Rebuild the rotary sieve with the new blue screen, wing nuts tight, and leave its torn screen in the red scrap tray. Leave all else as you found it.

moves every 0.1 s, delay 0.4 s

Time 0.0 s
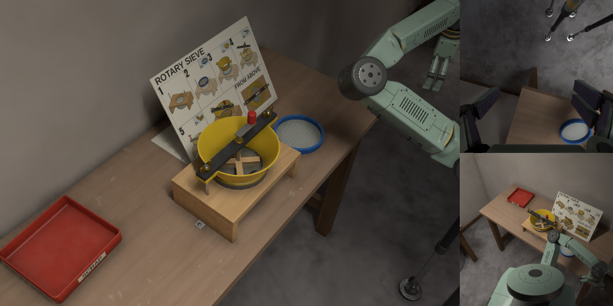C548 R658708516500600500464500407120e587672465

hold
R500497500
R500490500e500491500
R500482500e500482500
R500477500e500477500
R500477500e500477500
R500482500e499479500
R500489500
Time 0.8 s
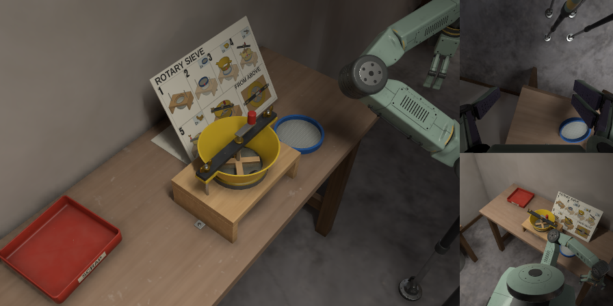C548 R657705516500600500464500407120e587670465

hold
hold
hold
hold
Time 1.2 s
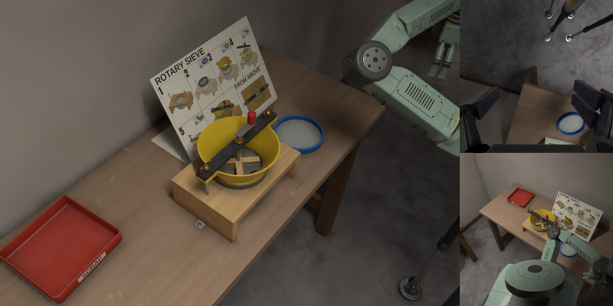C548 R658696516500600500464500407120e587661465

R494497501500494500460
R484494504500487500460
R467492507500482500460
R452492510500478500460
R445493511500474500460
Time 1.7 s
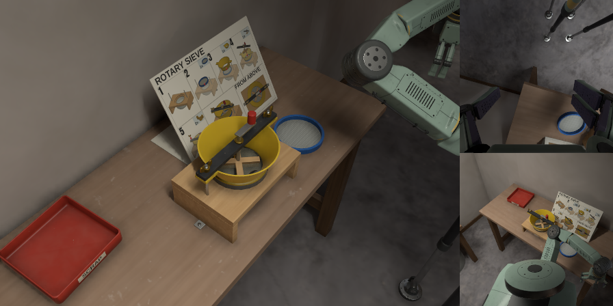C548 R658696516500600500464500407120e587660465

R443494512500471500460
R442495513500470501460
R443495513500471501466
R444495513500472501500
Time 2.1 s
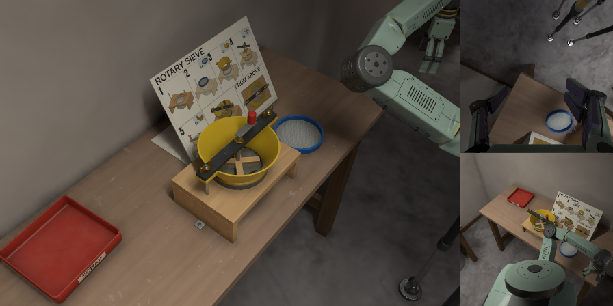C548 R645693518500600500487500401096e585660457

R444495513500472501500
R444496514501472501500
R443495515501470501500
R444495514500469501500
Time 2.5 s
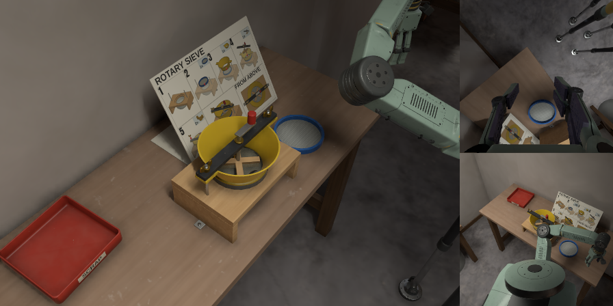C548 R624691523501600500524500403064e583659447

R443494514500468501500
R445495514500469501500
R449495513500471502500
R459496510501477502500
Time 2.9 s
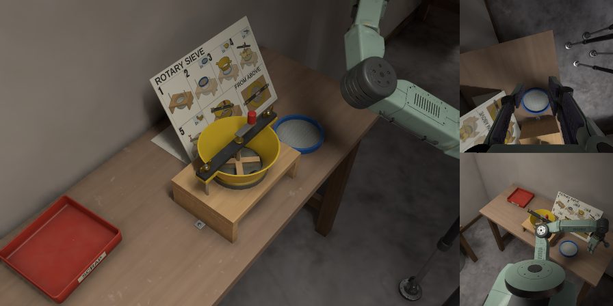C548 R597689529501600500565499424044e583658445

R472496507501484501500
R487498504501492501500
hold
R501500501500500501500
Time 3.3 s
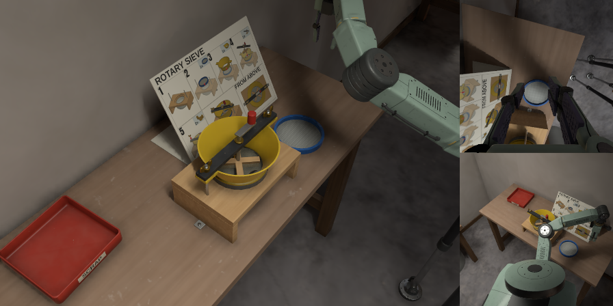C548 R577687533501600499590498456044e585656450

hold
R500500500
B500501499
B500504498
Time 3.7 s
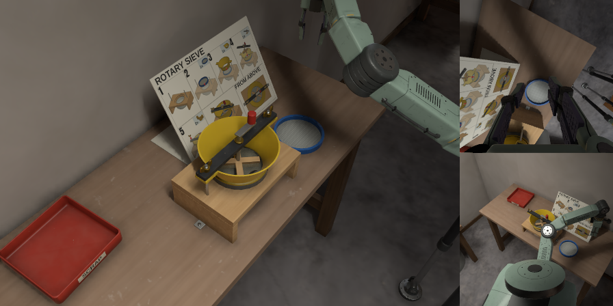C548 R567686535501600500597500475044e586656453

B501508497
B501511496
B502514495
B502517494
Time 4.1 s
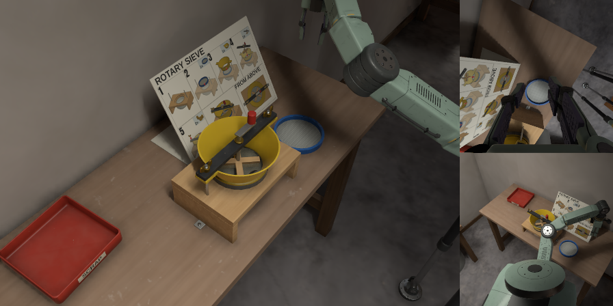C548 R567686535500600500597500474044e586656453

B502519492
B503522491
B503525490
B503528489
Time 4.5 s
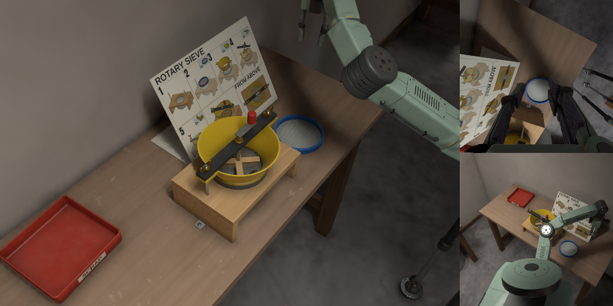C548 R566686533500600500596500473044e584656450

B503530488
B504532487
B505534486
B505536486
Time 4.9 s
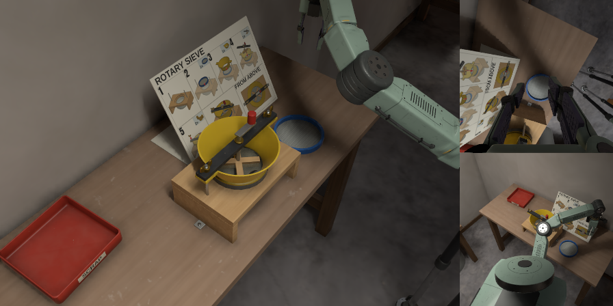C548 R565686528500600500596500470044e581656446

B505538485
B505541484
B505543483
B505544483
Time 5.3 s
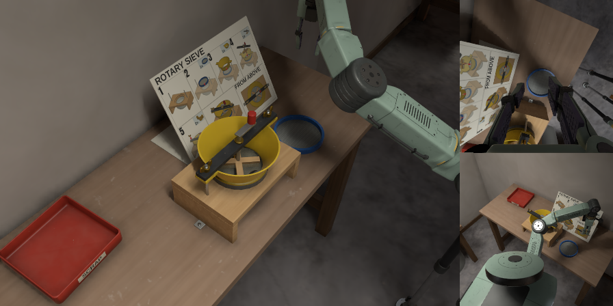C548 R563686522500600500594500467044e576656439

B505545482
B506545482
B506546481
B506547481
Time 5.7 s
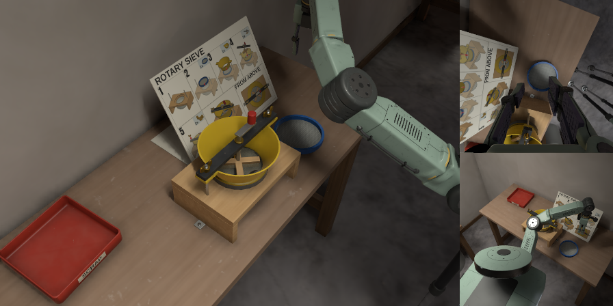C548 R559686514500600500593500462044e569656431

B506547481
B506548481
B506548481
B506547481
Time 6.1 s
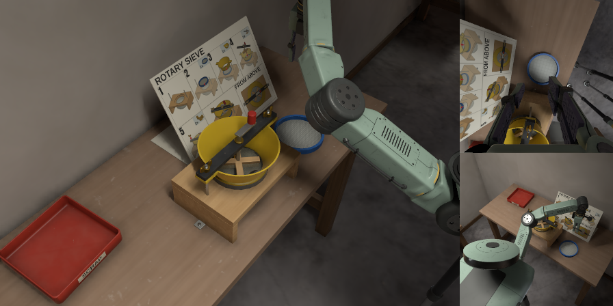C548 R556686506500600500591500458044e560656422

B506547481
B506547482
B506546482
B506544482
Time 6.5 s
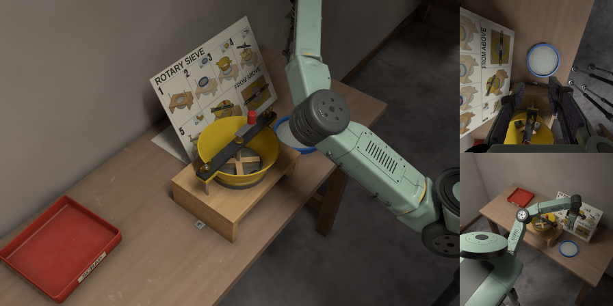C548 R551686496500600500588500453044e551656413

B505543482
B505541484
B505540484
B505538485
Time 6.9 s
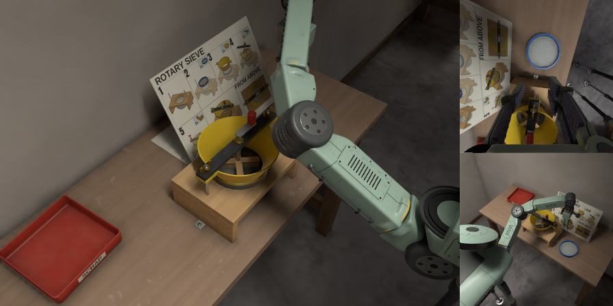C548 R546686488500600500585500448044e542656404

B504536486
B504534487
B504531488
B504530488
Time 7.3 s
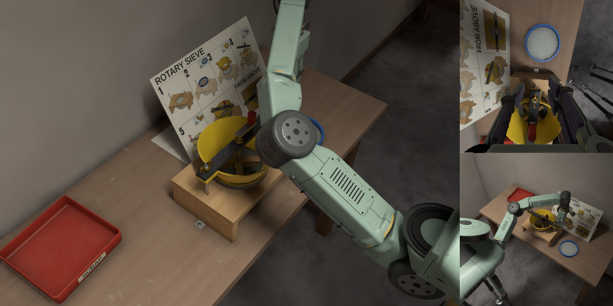C548 R542686481500600500583500444044e533656397

B503526489
B502524490
B502521491
B502519493
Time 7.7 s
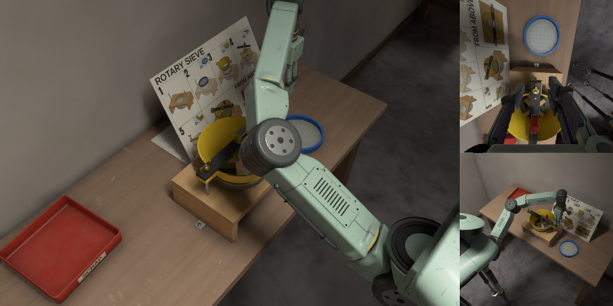C548 R538686476500600500581500441044e526656392

B502515494
B502512495
B501509496
B500506498
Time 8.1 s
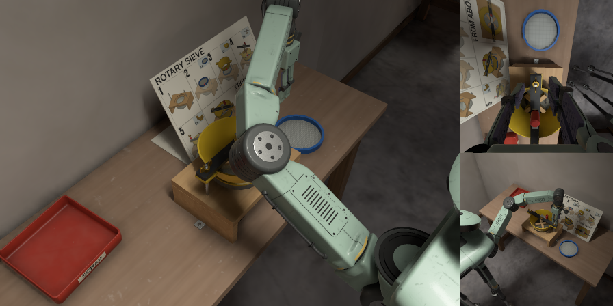C548 R535686471500600500579500438044e520656388

B500503499
hold
hold
hold
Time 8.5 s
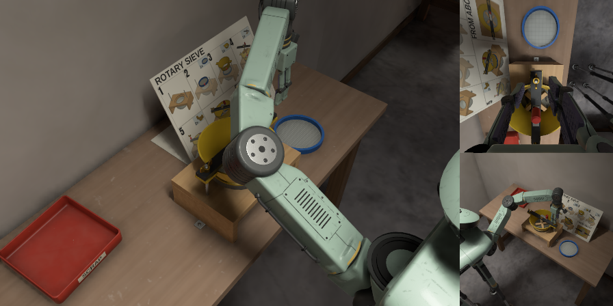C548 R533686470500600500578500437044e517656386

hold
R499508499
R498518499500500500487
R497527499
R498530499
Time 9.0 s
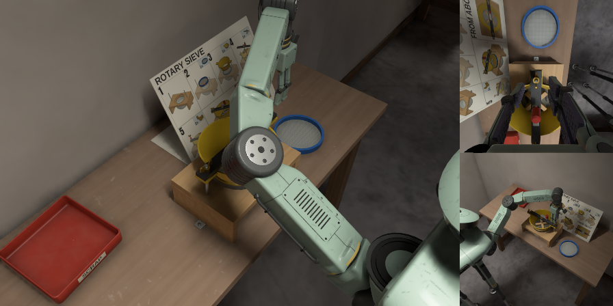C548 R533686470500600500578500437044e517656386

R499526499
R500520500
R500511500
hold
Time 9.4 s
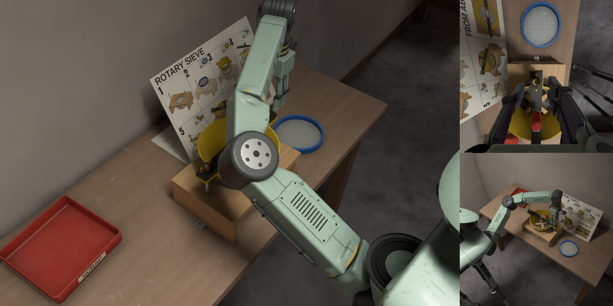C548 R533692469500600500578500437040e514658385

hold
R500500500500500500469
R500500500
hold
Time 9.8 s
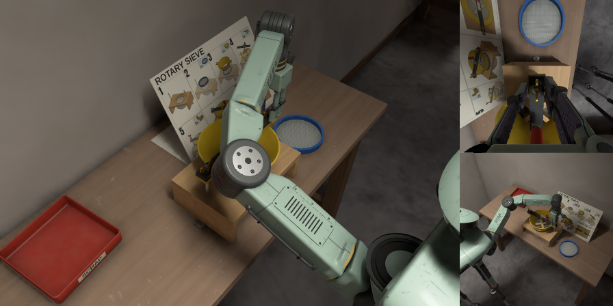C548 R532701469500600500578500437031e512662384

hold
hold
hold
hold
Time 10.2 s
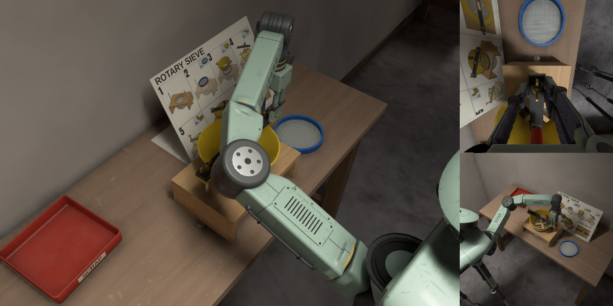C548 R532701469500600500578500437027e512662384

hold
R500500500500497500500
R500500500500482500500
R500500500500464500500
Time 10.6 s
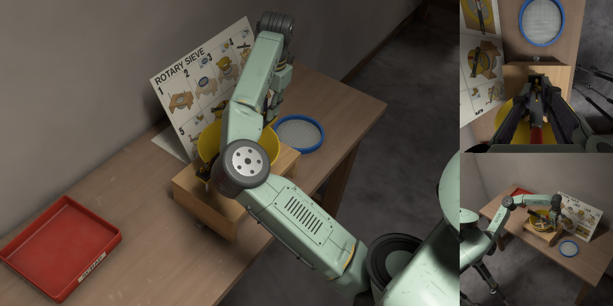C548 R532701469500600500578500437016e512662384

R500500500500455500500
R500500501500453500500
R500500501500452500500e500500500
R500500501500455500528
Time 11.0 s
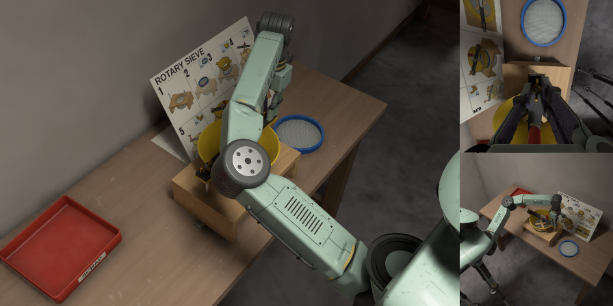C548 R532701469500600500580500441016e512662384

R500500501500471500500
R500500501500489500500
hold
hold
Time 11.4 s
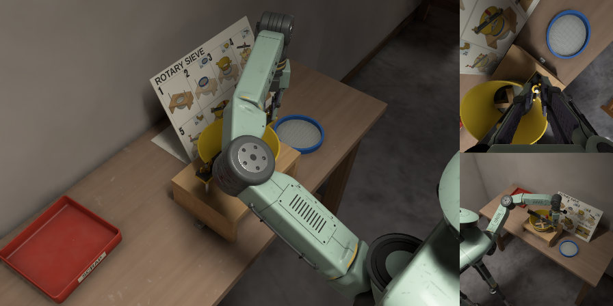C548 R532701469500600500600500508015e513659383

hold
hold
hold
R504497493500508500500
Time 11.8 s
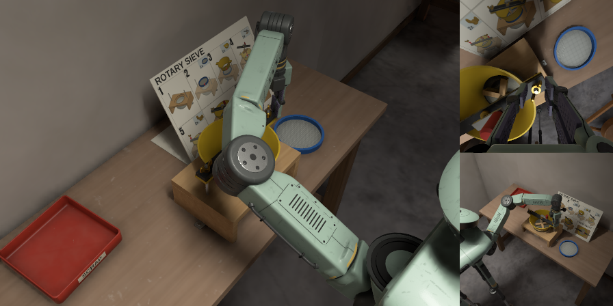C548 R532701469500600500594500533036e513658383

R509495486500516500500
R516494483500520500500
R521495484500520500500
R522497492500520500500
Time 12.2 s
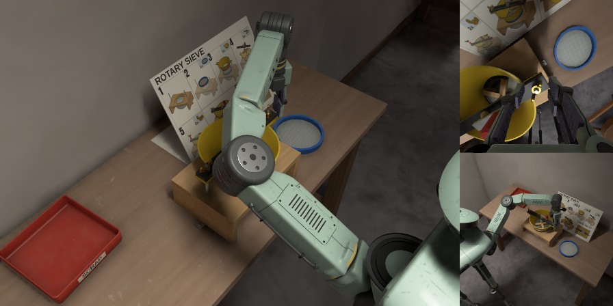C548 R532701469500600500594500533044e513658383

R521498502500520500500
R517499516500520500500
R509500525500520500500
R497500525500520500500
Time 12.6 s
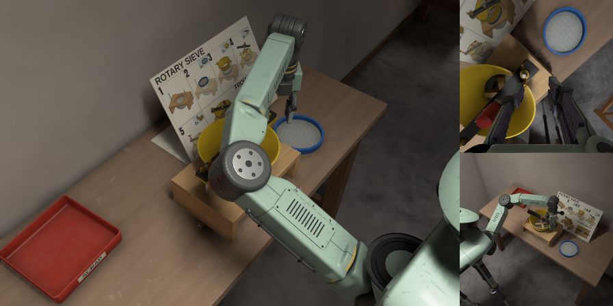C548 R539699462500600500600500505044e511658379

R487500518500520500500
R478500507500520500500
R475500497500520500500
R473500484500519500500
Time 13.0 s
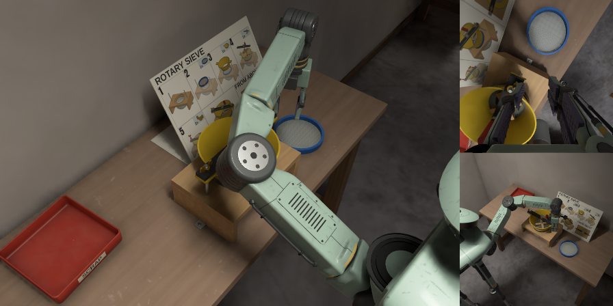C548 R544698468500600500598500479044e514659385

R477500472500517500500
R489500468500511501500
R504500473
R518500482
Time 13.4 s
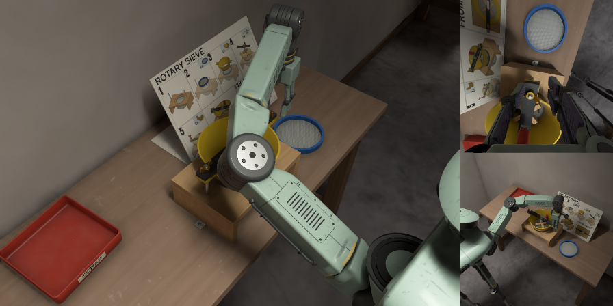C548 R536698471500600500586500449043e514662388

R525499492
R527499509
R525499523
R512500529500500499500
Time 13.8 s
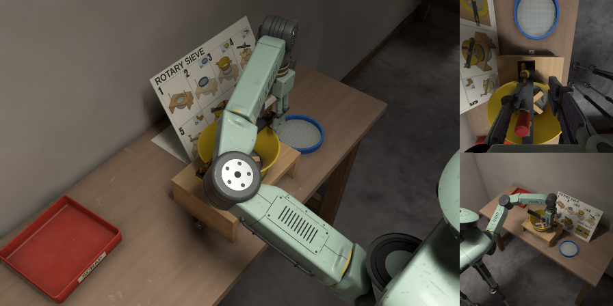C548 R533698460499600500579501438044e507663377

R497500527
R483500518
R476500508
R473501491
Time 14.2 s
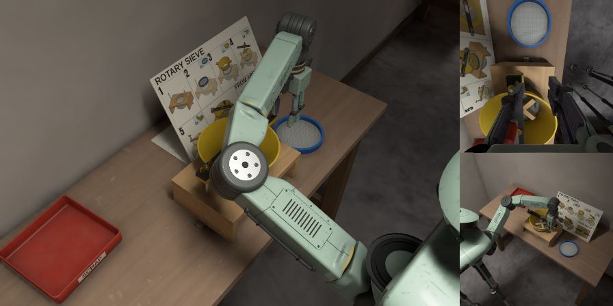C548 R543698464499600500579500438044e511662382

R474500477
R488500471
R503500473
R518500482
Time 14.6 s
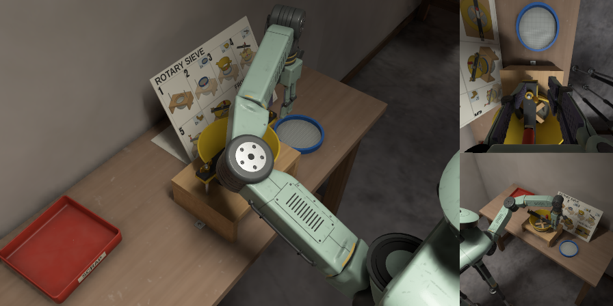C548 R538698470500600499579499438043e514663388

R524499492
R527499509
R524499523
R513500530
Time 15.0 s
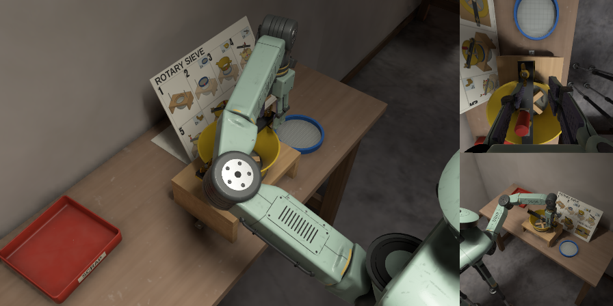C548 R533698460500600501579500438044e508663377

R497500527
R483500517
R475500508
R472500492
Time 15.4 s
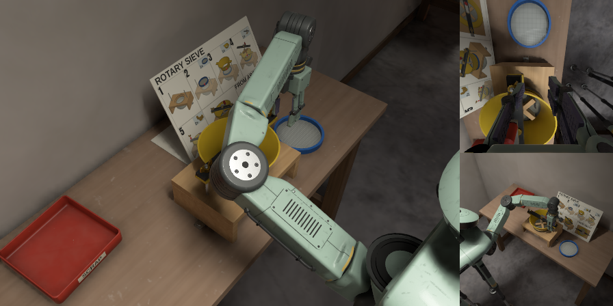C548 R542698463500600500579500438044e511661382

R475500477
R488500470
R502500473
R517500482
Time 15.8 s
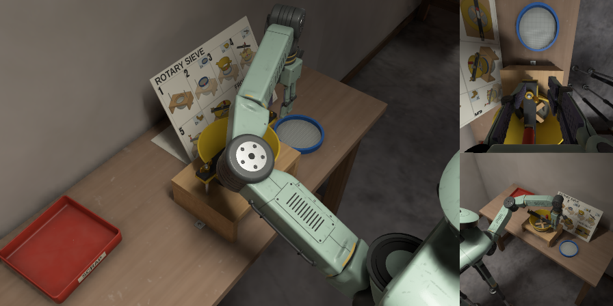C548 R536698470500600500579500438043e514662387

R525500491
R528499508
R525499523
R512500529
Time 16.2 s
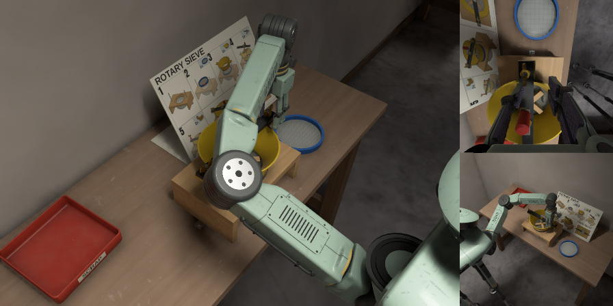C548 R533698461500600501579500438044e508662377

R497500527
R482500518
R475500508
R474500492
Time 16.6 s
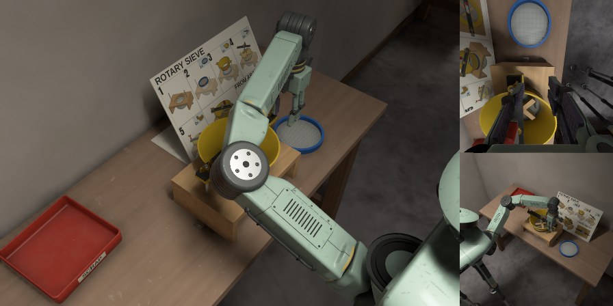C548 R543697464500600500579500438044e511661382

R478500479
R488500475
R497500480500501501500
R501502496
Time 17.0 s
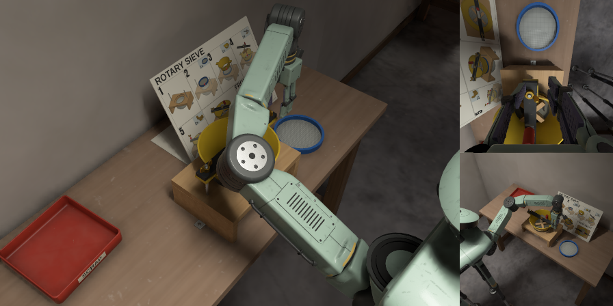C548 R538697470500600499579499438043e514662387

R498504510
R498506517
R501506517
R503503511500500500500
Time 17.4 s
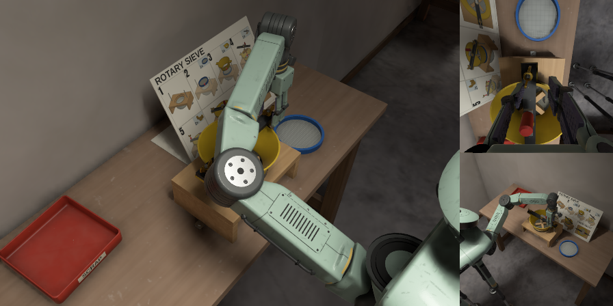C548 R532697462500600501578501437044e509662379

hold
R500500500
hold
R500500500500500500460
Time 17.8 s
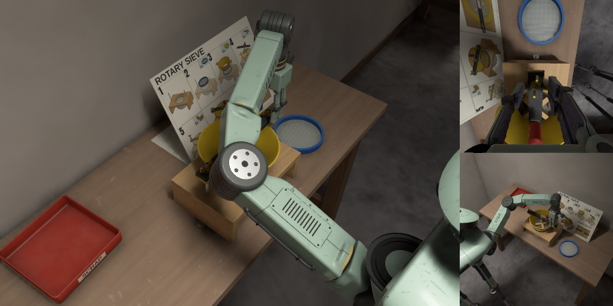C548 R532700468500600500578500437044e511663383

R500500500500500500460
R500500500500500500460
R500500500500500500461
hold
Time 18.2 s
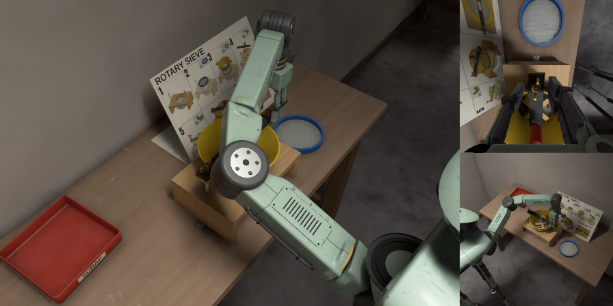C548 R532700469500600500578500437044e511663384

hold
hold
hold
hold
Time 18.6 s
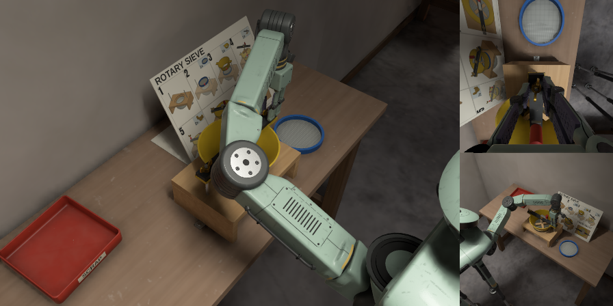C548 R532700469500600500578500437023e511663384

hold
R500500499500499500500
R500498499500493500500
R500497499500483500500
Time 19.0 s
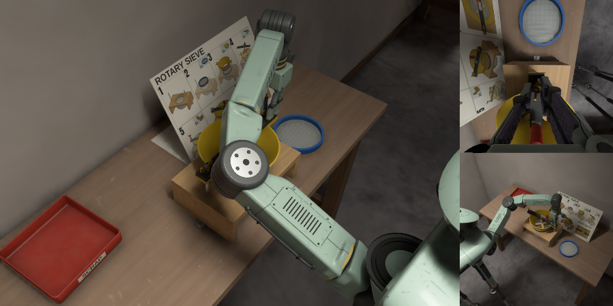C548 R532700469500600500578500438016e511663384

R500497499500466500500
R500497499500456500500
R500497500500466500500
hold
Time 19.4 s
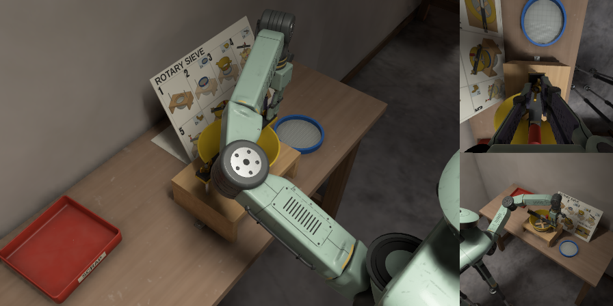C548 R532700469500600500582500443015e511663384

hold
hold
R500492500
R500484500
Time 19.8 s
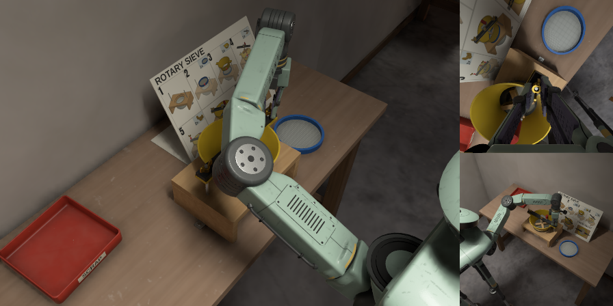C548 R532699469500600500599500487015e512660383

R502483499500501500500
R505490497500503500500
R514502490500506500500e495503495
R523515482500509500500
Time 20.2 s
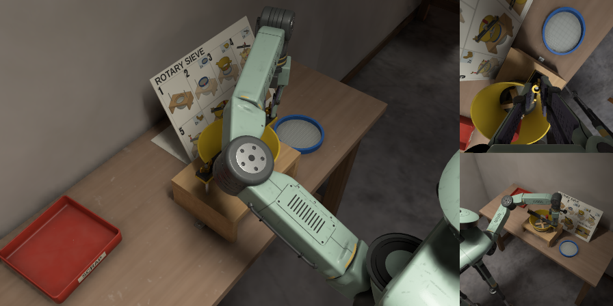C548 R532697469500600500599500487015e513659383

R527528478500512500500
R526537478500515499500
R519546482499516499500
R510549488499515499500
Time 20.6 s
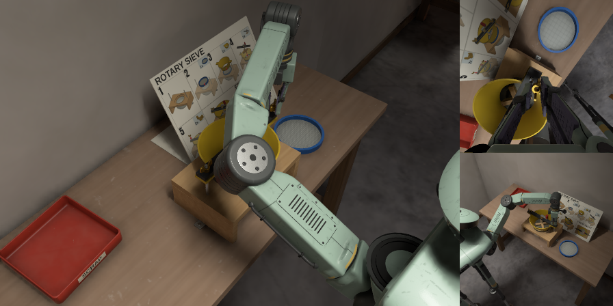C548 R536695466500600500598500481015e513658383

R504545493499511499500
R502535497500507500500
R501523499
R500514500
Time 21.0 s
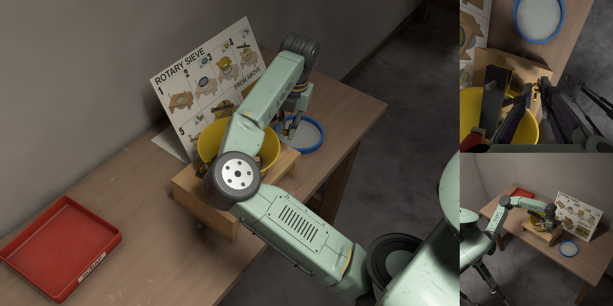C548 R545711458499600500592501461015e507664378

R499506500
hold
R500500500
R500500500500501500500
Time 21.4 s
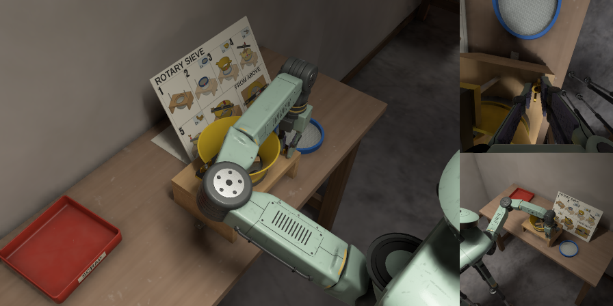C548 R546724457500600500588500453015e504671378

hold
hold
R500500500500500500517
hold
hold
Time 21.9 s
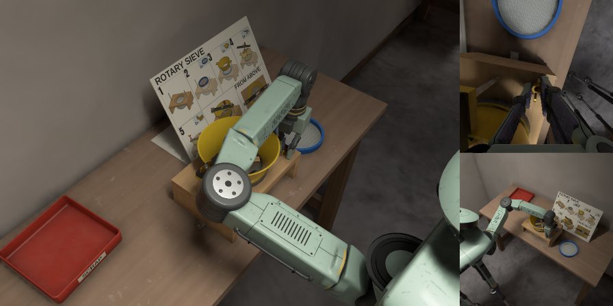C548 R546725457500600500588500453015e504672377

hold
hold
hold
R500499500
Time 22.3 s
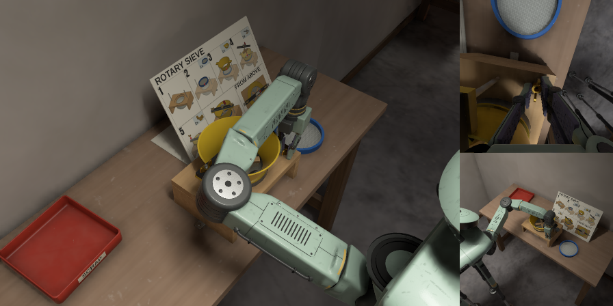C548 R546725457500600500588500453020e504672377

R500490500
R501481500500500500511
R505476499
R509476497500501500500
R514474495500502500500
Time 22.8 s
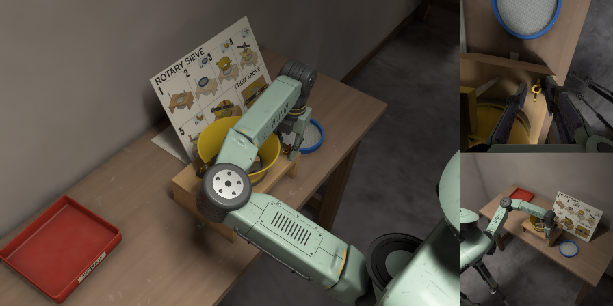C548 R546725457500600500588500453033e504672377

R516471492500503500500
R505469487500503500500
R488469482500504500500
R471471478499504500500
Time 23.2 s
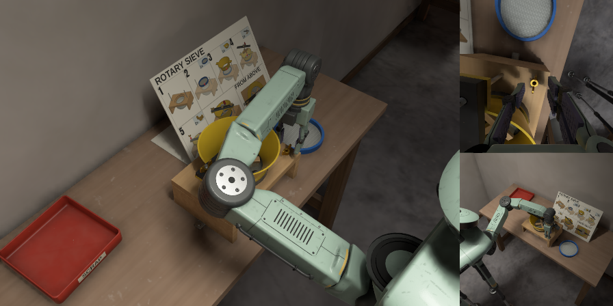C548 R548716456500600500588500452044e505668377

R462472476499504500500
R457475475
R454476475500502500500
R452478476500502500500
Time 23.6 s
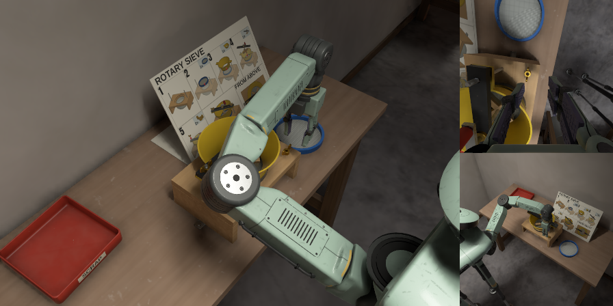C548 R550704451500600501585501448044e506662374

R453481477499503500500
R452483476
R450484475499502500500
R450489475500503500500e500495471
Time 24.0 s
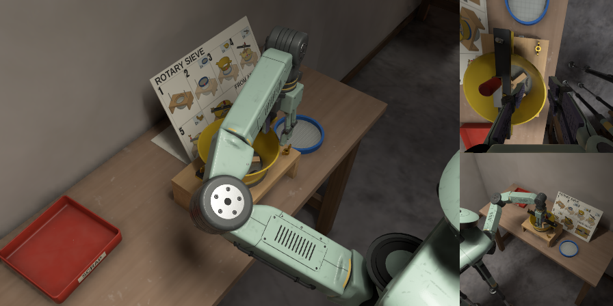C548 R533693441500600501583500445044e502661360

R452496476500504501500e500495472
R457508479500503501500e497504476
R467519484500503501500
R480523491
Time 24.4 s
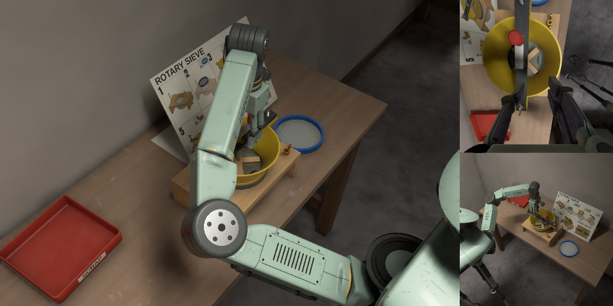C548 R513685430500600500581500442044e500662349

R492519496e499503491
R499510499e503494494
R500505500e504491496
Re502494498
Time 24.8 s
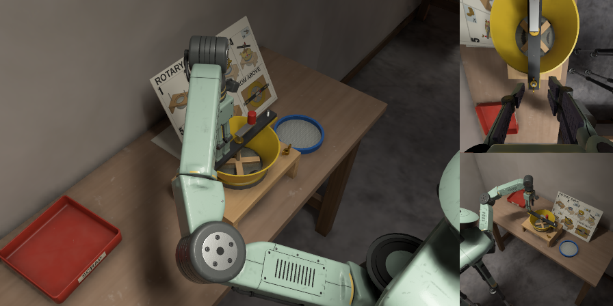C548 R495687421500600500578500438044e499663339

hold
hold
hold
hold
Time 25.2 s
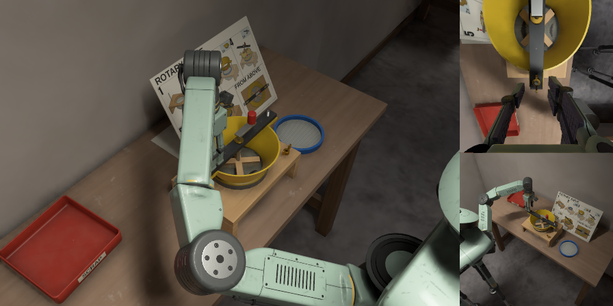C548 R493693420499600500578500437044e499663336

R500509499
R499517499500500499487
R499520499
R500517500
R501511500
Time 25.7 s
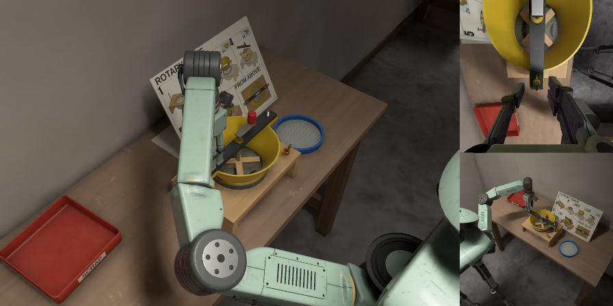C548 R493693420499600500578501437044e499662335

hold
hold
R500499500500500500469
hold
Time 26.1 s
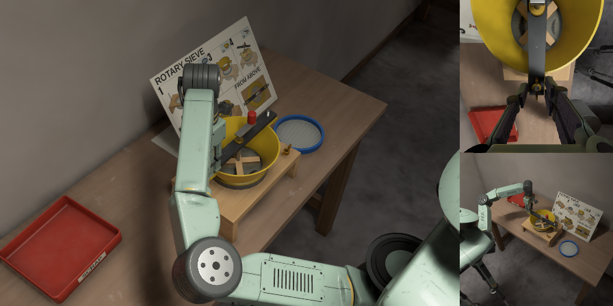C548 R493701420500600500578500437031e498666334

R500500500
hold
hold
hold
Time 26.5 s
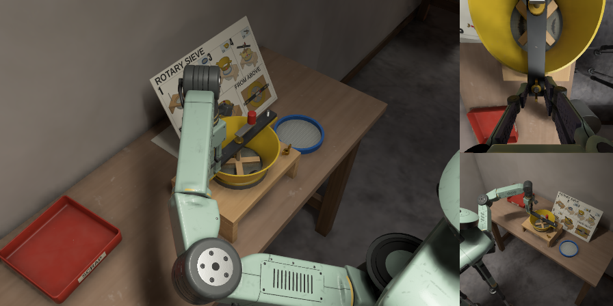C548 R493701420500600500578500437027e498666334

hold
hold
R500500500500496500500
R500500500500481500500
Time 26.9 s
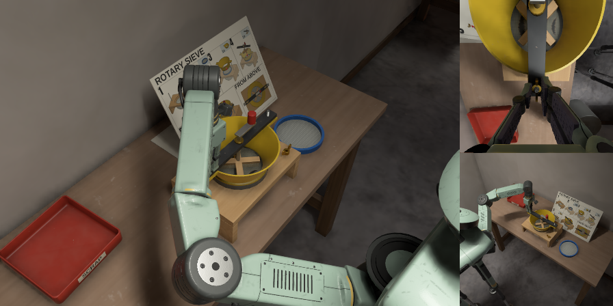C548 R493701420500600500578500437016e498666334

R500500500500464500500
R500500500500454500500
R500500500500453500500
R500500500500452500500
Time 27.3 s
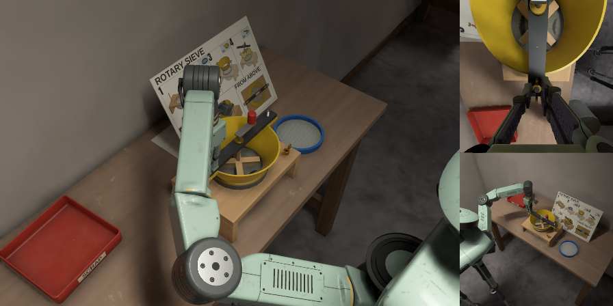C548 R493701420500600500579500438016e498666334

R500500500500456500528e502496500
R500500500500471500500
Re498505501
R500500500500498500500
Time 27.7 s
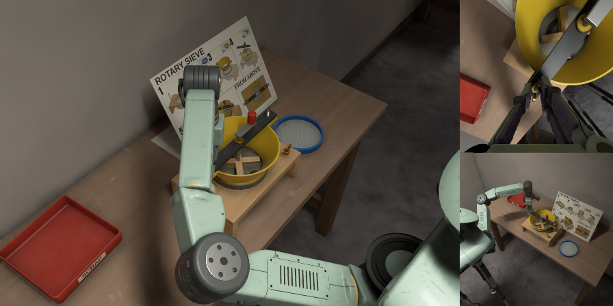C548 R493701420500600500600500500016e500661332

R500500500
hold
hold
hold
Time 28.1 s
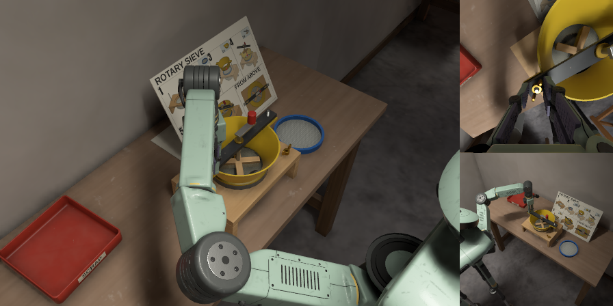C548 R493701420500600500594500533030e501660332

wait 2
R504498494499508500500
R510495487499516500500
R516494484500520500500
R520494484500520500500
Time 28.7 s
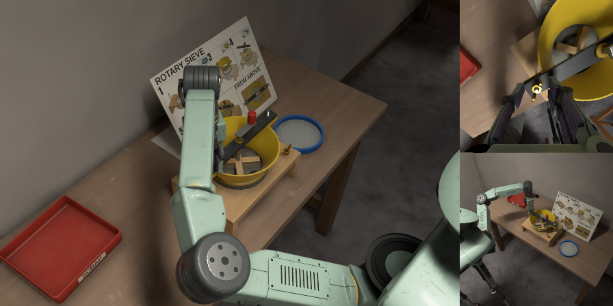C548 R493701420500600500594500533044e500661332

R522497492500520500500
R521499503500520499500
R516500516500520499500
R508500526499520499500
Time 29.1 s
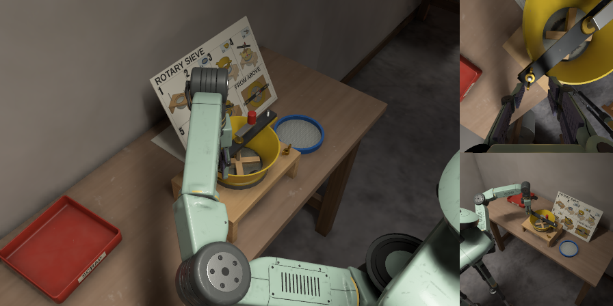C548 R498699415500600500599500512044e500661329

R497500525500520500500
R487500517500520500500
R479500506500520500500
R475500497500520500500
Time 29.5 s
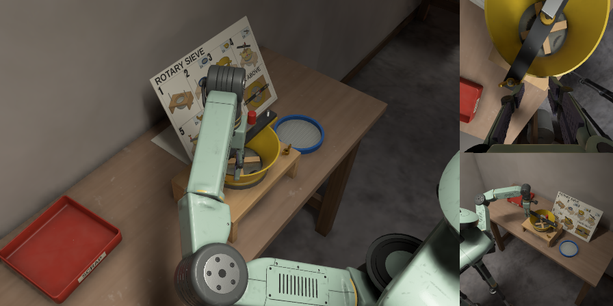C548 R505698418500600500599500483044e500663330

R475500484501519500500e498506485
R477500472501518500500e502498471
R489500469500512501500e505494468
R504499473
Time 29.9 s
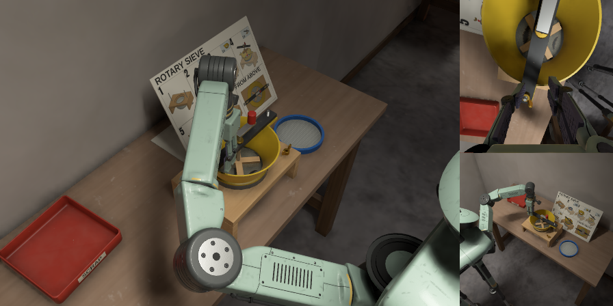C548 R500698423500600499591499458043e498666338

R517500482
R524499491
R527499508
R524500523
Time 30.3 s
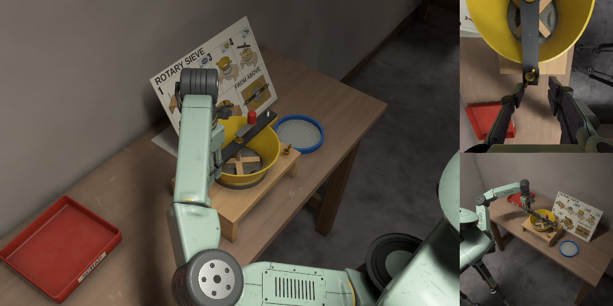C548 R492698414500600500578500438044e498666329

R512500530
R498500527
R484500519
R476500509
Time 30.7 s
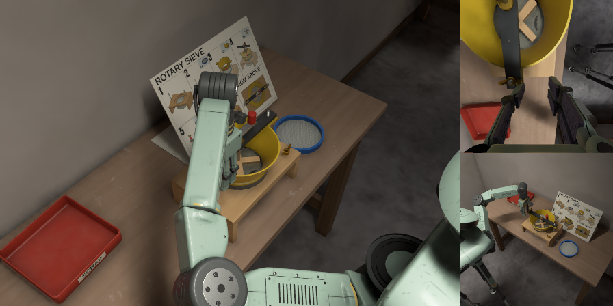C548 R501698411499600500578500438044e499665325

R473500492
R475500477
R487500470
R502500472500500500500
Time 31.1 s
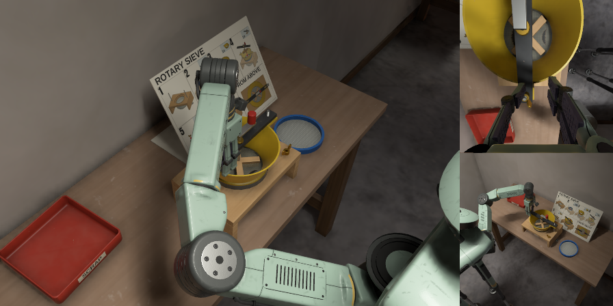C548 R500698422500600499578499437043e499664335

R517499482
R524499491
R527499508
R524500523
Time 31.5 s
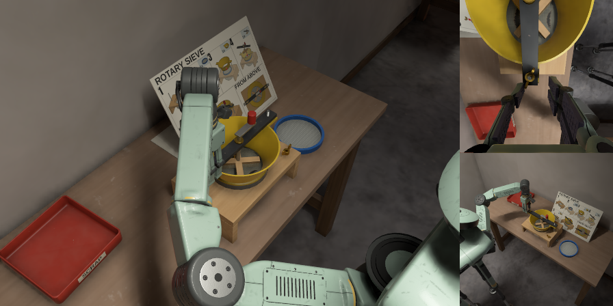C548 R493698413500600500578500437044e499665329

R512500529
R497500527
R484500518
R476500509
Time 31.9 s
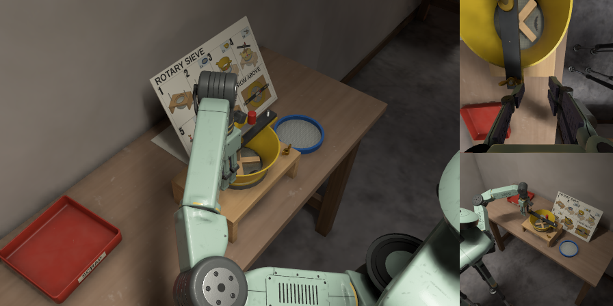C548 R502698412500600500578500438044e499665325

R473500492
R475500477
R488500470
R503499473
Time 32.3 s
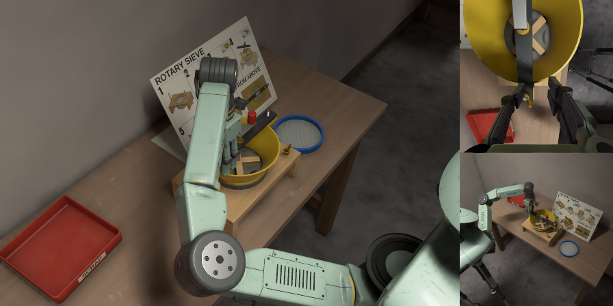C548 R501698421500600499578499437043e499663335

R517499481
R524500491
R527500508
R525500523
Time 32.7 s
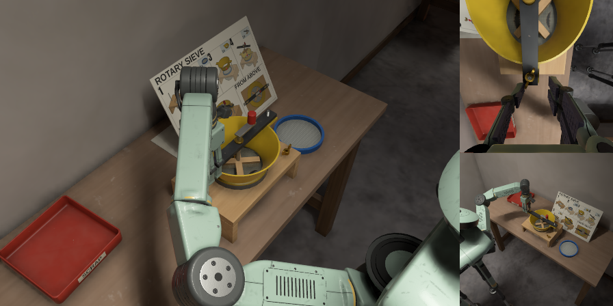C548 R493698413500600500578500437044e499665329

R512499530
R497499527
R483500519
R476501509
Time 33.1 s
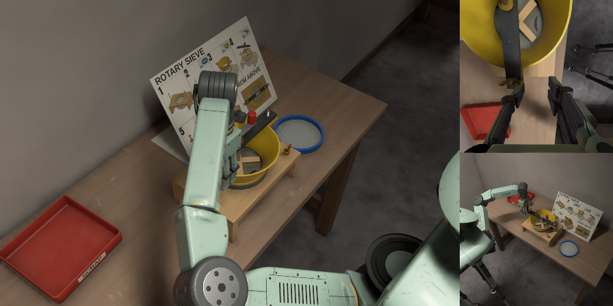C548 R501698411500600500578500438044e500664325

R474500493
R477500479
R488500474
R498500480
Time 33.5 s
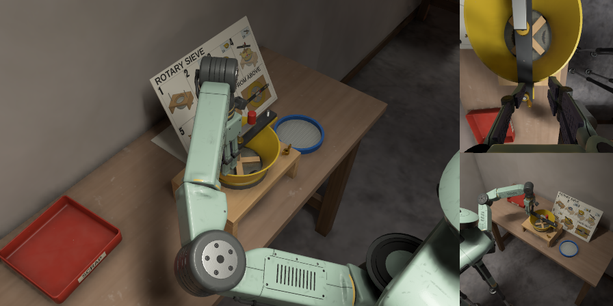C548 R500697422500600499578499437043e499663335

R501502496
R498504510
R498506517
R501505517
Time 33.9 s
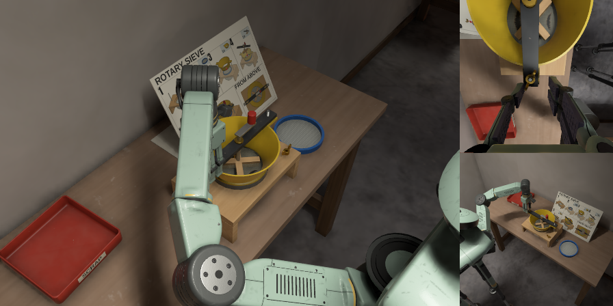C548 R493697414500600500578500437044e499665330

R502503511
hold
hold
R500500500
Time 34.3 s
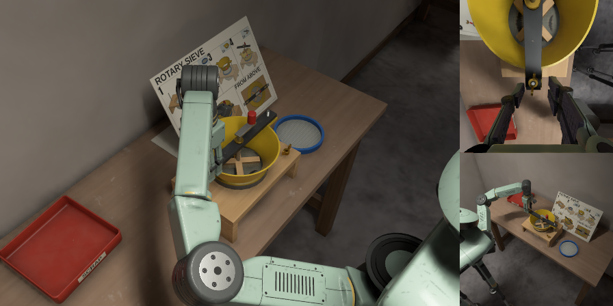C548 R493699418500600500578499437044e498665332

R500500500500500500460
R500500500500500500460
R500500500500500500460
R500500500500500500463
hold
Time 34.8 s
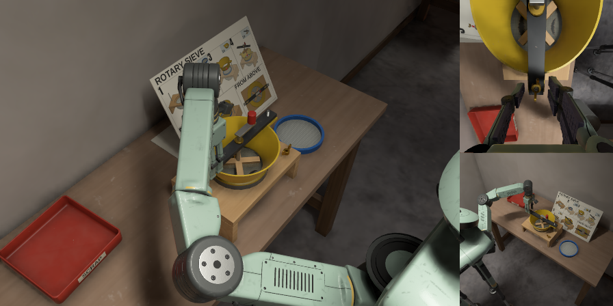C548 R493700420500600500578500437044e498665334

hold
hold
hold
R500500500500498500500
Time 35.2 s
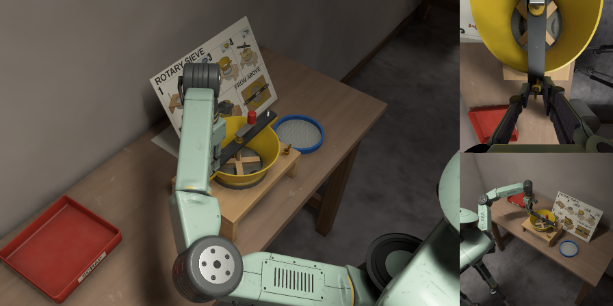C548 R493700420500600500578500437020e498665334

R500498500500492500500
R500497500500483500500
R500497499500466500500
R500497499500455500500
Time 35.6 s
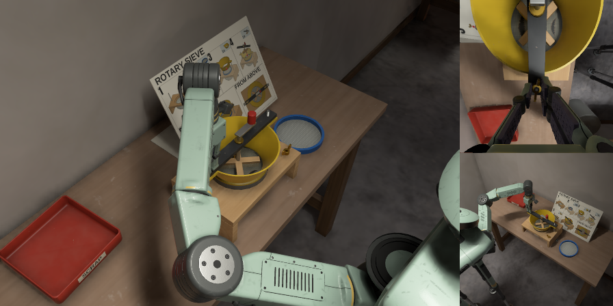C548 R493700420500600500578500437016e498665334

R500498500500468500500
R500500500500488500500
R500500500500498500500
hold
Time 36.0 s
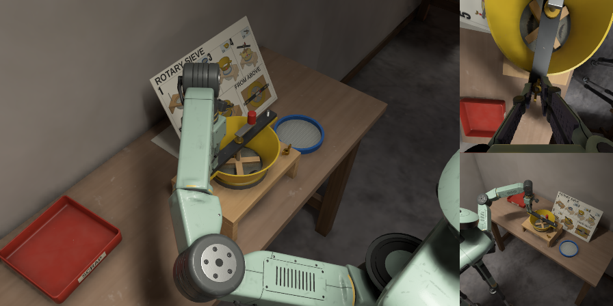C548 R493700420500600500592500460015e499663333

R500498500
R500492500
R500485500
R498484500500501500500
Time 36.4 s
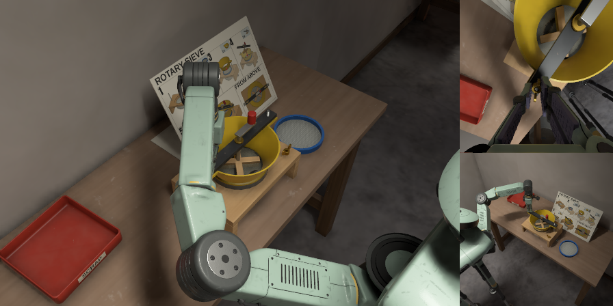C548 R493699420500600500599500488015e500660333

R493490499500502500500
R480502498500504500500
R469513496500506500500
R462525493500509500500
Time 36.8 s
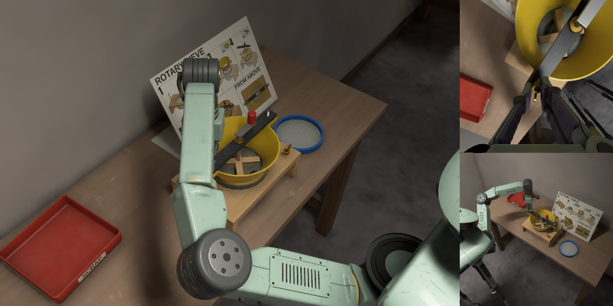C548 R493696420500600500599500488015e501659333

R462534491500510501500
R464540489500509501500
R466541487500508501500
R469542487500507500500
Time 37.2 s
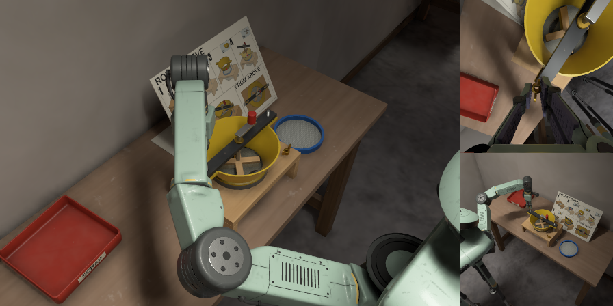C548 R488695419500600500599500484015e500660334

R471542487500506500500
R472545487500507501500
R473545487501507501500
R476546488501508501500
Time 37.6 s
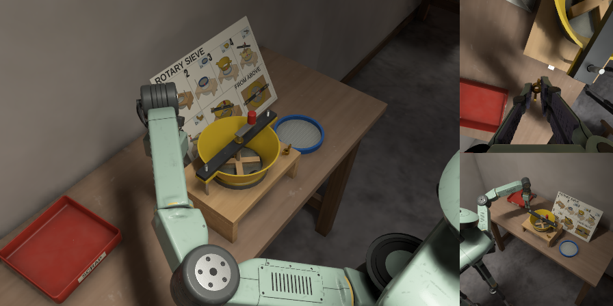C548 R470711415501600500595499469015e497670331

R480545490500508500500
R487541494
R494532497500502501500
R498522499
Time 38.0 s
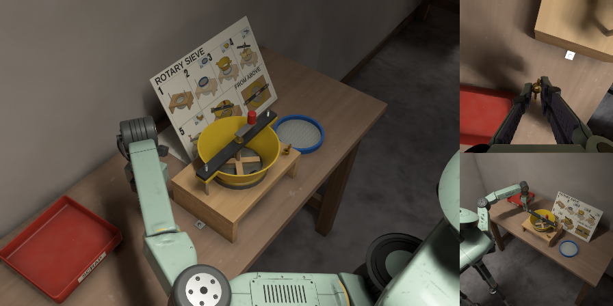C548 R459730409500600500592499460015e494681327

R500513500
R500507500
hold
hold
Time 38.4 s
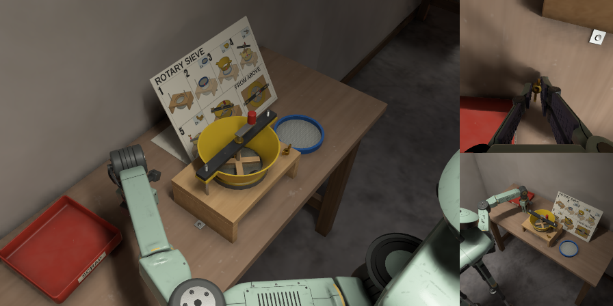C548 R453745406501600500589499454015e493689325

R500500500500500500517
hold
hold
hold
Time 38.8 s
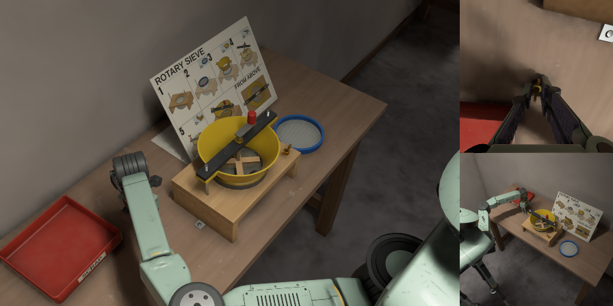C548 R453750406500600500588500453015e493691325

hold
hold
R500495500
R500485500
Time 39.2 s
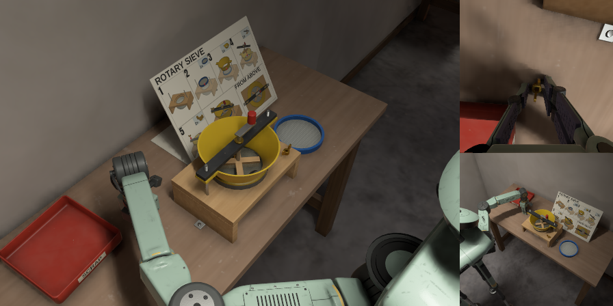C548 R453750406500600500588500453031e493691325

R502475502500500500511
R504470506500501500500
R509464514500502500500
R514457520500503499500
R517453524500503499500
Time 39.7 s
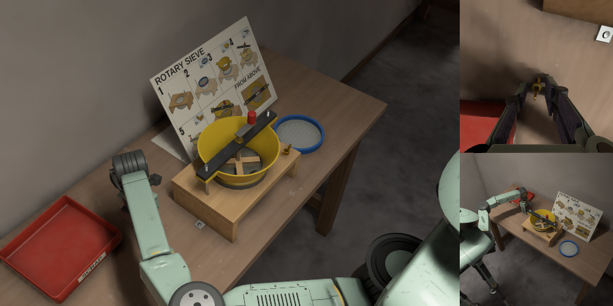C548 R453748406500600500588500453033e493690325

R519452527500503500500
R523454527500503500500
R528456527500503500500
R533460525500503500500
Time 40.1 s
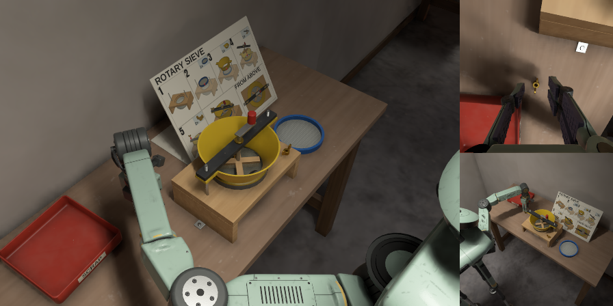C548 R456733411500600500587500451044e494682329

R537464525500503500500
R542467524499503500500
R546471523500503500500
R549474521500503500500
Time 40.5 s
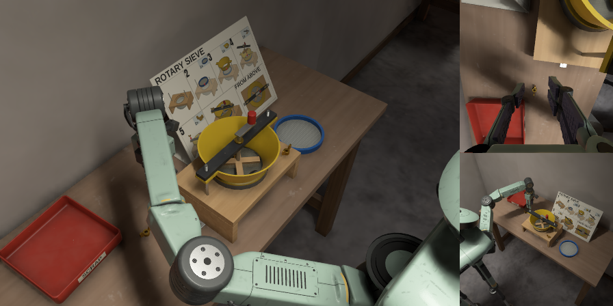C548 R465713422500600500585500447044e495672339

R549477520500503499500
R551480520500503499500
R552485520500503499500
R544493517500503500500
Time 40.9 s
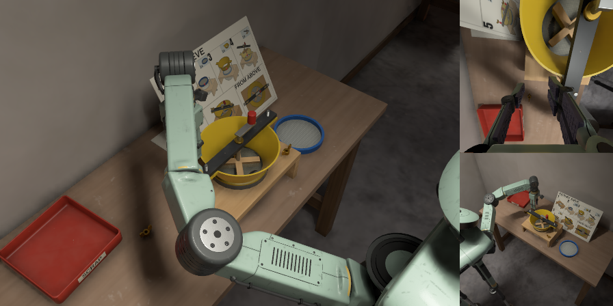C548 R482699432500600500583500443044e498664347

R532504512500503500500
R518517507500503499500
R508529503500502499500
R501532501
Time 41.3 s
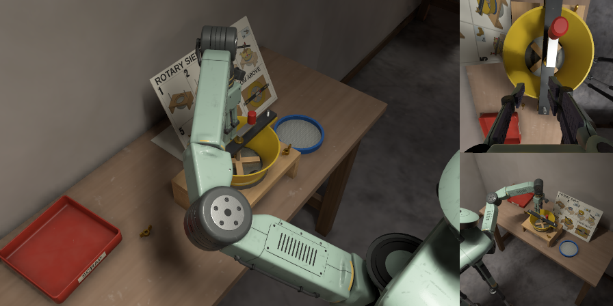C548 R503691441500600500580500440044e502658355

R499527500
R500518500
R500508500
hold
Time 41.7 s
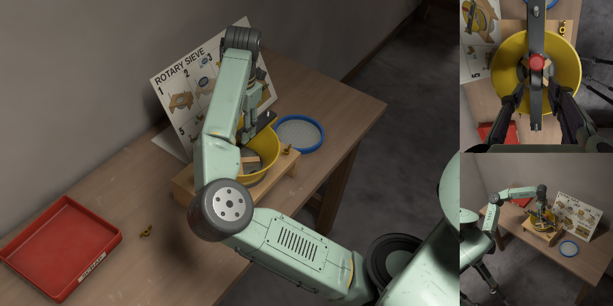C548 R513697444500600500578500437044e502660358

hold
R500500500500500500460
R500500500500500500460
R500500500500500500460
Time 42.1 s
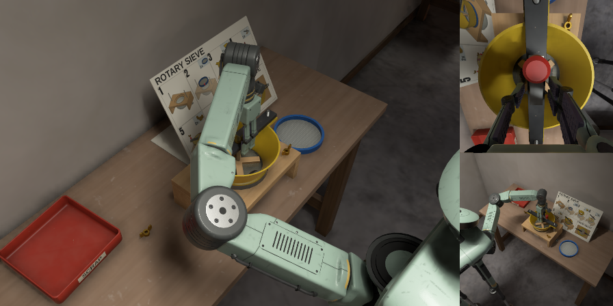C548 R513705444500600500578500437044e500664357

R500500500500500500461
hold
hold
hold
hold
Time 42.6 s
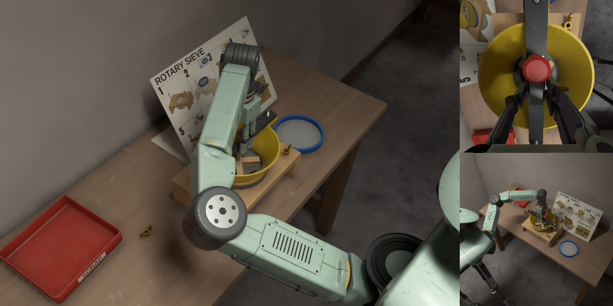C548 R513705444500600500578500437031e500664357

hold
hold
R500489500
R499479500
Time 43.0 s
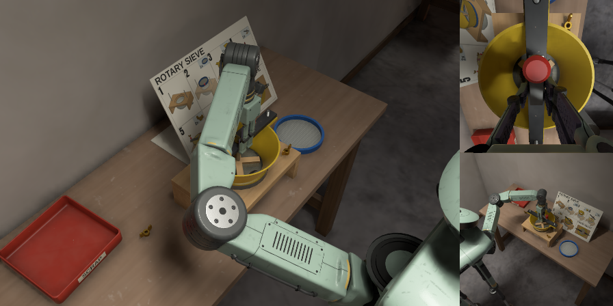C548 R513705444500600500578500437030e500664357

R499469500500498500500
R497464499500495500500
R486459498501490500500
R473457495500488500500
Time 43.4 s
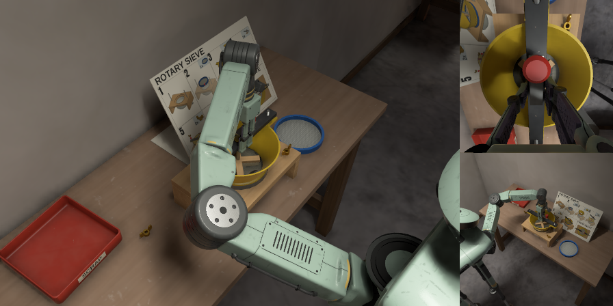C548 R512703444500600500578499437029e500663357

R460463492500486500500
R451474492500486501500
R444487491500487501500
R442496492500489501500
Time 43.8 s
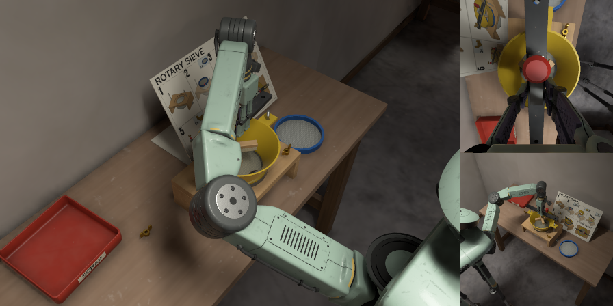C548 R509688444501600500583499445029e504657358

R443504493500490501500
R444509494500490501500
R444517493500488501500
R448524494500487501500
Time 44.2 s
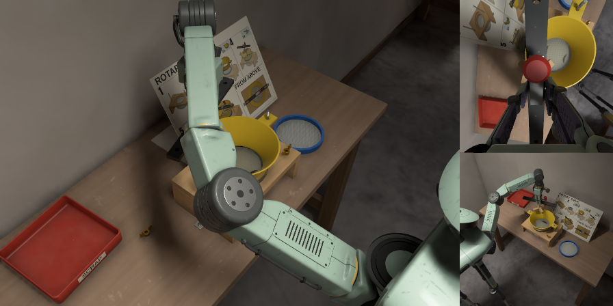C548 R488678440501600500592499461029e506653359

R454534495500489501500
R463543496500493501500
R471551497500496501500
R479555498
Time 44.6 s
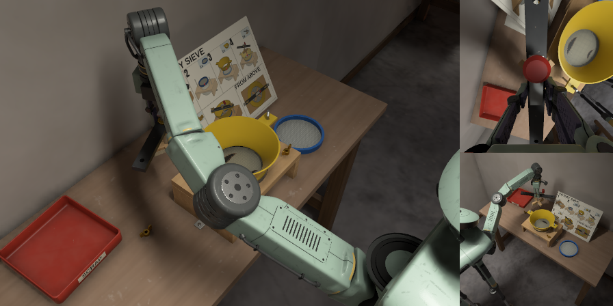C548 R465683437501600500597499477029e505657364

R487557499
R492556499
R496549499
R498540499
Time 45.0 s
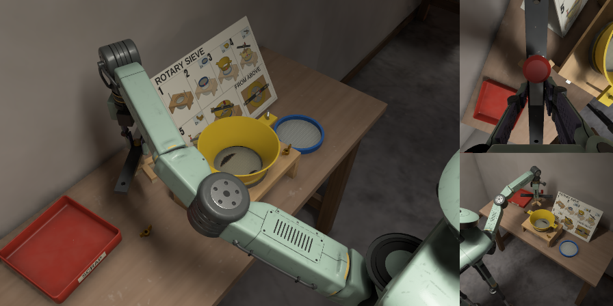C548 R450702435501600500599499487029e502666366

R500527500
R500516500
R501506500
R501502500
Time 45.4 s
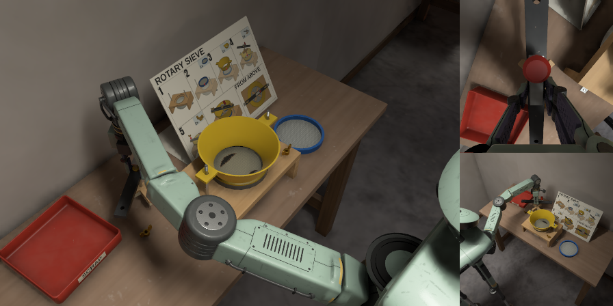C548 R447724435500600500599500486029e497676361

hold
hold
R500501500500500500517
hold
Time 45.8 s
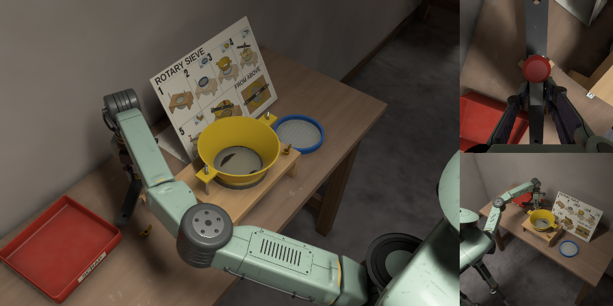C548 R447730435500600500599500486029e495680359

hold
hold
hold
hold
R500493500500500500497
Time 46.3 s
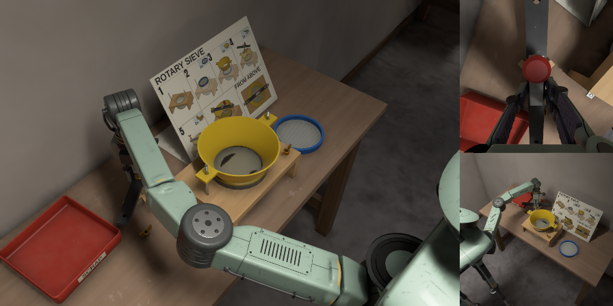C548 R447730435500600500599500486035e495681359

R500483500
R502468500501502502500
R506456500502505504500
R514449499502508506500
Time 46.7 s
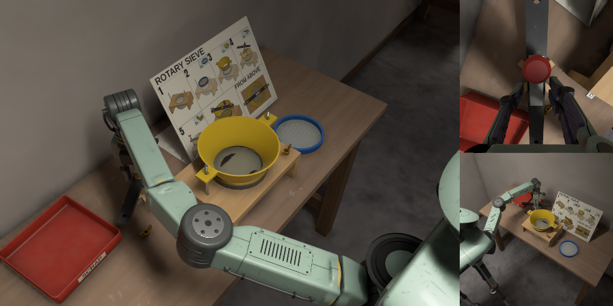C548 R447730435500600500599500486047e495681359

R525452499503509507500
R535459498503509507500
R544469497503509507500
R551478497503509507500
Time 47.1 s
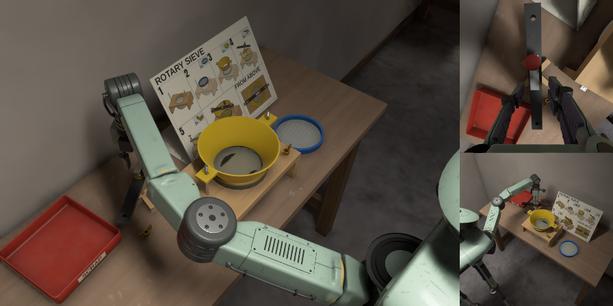C548 R448718435497600501599503483044e497674358

R555486497503509506500
R555493497502507504500e500500480
R557496497502506504500e498504486
R556499496502506503500
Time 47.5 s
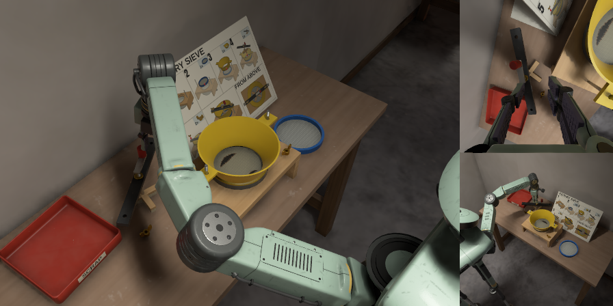C548 R464700434486599507594516469044e499664348

R557499495502506503500
R557500495502506504500
R557501495502507504500e498505503
R557502494502508505500e496508506
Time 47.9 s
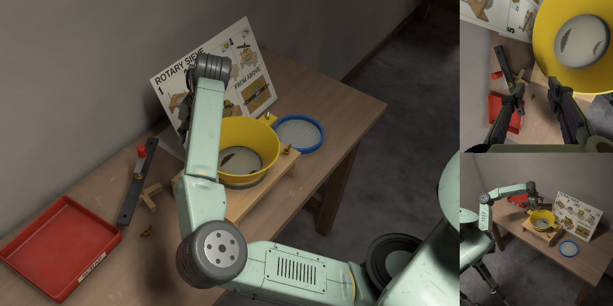C548 R487697433478597513588525461044e500661338

R555503492503509506500e500501505
R554504490503509507500
R548506488503507505500
R536510490502506504500
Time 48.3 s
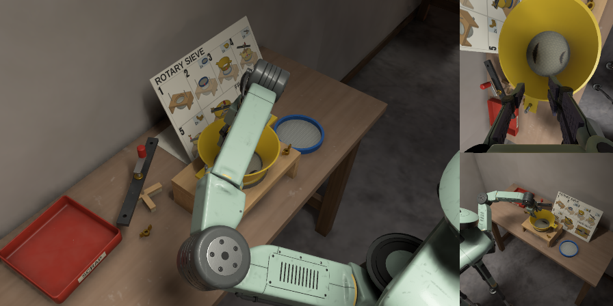C548 R511697431473595518582532453044e500660336

R520513496501505502500
R505518502501503501477
R495525507500501500500
R491527508e491518506
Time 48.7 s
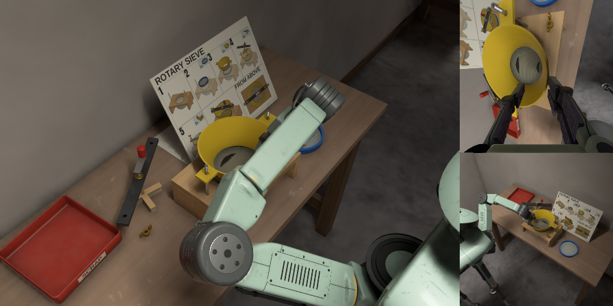C548 R532699426466591526573542446044e501658337

R491523507e488526509
R494516505e489525508
hold
hold
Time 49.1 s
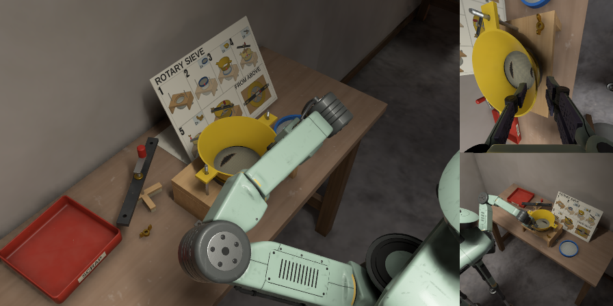C548 R533707428465590527570544444032e501659339

R500499500
R500500500500500500479
hold
R500500500
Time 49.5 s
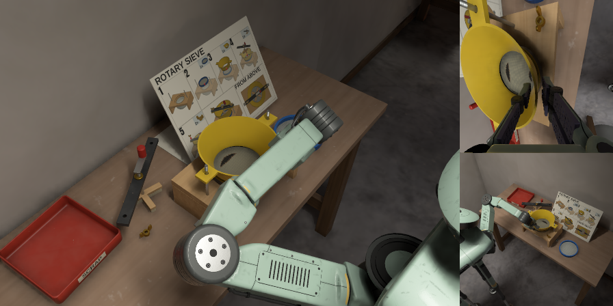C548 R531713429466590528570544444021e497668342

hold
hold
hold
hold
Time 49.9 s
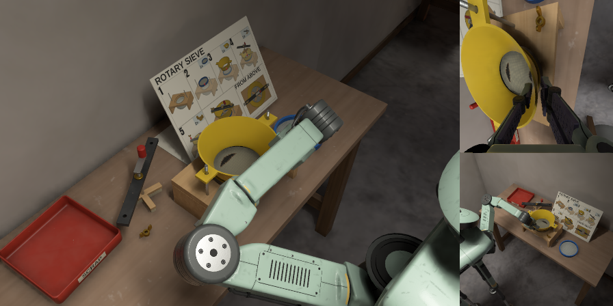C548 R531713429466590528570544444013e497667342

hold
hold
hold
R500490500501500501500
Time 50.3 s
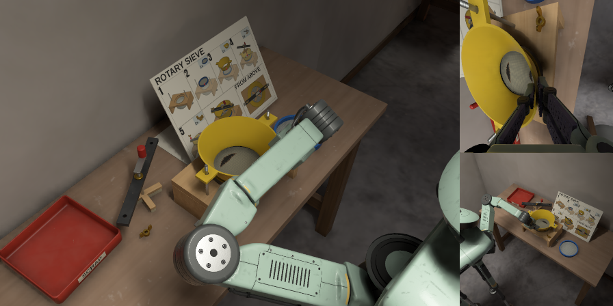C548 R531713429466590528570544444005e497667342

R500479500
R500471500501500502500
R499469500
R498462498501501501500
R495457494501503500500
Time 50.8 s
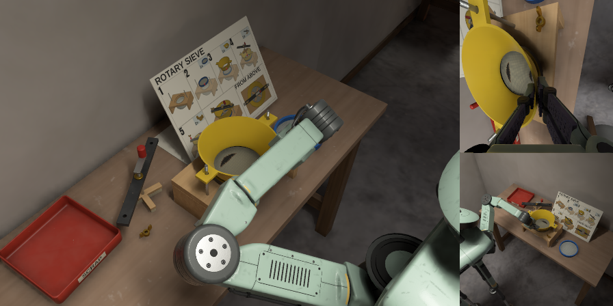C548 R531711429465590528570544444005e497667341

R487456483501506501500
R479462472501508501500
R471471462501509501500e499513452
R467482457500509501500e503515442
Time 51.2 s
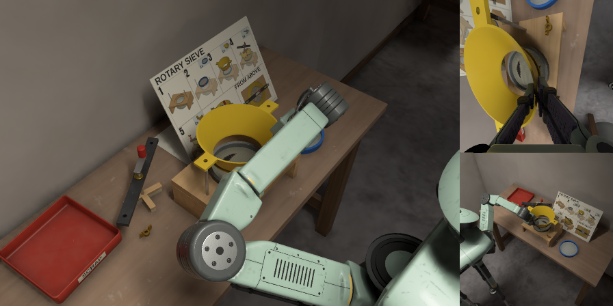C548 R531698429465589528569545443005e499662341

R464491454500509501500e511514433
R465497454500508501500e518513433
R466500454500507501500e521516437
R465502452500507501500e525517440
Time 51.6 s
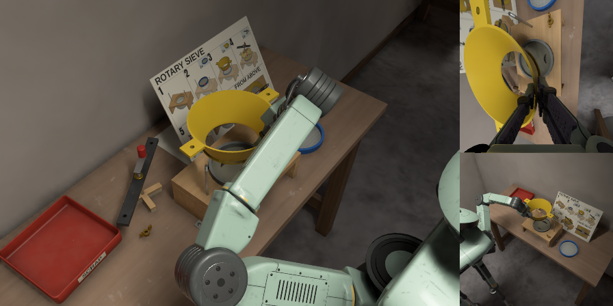C548 R524683419469589533562545436005e500664327

R466503454500506501500e522522451
R465505453500506501500e524523455
R467510455500508501500e524526460
R467516456500510500500e519533468
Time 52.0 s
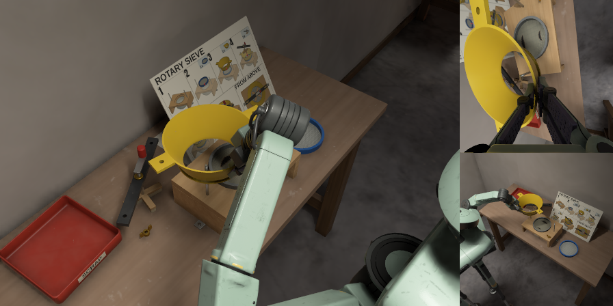C548 R509681399473589537553546429005e506671300

R471526460500511500500e519535472
R474535465501512501500e523535472
R479544470501512501500
R484548477500511501500
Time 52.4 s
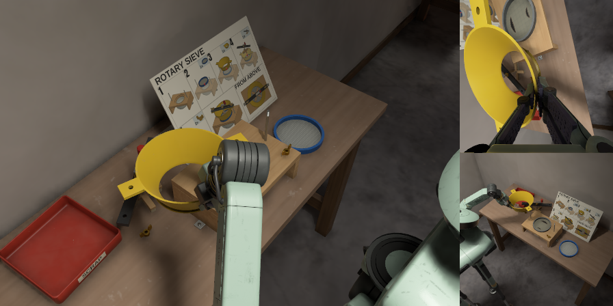C548 R495683380477589539545546423005e516680281

R488554483500511501500
R492556488500510501500
R495556491500510500500
R497555495500509500500
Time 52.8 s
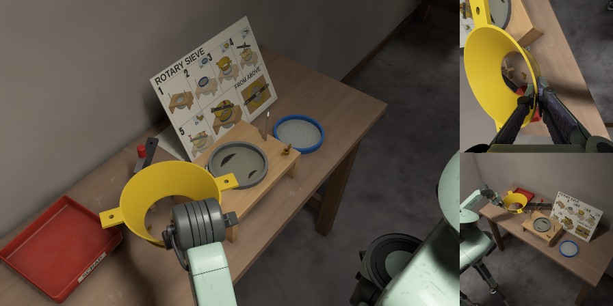C548 R485695366483589543533546418005e524696271

R498549497501507500500
R500540499501505500500
R500527499500502500500
R500516499499500500500
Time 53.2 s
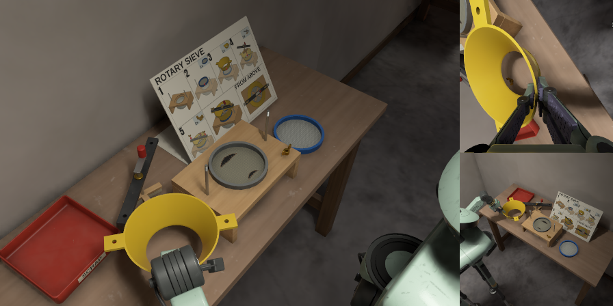C548 R480718359490589545520546413005e529715269

R500507499
R500501500500500500500
hold
hold
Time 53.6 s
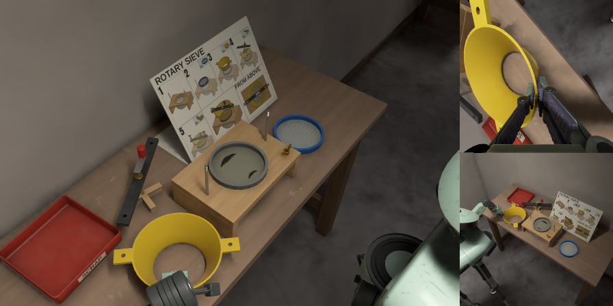C548 R480737358495589545511546412005e533727269

R500501500500500500522
hold
hold
hold
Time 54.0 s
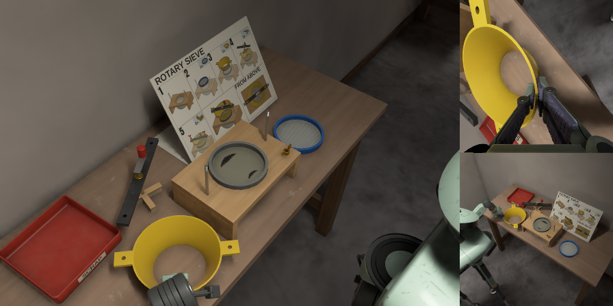C548 R480740358494589545511545411005e534728269

hold
hold
R501498499
R501490495
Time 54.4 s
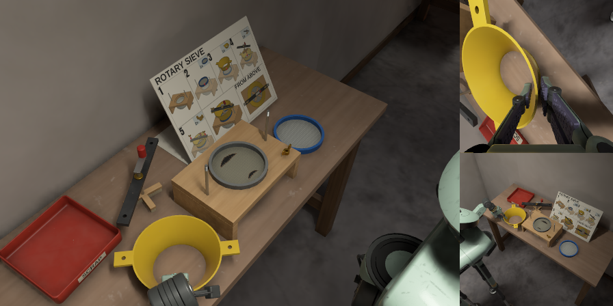C548 R480740358494589545511545411021e534728269

R501481491500500500516
R502475490499498499500
R505474494497496499500
R513476508495492497500
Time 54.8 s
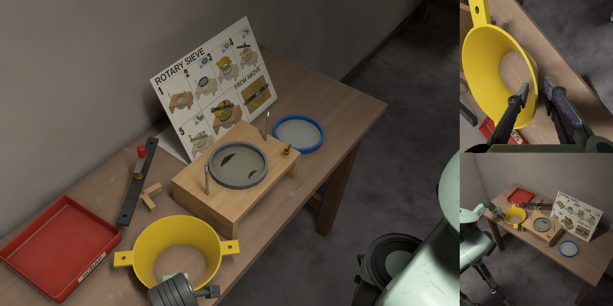C548 R480740358494589545511545411028e534728269

R520480524493488496500
R525485538493488496500
R527489545494489497500
R528492548495490497500
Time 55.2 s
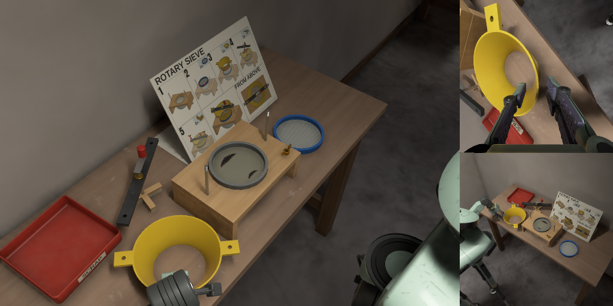C548 R480732355494590544513544411038e533722268

R528493547495490497500
R528494547495490496500
R528494548495489496500
R528494548494489496500
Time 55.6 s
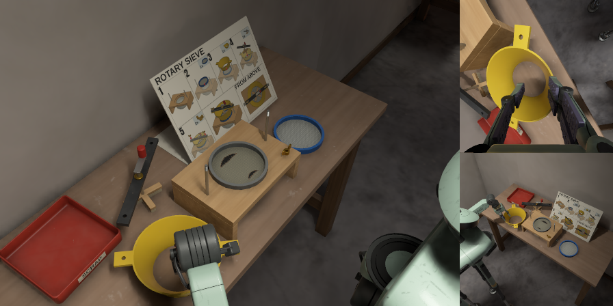C548 R490724368492594533531534411044e522708273

R527494547494488497500
R528494548494488496500
R528495547494488496500
R528495547495489496500
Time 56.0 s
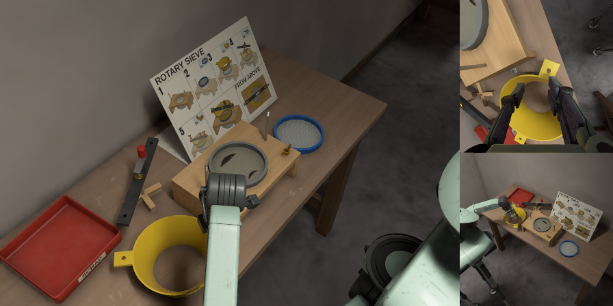C548 R502721388492597524546524414044e508692289

R527495547495490497500
R528496547495490497500
R525498543495490497500
R518500531496490497500
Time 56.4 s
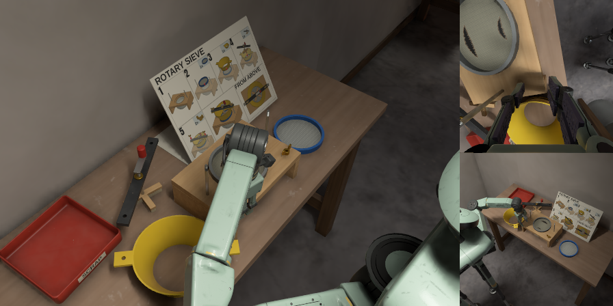C548 R513718408495599513561513422044e498677314

R511502518496491498500
R505502508498495498500
hold
hold
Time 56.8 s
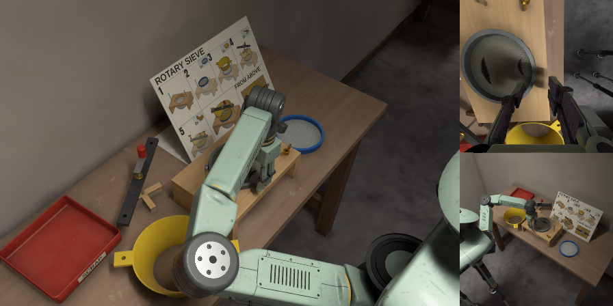C548 R523717425497600505571505430044e497668341

hold
hold
R500508500
R500516499500500500478
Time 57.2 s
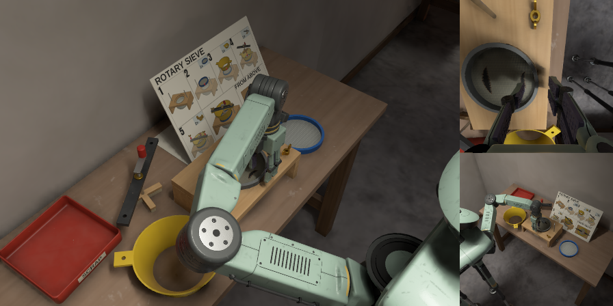C548 R527718433500600499578499437044e498667348

R500519499
R500516500
R500510500
hold
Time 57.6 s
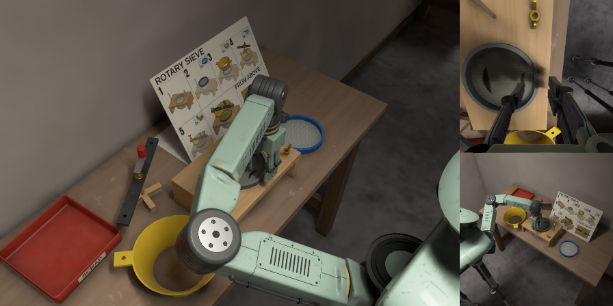C548 R527718432500600500578500437044e498667348

hold
R500500500500500500478
hold
hold
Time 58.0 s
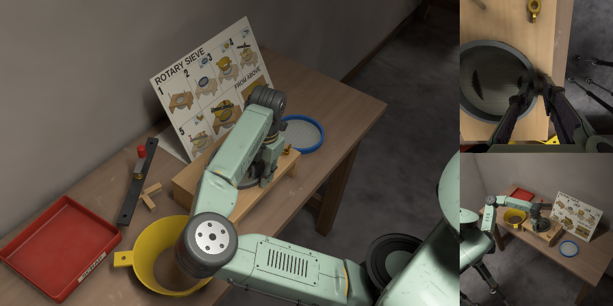C548 R527725432500600500578500437022e496670348

hold
hold
hold
hold
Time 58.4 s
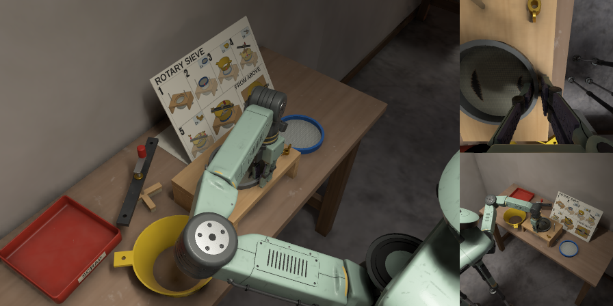C548 R527725432500600500578500437015e496670348

hold
hold
hold
R500488500
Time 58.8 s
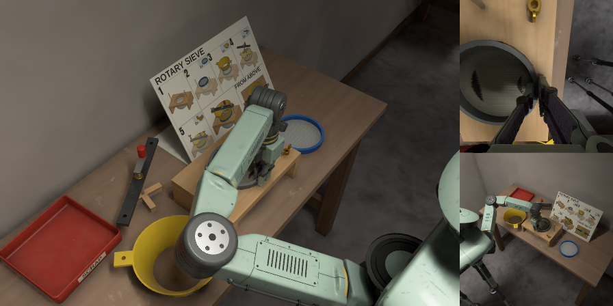C548 R527725432500600500578500437007e496670348

R500475500
R497459500
R492450499
R484447499
R476452498
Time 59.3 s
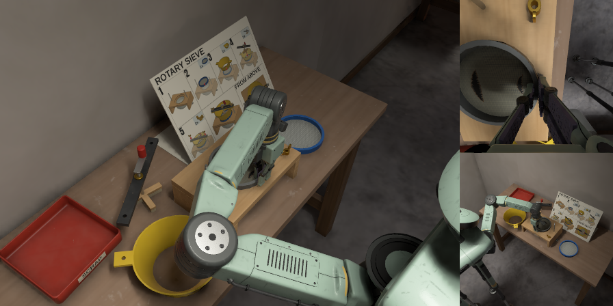C548 R527724432501600500578499437007e497669348

R464461497
R455473496
R447487496
R445499496
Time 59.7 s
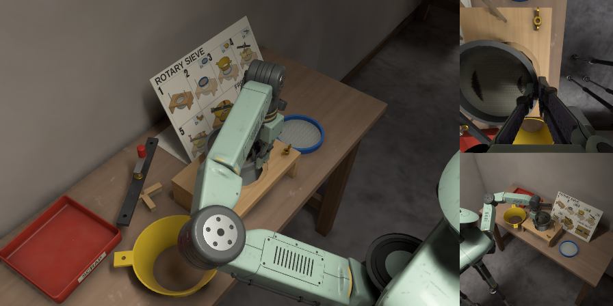C548 R524705432501600500578499437007e500662347

R445507494
R446510491
R447512488
R447514484
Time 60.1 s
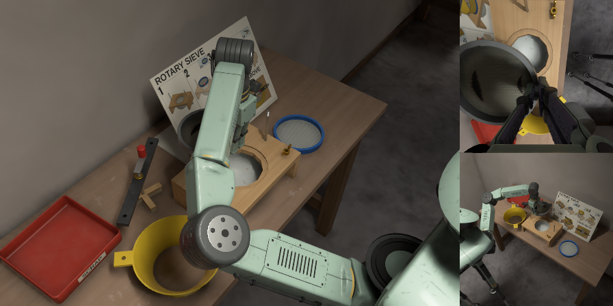C548 R506692430501600500578499437007e500660345

R449515481
R450516479
R451517476
R452518474
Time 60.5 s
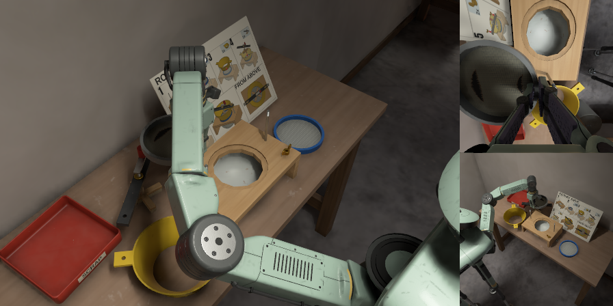C548 R487695427501600500578499437007e498664343

R454517472
R454518470
R457518469
R458519469
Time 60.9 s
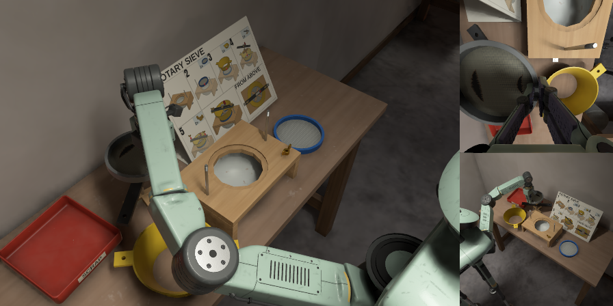C548 R463702418501600500578499437007e496669339

R459521469
R459522469
R460525470
R461528471
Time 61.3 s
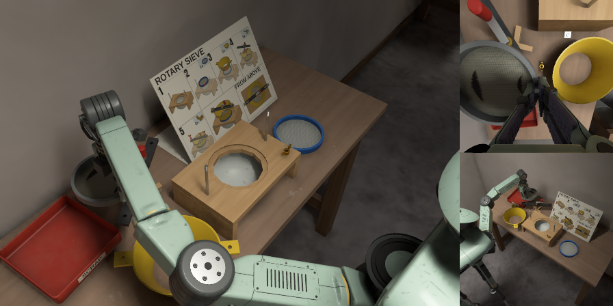C548 R444710405501600500578499437007e495674335

R465534474
R471537479
R482531488
R491523495
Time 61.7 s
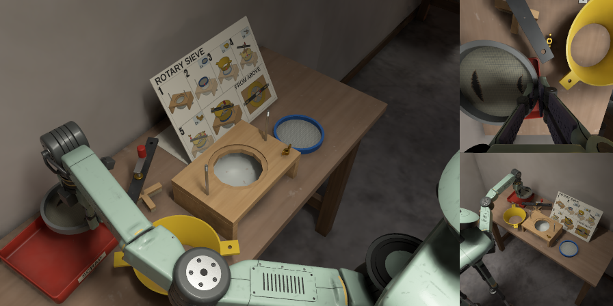C548 R428719392501600500578499437007e494678335

R497513499
hold
hold
hold
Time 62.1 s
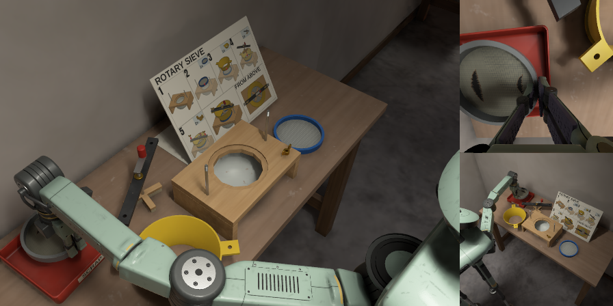C548 R416731383501600500578499437007e492685338

hold
hold
hold
R500500501
hold
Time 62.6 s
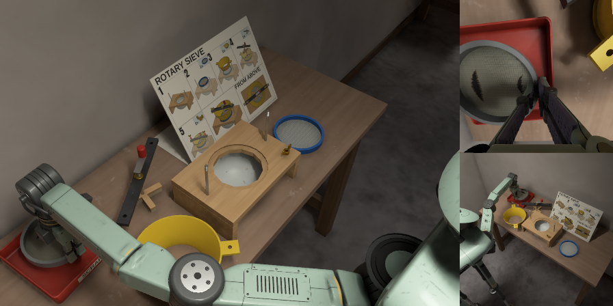C548 R415736382501600500578499437007e492687337

hold
R500499500
hold
R500504500
R500512500501499501500
R500519500
R500522500501500501500
R500522501
R500518500
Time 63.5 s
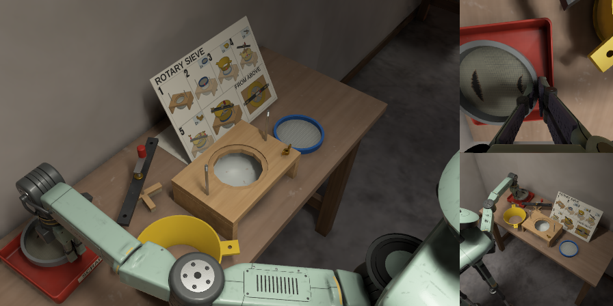C548 R415736383501600500578499437007e492687337

R500512500500500500516
hold
hold
hold
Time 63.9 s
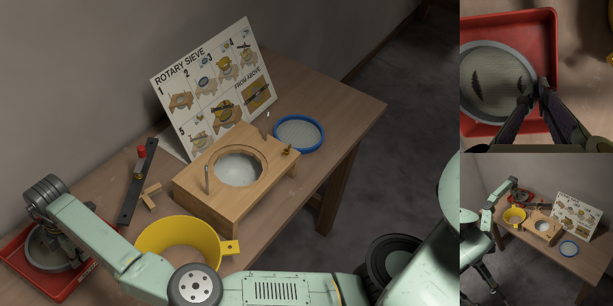C548 R415745383499600500578501437007e492692334

hold
hold
hold
hold
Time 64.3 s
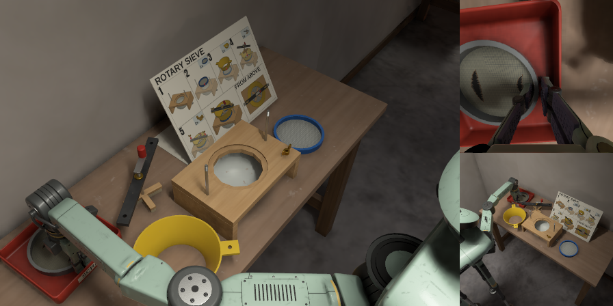C548 R415748383500600500578501437017e492693334

R500491500500500500521
R502481501
R509472508
R519469515
R529467523
R535467526
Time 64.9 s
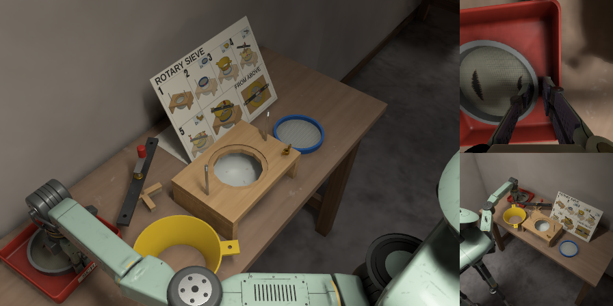C548 R415747383500600500578501437023e492693334

R538468529
R540470531
R541471532
R543473532
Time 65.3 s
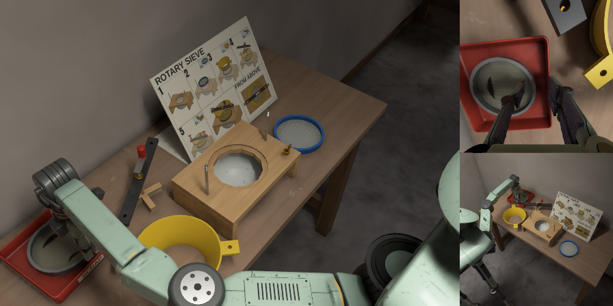C548 R422735388499600501578501437044e493686332

R544474532
R544477532
R545479531
R547481531
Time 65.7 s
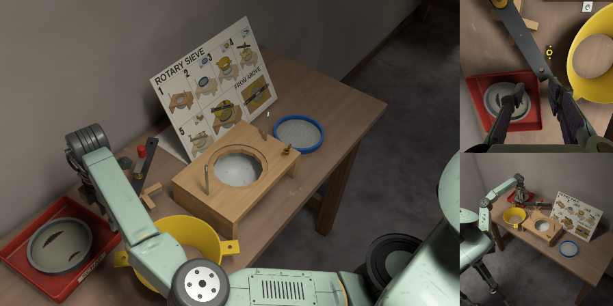C548 R438722401499600500578501437044e494680331

R548482531
R548483531
R547484530
R548485529
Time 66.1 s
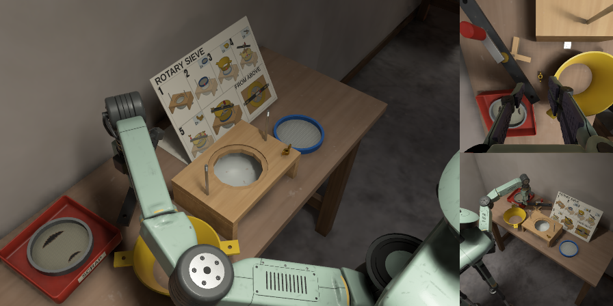C548 R456712414499600500578501437044e495674335

R550486530
R549487530
R549488530
R549488529
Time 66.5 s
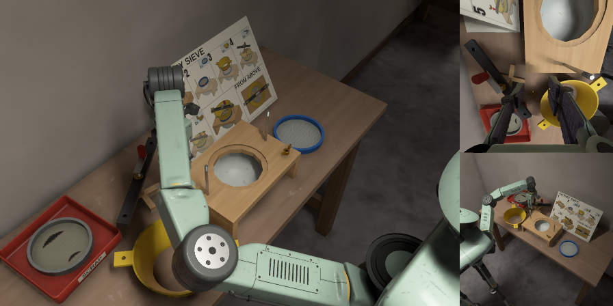C548 R476705427499600500578501437044e497669342

R551489529
R550489529
R549490528
R550491529
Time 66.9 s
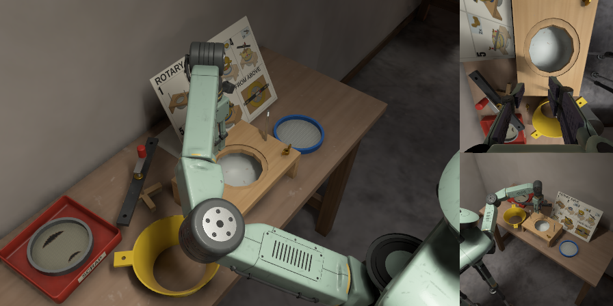C548 R496699440499600500578501438044e499664353

R551493529
R551496529
R551499530
R550504529500500499500
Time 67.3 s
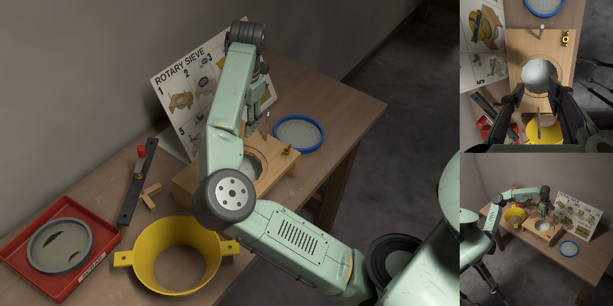C548 R517695452499600500578501437044e505659366

R549509528
R549515527
R546522526
R542529525
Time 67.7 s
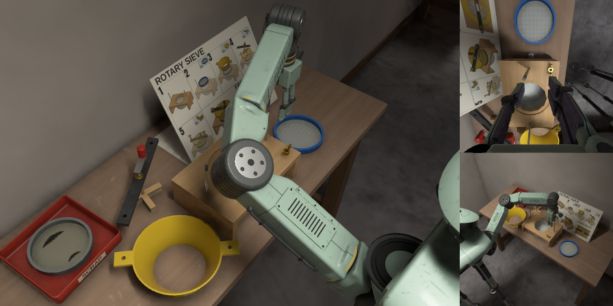C548 R539693464499600500578501437044e513657381

R537537522
R531544518
R524551514
R518555511
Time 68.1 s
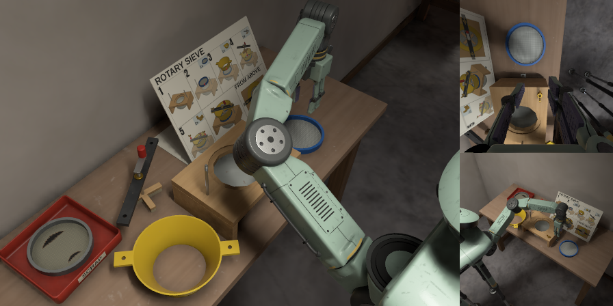C548 R559699476500600500578500437044e523659396

R512556507
R507552505
R504542502
R501526501
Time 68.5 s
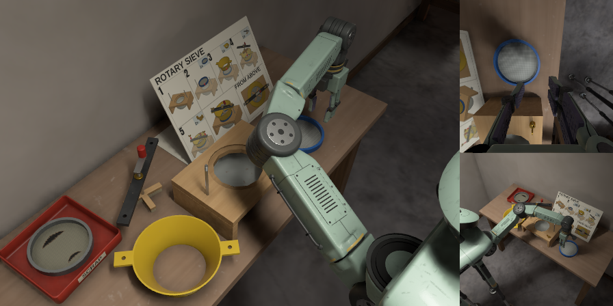C548 R571713483500600500578500438044e529666406

R500512500
R499505500
hold
hold
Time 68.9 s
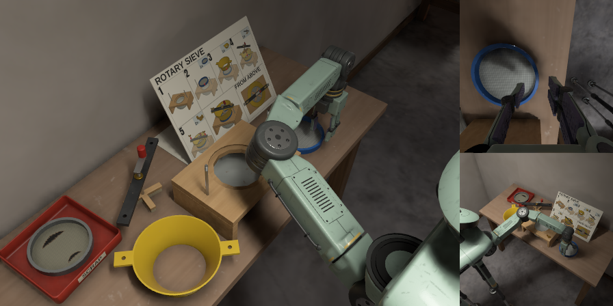C548 R576737486500600500578500437044e529676410

hold
R500508500
R501517499500500500478
R500520500
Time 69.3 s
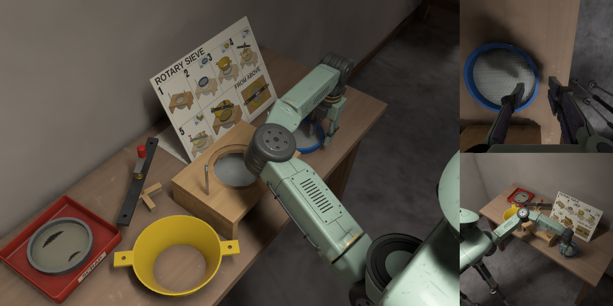C548 R576741487500600500578500437044e528678410

R500517500
R500510500
hold
hold
R500500500500500500478
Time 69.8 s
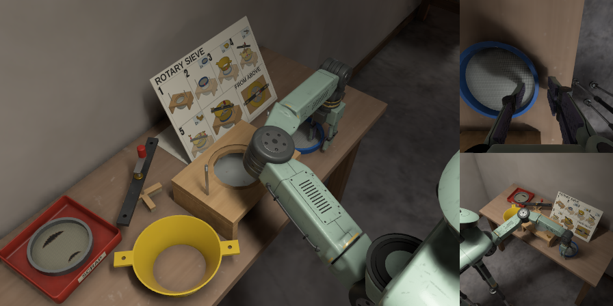C548 R576745486500600500578500437042e528680410

hold
hold
hold
hold
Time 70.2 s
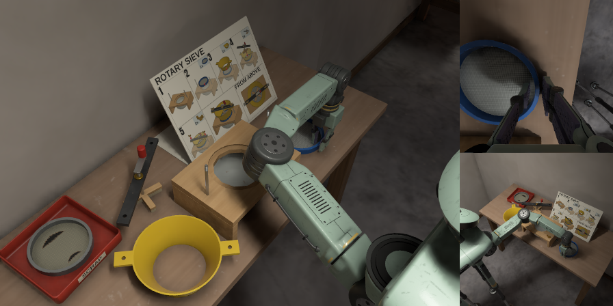C548 R576749486500600500578500437022e527681410

hold
hold
hold
hold
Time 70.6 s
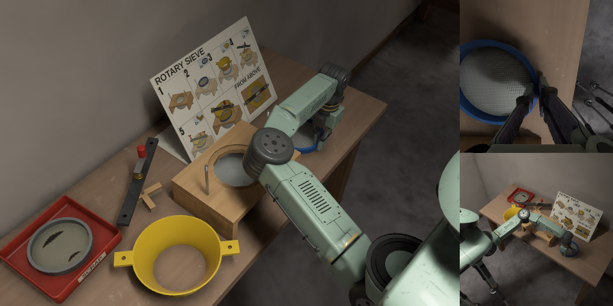C548 R576749486500600500578500437007e527681410

hold
R500487500
R500474499
R499457499
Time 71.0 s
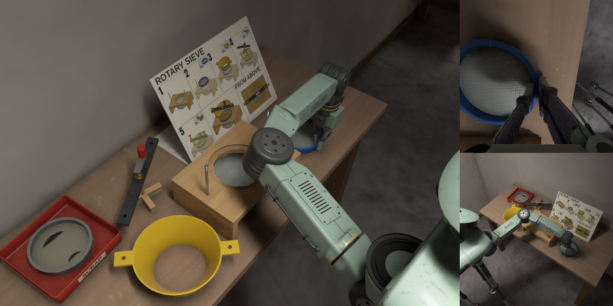C548 R576749486500600500578500438007e527681410

R498448498
R497444496
R495443493
R492445490
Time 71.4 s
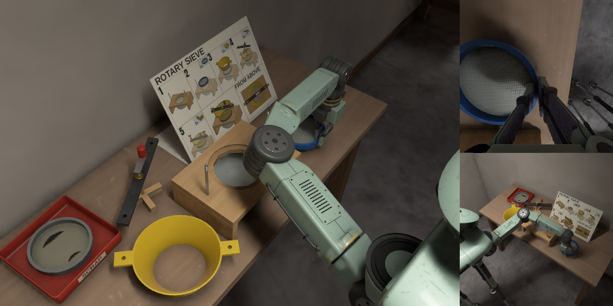C548 R576742486500600500578500437007e528679410

R490444487
R486449482499500500500
R482452478
R477457472499500500500
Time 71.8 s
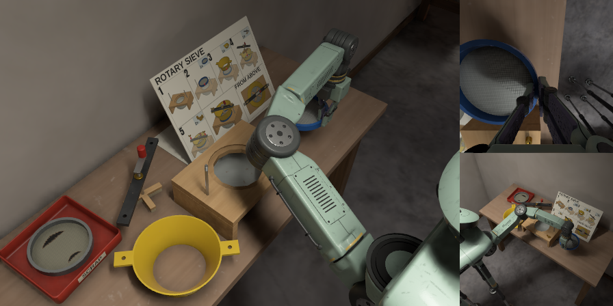C548 R574719484500600500578500437007e529669407

R473463467
R469471463499500499500
R466477460
R463485459
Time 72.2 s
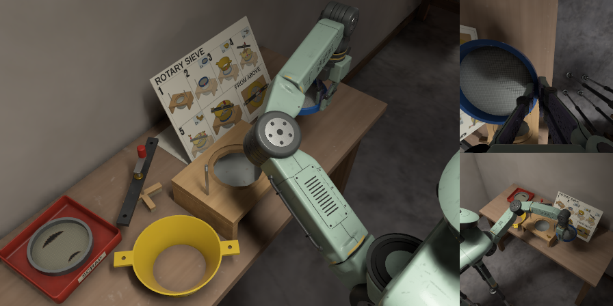C548 R568697476501600500578499437007e527659400

R461492459
R459502459
R458511460
R461522464498500499500
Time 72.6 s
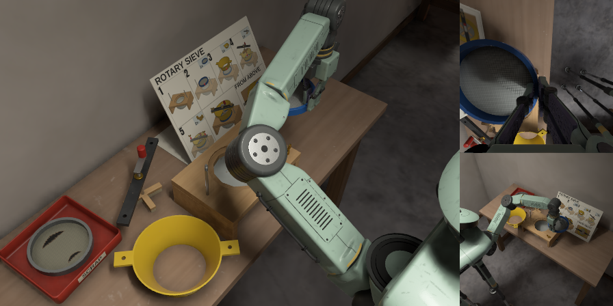C548 R557687463502600500578498437007e518653385

R465531468
R472542475
R480548482499500500500
R488551488
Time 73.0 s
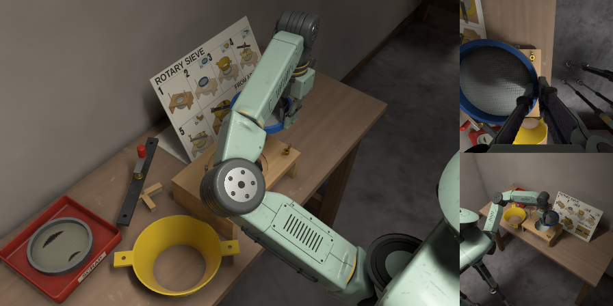C548 R539687444502600500578498437007e508655367

R492550493
R496538497500500500500
R499523499
R500511500
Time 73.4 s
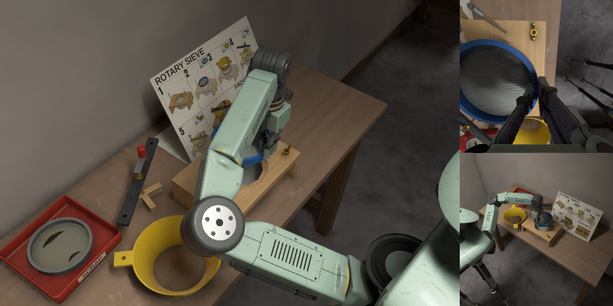C548 R529702435503600498578496437007e499664354

R500504500
hold
hold
hold
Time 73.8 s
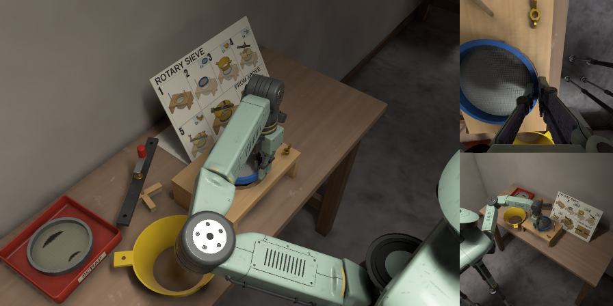C548 R527719433503600497578496437007e496672350

R501503499
R501507498
R500508499
R499506500
R498503501
R497502502501500501500
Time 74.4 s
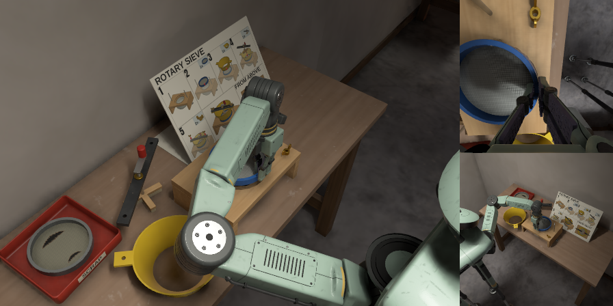C548 R527720433503600497578496437007e496673350

R498503502502500502500
R500505500503500504500
R500505500
R501502500
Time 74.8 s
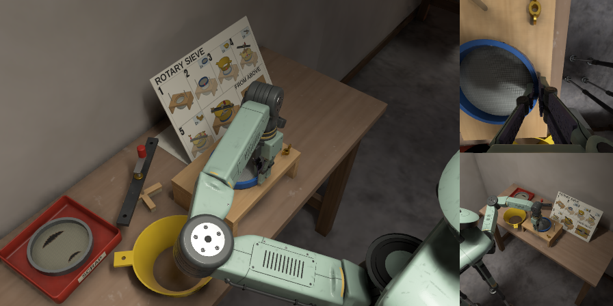C548 R527723432503600497578496437007e495675350

hold
hold
R500500499500500500517
hold
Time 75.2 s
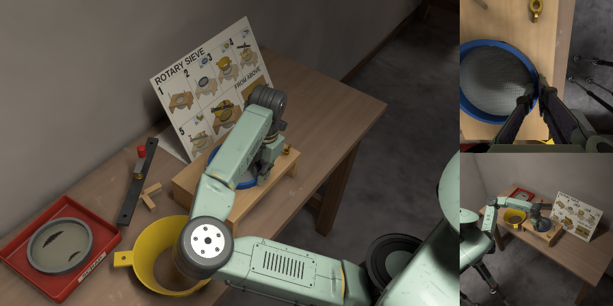C548 R527725433499600500578500437007e495674349

hold
hold
hold
hold
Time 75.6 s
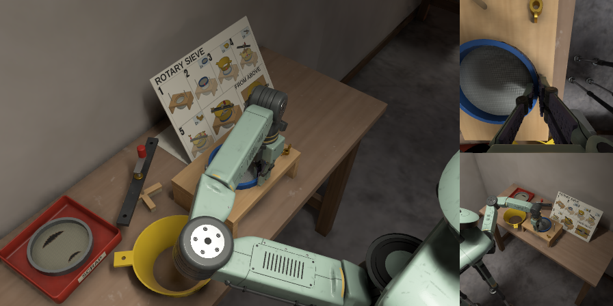C548 R527725433500600500578500437011e495675349

R500496500500500500520
R500488500
R498484496501502501500
R493486489503506502500
R486491477505509502500
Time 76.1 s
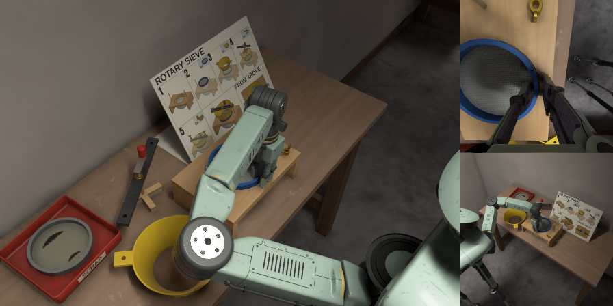C548 R527725432500600500578500437024e495675349

R479495466506510503500
R475498458505510503500
R473500455504509502500
R472502454504509502500
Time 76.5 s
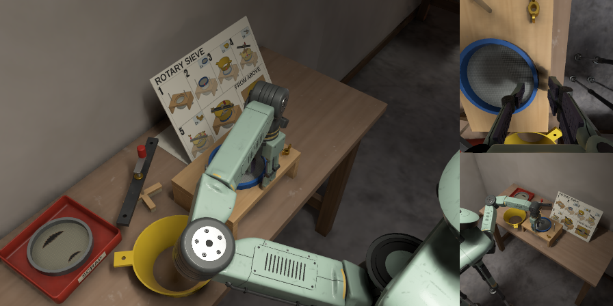C548 R526720430498600502575503434044e495673346

R472503453505510503500
R473503454505511503500
R474503455505511503500
R473504454506511504500e530520441
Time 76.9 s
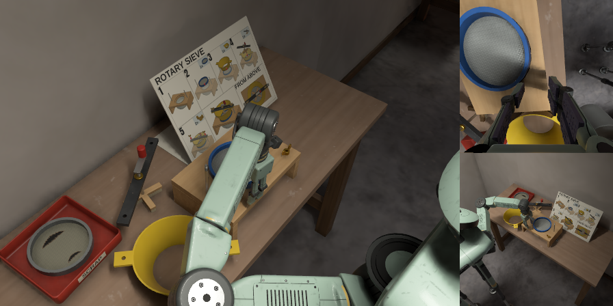C548 R518718417495599510567510426044e495678323

R473504454506511504500e534520444
R474504453506512504500e535528451
R474505455506512503500
R474506456505511503500
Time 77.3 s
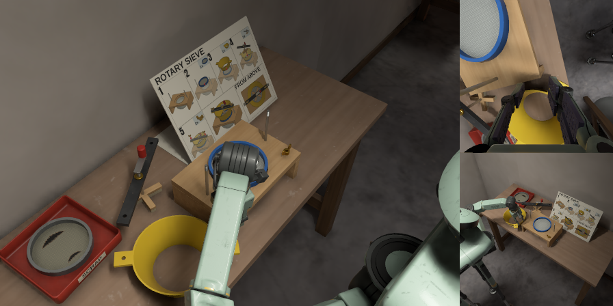C548 R505720395493598520552520417044e502690298

R474506455505510503500
R475506455504509503500
R475507455505510503500e532517478
R480507466505510503500e527506482
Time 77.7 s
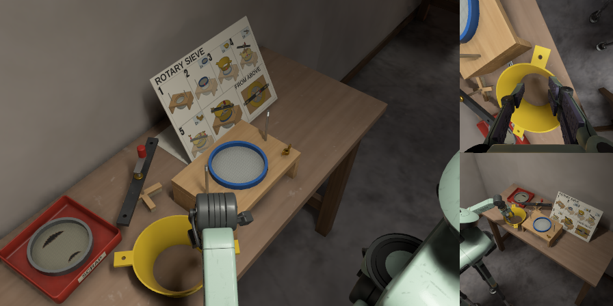C548 R494721375492595530537531412044e517702277

R487506480505510503500e518506489
R494504491503507503500e508508497
R498503497501503502500e503504499
hold
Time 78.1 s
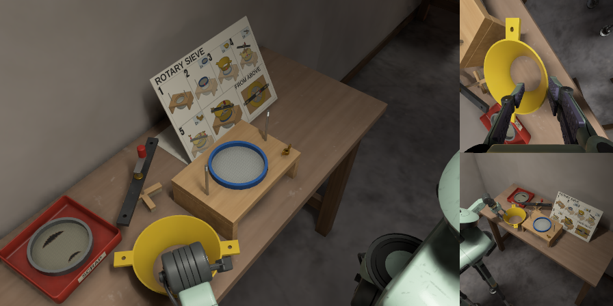C548 R484724357493592539522539411044e530713267

hold
hold
hold
R499508504
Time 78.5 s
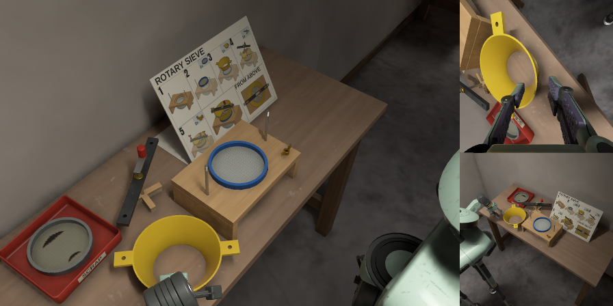C548 R481726351494590544512545411044e536716264

R499516509500500500476
R498524513
R498527514
R499525513
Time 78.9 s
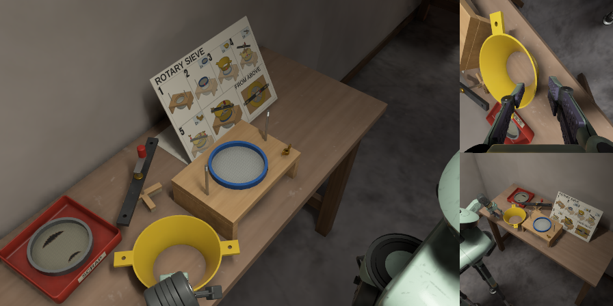C548 R481726351494590544512544411044e536716264

R499518509
R500510505
hold
hold
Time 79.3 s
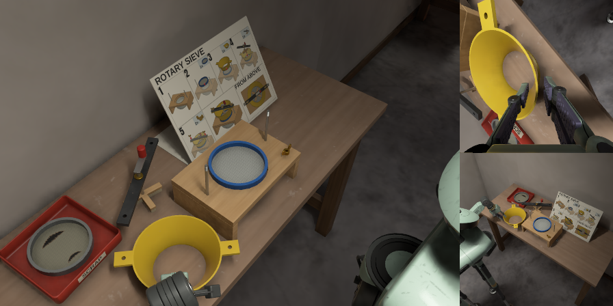C548 R480736356494590544512544411024e535721266

R500499499500500500480
hold
hold
hold
hold
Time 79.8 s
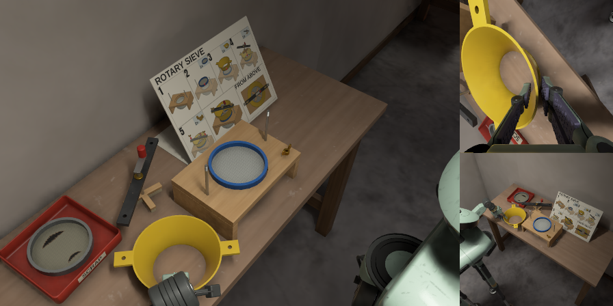C548 R480740358494590544512544411020e534723267

hold
hold
hold
hold
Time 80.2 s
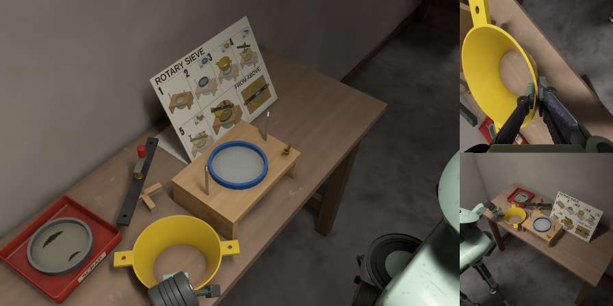C548 R480740358494590544512544411005e534723267

hold
hold
hold
hold
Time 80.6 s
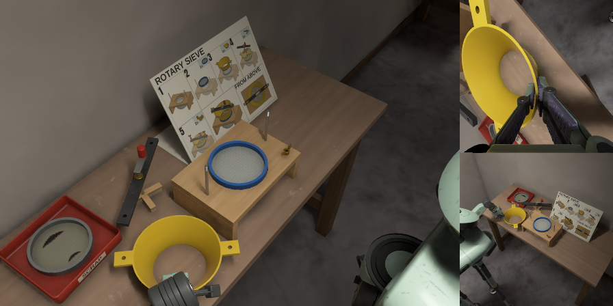C548 R480740358494590544512544411005e534723267

R499501499
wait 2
R500501500
R500499500500500500500
R500491500501500500500
R500480500502499500500
R500462501503496500500
R501448502502493500500
R503442504501491500500
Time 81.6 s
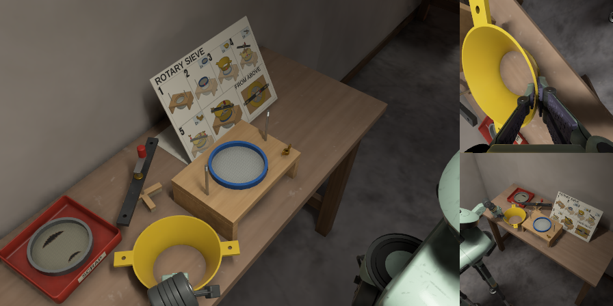C548 R480740358494590544512544411005e534723267

R505441507501491501500
R507442511501490501500
R509443514501489500500
R513448520502489500500
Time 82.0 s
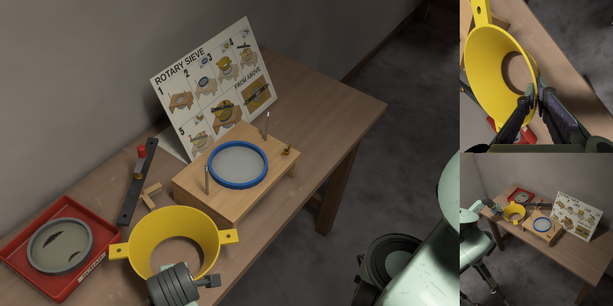C548 R480726358492589545517546413005e532715267

R517451526502489500500
R522460533501489501500
R526469539501490500500
R530478543501492500500
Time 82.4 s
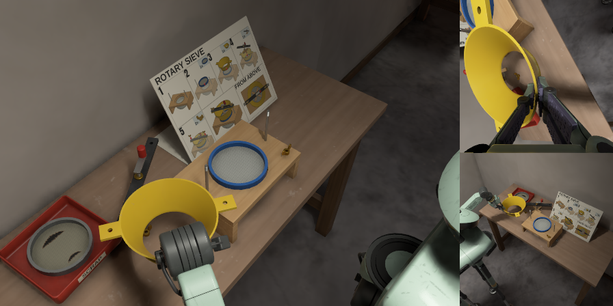C548 R482702362485589543529545416005e527697269

R533484546501493500500
R534490547502493501500e494460528
R534493547502494501500e488468534
R535496547501494500500e475482546
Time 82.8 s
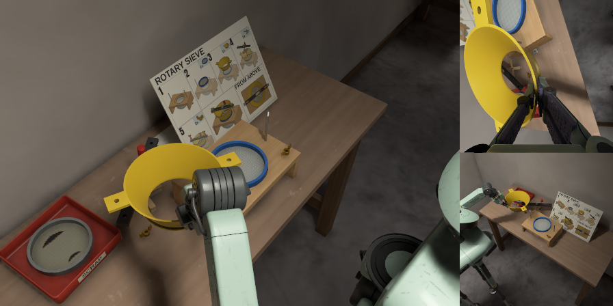C548 R491685375478589540543546422005e523678276

R534498545501494500500e467495556
R535501545502494500500e472494559
R536505545502494500500e477493563
R535512543502493500500e480498565
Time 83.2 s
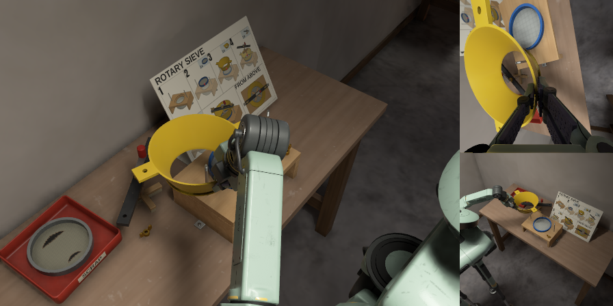C548 R505680395473589537551546427005e518661289

R533521541501492500500e483503566
R527533533501491501500e488506555
R520540523501490501500e495503539
R511535512502492500500e498503521
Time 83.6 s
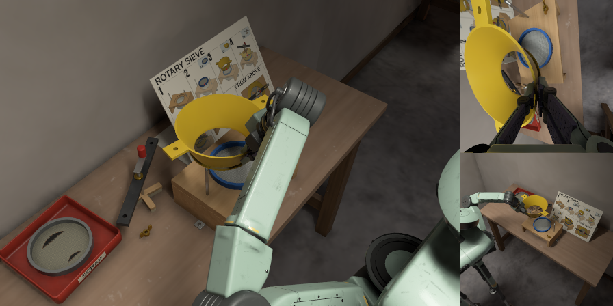C548 R519681414470589535558546432005e507657313

R503523504501495500500e495509511
R500512500e493514508
Re494513507
R500500500
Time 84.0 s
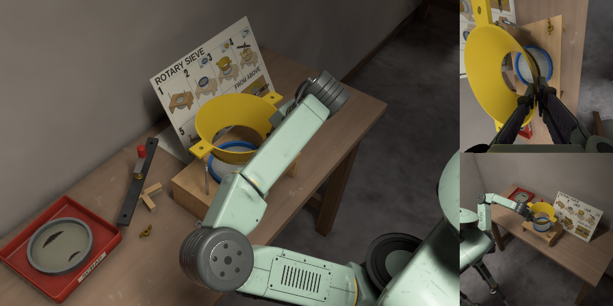C548 R530693428465589530566546441005e502657337

hold
R500500500501499501500
hold
R500499499
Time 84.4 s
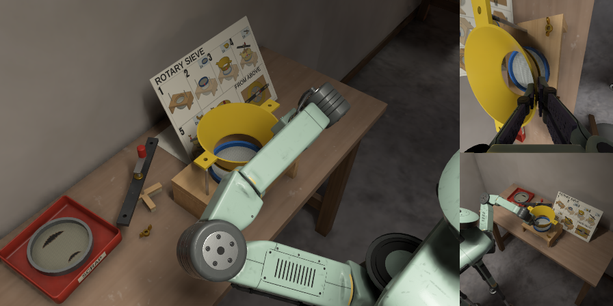C548 R531700429464589529569546444005e499662341

R500499499
R500503500
R500507501501499501500
R500509501
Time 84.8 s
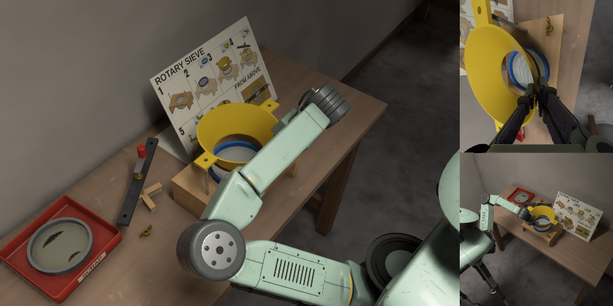C548 R531700429464589529569546445005e499662341

R501510500
R500512499
R500513500
R500513500
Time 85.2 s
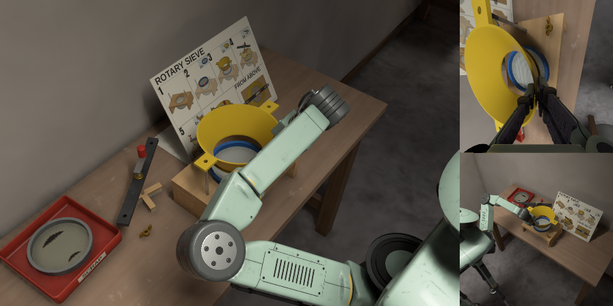C548 R531702429464588529570547445005e499662341

R501513500
R500511500500500500500
R500509499500500499500
R500505499
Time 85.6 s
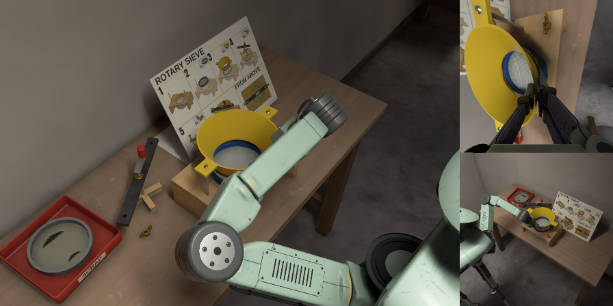C548 R531707429463588529570547446005e498664341

hold
hold
R500500500499500499524
hold
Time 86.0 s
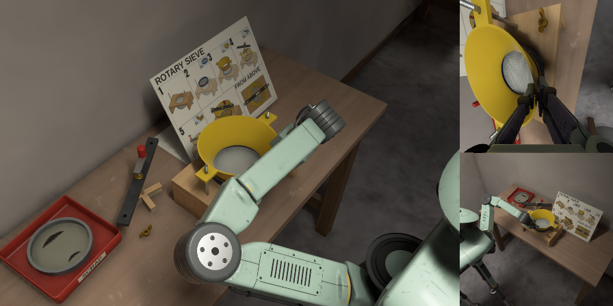C548 R531712429464589529570546445005e497666341

hold
hold
hold
hold
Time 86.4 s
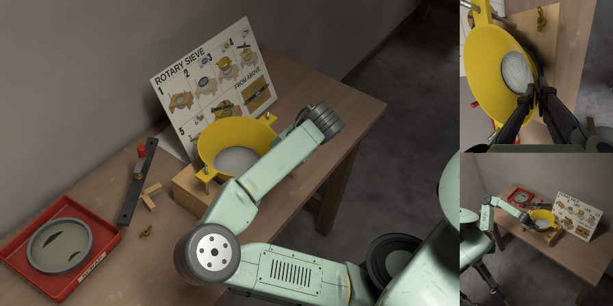C548 R531712429465589528570545445008e497666341

R501499500
R504491497
R507481494500499500514
R507477493
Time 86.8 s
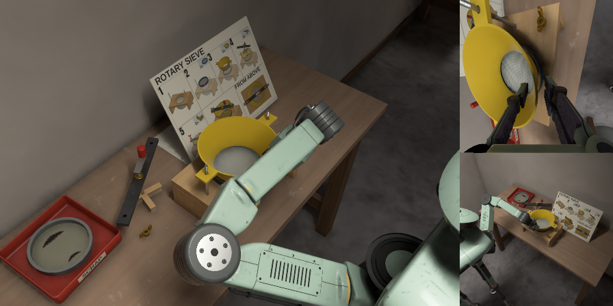C548 R531712429465589528570545445030e497666341

R503477494499497498500
R488477498498495496500
R472477501497493494500
R459478504497493493500e498506493
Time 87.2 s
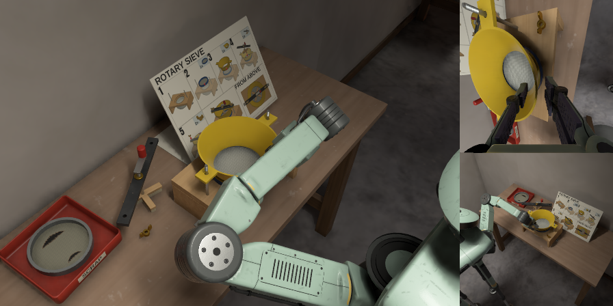C548 R533707428465589528571545445035e498665341

R451479506497492493500e497507495
R448485507497491493500
R446490507497490493500
R445497507497491493500
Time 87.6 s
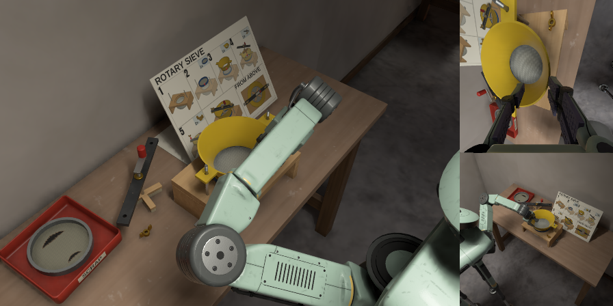C548 R527698427469592523577539450044e499662339

R445503506497491494500
R446508506497491494500
R446511506497492494500
R446515506497493495500
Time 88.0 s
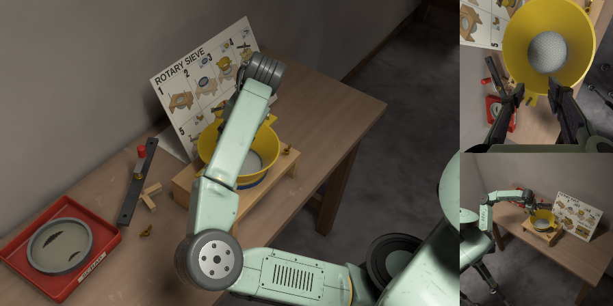C548 R505692429477596515587527459044e498665338

R447517506498493496500
R447518506498494497500
R448519505498495497500
R448520505498494496500
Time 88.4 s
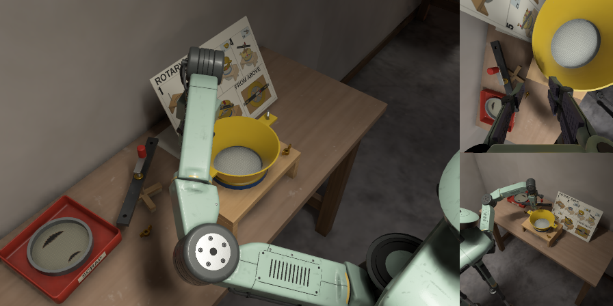C548 R482695432486599508594516468044e497668342

R451520505498492495500
R465516504498492496500
R477512503497493496500
R489506502
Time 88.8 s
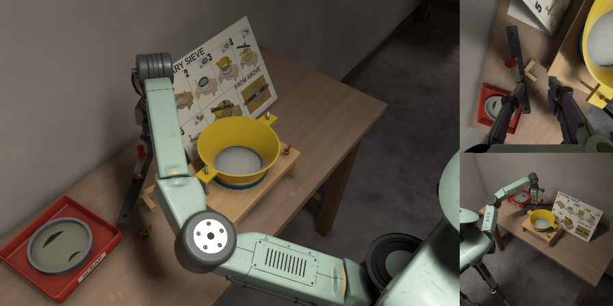C548 R460703433493600504597508476044e496671350

R496503502
hold
hold
R500507500
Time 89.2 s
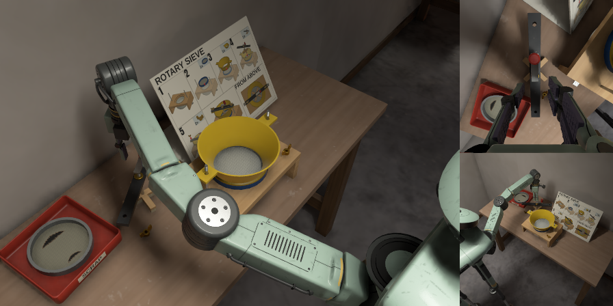C548 R447709434501600500599499486044e498674364

R500516500
R500527500
R500534501
R500534500
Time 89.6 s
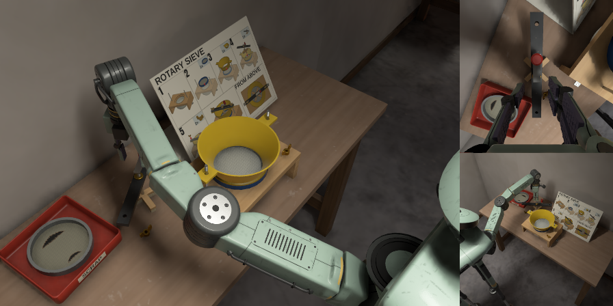C548 R447709434500600500599500486044e498675365

R500530500
R501523500
R500517500
R500509500
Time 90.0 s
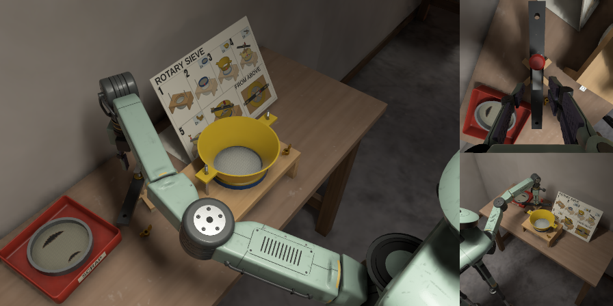C548 R447719435500600500599500486044e496680362

hold
hold
R500500500500500500460
R500500500500500500460
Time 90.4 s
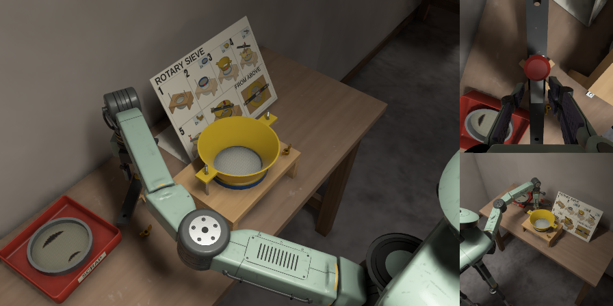C548 R447730435500600500599500486044e494685359

R500500500500500500460
R500500500500500500460
hold
hold
hold
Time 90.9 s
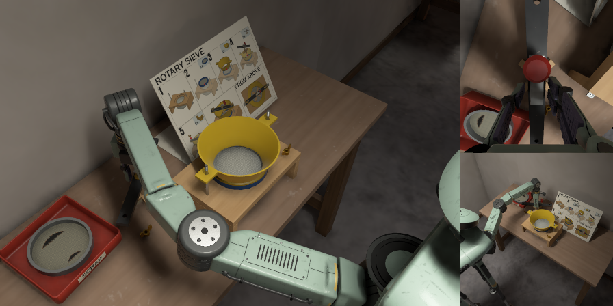C548 R447730435500600500599500486040e494685359

hold
hold
hold
R500489500
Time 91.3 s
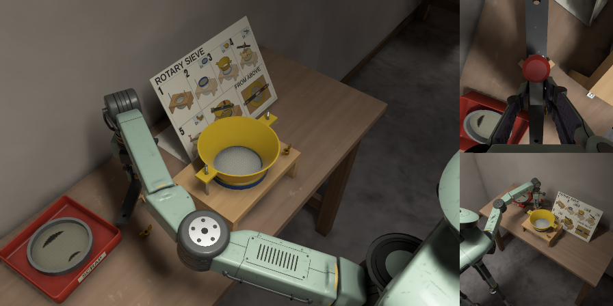C548 R447730435500600500599500486030e494685359

R500476500
R502459501
R504449501
R508445501
R513445502
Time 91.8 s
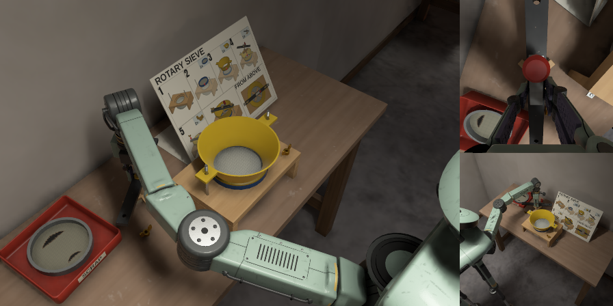C548 R447729434500600500599500486029e494685360

R518449504500501500500
R524451506500502500500
R531455506500506500500
R537461507500510500500
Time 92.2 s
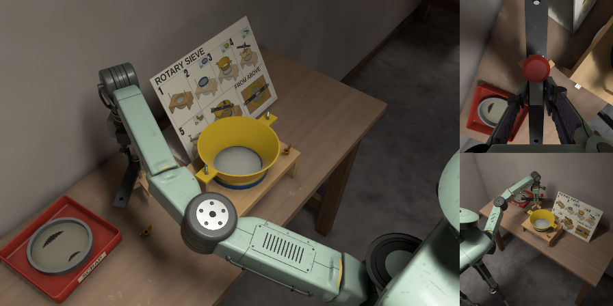C548 R448710435500600500599500486029e498675364

R543467509500512500500
R547474510500511500500
R550480510500510500500e506485495
R552484509500510499500e506486495
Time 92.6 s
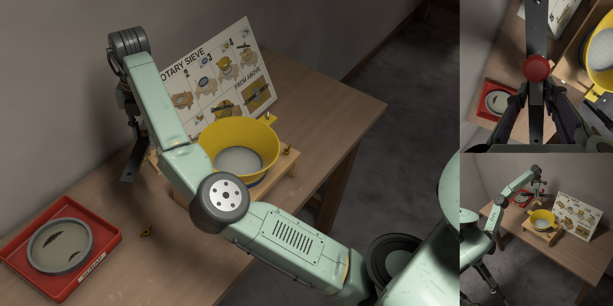C548 R458690437500600500598500482029e502665367

R553492508500510499500e503491496
R552500507500511499500
R550513504500512499500
R546524502500512499500
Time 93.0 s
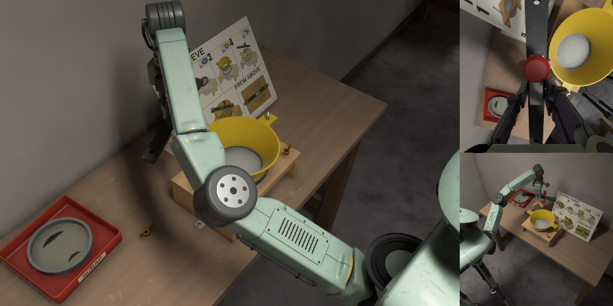C548 R477678441499600500594501467029e505658365

R539533500500511499500
R531536500500510499500
R519531499500509499500
R509521500500507499500
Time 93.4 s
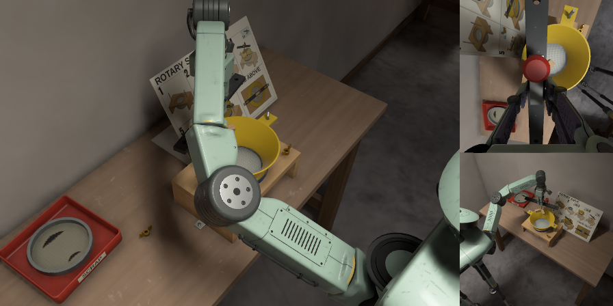C548 R499678444499600500588501452029e505656363

R502509500
hold
R500500500
hold
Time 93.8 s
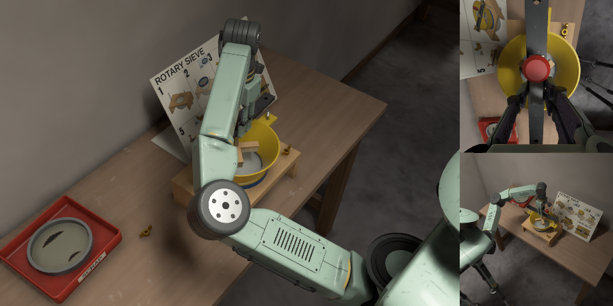C548 R512692444499600501580501440029e501663360

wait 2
R500503500
R500507499
R500510499
R500510500
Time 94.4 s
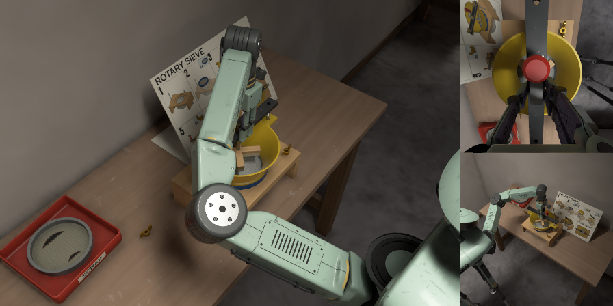C548 R513695444500600501578501437029e501664360

R500511500
R500513500
R500514500
R500512500
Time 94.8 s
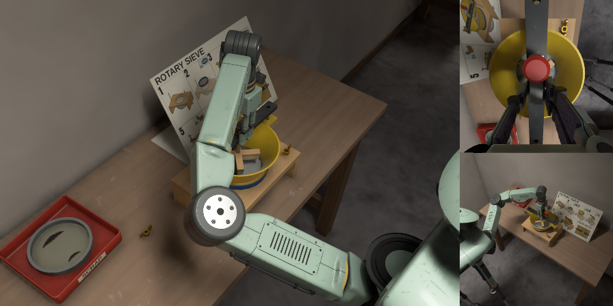C548 R512697444500600501578501437029e500665359

R500507500
hold
hold
R501500500500500500516
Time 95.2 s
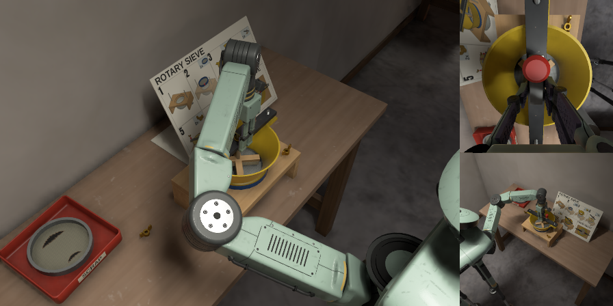C548 R512704444500600501578501437029e499668359

hold
hold
hold
hold
hold
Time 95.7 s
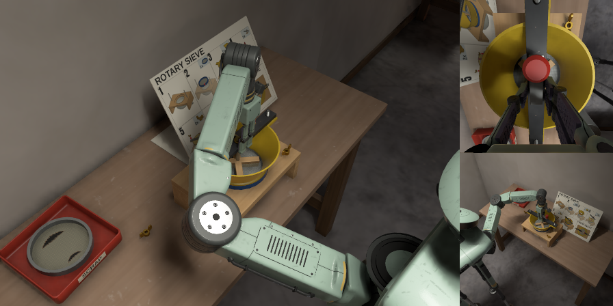C548 R512705444500600500578501437030e498669358

R500495500
R500485500
R496474498
R489469495500500500497
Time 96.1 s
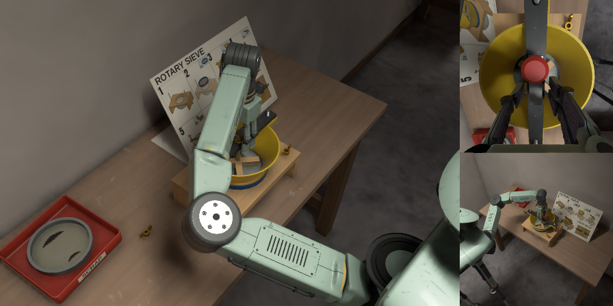C548 R513705444500600501578501437046e498669359

R478472490
R465482485
R456495480
R451504478
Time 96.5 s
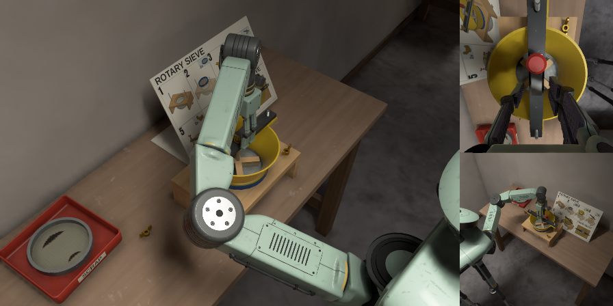C548 R512698444499600501578501437046e499666359

R451511477
R454516476e497501476
R456522474e497502473
R459525473e496507475
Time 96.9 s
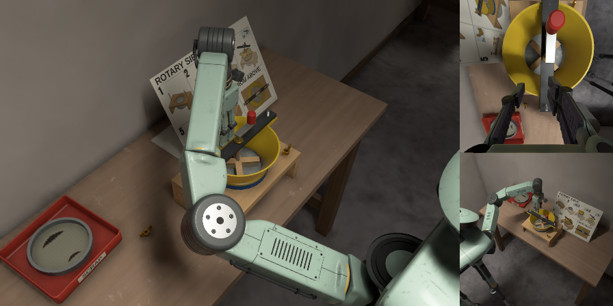C548 R497691437500600501578500437043e499664354

R462528473e494515476
R464531473
R467533473
R470537474
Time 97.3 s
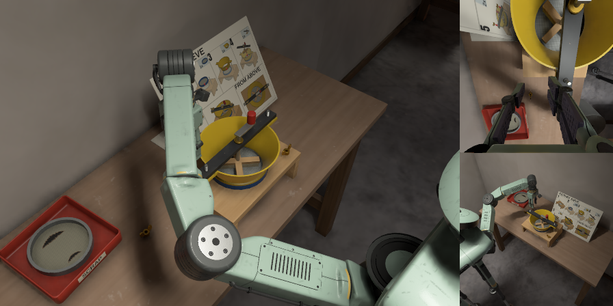C548 R480697428500600500578500437043e498666344

R472541476
R476544480
R481546485
R486549488
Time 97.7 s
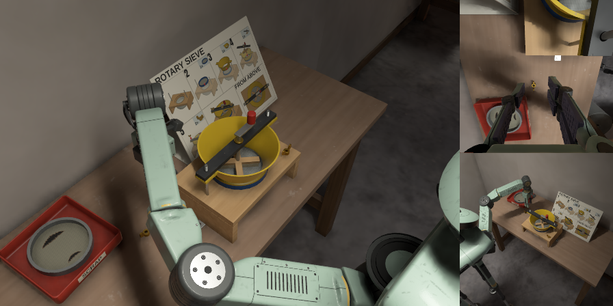C548 R465710417500600501578500437043e495673335

R492542493
R497530497500500500500
R499516499
R500507500
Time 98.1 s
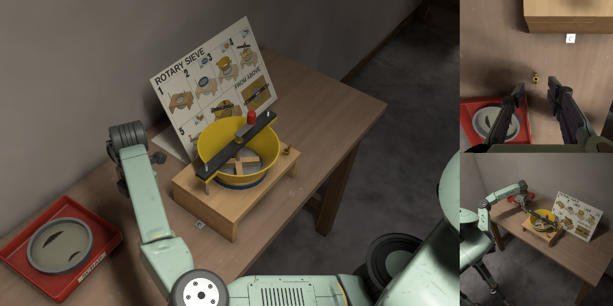C548 R454731407500600500578500437043e494683327

hold
R500500500
hold
hold
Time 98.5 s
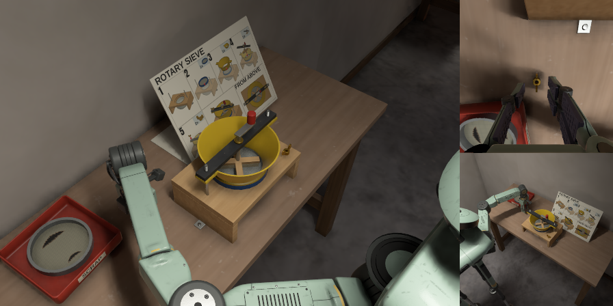C548 R453742406500600500578500437043e493689325

hold
R500508500
R500517500500501500488
R499521500
R499517500
R500510500
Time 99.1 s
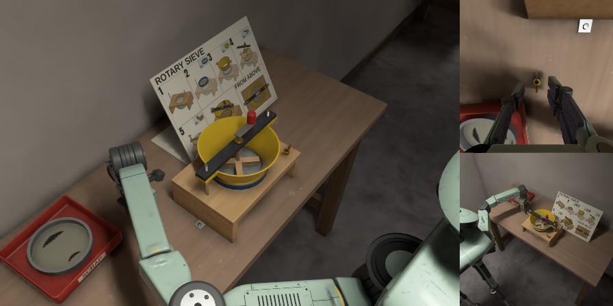C548 R453742406500600500578500437043e493690325

hold
hold
R500499500500500500469
hold
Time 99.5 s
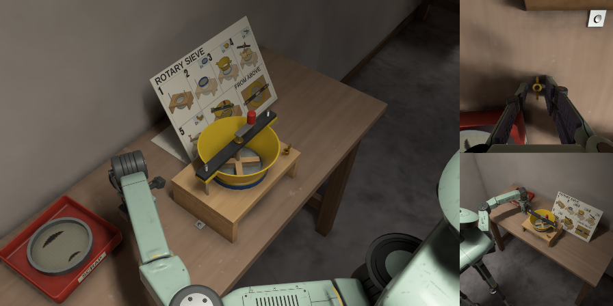C548 R452749406500600500577500437032e493693325

hold
hold
hold
hold
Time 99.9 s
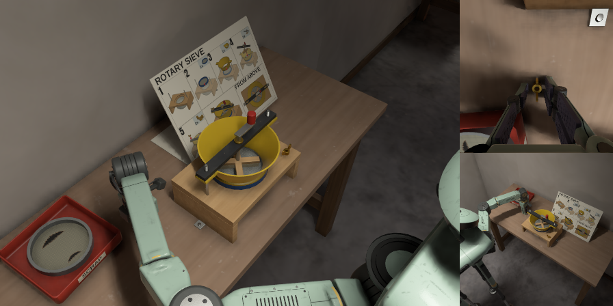C548 R452750406500600500577500437028e493694325

hold
hold
hold
hold
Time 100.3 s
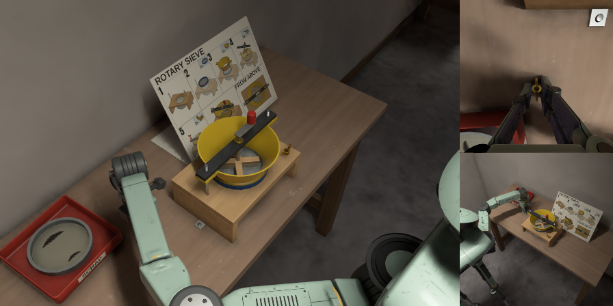C548 R452750406500600500577500437016e493693325

R500489500
R502477500
R506463502
R511455504
R517450507
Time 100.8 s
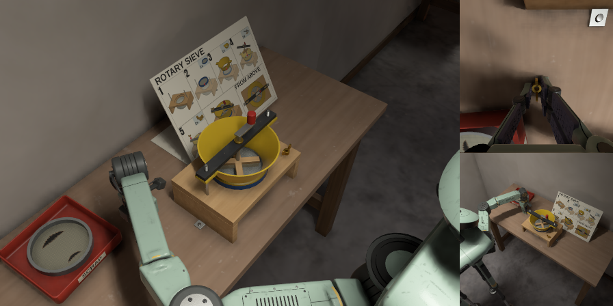C548 R452750406500600500577500437016e493693325

R522451509
R525454510
R527455511
R529457511
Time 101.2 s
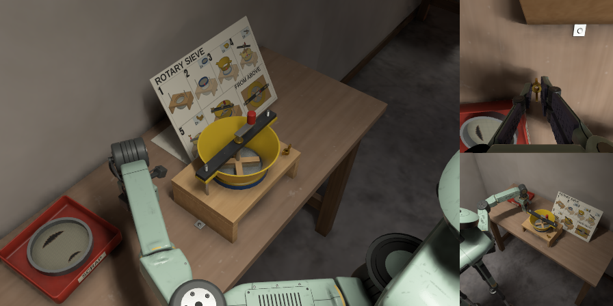C548 R455737407500600500577500437016e493686325

R532458512
R534461512499499500500
R536464512
R540470513e505485511
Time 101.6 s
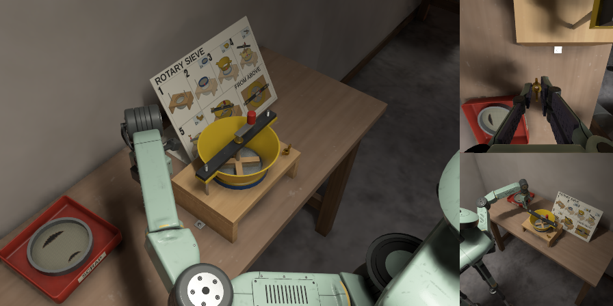C548 R463719410500600500577501437016e495676328

R540479512
R531490509
R520497506
R510501503
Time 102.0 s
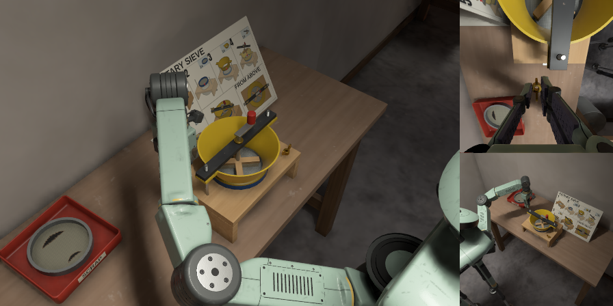C548 R479700416499600500578500437016e498666332

hold
hold
hold
R500503500501501500500
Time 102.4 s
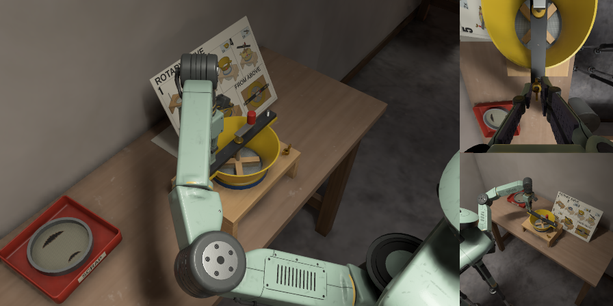C548 R492694420499600500578500437016e499663335

R500506500501502500500
R500508499500502500500
R500508500
R500508500
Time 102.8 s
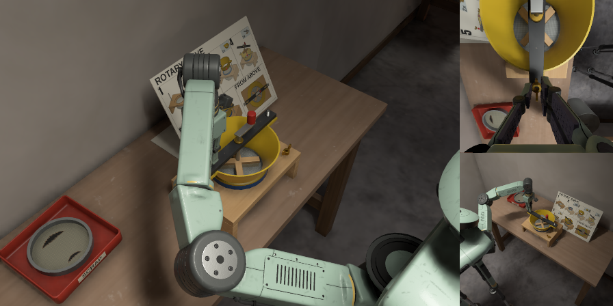C548 R493695420500600500578500437016e499663335

R500509500500504500500
R500506500500523500500
R500503500500544500500e498505501
R500501500500555500500e499502500
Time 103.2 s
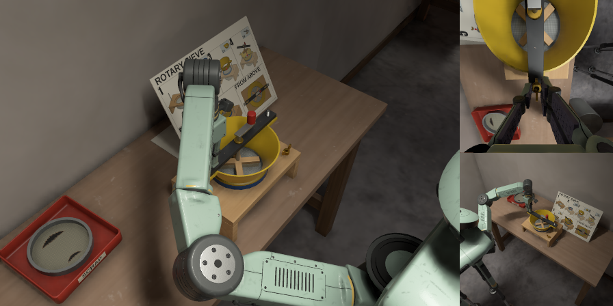C548 R493698420500600500576500435016e498665334

R500501500500554500500
R500501499500535500500
R500501499500514500500
hold
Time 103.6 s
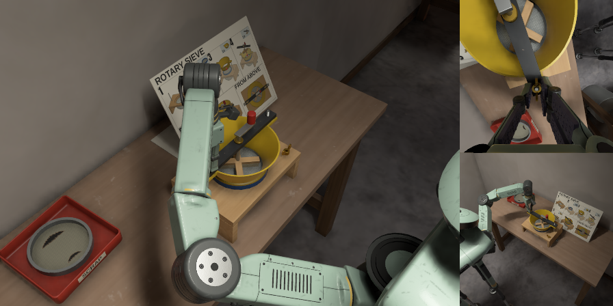C548 R493700420500600500545500411016e497667334

hold
R500501499499500500528
hold
R500501499500499500500
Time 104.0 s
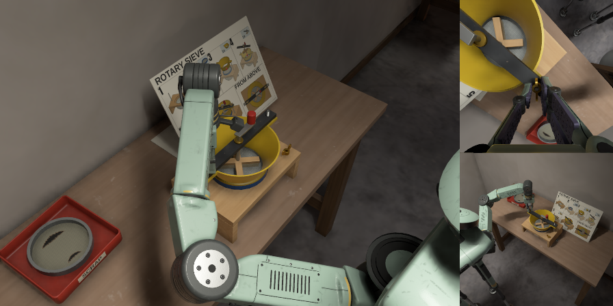C548 R493700420500600501504501400016e496669335

R500500500
hold
hold
R501499500500499500500
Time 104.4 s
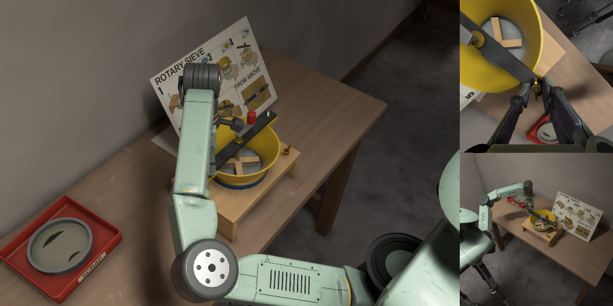C548 R493700420500600500504500400026e496669335

R507497498500492500500
R515495496500485500500
R521494491500481500500
R521495487500480500500
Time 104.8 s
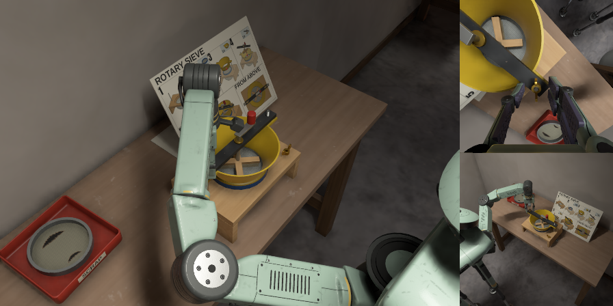C548 R493700420500600500505500400044e496669335

R514497483500480500500
R506499480500480499500
R491500480500480499500
R479500483500480499500
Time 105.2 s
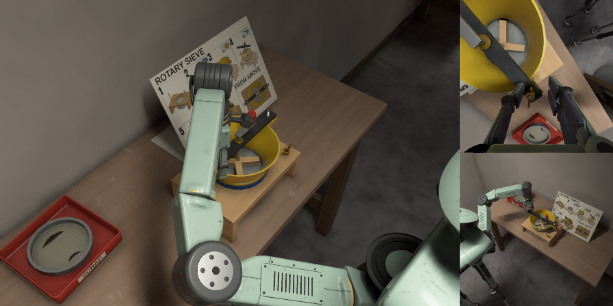C548 R499698417499600500526500403044e498666333

R475500494500480500500
R479500505500480500500
R487500517500481500500
R493500524500483500500
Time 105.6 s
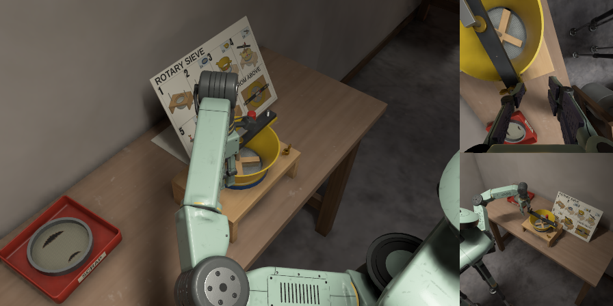C548 R500697410500600501553501415044e500664325

R506500529500490501500
R519500528
R527501518
R528501503
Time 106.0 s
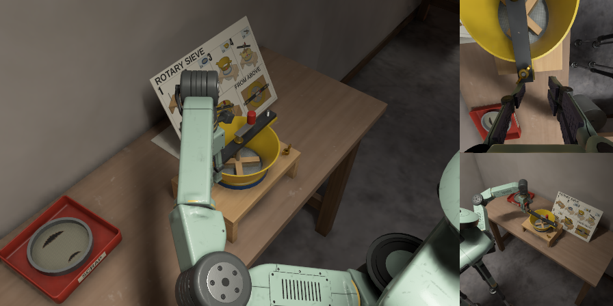C548 R492697413501600500574500433043e501662325

R522500487
R513500478500500499500
R497500472e504501473
R482500471
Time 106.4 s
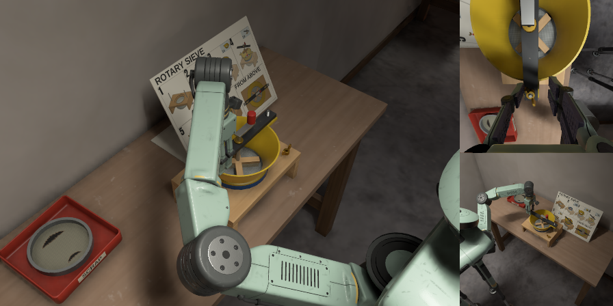C548 R500698422499600500578500437044e501659334

R473500482
R473500498
R478501514
R487501523
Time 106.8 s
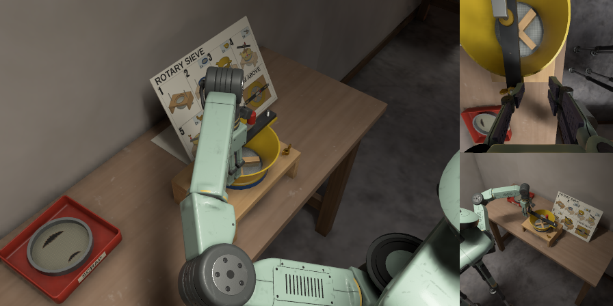C548 R504698414500600500578500437044e502659327

R503500528
R518500528
R527500518
R528500503
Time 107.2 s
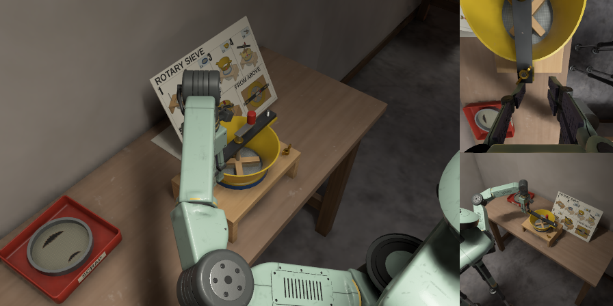C548 R493698413501600500578499437043e501661325

R521500487
R512500478
R497500472
R482500471
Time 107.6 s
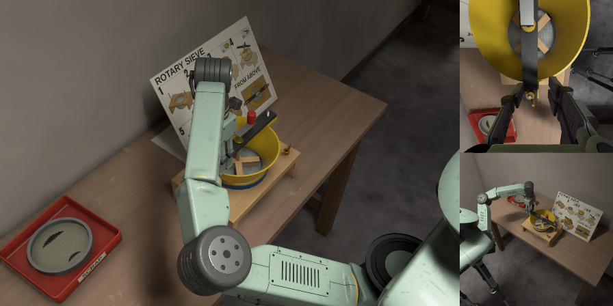C548 R500698422500600500578500437044e501659335

R473500482
R472500497
R478501513
R487501523
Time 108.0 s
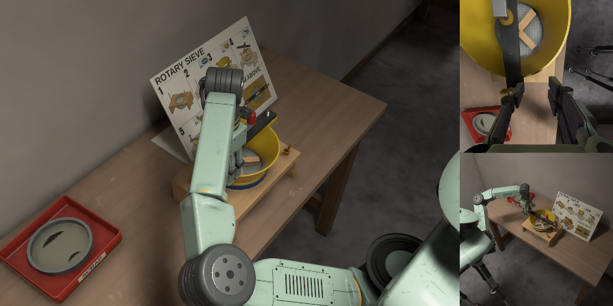C548 R503698413500600501578500437044e502659327

R503501528
R518500528
R527500518
R528500503
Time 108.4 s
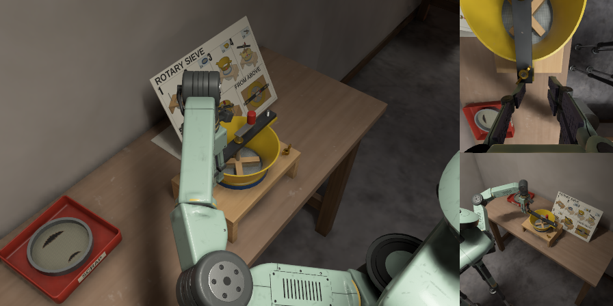C548 R493698413501600500578499437043e501662325

R521500487
R512500478
R498500472
R482500472
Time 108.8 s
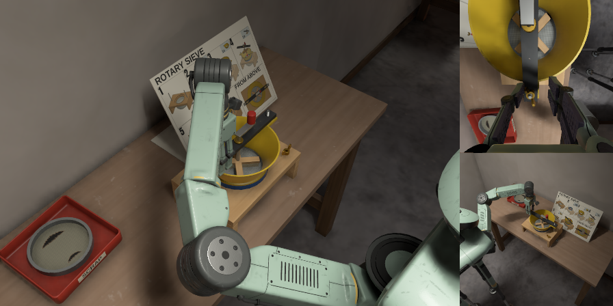C548 R500698422500600500578500437044e500660335

R474500482
R472500497
R478501513
R487501522
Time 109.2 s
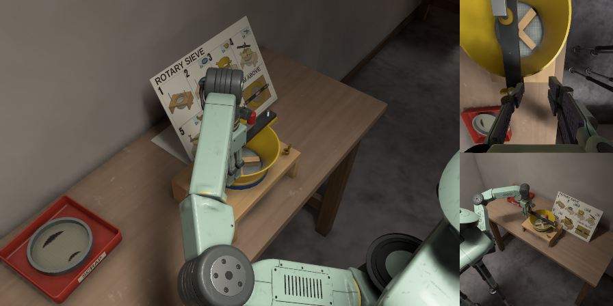C548 R502698413500600500578500437044e501660327

R502500527
R516500526
R523500516
R521500505
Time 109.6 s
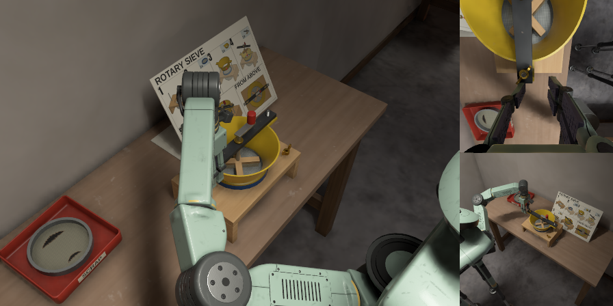C548 R493698413501600500578499437043e501662325

R505496500
R491493502
R489495503
hold
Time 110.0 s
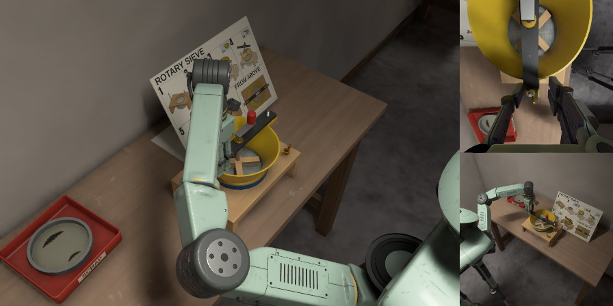C548 R498699421500600499578500437044e500661334

R499500500
hold
R501499500
R509495504
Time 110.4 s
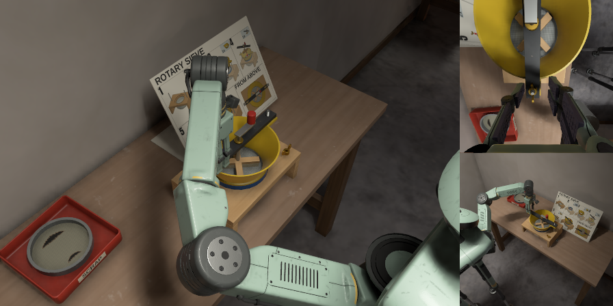C548 R497697422500600500578500437044e500660335

R519490509
R533490515
R545492520
R552495524e504493528
R552497524e502500532
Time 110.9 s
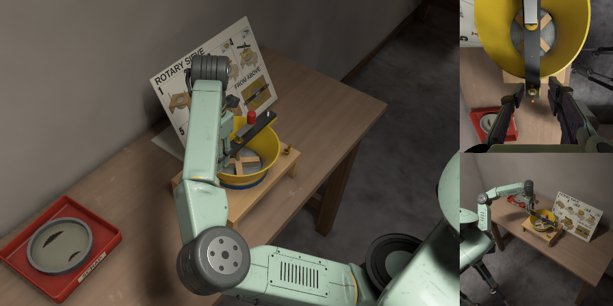C548 R498696422500600500578500437044e501660335

R552499524e504499534
R551500524e508496535
R550502525e506504539
R549504527e508506543
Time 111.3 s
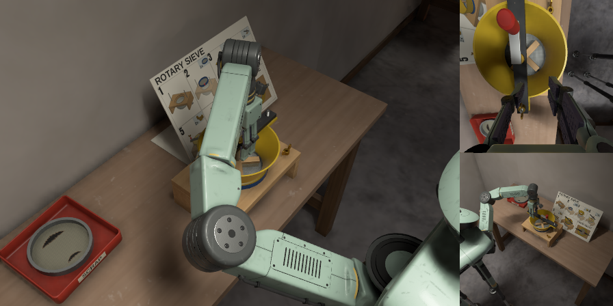C548 R514692430500600500578500437044e503656344

R542509528e511503539
R533514527e512501532
R514521522e505508522
R498528519
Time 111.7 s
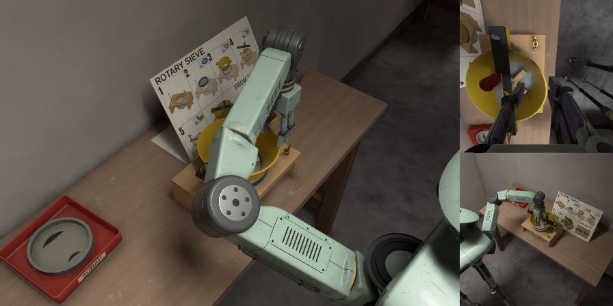C548 R536692441500600500578500437044e505655360

R490539514
R491545510
R494537505
R497524502
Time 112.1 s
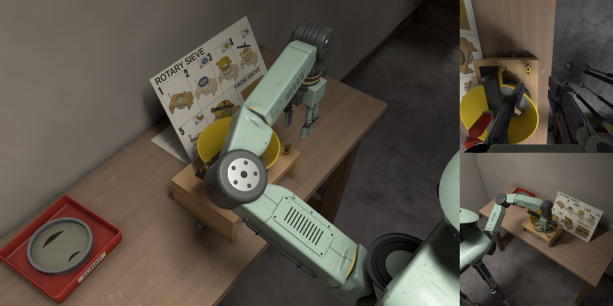C548 R550698452500600499578500437044e509657374

R499511501
R500504500
hold
hold
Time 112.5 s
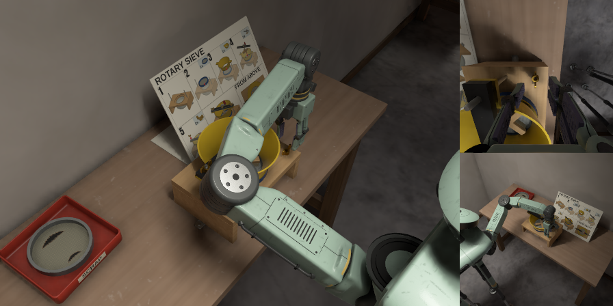C548 R546713456500600499578499437044e506665376

hold
R500508501
R501517501500501500487
R501520501
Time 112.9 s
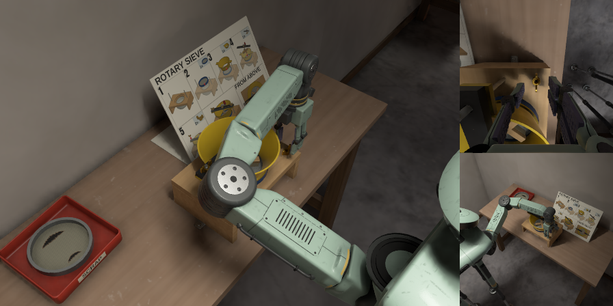C548 R546717456500600500578500437044e505666376

R500517501
R500510500
R500504500
hold
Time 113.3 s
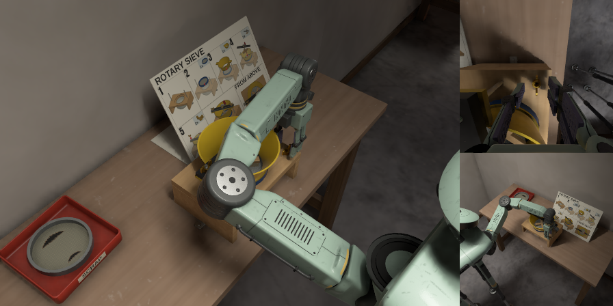C548 R546722457500600500577500437041e505668376

R500500500500500500469
hold
hold
hold
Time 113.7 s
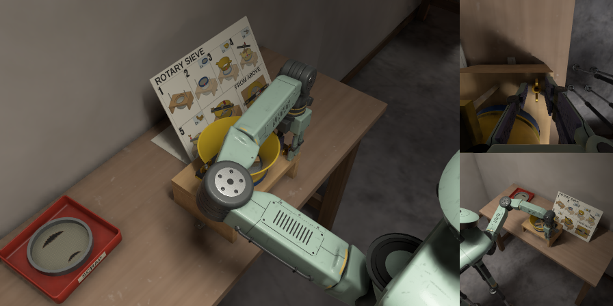C548 R546725457500600500577500436031e504670377

hold
hold
hold
hold
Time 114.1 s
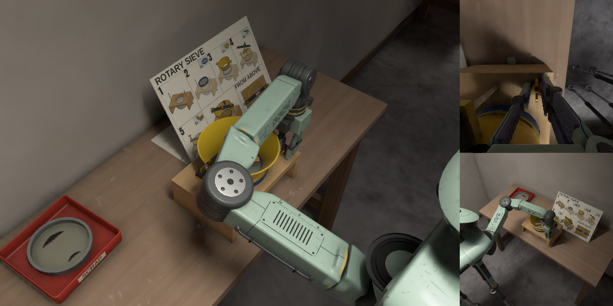C548 R546725457500600500577500437019e504670377

hold
hold
R500489500
R499477501
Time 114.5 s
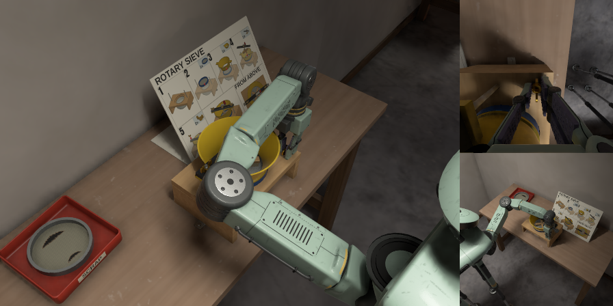C548 R546725457500600500577500436016e504670377

R498464505
R497456508
R492452512
R485454515
R477463520500499500500
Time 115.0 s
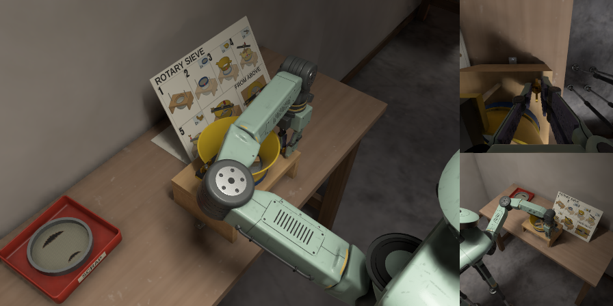C548 R546721457500600500577500437016e505668377

R471473522
R476487517
R484495511
R492500505
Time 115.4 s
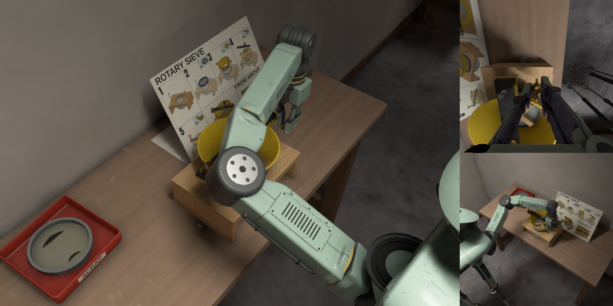C548 R544704460500600500577500436016e510661379

R497501502
hold
hold
hold
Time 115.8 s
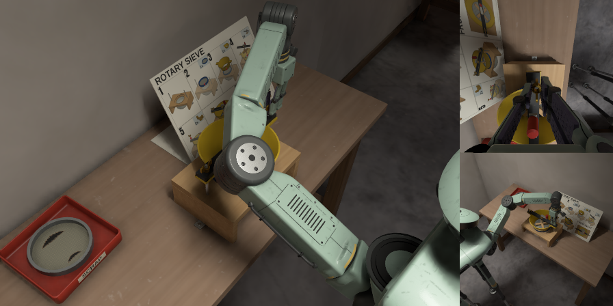C548 R533694468501600500578499437016e513659384

R500503500
R500506500
R499508500
R500508500500499500500
R500509500
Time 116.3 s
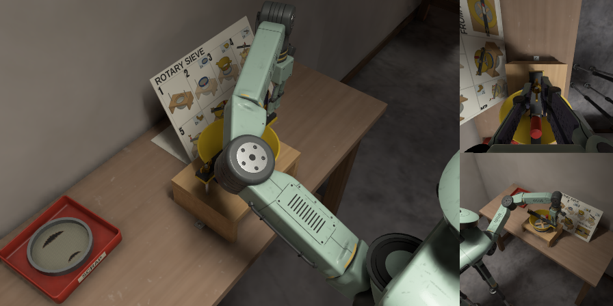C548 R532695469500600500578500437016e513659384

R500509500500504500500
R500506500500523500500
R500502500500543500500
R500501500500554500500
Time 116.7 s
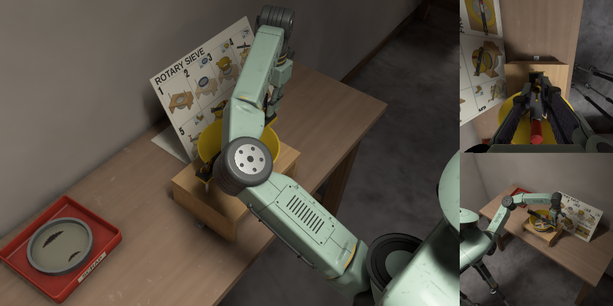C548 R532698469500600500578500438016e512661384

R500501500500553500500
R500501500500535500500
hold
hold
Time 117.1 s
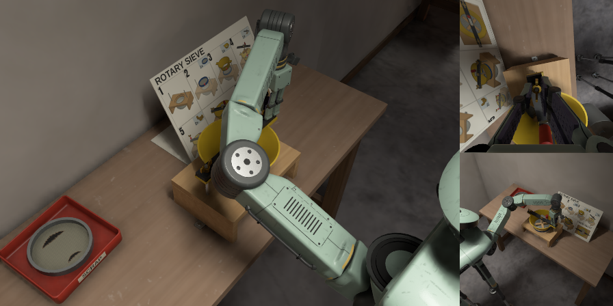C548 R532700469500600500555500417016e511663384

R499501500500500500500
hold
hold
R499501500500500500528
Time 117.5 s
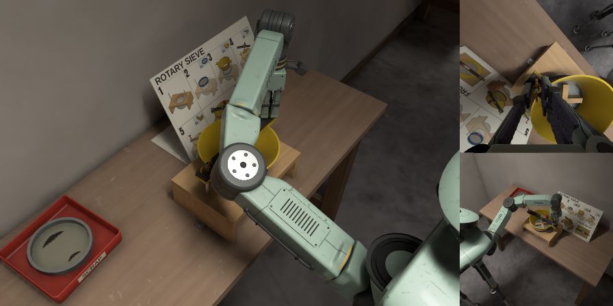C548 R532700469500600500508500400016e511666386

hold
hold
hold
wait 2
R502499500500498500500
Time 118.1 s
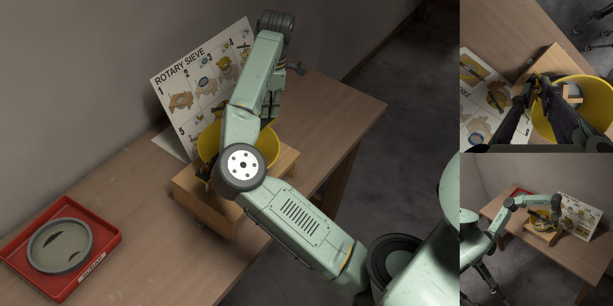C548 R532700469500600500507500400020e511666386

R508497498500492500500
R515494496500485500500
R520493491500481500500
R522494487500480500500
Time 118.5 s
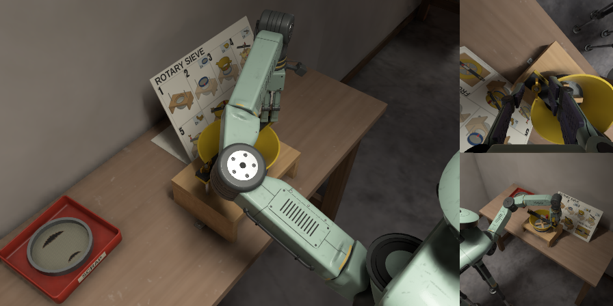C548 R532700469500600500507500400044e510666385

R516497482500479500500
R506499480500480500500
R491500480500480499500
R480500483500480499500
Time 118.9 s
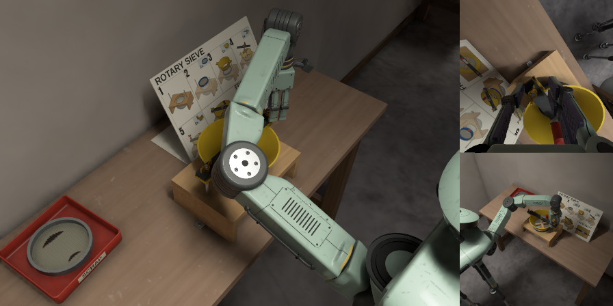C548 R537698467500600500525500403044e511664385

R476500493499480500500
R478500505499480500500
R485500517500483500500
R492501524500487500500
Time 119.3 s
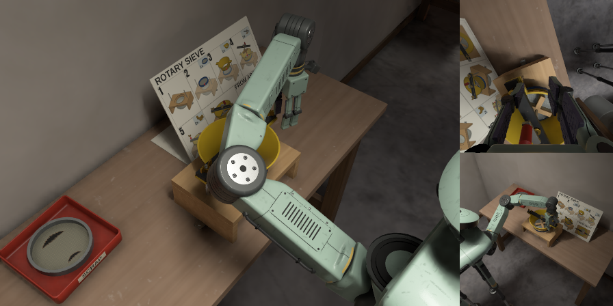C548 R540697460500600501552501415044e509661378

R506501528500493500500
R520501529
R527500517501500501500
R527500503
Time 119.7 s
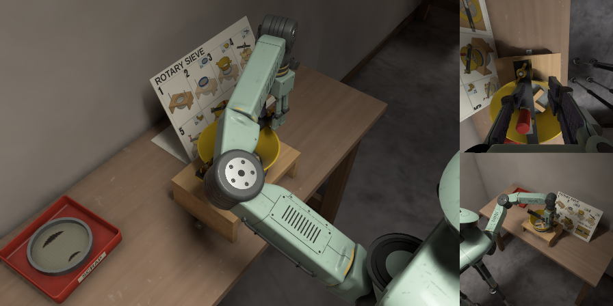C548 R532697460500600500573500432043e509660376

R521500487
R513500478
R498500471
R483500471
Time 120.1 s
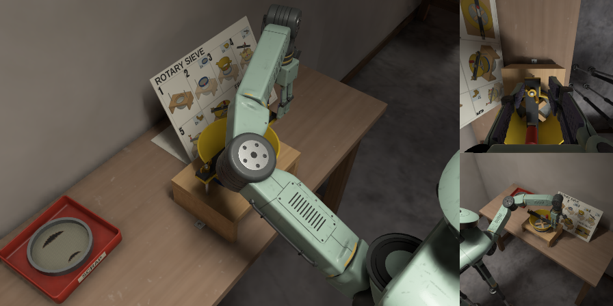C548 R537698470500600499578500437044e515660386

R473500483
R472500498
R478500513
R487501522
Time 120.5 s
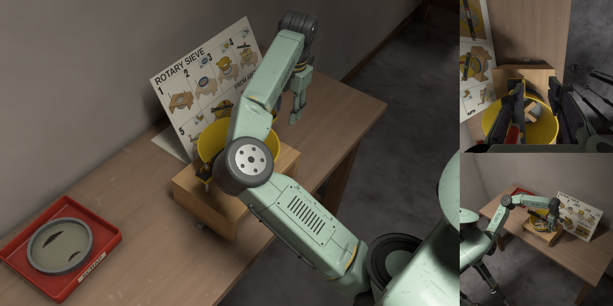C548 R543698463499600501577501437044e512658380

R502501528
R518501529
R527500517
R528500502
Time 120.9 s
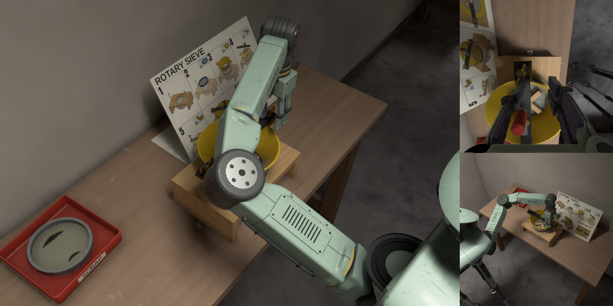C548 R533698460500600500577500437043e509660376

R522500487
R513500478
R497500472
R482500472
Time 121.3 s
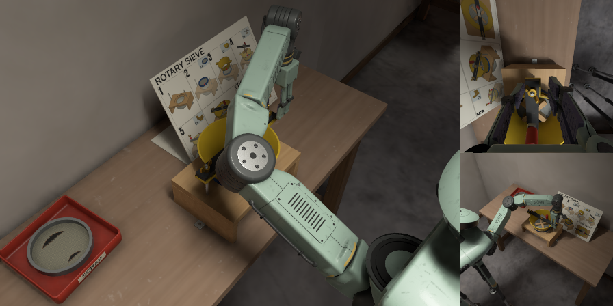C548 R536698470500600500578500437044e514660386

R473500483
R472500498
R478500513
R486501522
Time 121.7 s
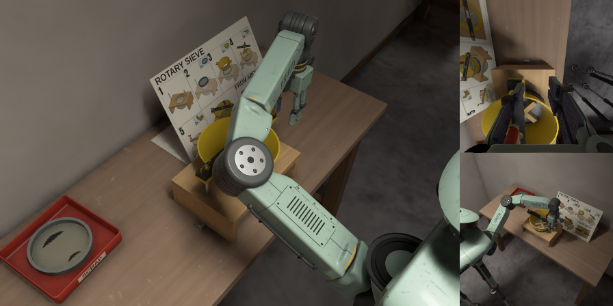C548 R543698463499600501577501437044e512659381

R503501527
R518500529
R527500518
R528500503
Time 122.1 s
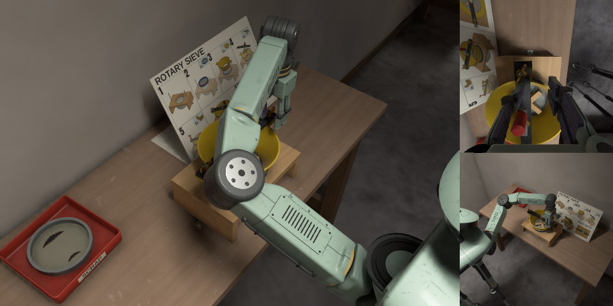C548 R534698460500600500577500437043e509660376

R522500487
R513500478
R498500471
R483500471
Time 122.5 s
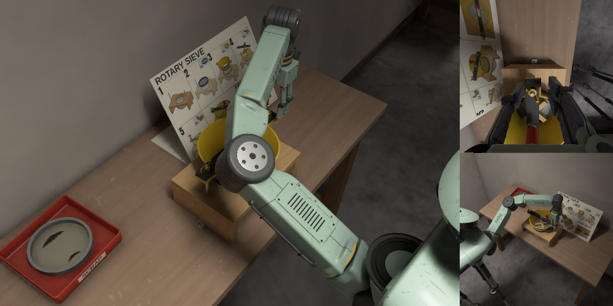C548 R537698470500600500578500437044e514660386

R473500482
R472500498
R478500513
R486501522
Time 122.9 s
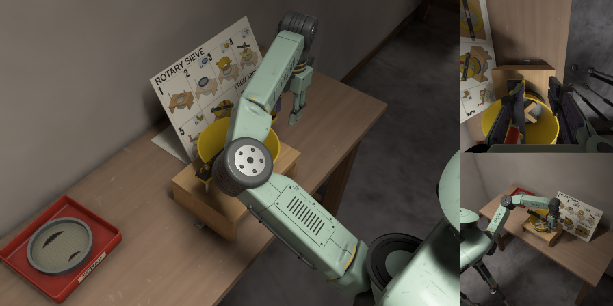C548 R543698463499600501577501437044e511659381

R502501526
R516500527500498500500
R523500518500492500500
R521500509501486501500
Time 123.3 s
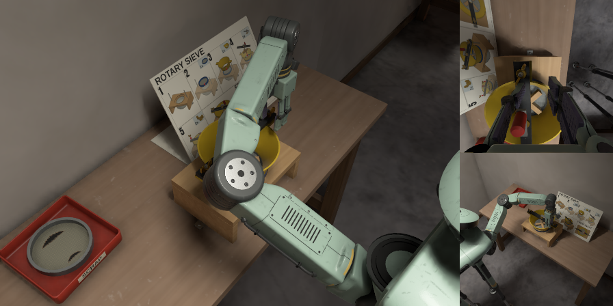C548 R533698460500600500577500437043e508660376

R505502502501489501500
R489504500
R481506497
R483506494
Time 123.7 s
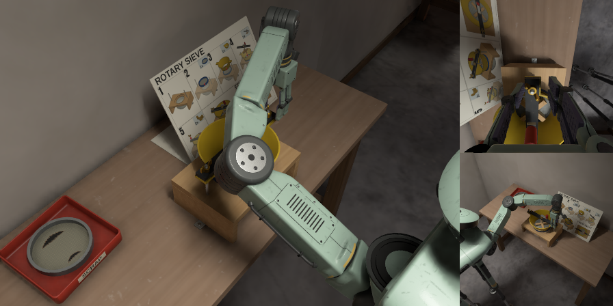C548 R537698470500600499580499441044e514661386

R490503494
hold
hold
R500501500500500500460
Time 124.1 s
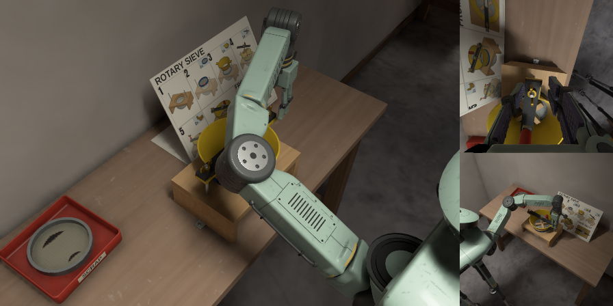C548 R535700470500600500586500449044e513661385

R500500500500500500460
R500500500500500500460
R500500500500500500462
hold
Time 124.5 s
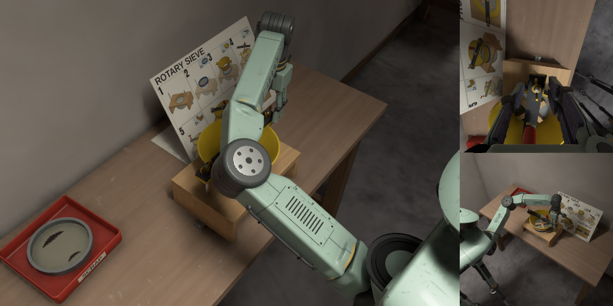C548 R532701469500600500586500449044e512661383

R500500500
hold
hold
hold
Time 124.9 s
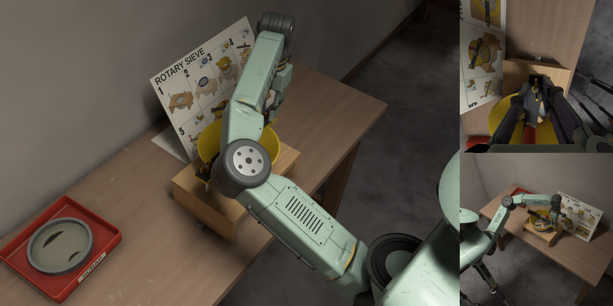C548 R532701469500600500586500449022e512661383

hold
R500500500500520500500
R500500500500541500500
R500500500500550500500
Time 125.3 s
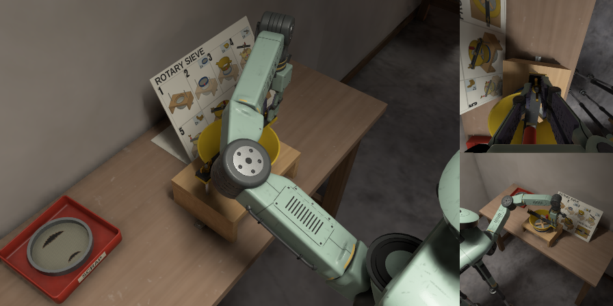C548 R532701469500600500586500449016e512661383

R500500500500551500500
R500500500500551500500
R500500500499552500500
R500500499499551500500
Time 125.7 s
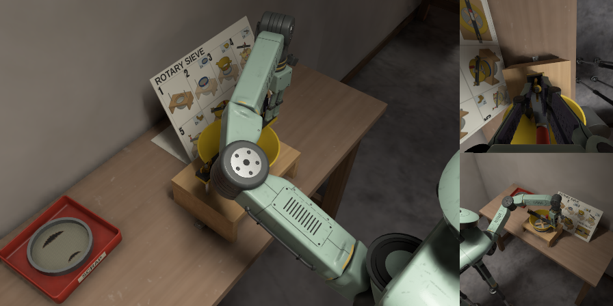C548 R532701469500600500561500421016e511663384

R500500499500553500500
R500500499500553500500
R499500500500549500500e501496499
R499500500499533500500
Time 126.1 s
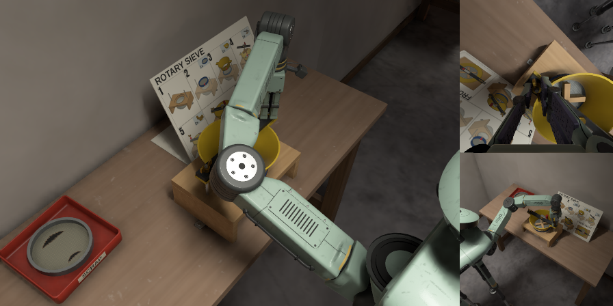C548 R532701469500600500494500400015e510667385

R499500500499516501500
hold
hold
R500500500500502501527
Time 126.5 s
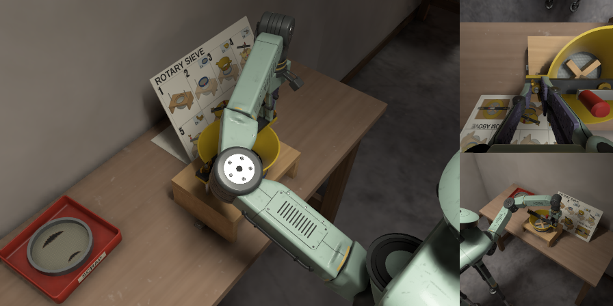C548 R532701469500600501437501422017e509669386

hold
hold
hold
hold
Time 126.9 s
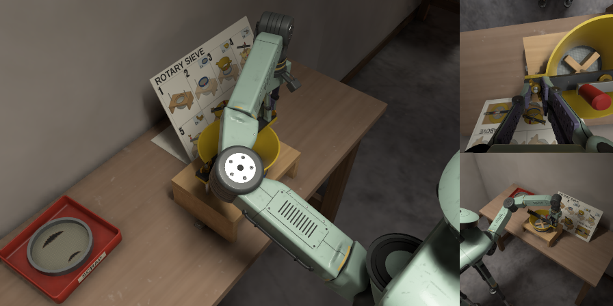C548 R532701469500600500428501430018e510668385

hold
R500498500
R500489500
R500478500500498499500
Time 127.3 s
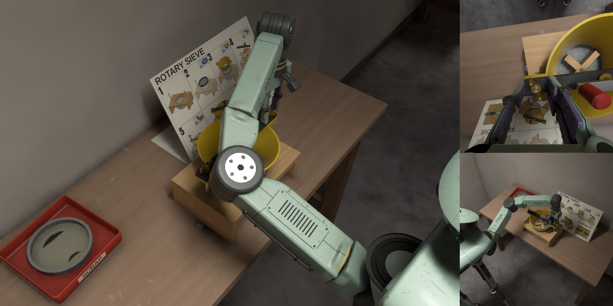C548 R532701469500600500427500431041e510668385

R498466496500488499500
R493459491500476500497
R487465483500469501500
R481475476500467500500
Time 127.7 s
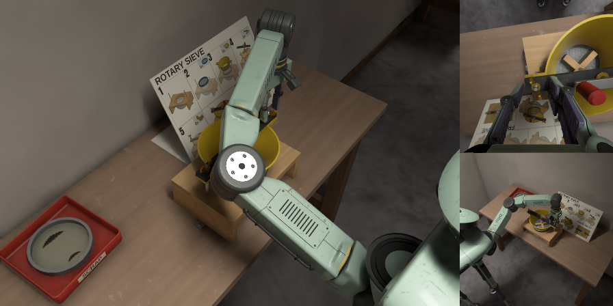C548 R532698469500600500427500431046e510667386

R475487468500467500500
R470495462500468500500e485490458
R467501458499468500500
R465503457499467499500
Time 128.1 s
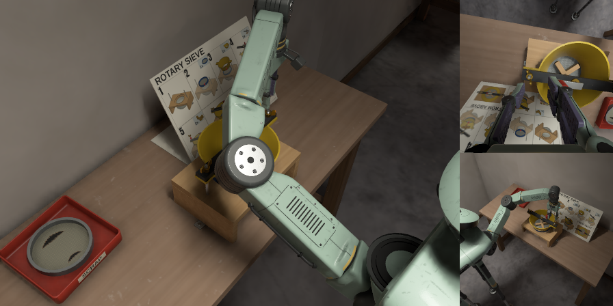C548 R529683464500600501455500411043e513659383

R465504458500467499500
R467504460500468500500
R467505460499468500500
R466508461499468500500
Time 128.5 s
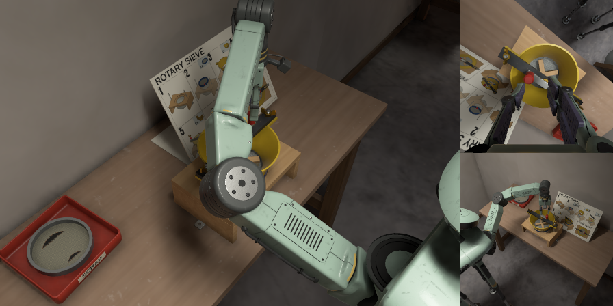C548 R518681450499600501494501400043e508655367

R469514466499468500500
R474521472500469500500
R484527482500474500500
R492531491500481500488
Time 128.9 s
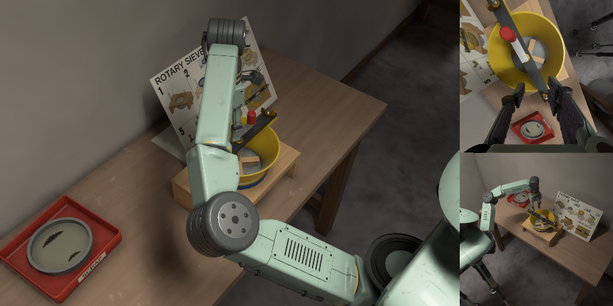C548 R502683431500600501545501411043e504654348

R497529497499489500500
R499524500500496500460e497505496
R500513500500500500463
hold
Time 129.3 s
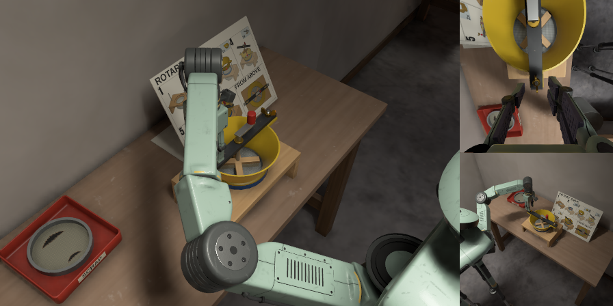C548 R493693420500600500577501436043e503655334

hold
hold
hold
hold
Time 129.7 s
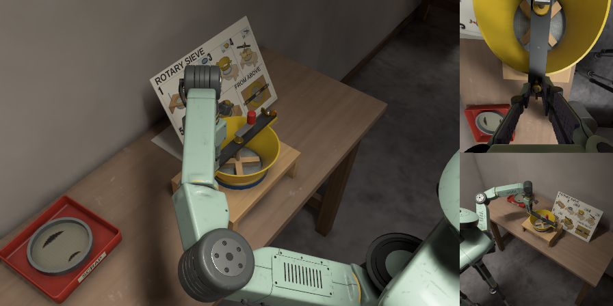C548 R493701420500600500581500441021e502658332

hold
R500499500500519500500
R500499500500539500500
R500499500500548500500
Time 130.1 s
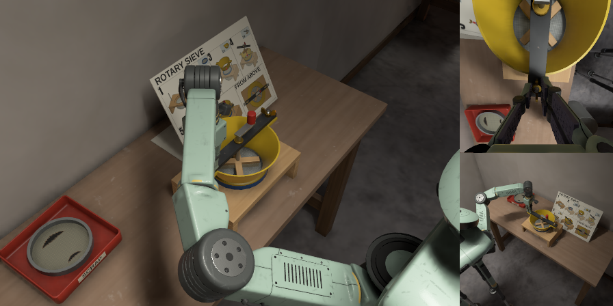C548 R493701420500600500581500441016e502658332

R500500500500550500500
R500500500500550500500
R500500500499549500500
R500500500499551500500e496510504
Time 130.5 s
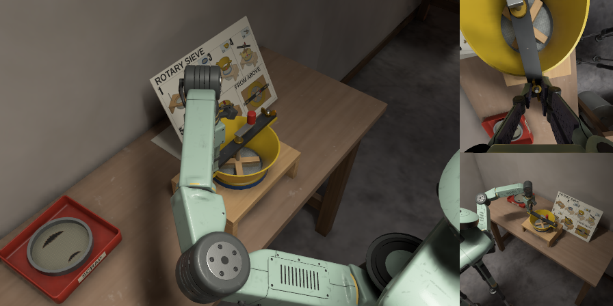C548 R493701420500600500563500423016e500660332

R499500500499550500500e501499501
R499500500499551500500
R499500500499548500500e500500501
R500500501500532500500
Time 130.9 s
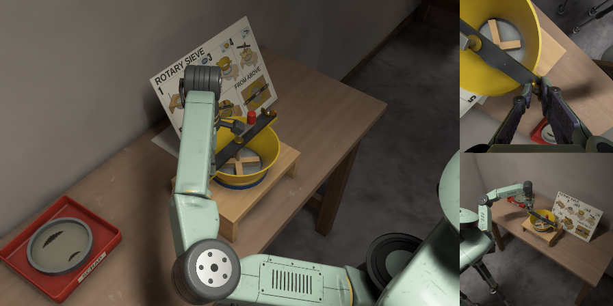C548 R493701420500600501499501400016e497667334

hold
R502500501499505500500
hold
hold
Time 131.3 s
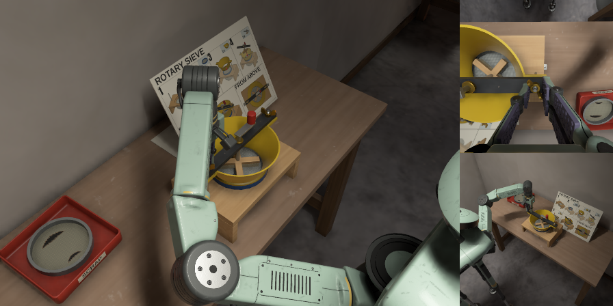C548 R492701420500600501432501426022e497668334

R503500501500503500523
hold
hold
R500500500
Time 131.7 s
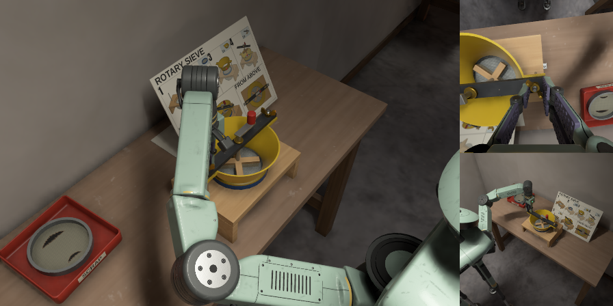C548 R492701420500600500429501429022e497668334

hold
hold
R500499500
R500492500
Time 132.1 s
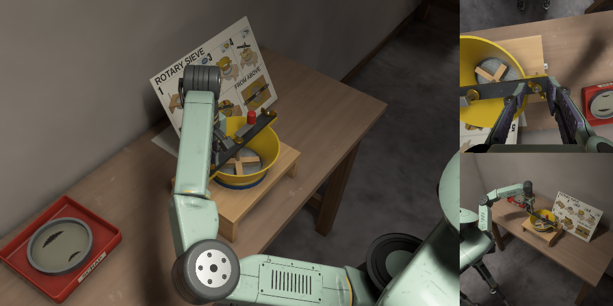C548 R493701420500600501427501431042e497668334

R501483500500500500524
R503477498500499501500
R506475495500497501500
R511478490499488500500
R517483486500479500500
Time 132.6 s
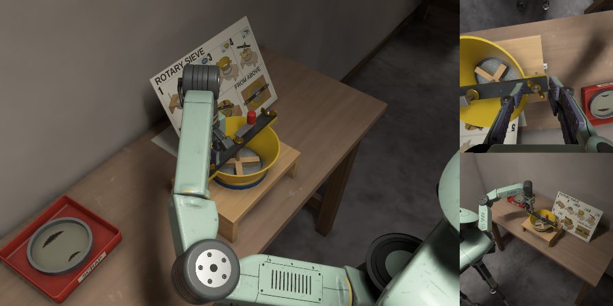C548 R493701420500600500427501431046e497668334

R523488482500475500500
R525490479500477499500e512483477
R521493482500483499500
R514496488500489499500
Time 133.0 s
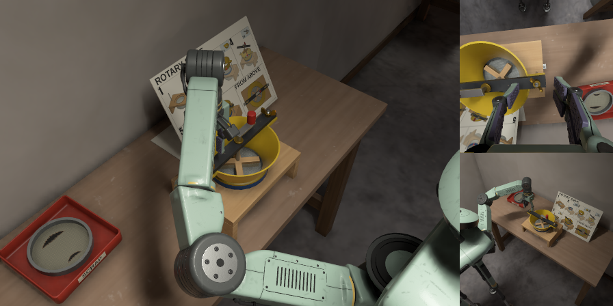C548 R495690418500600500432500426068e499662334

R507499494
R502500498499498499500
hold
R500500501500500500500
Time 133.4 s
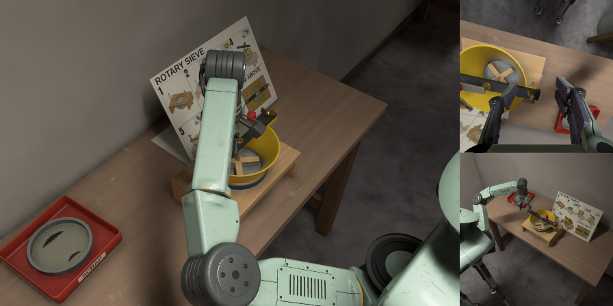C548 R505686411499600500459500409070e504656325

hold
hold
hold
hold
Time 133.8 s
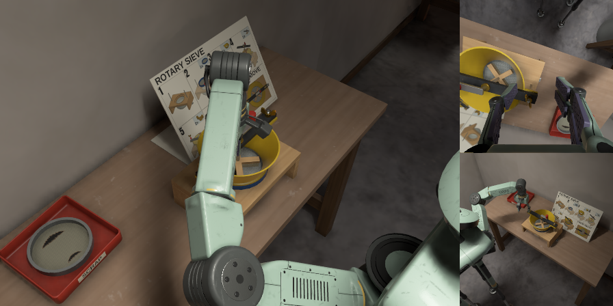C548 R507685409500600500463500407070e505655324

hold
hold
hold
hold
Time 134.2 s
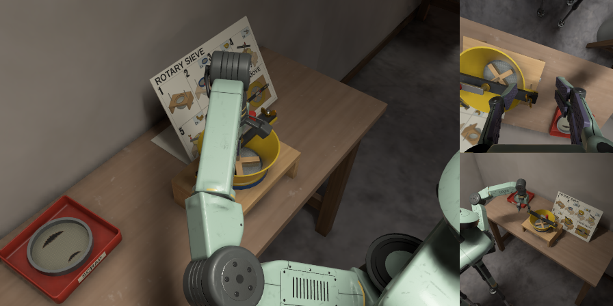C548 R507685409500600500463500407070e505655324

hold
hold
hold
hold
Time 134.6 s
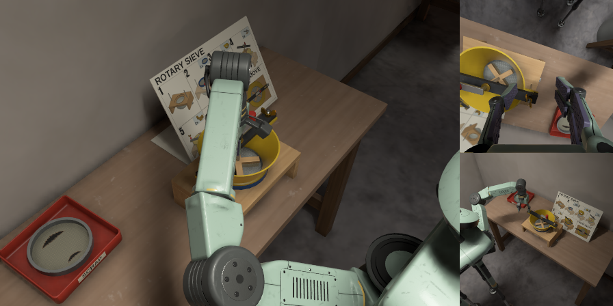C548 R507685409500600500463500407070e505655324

done
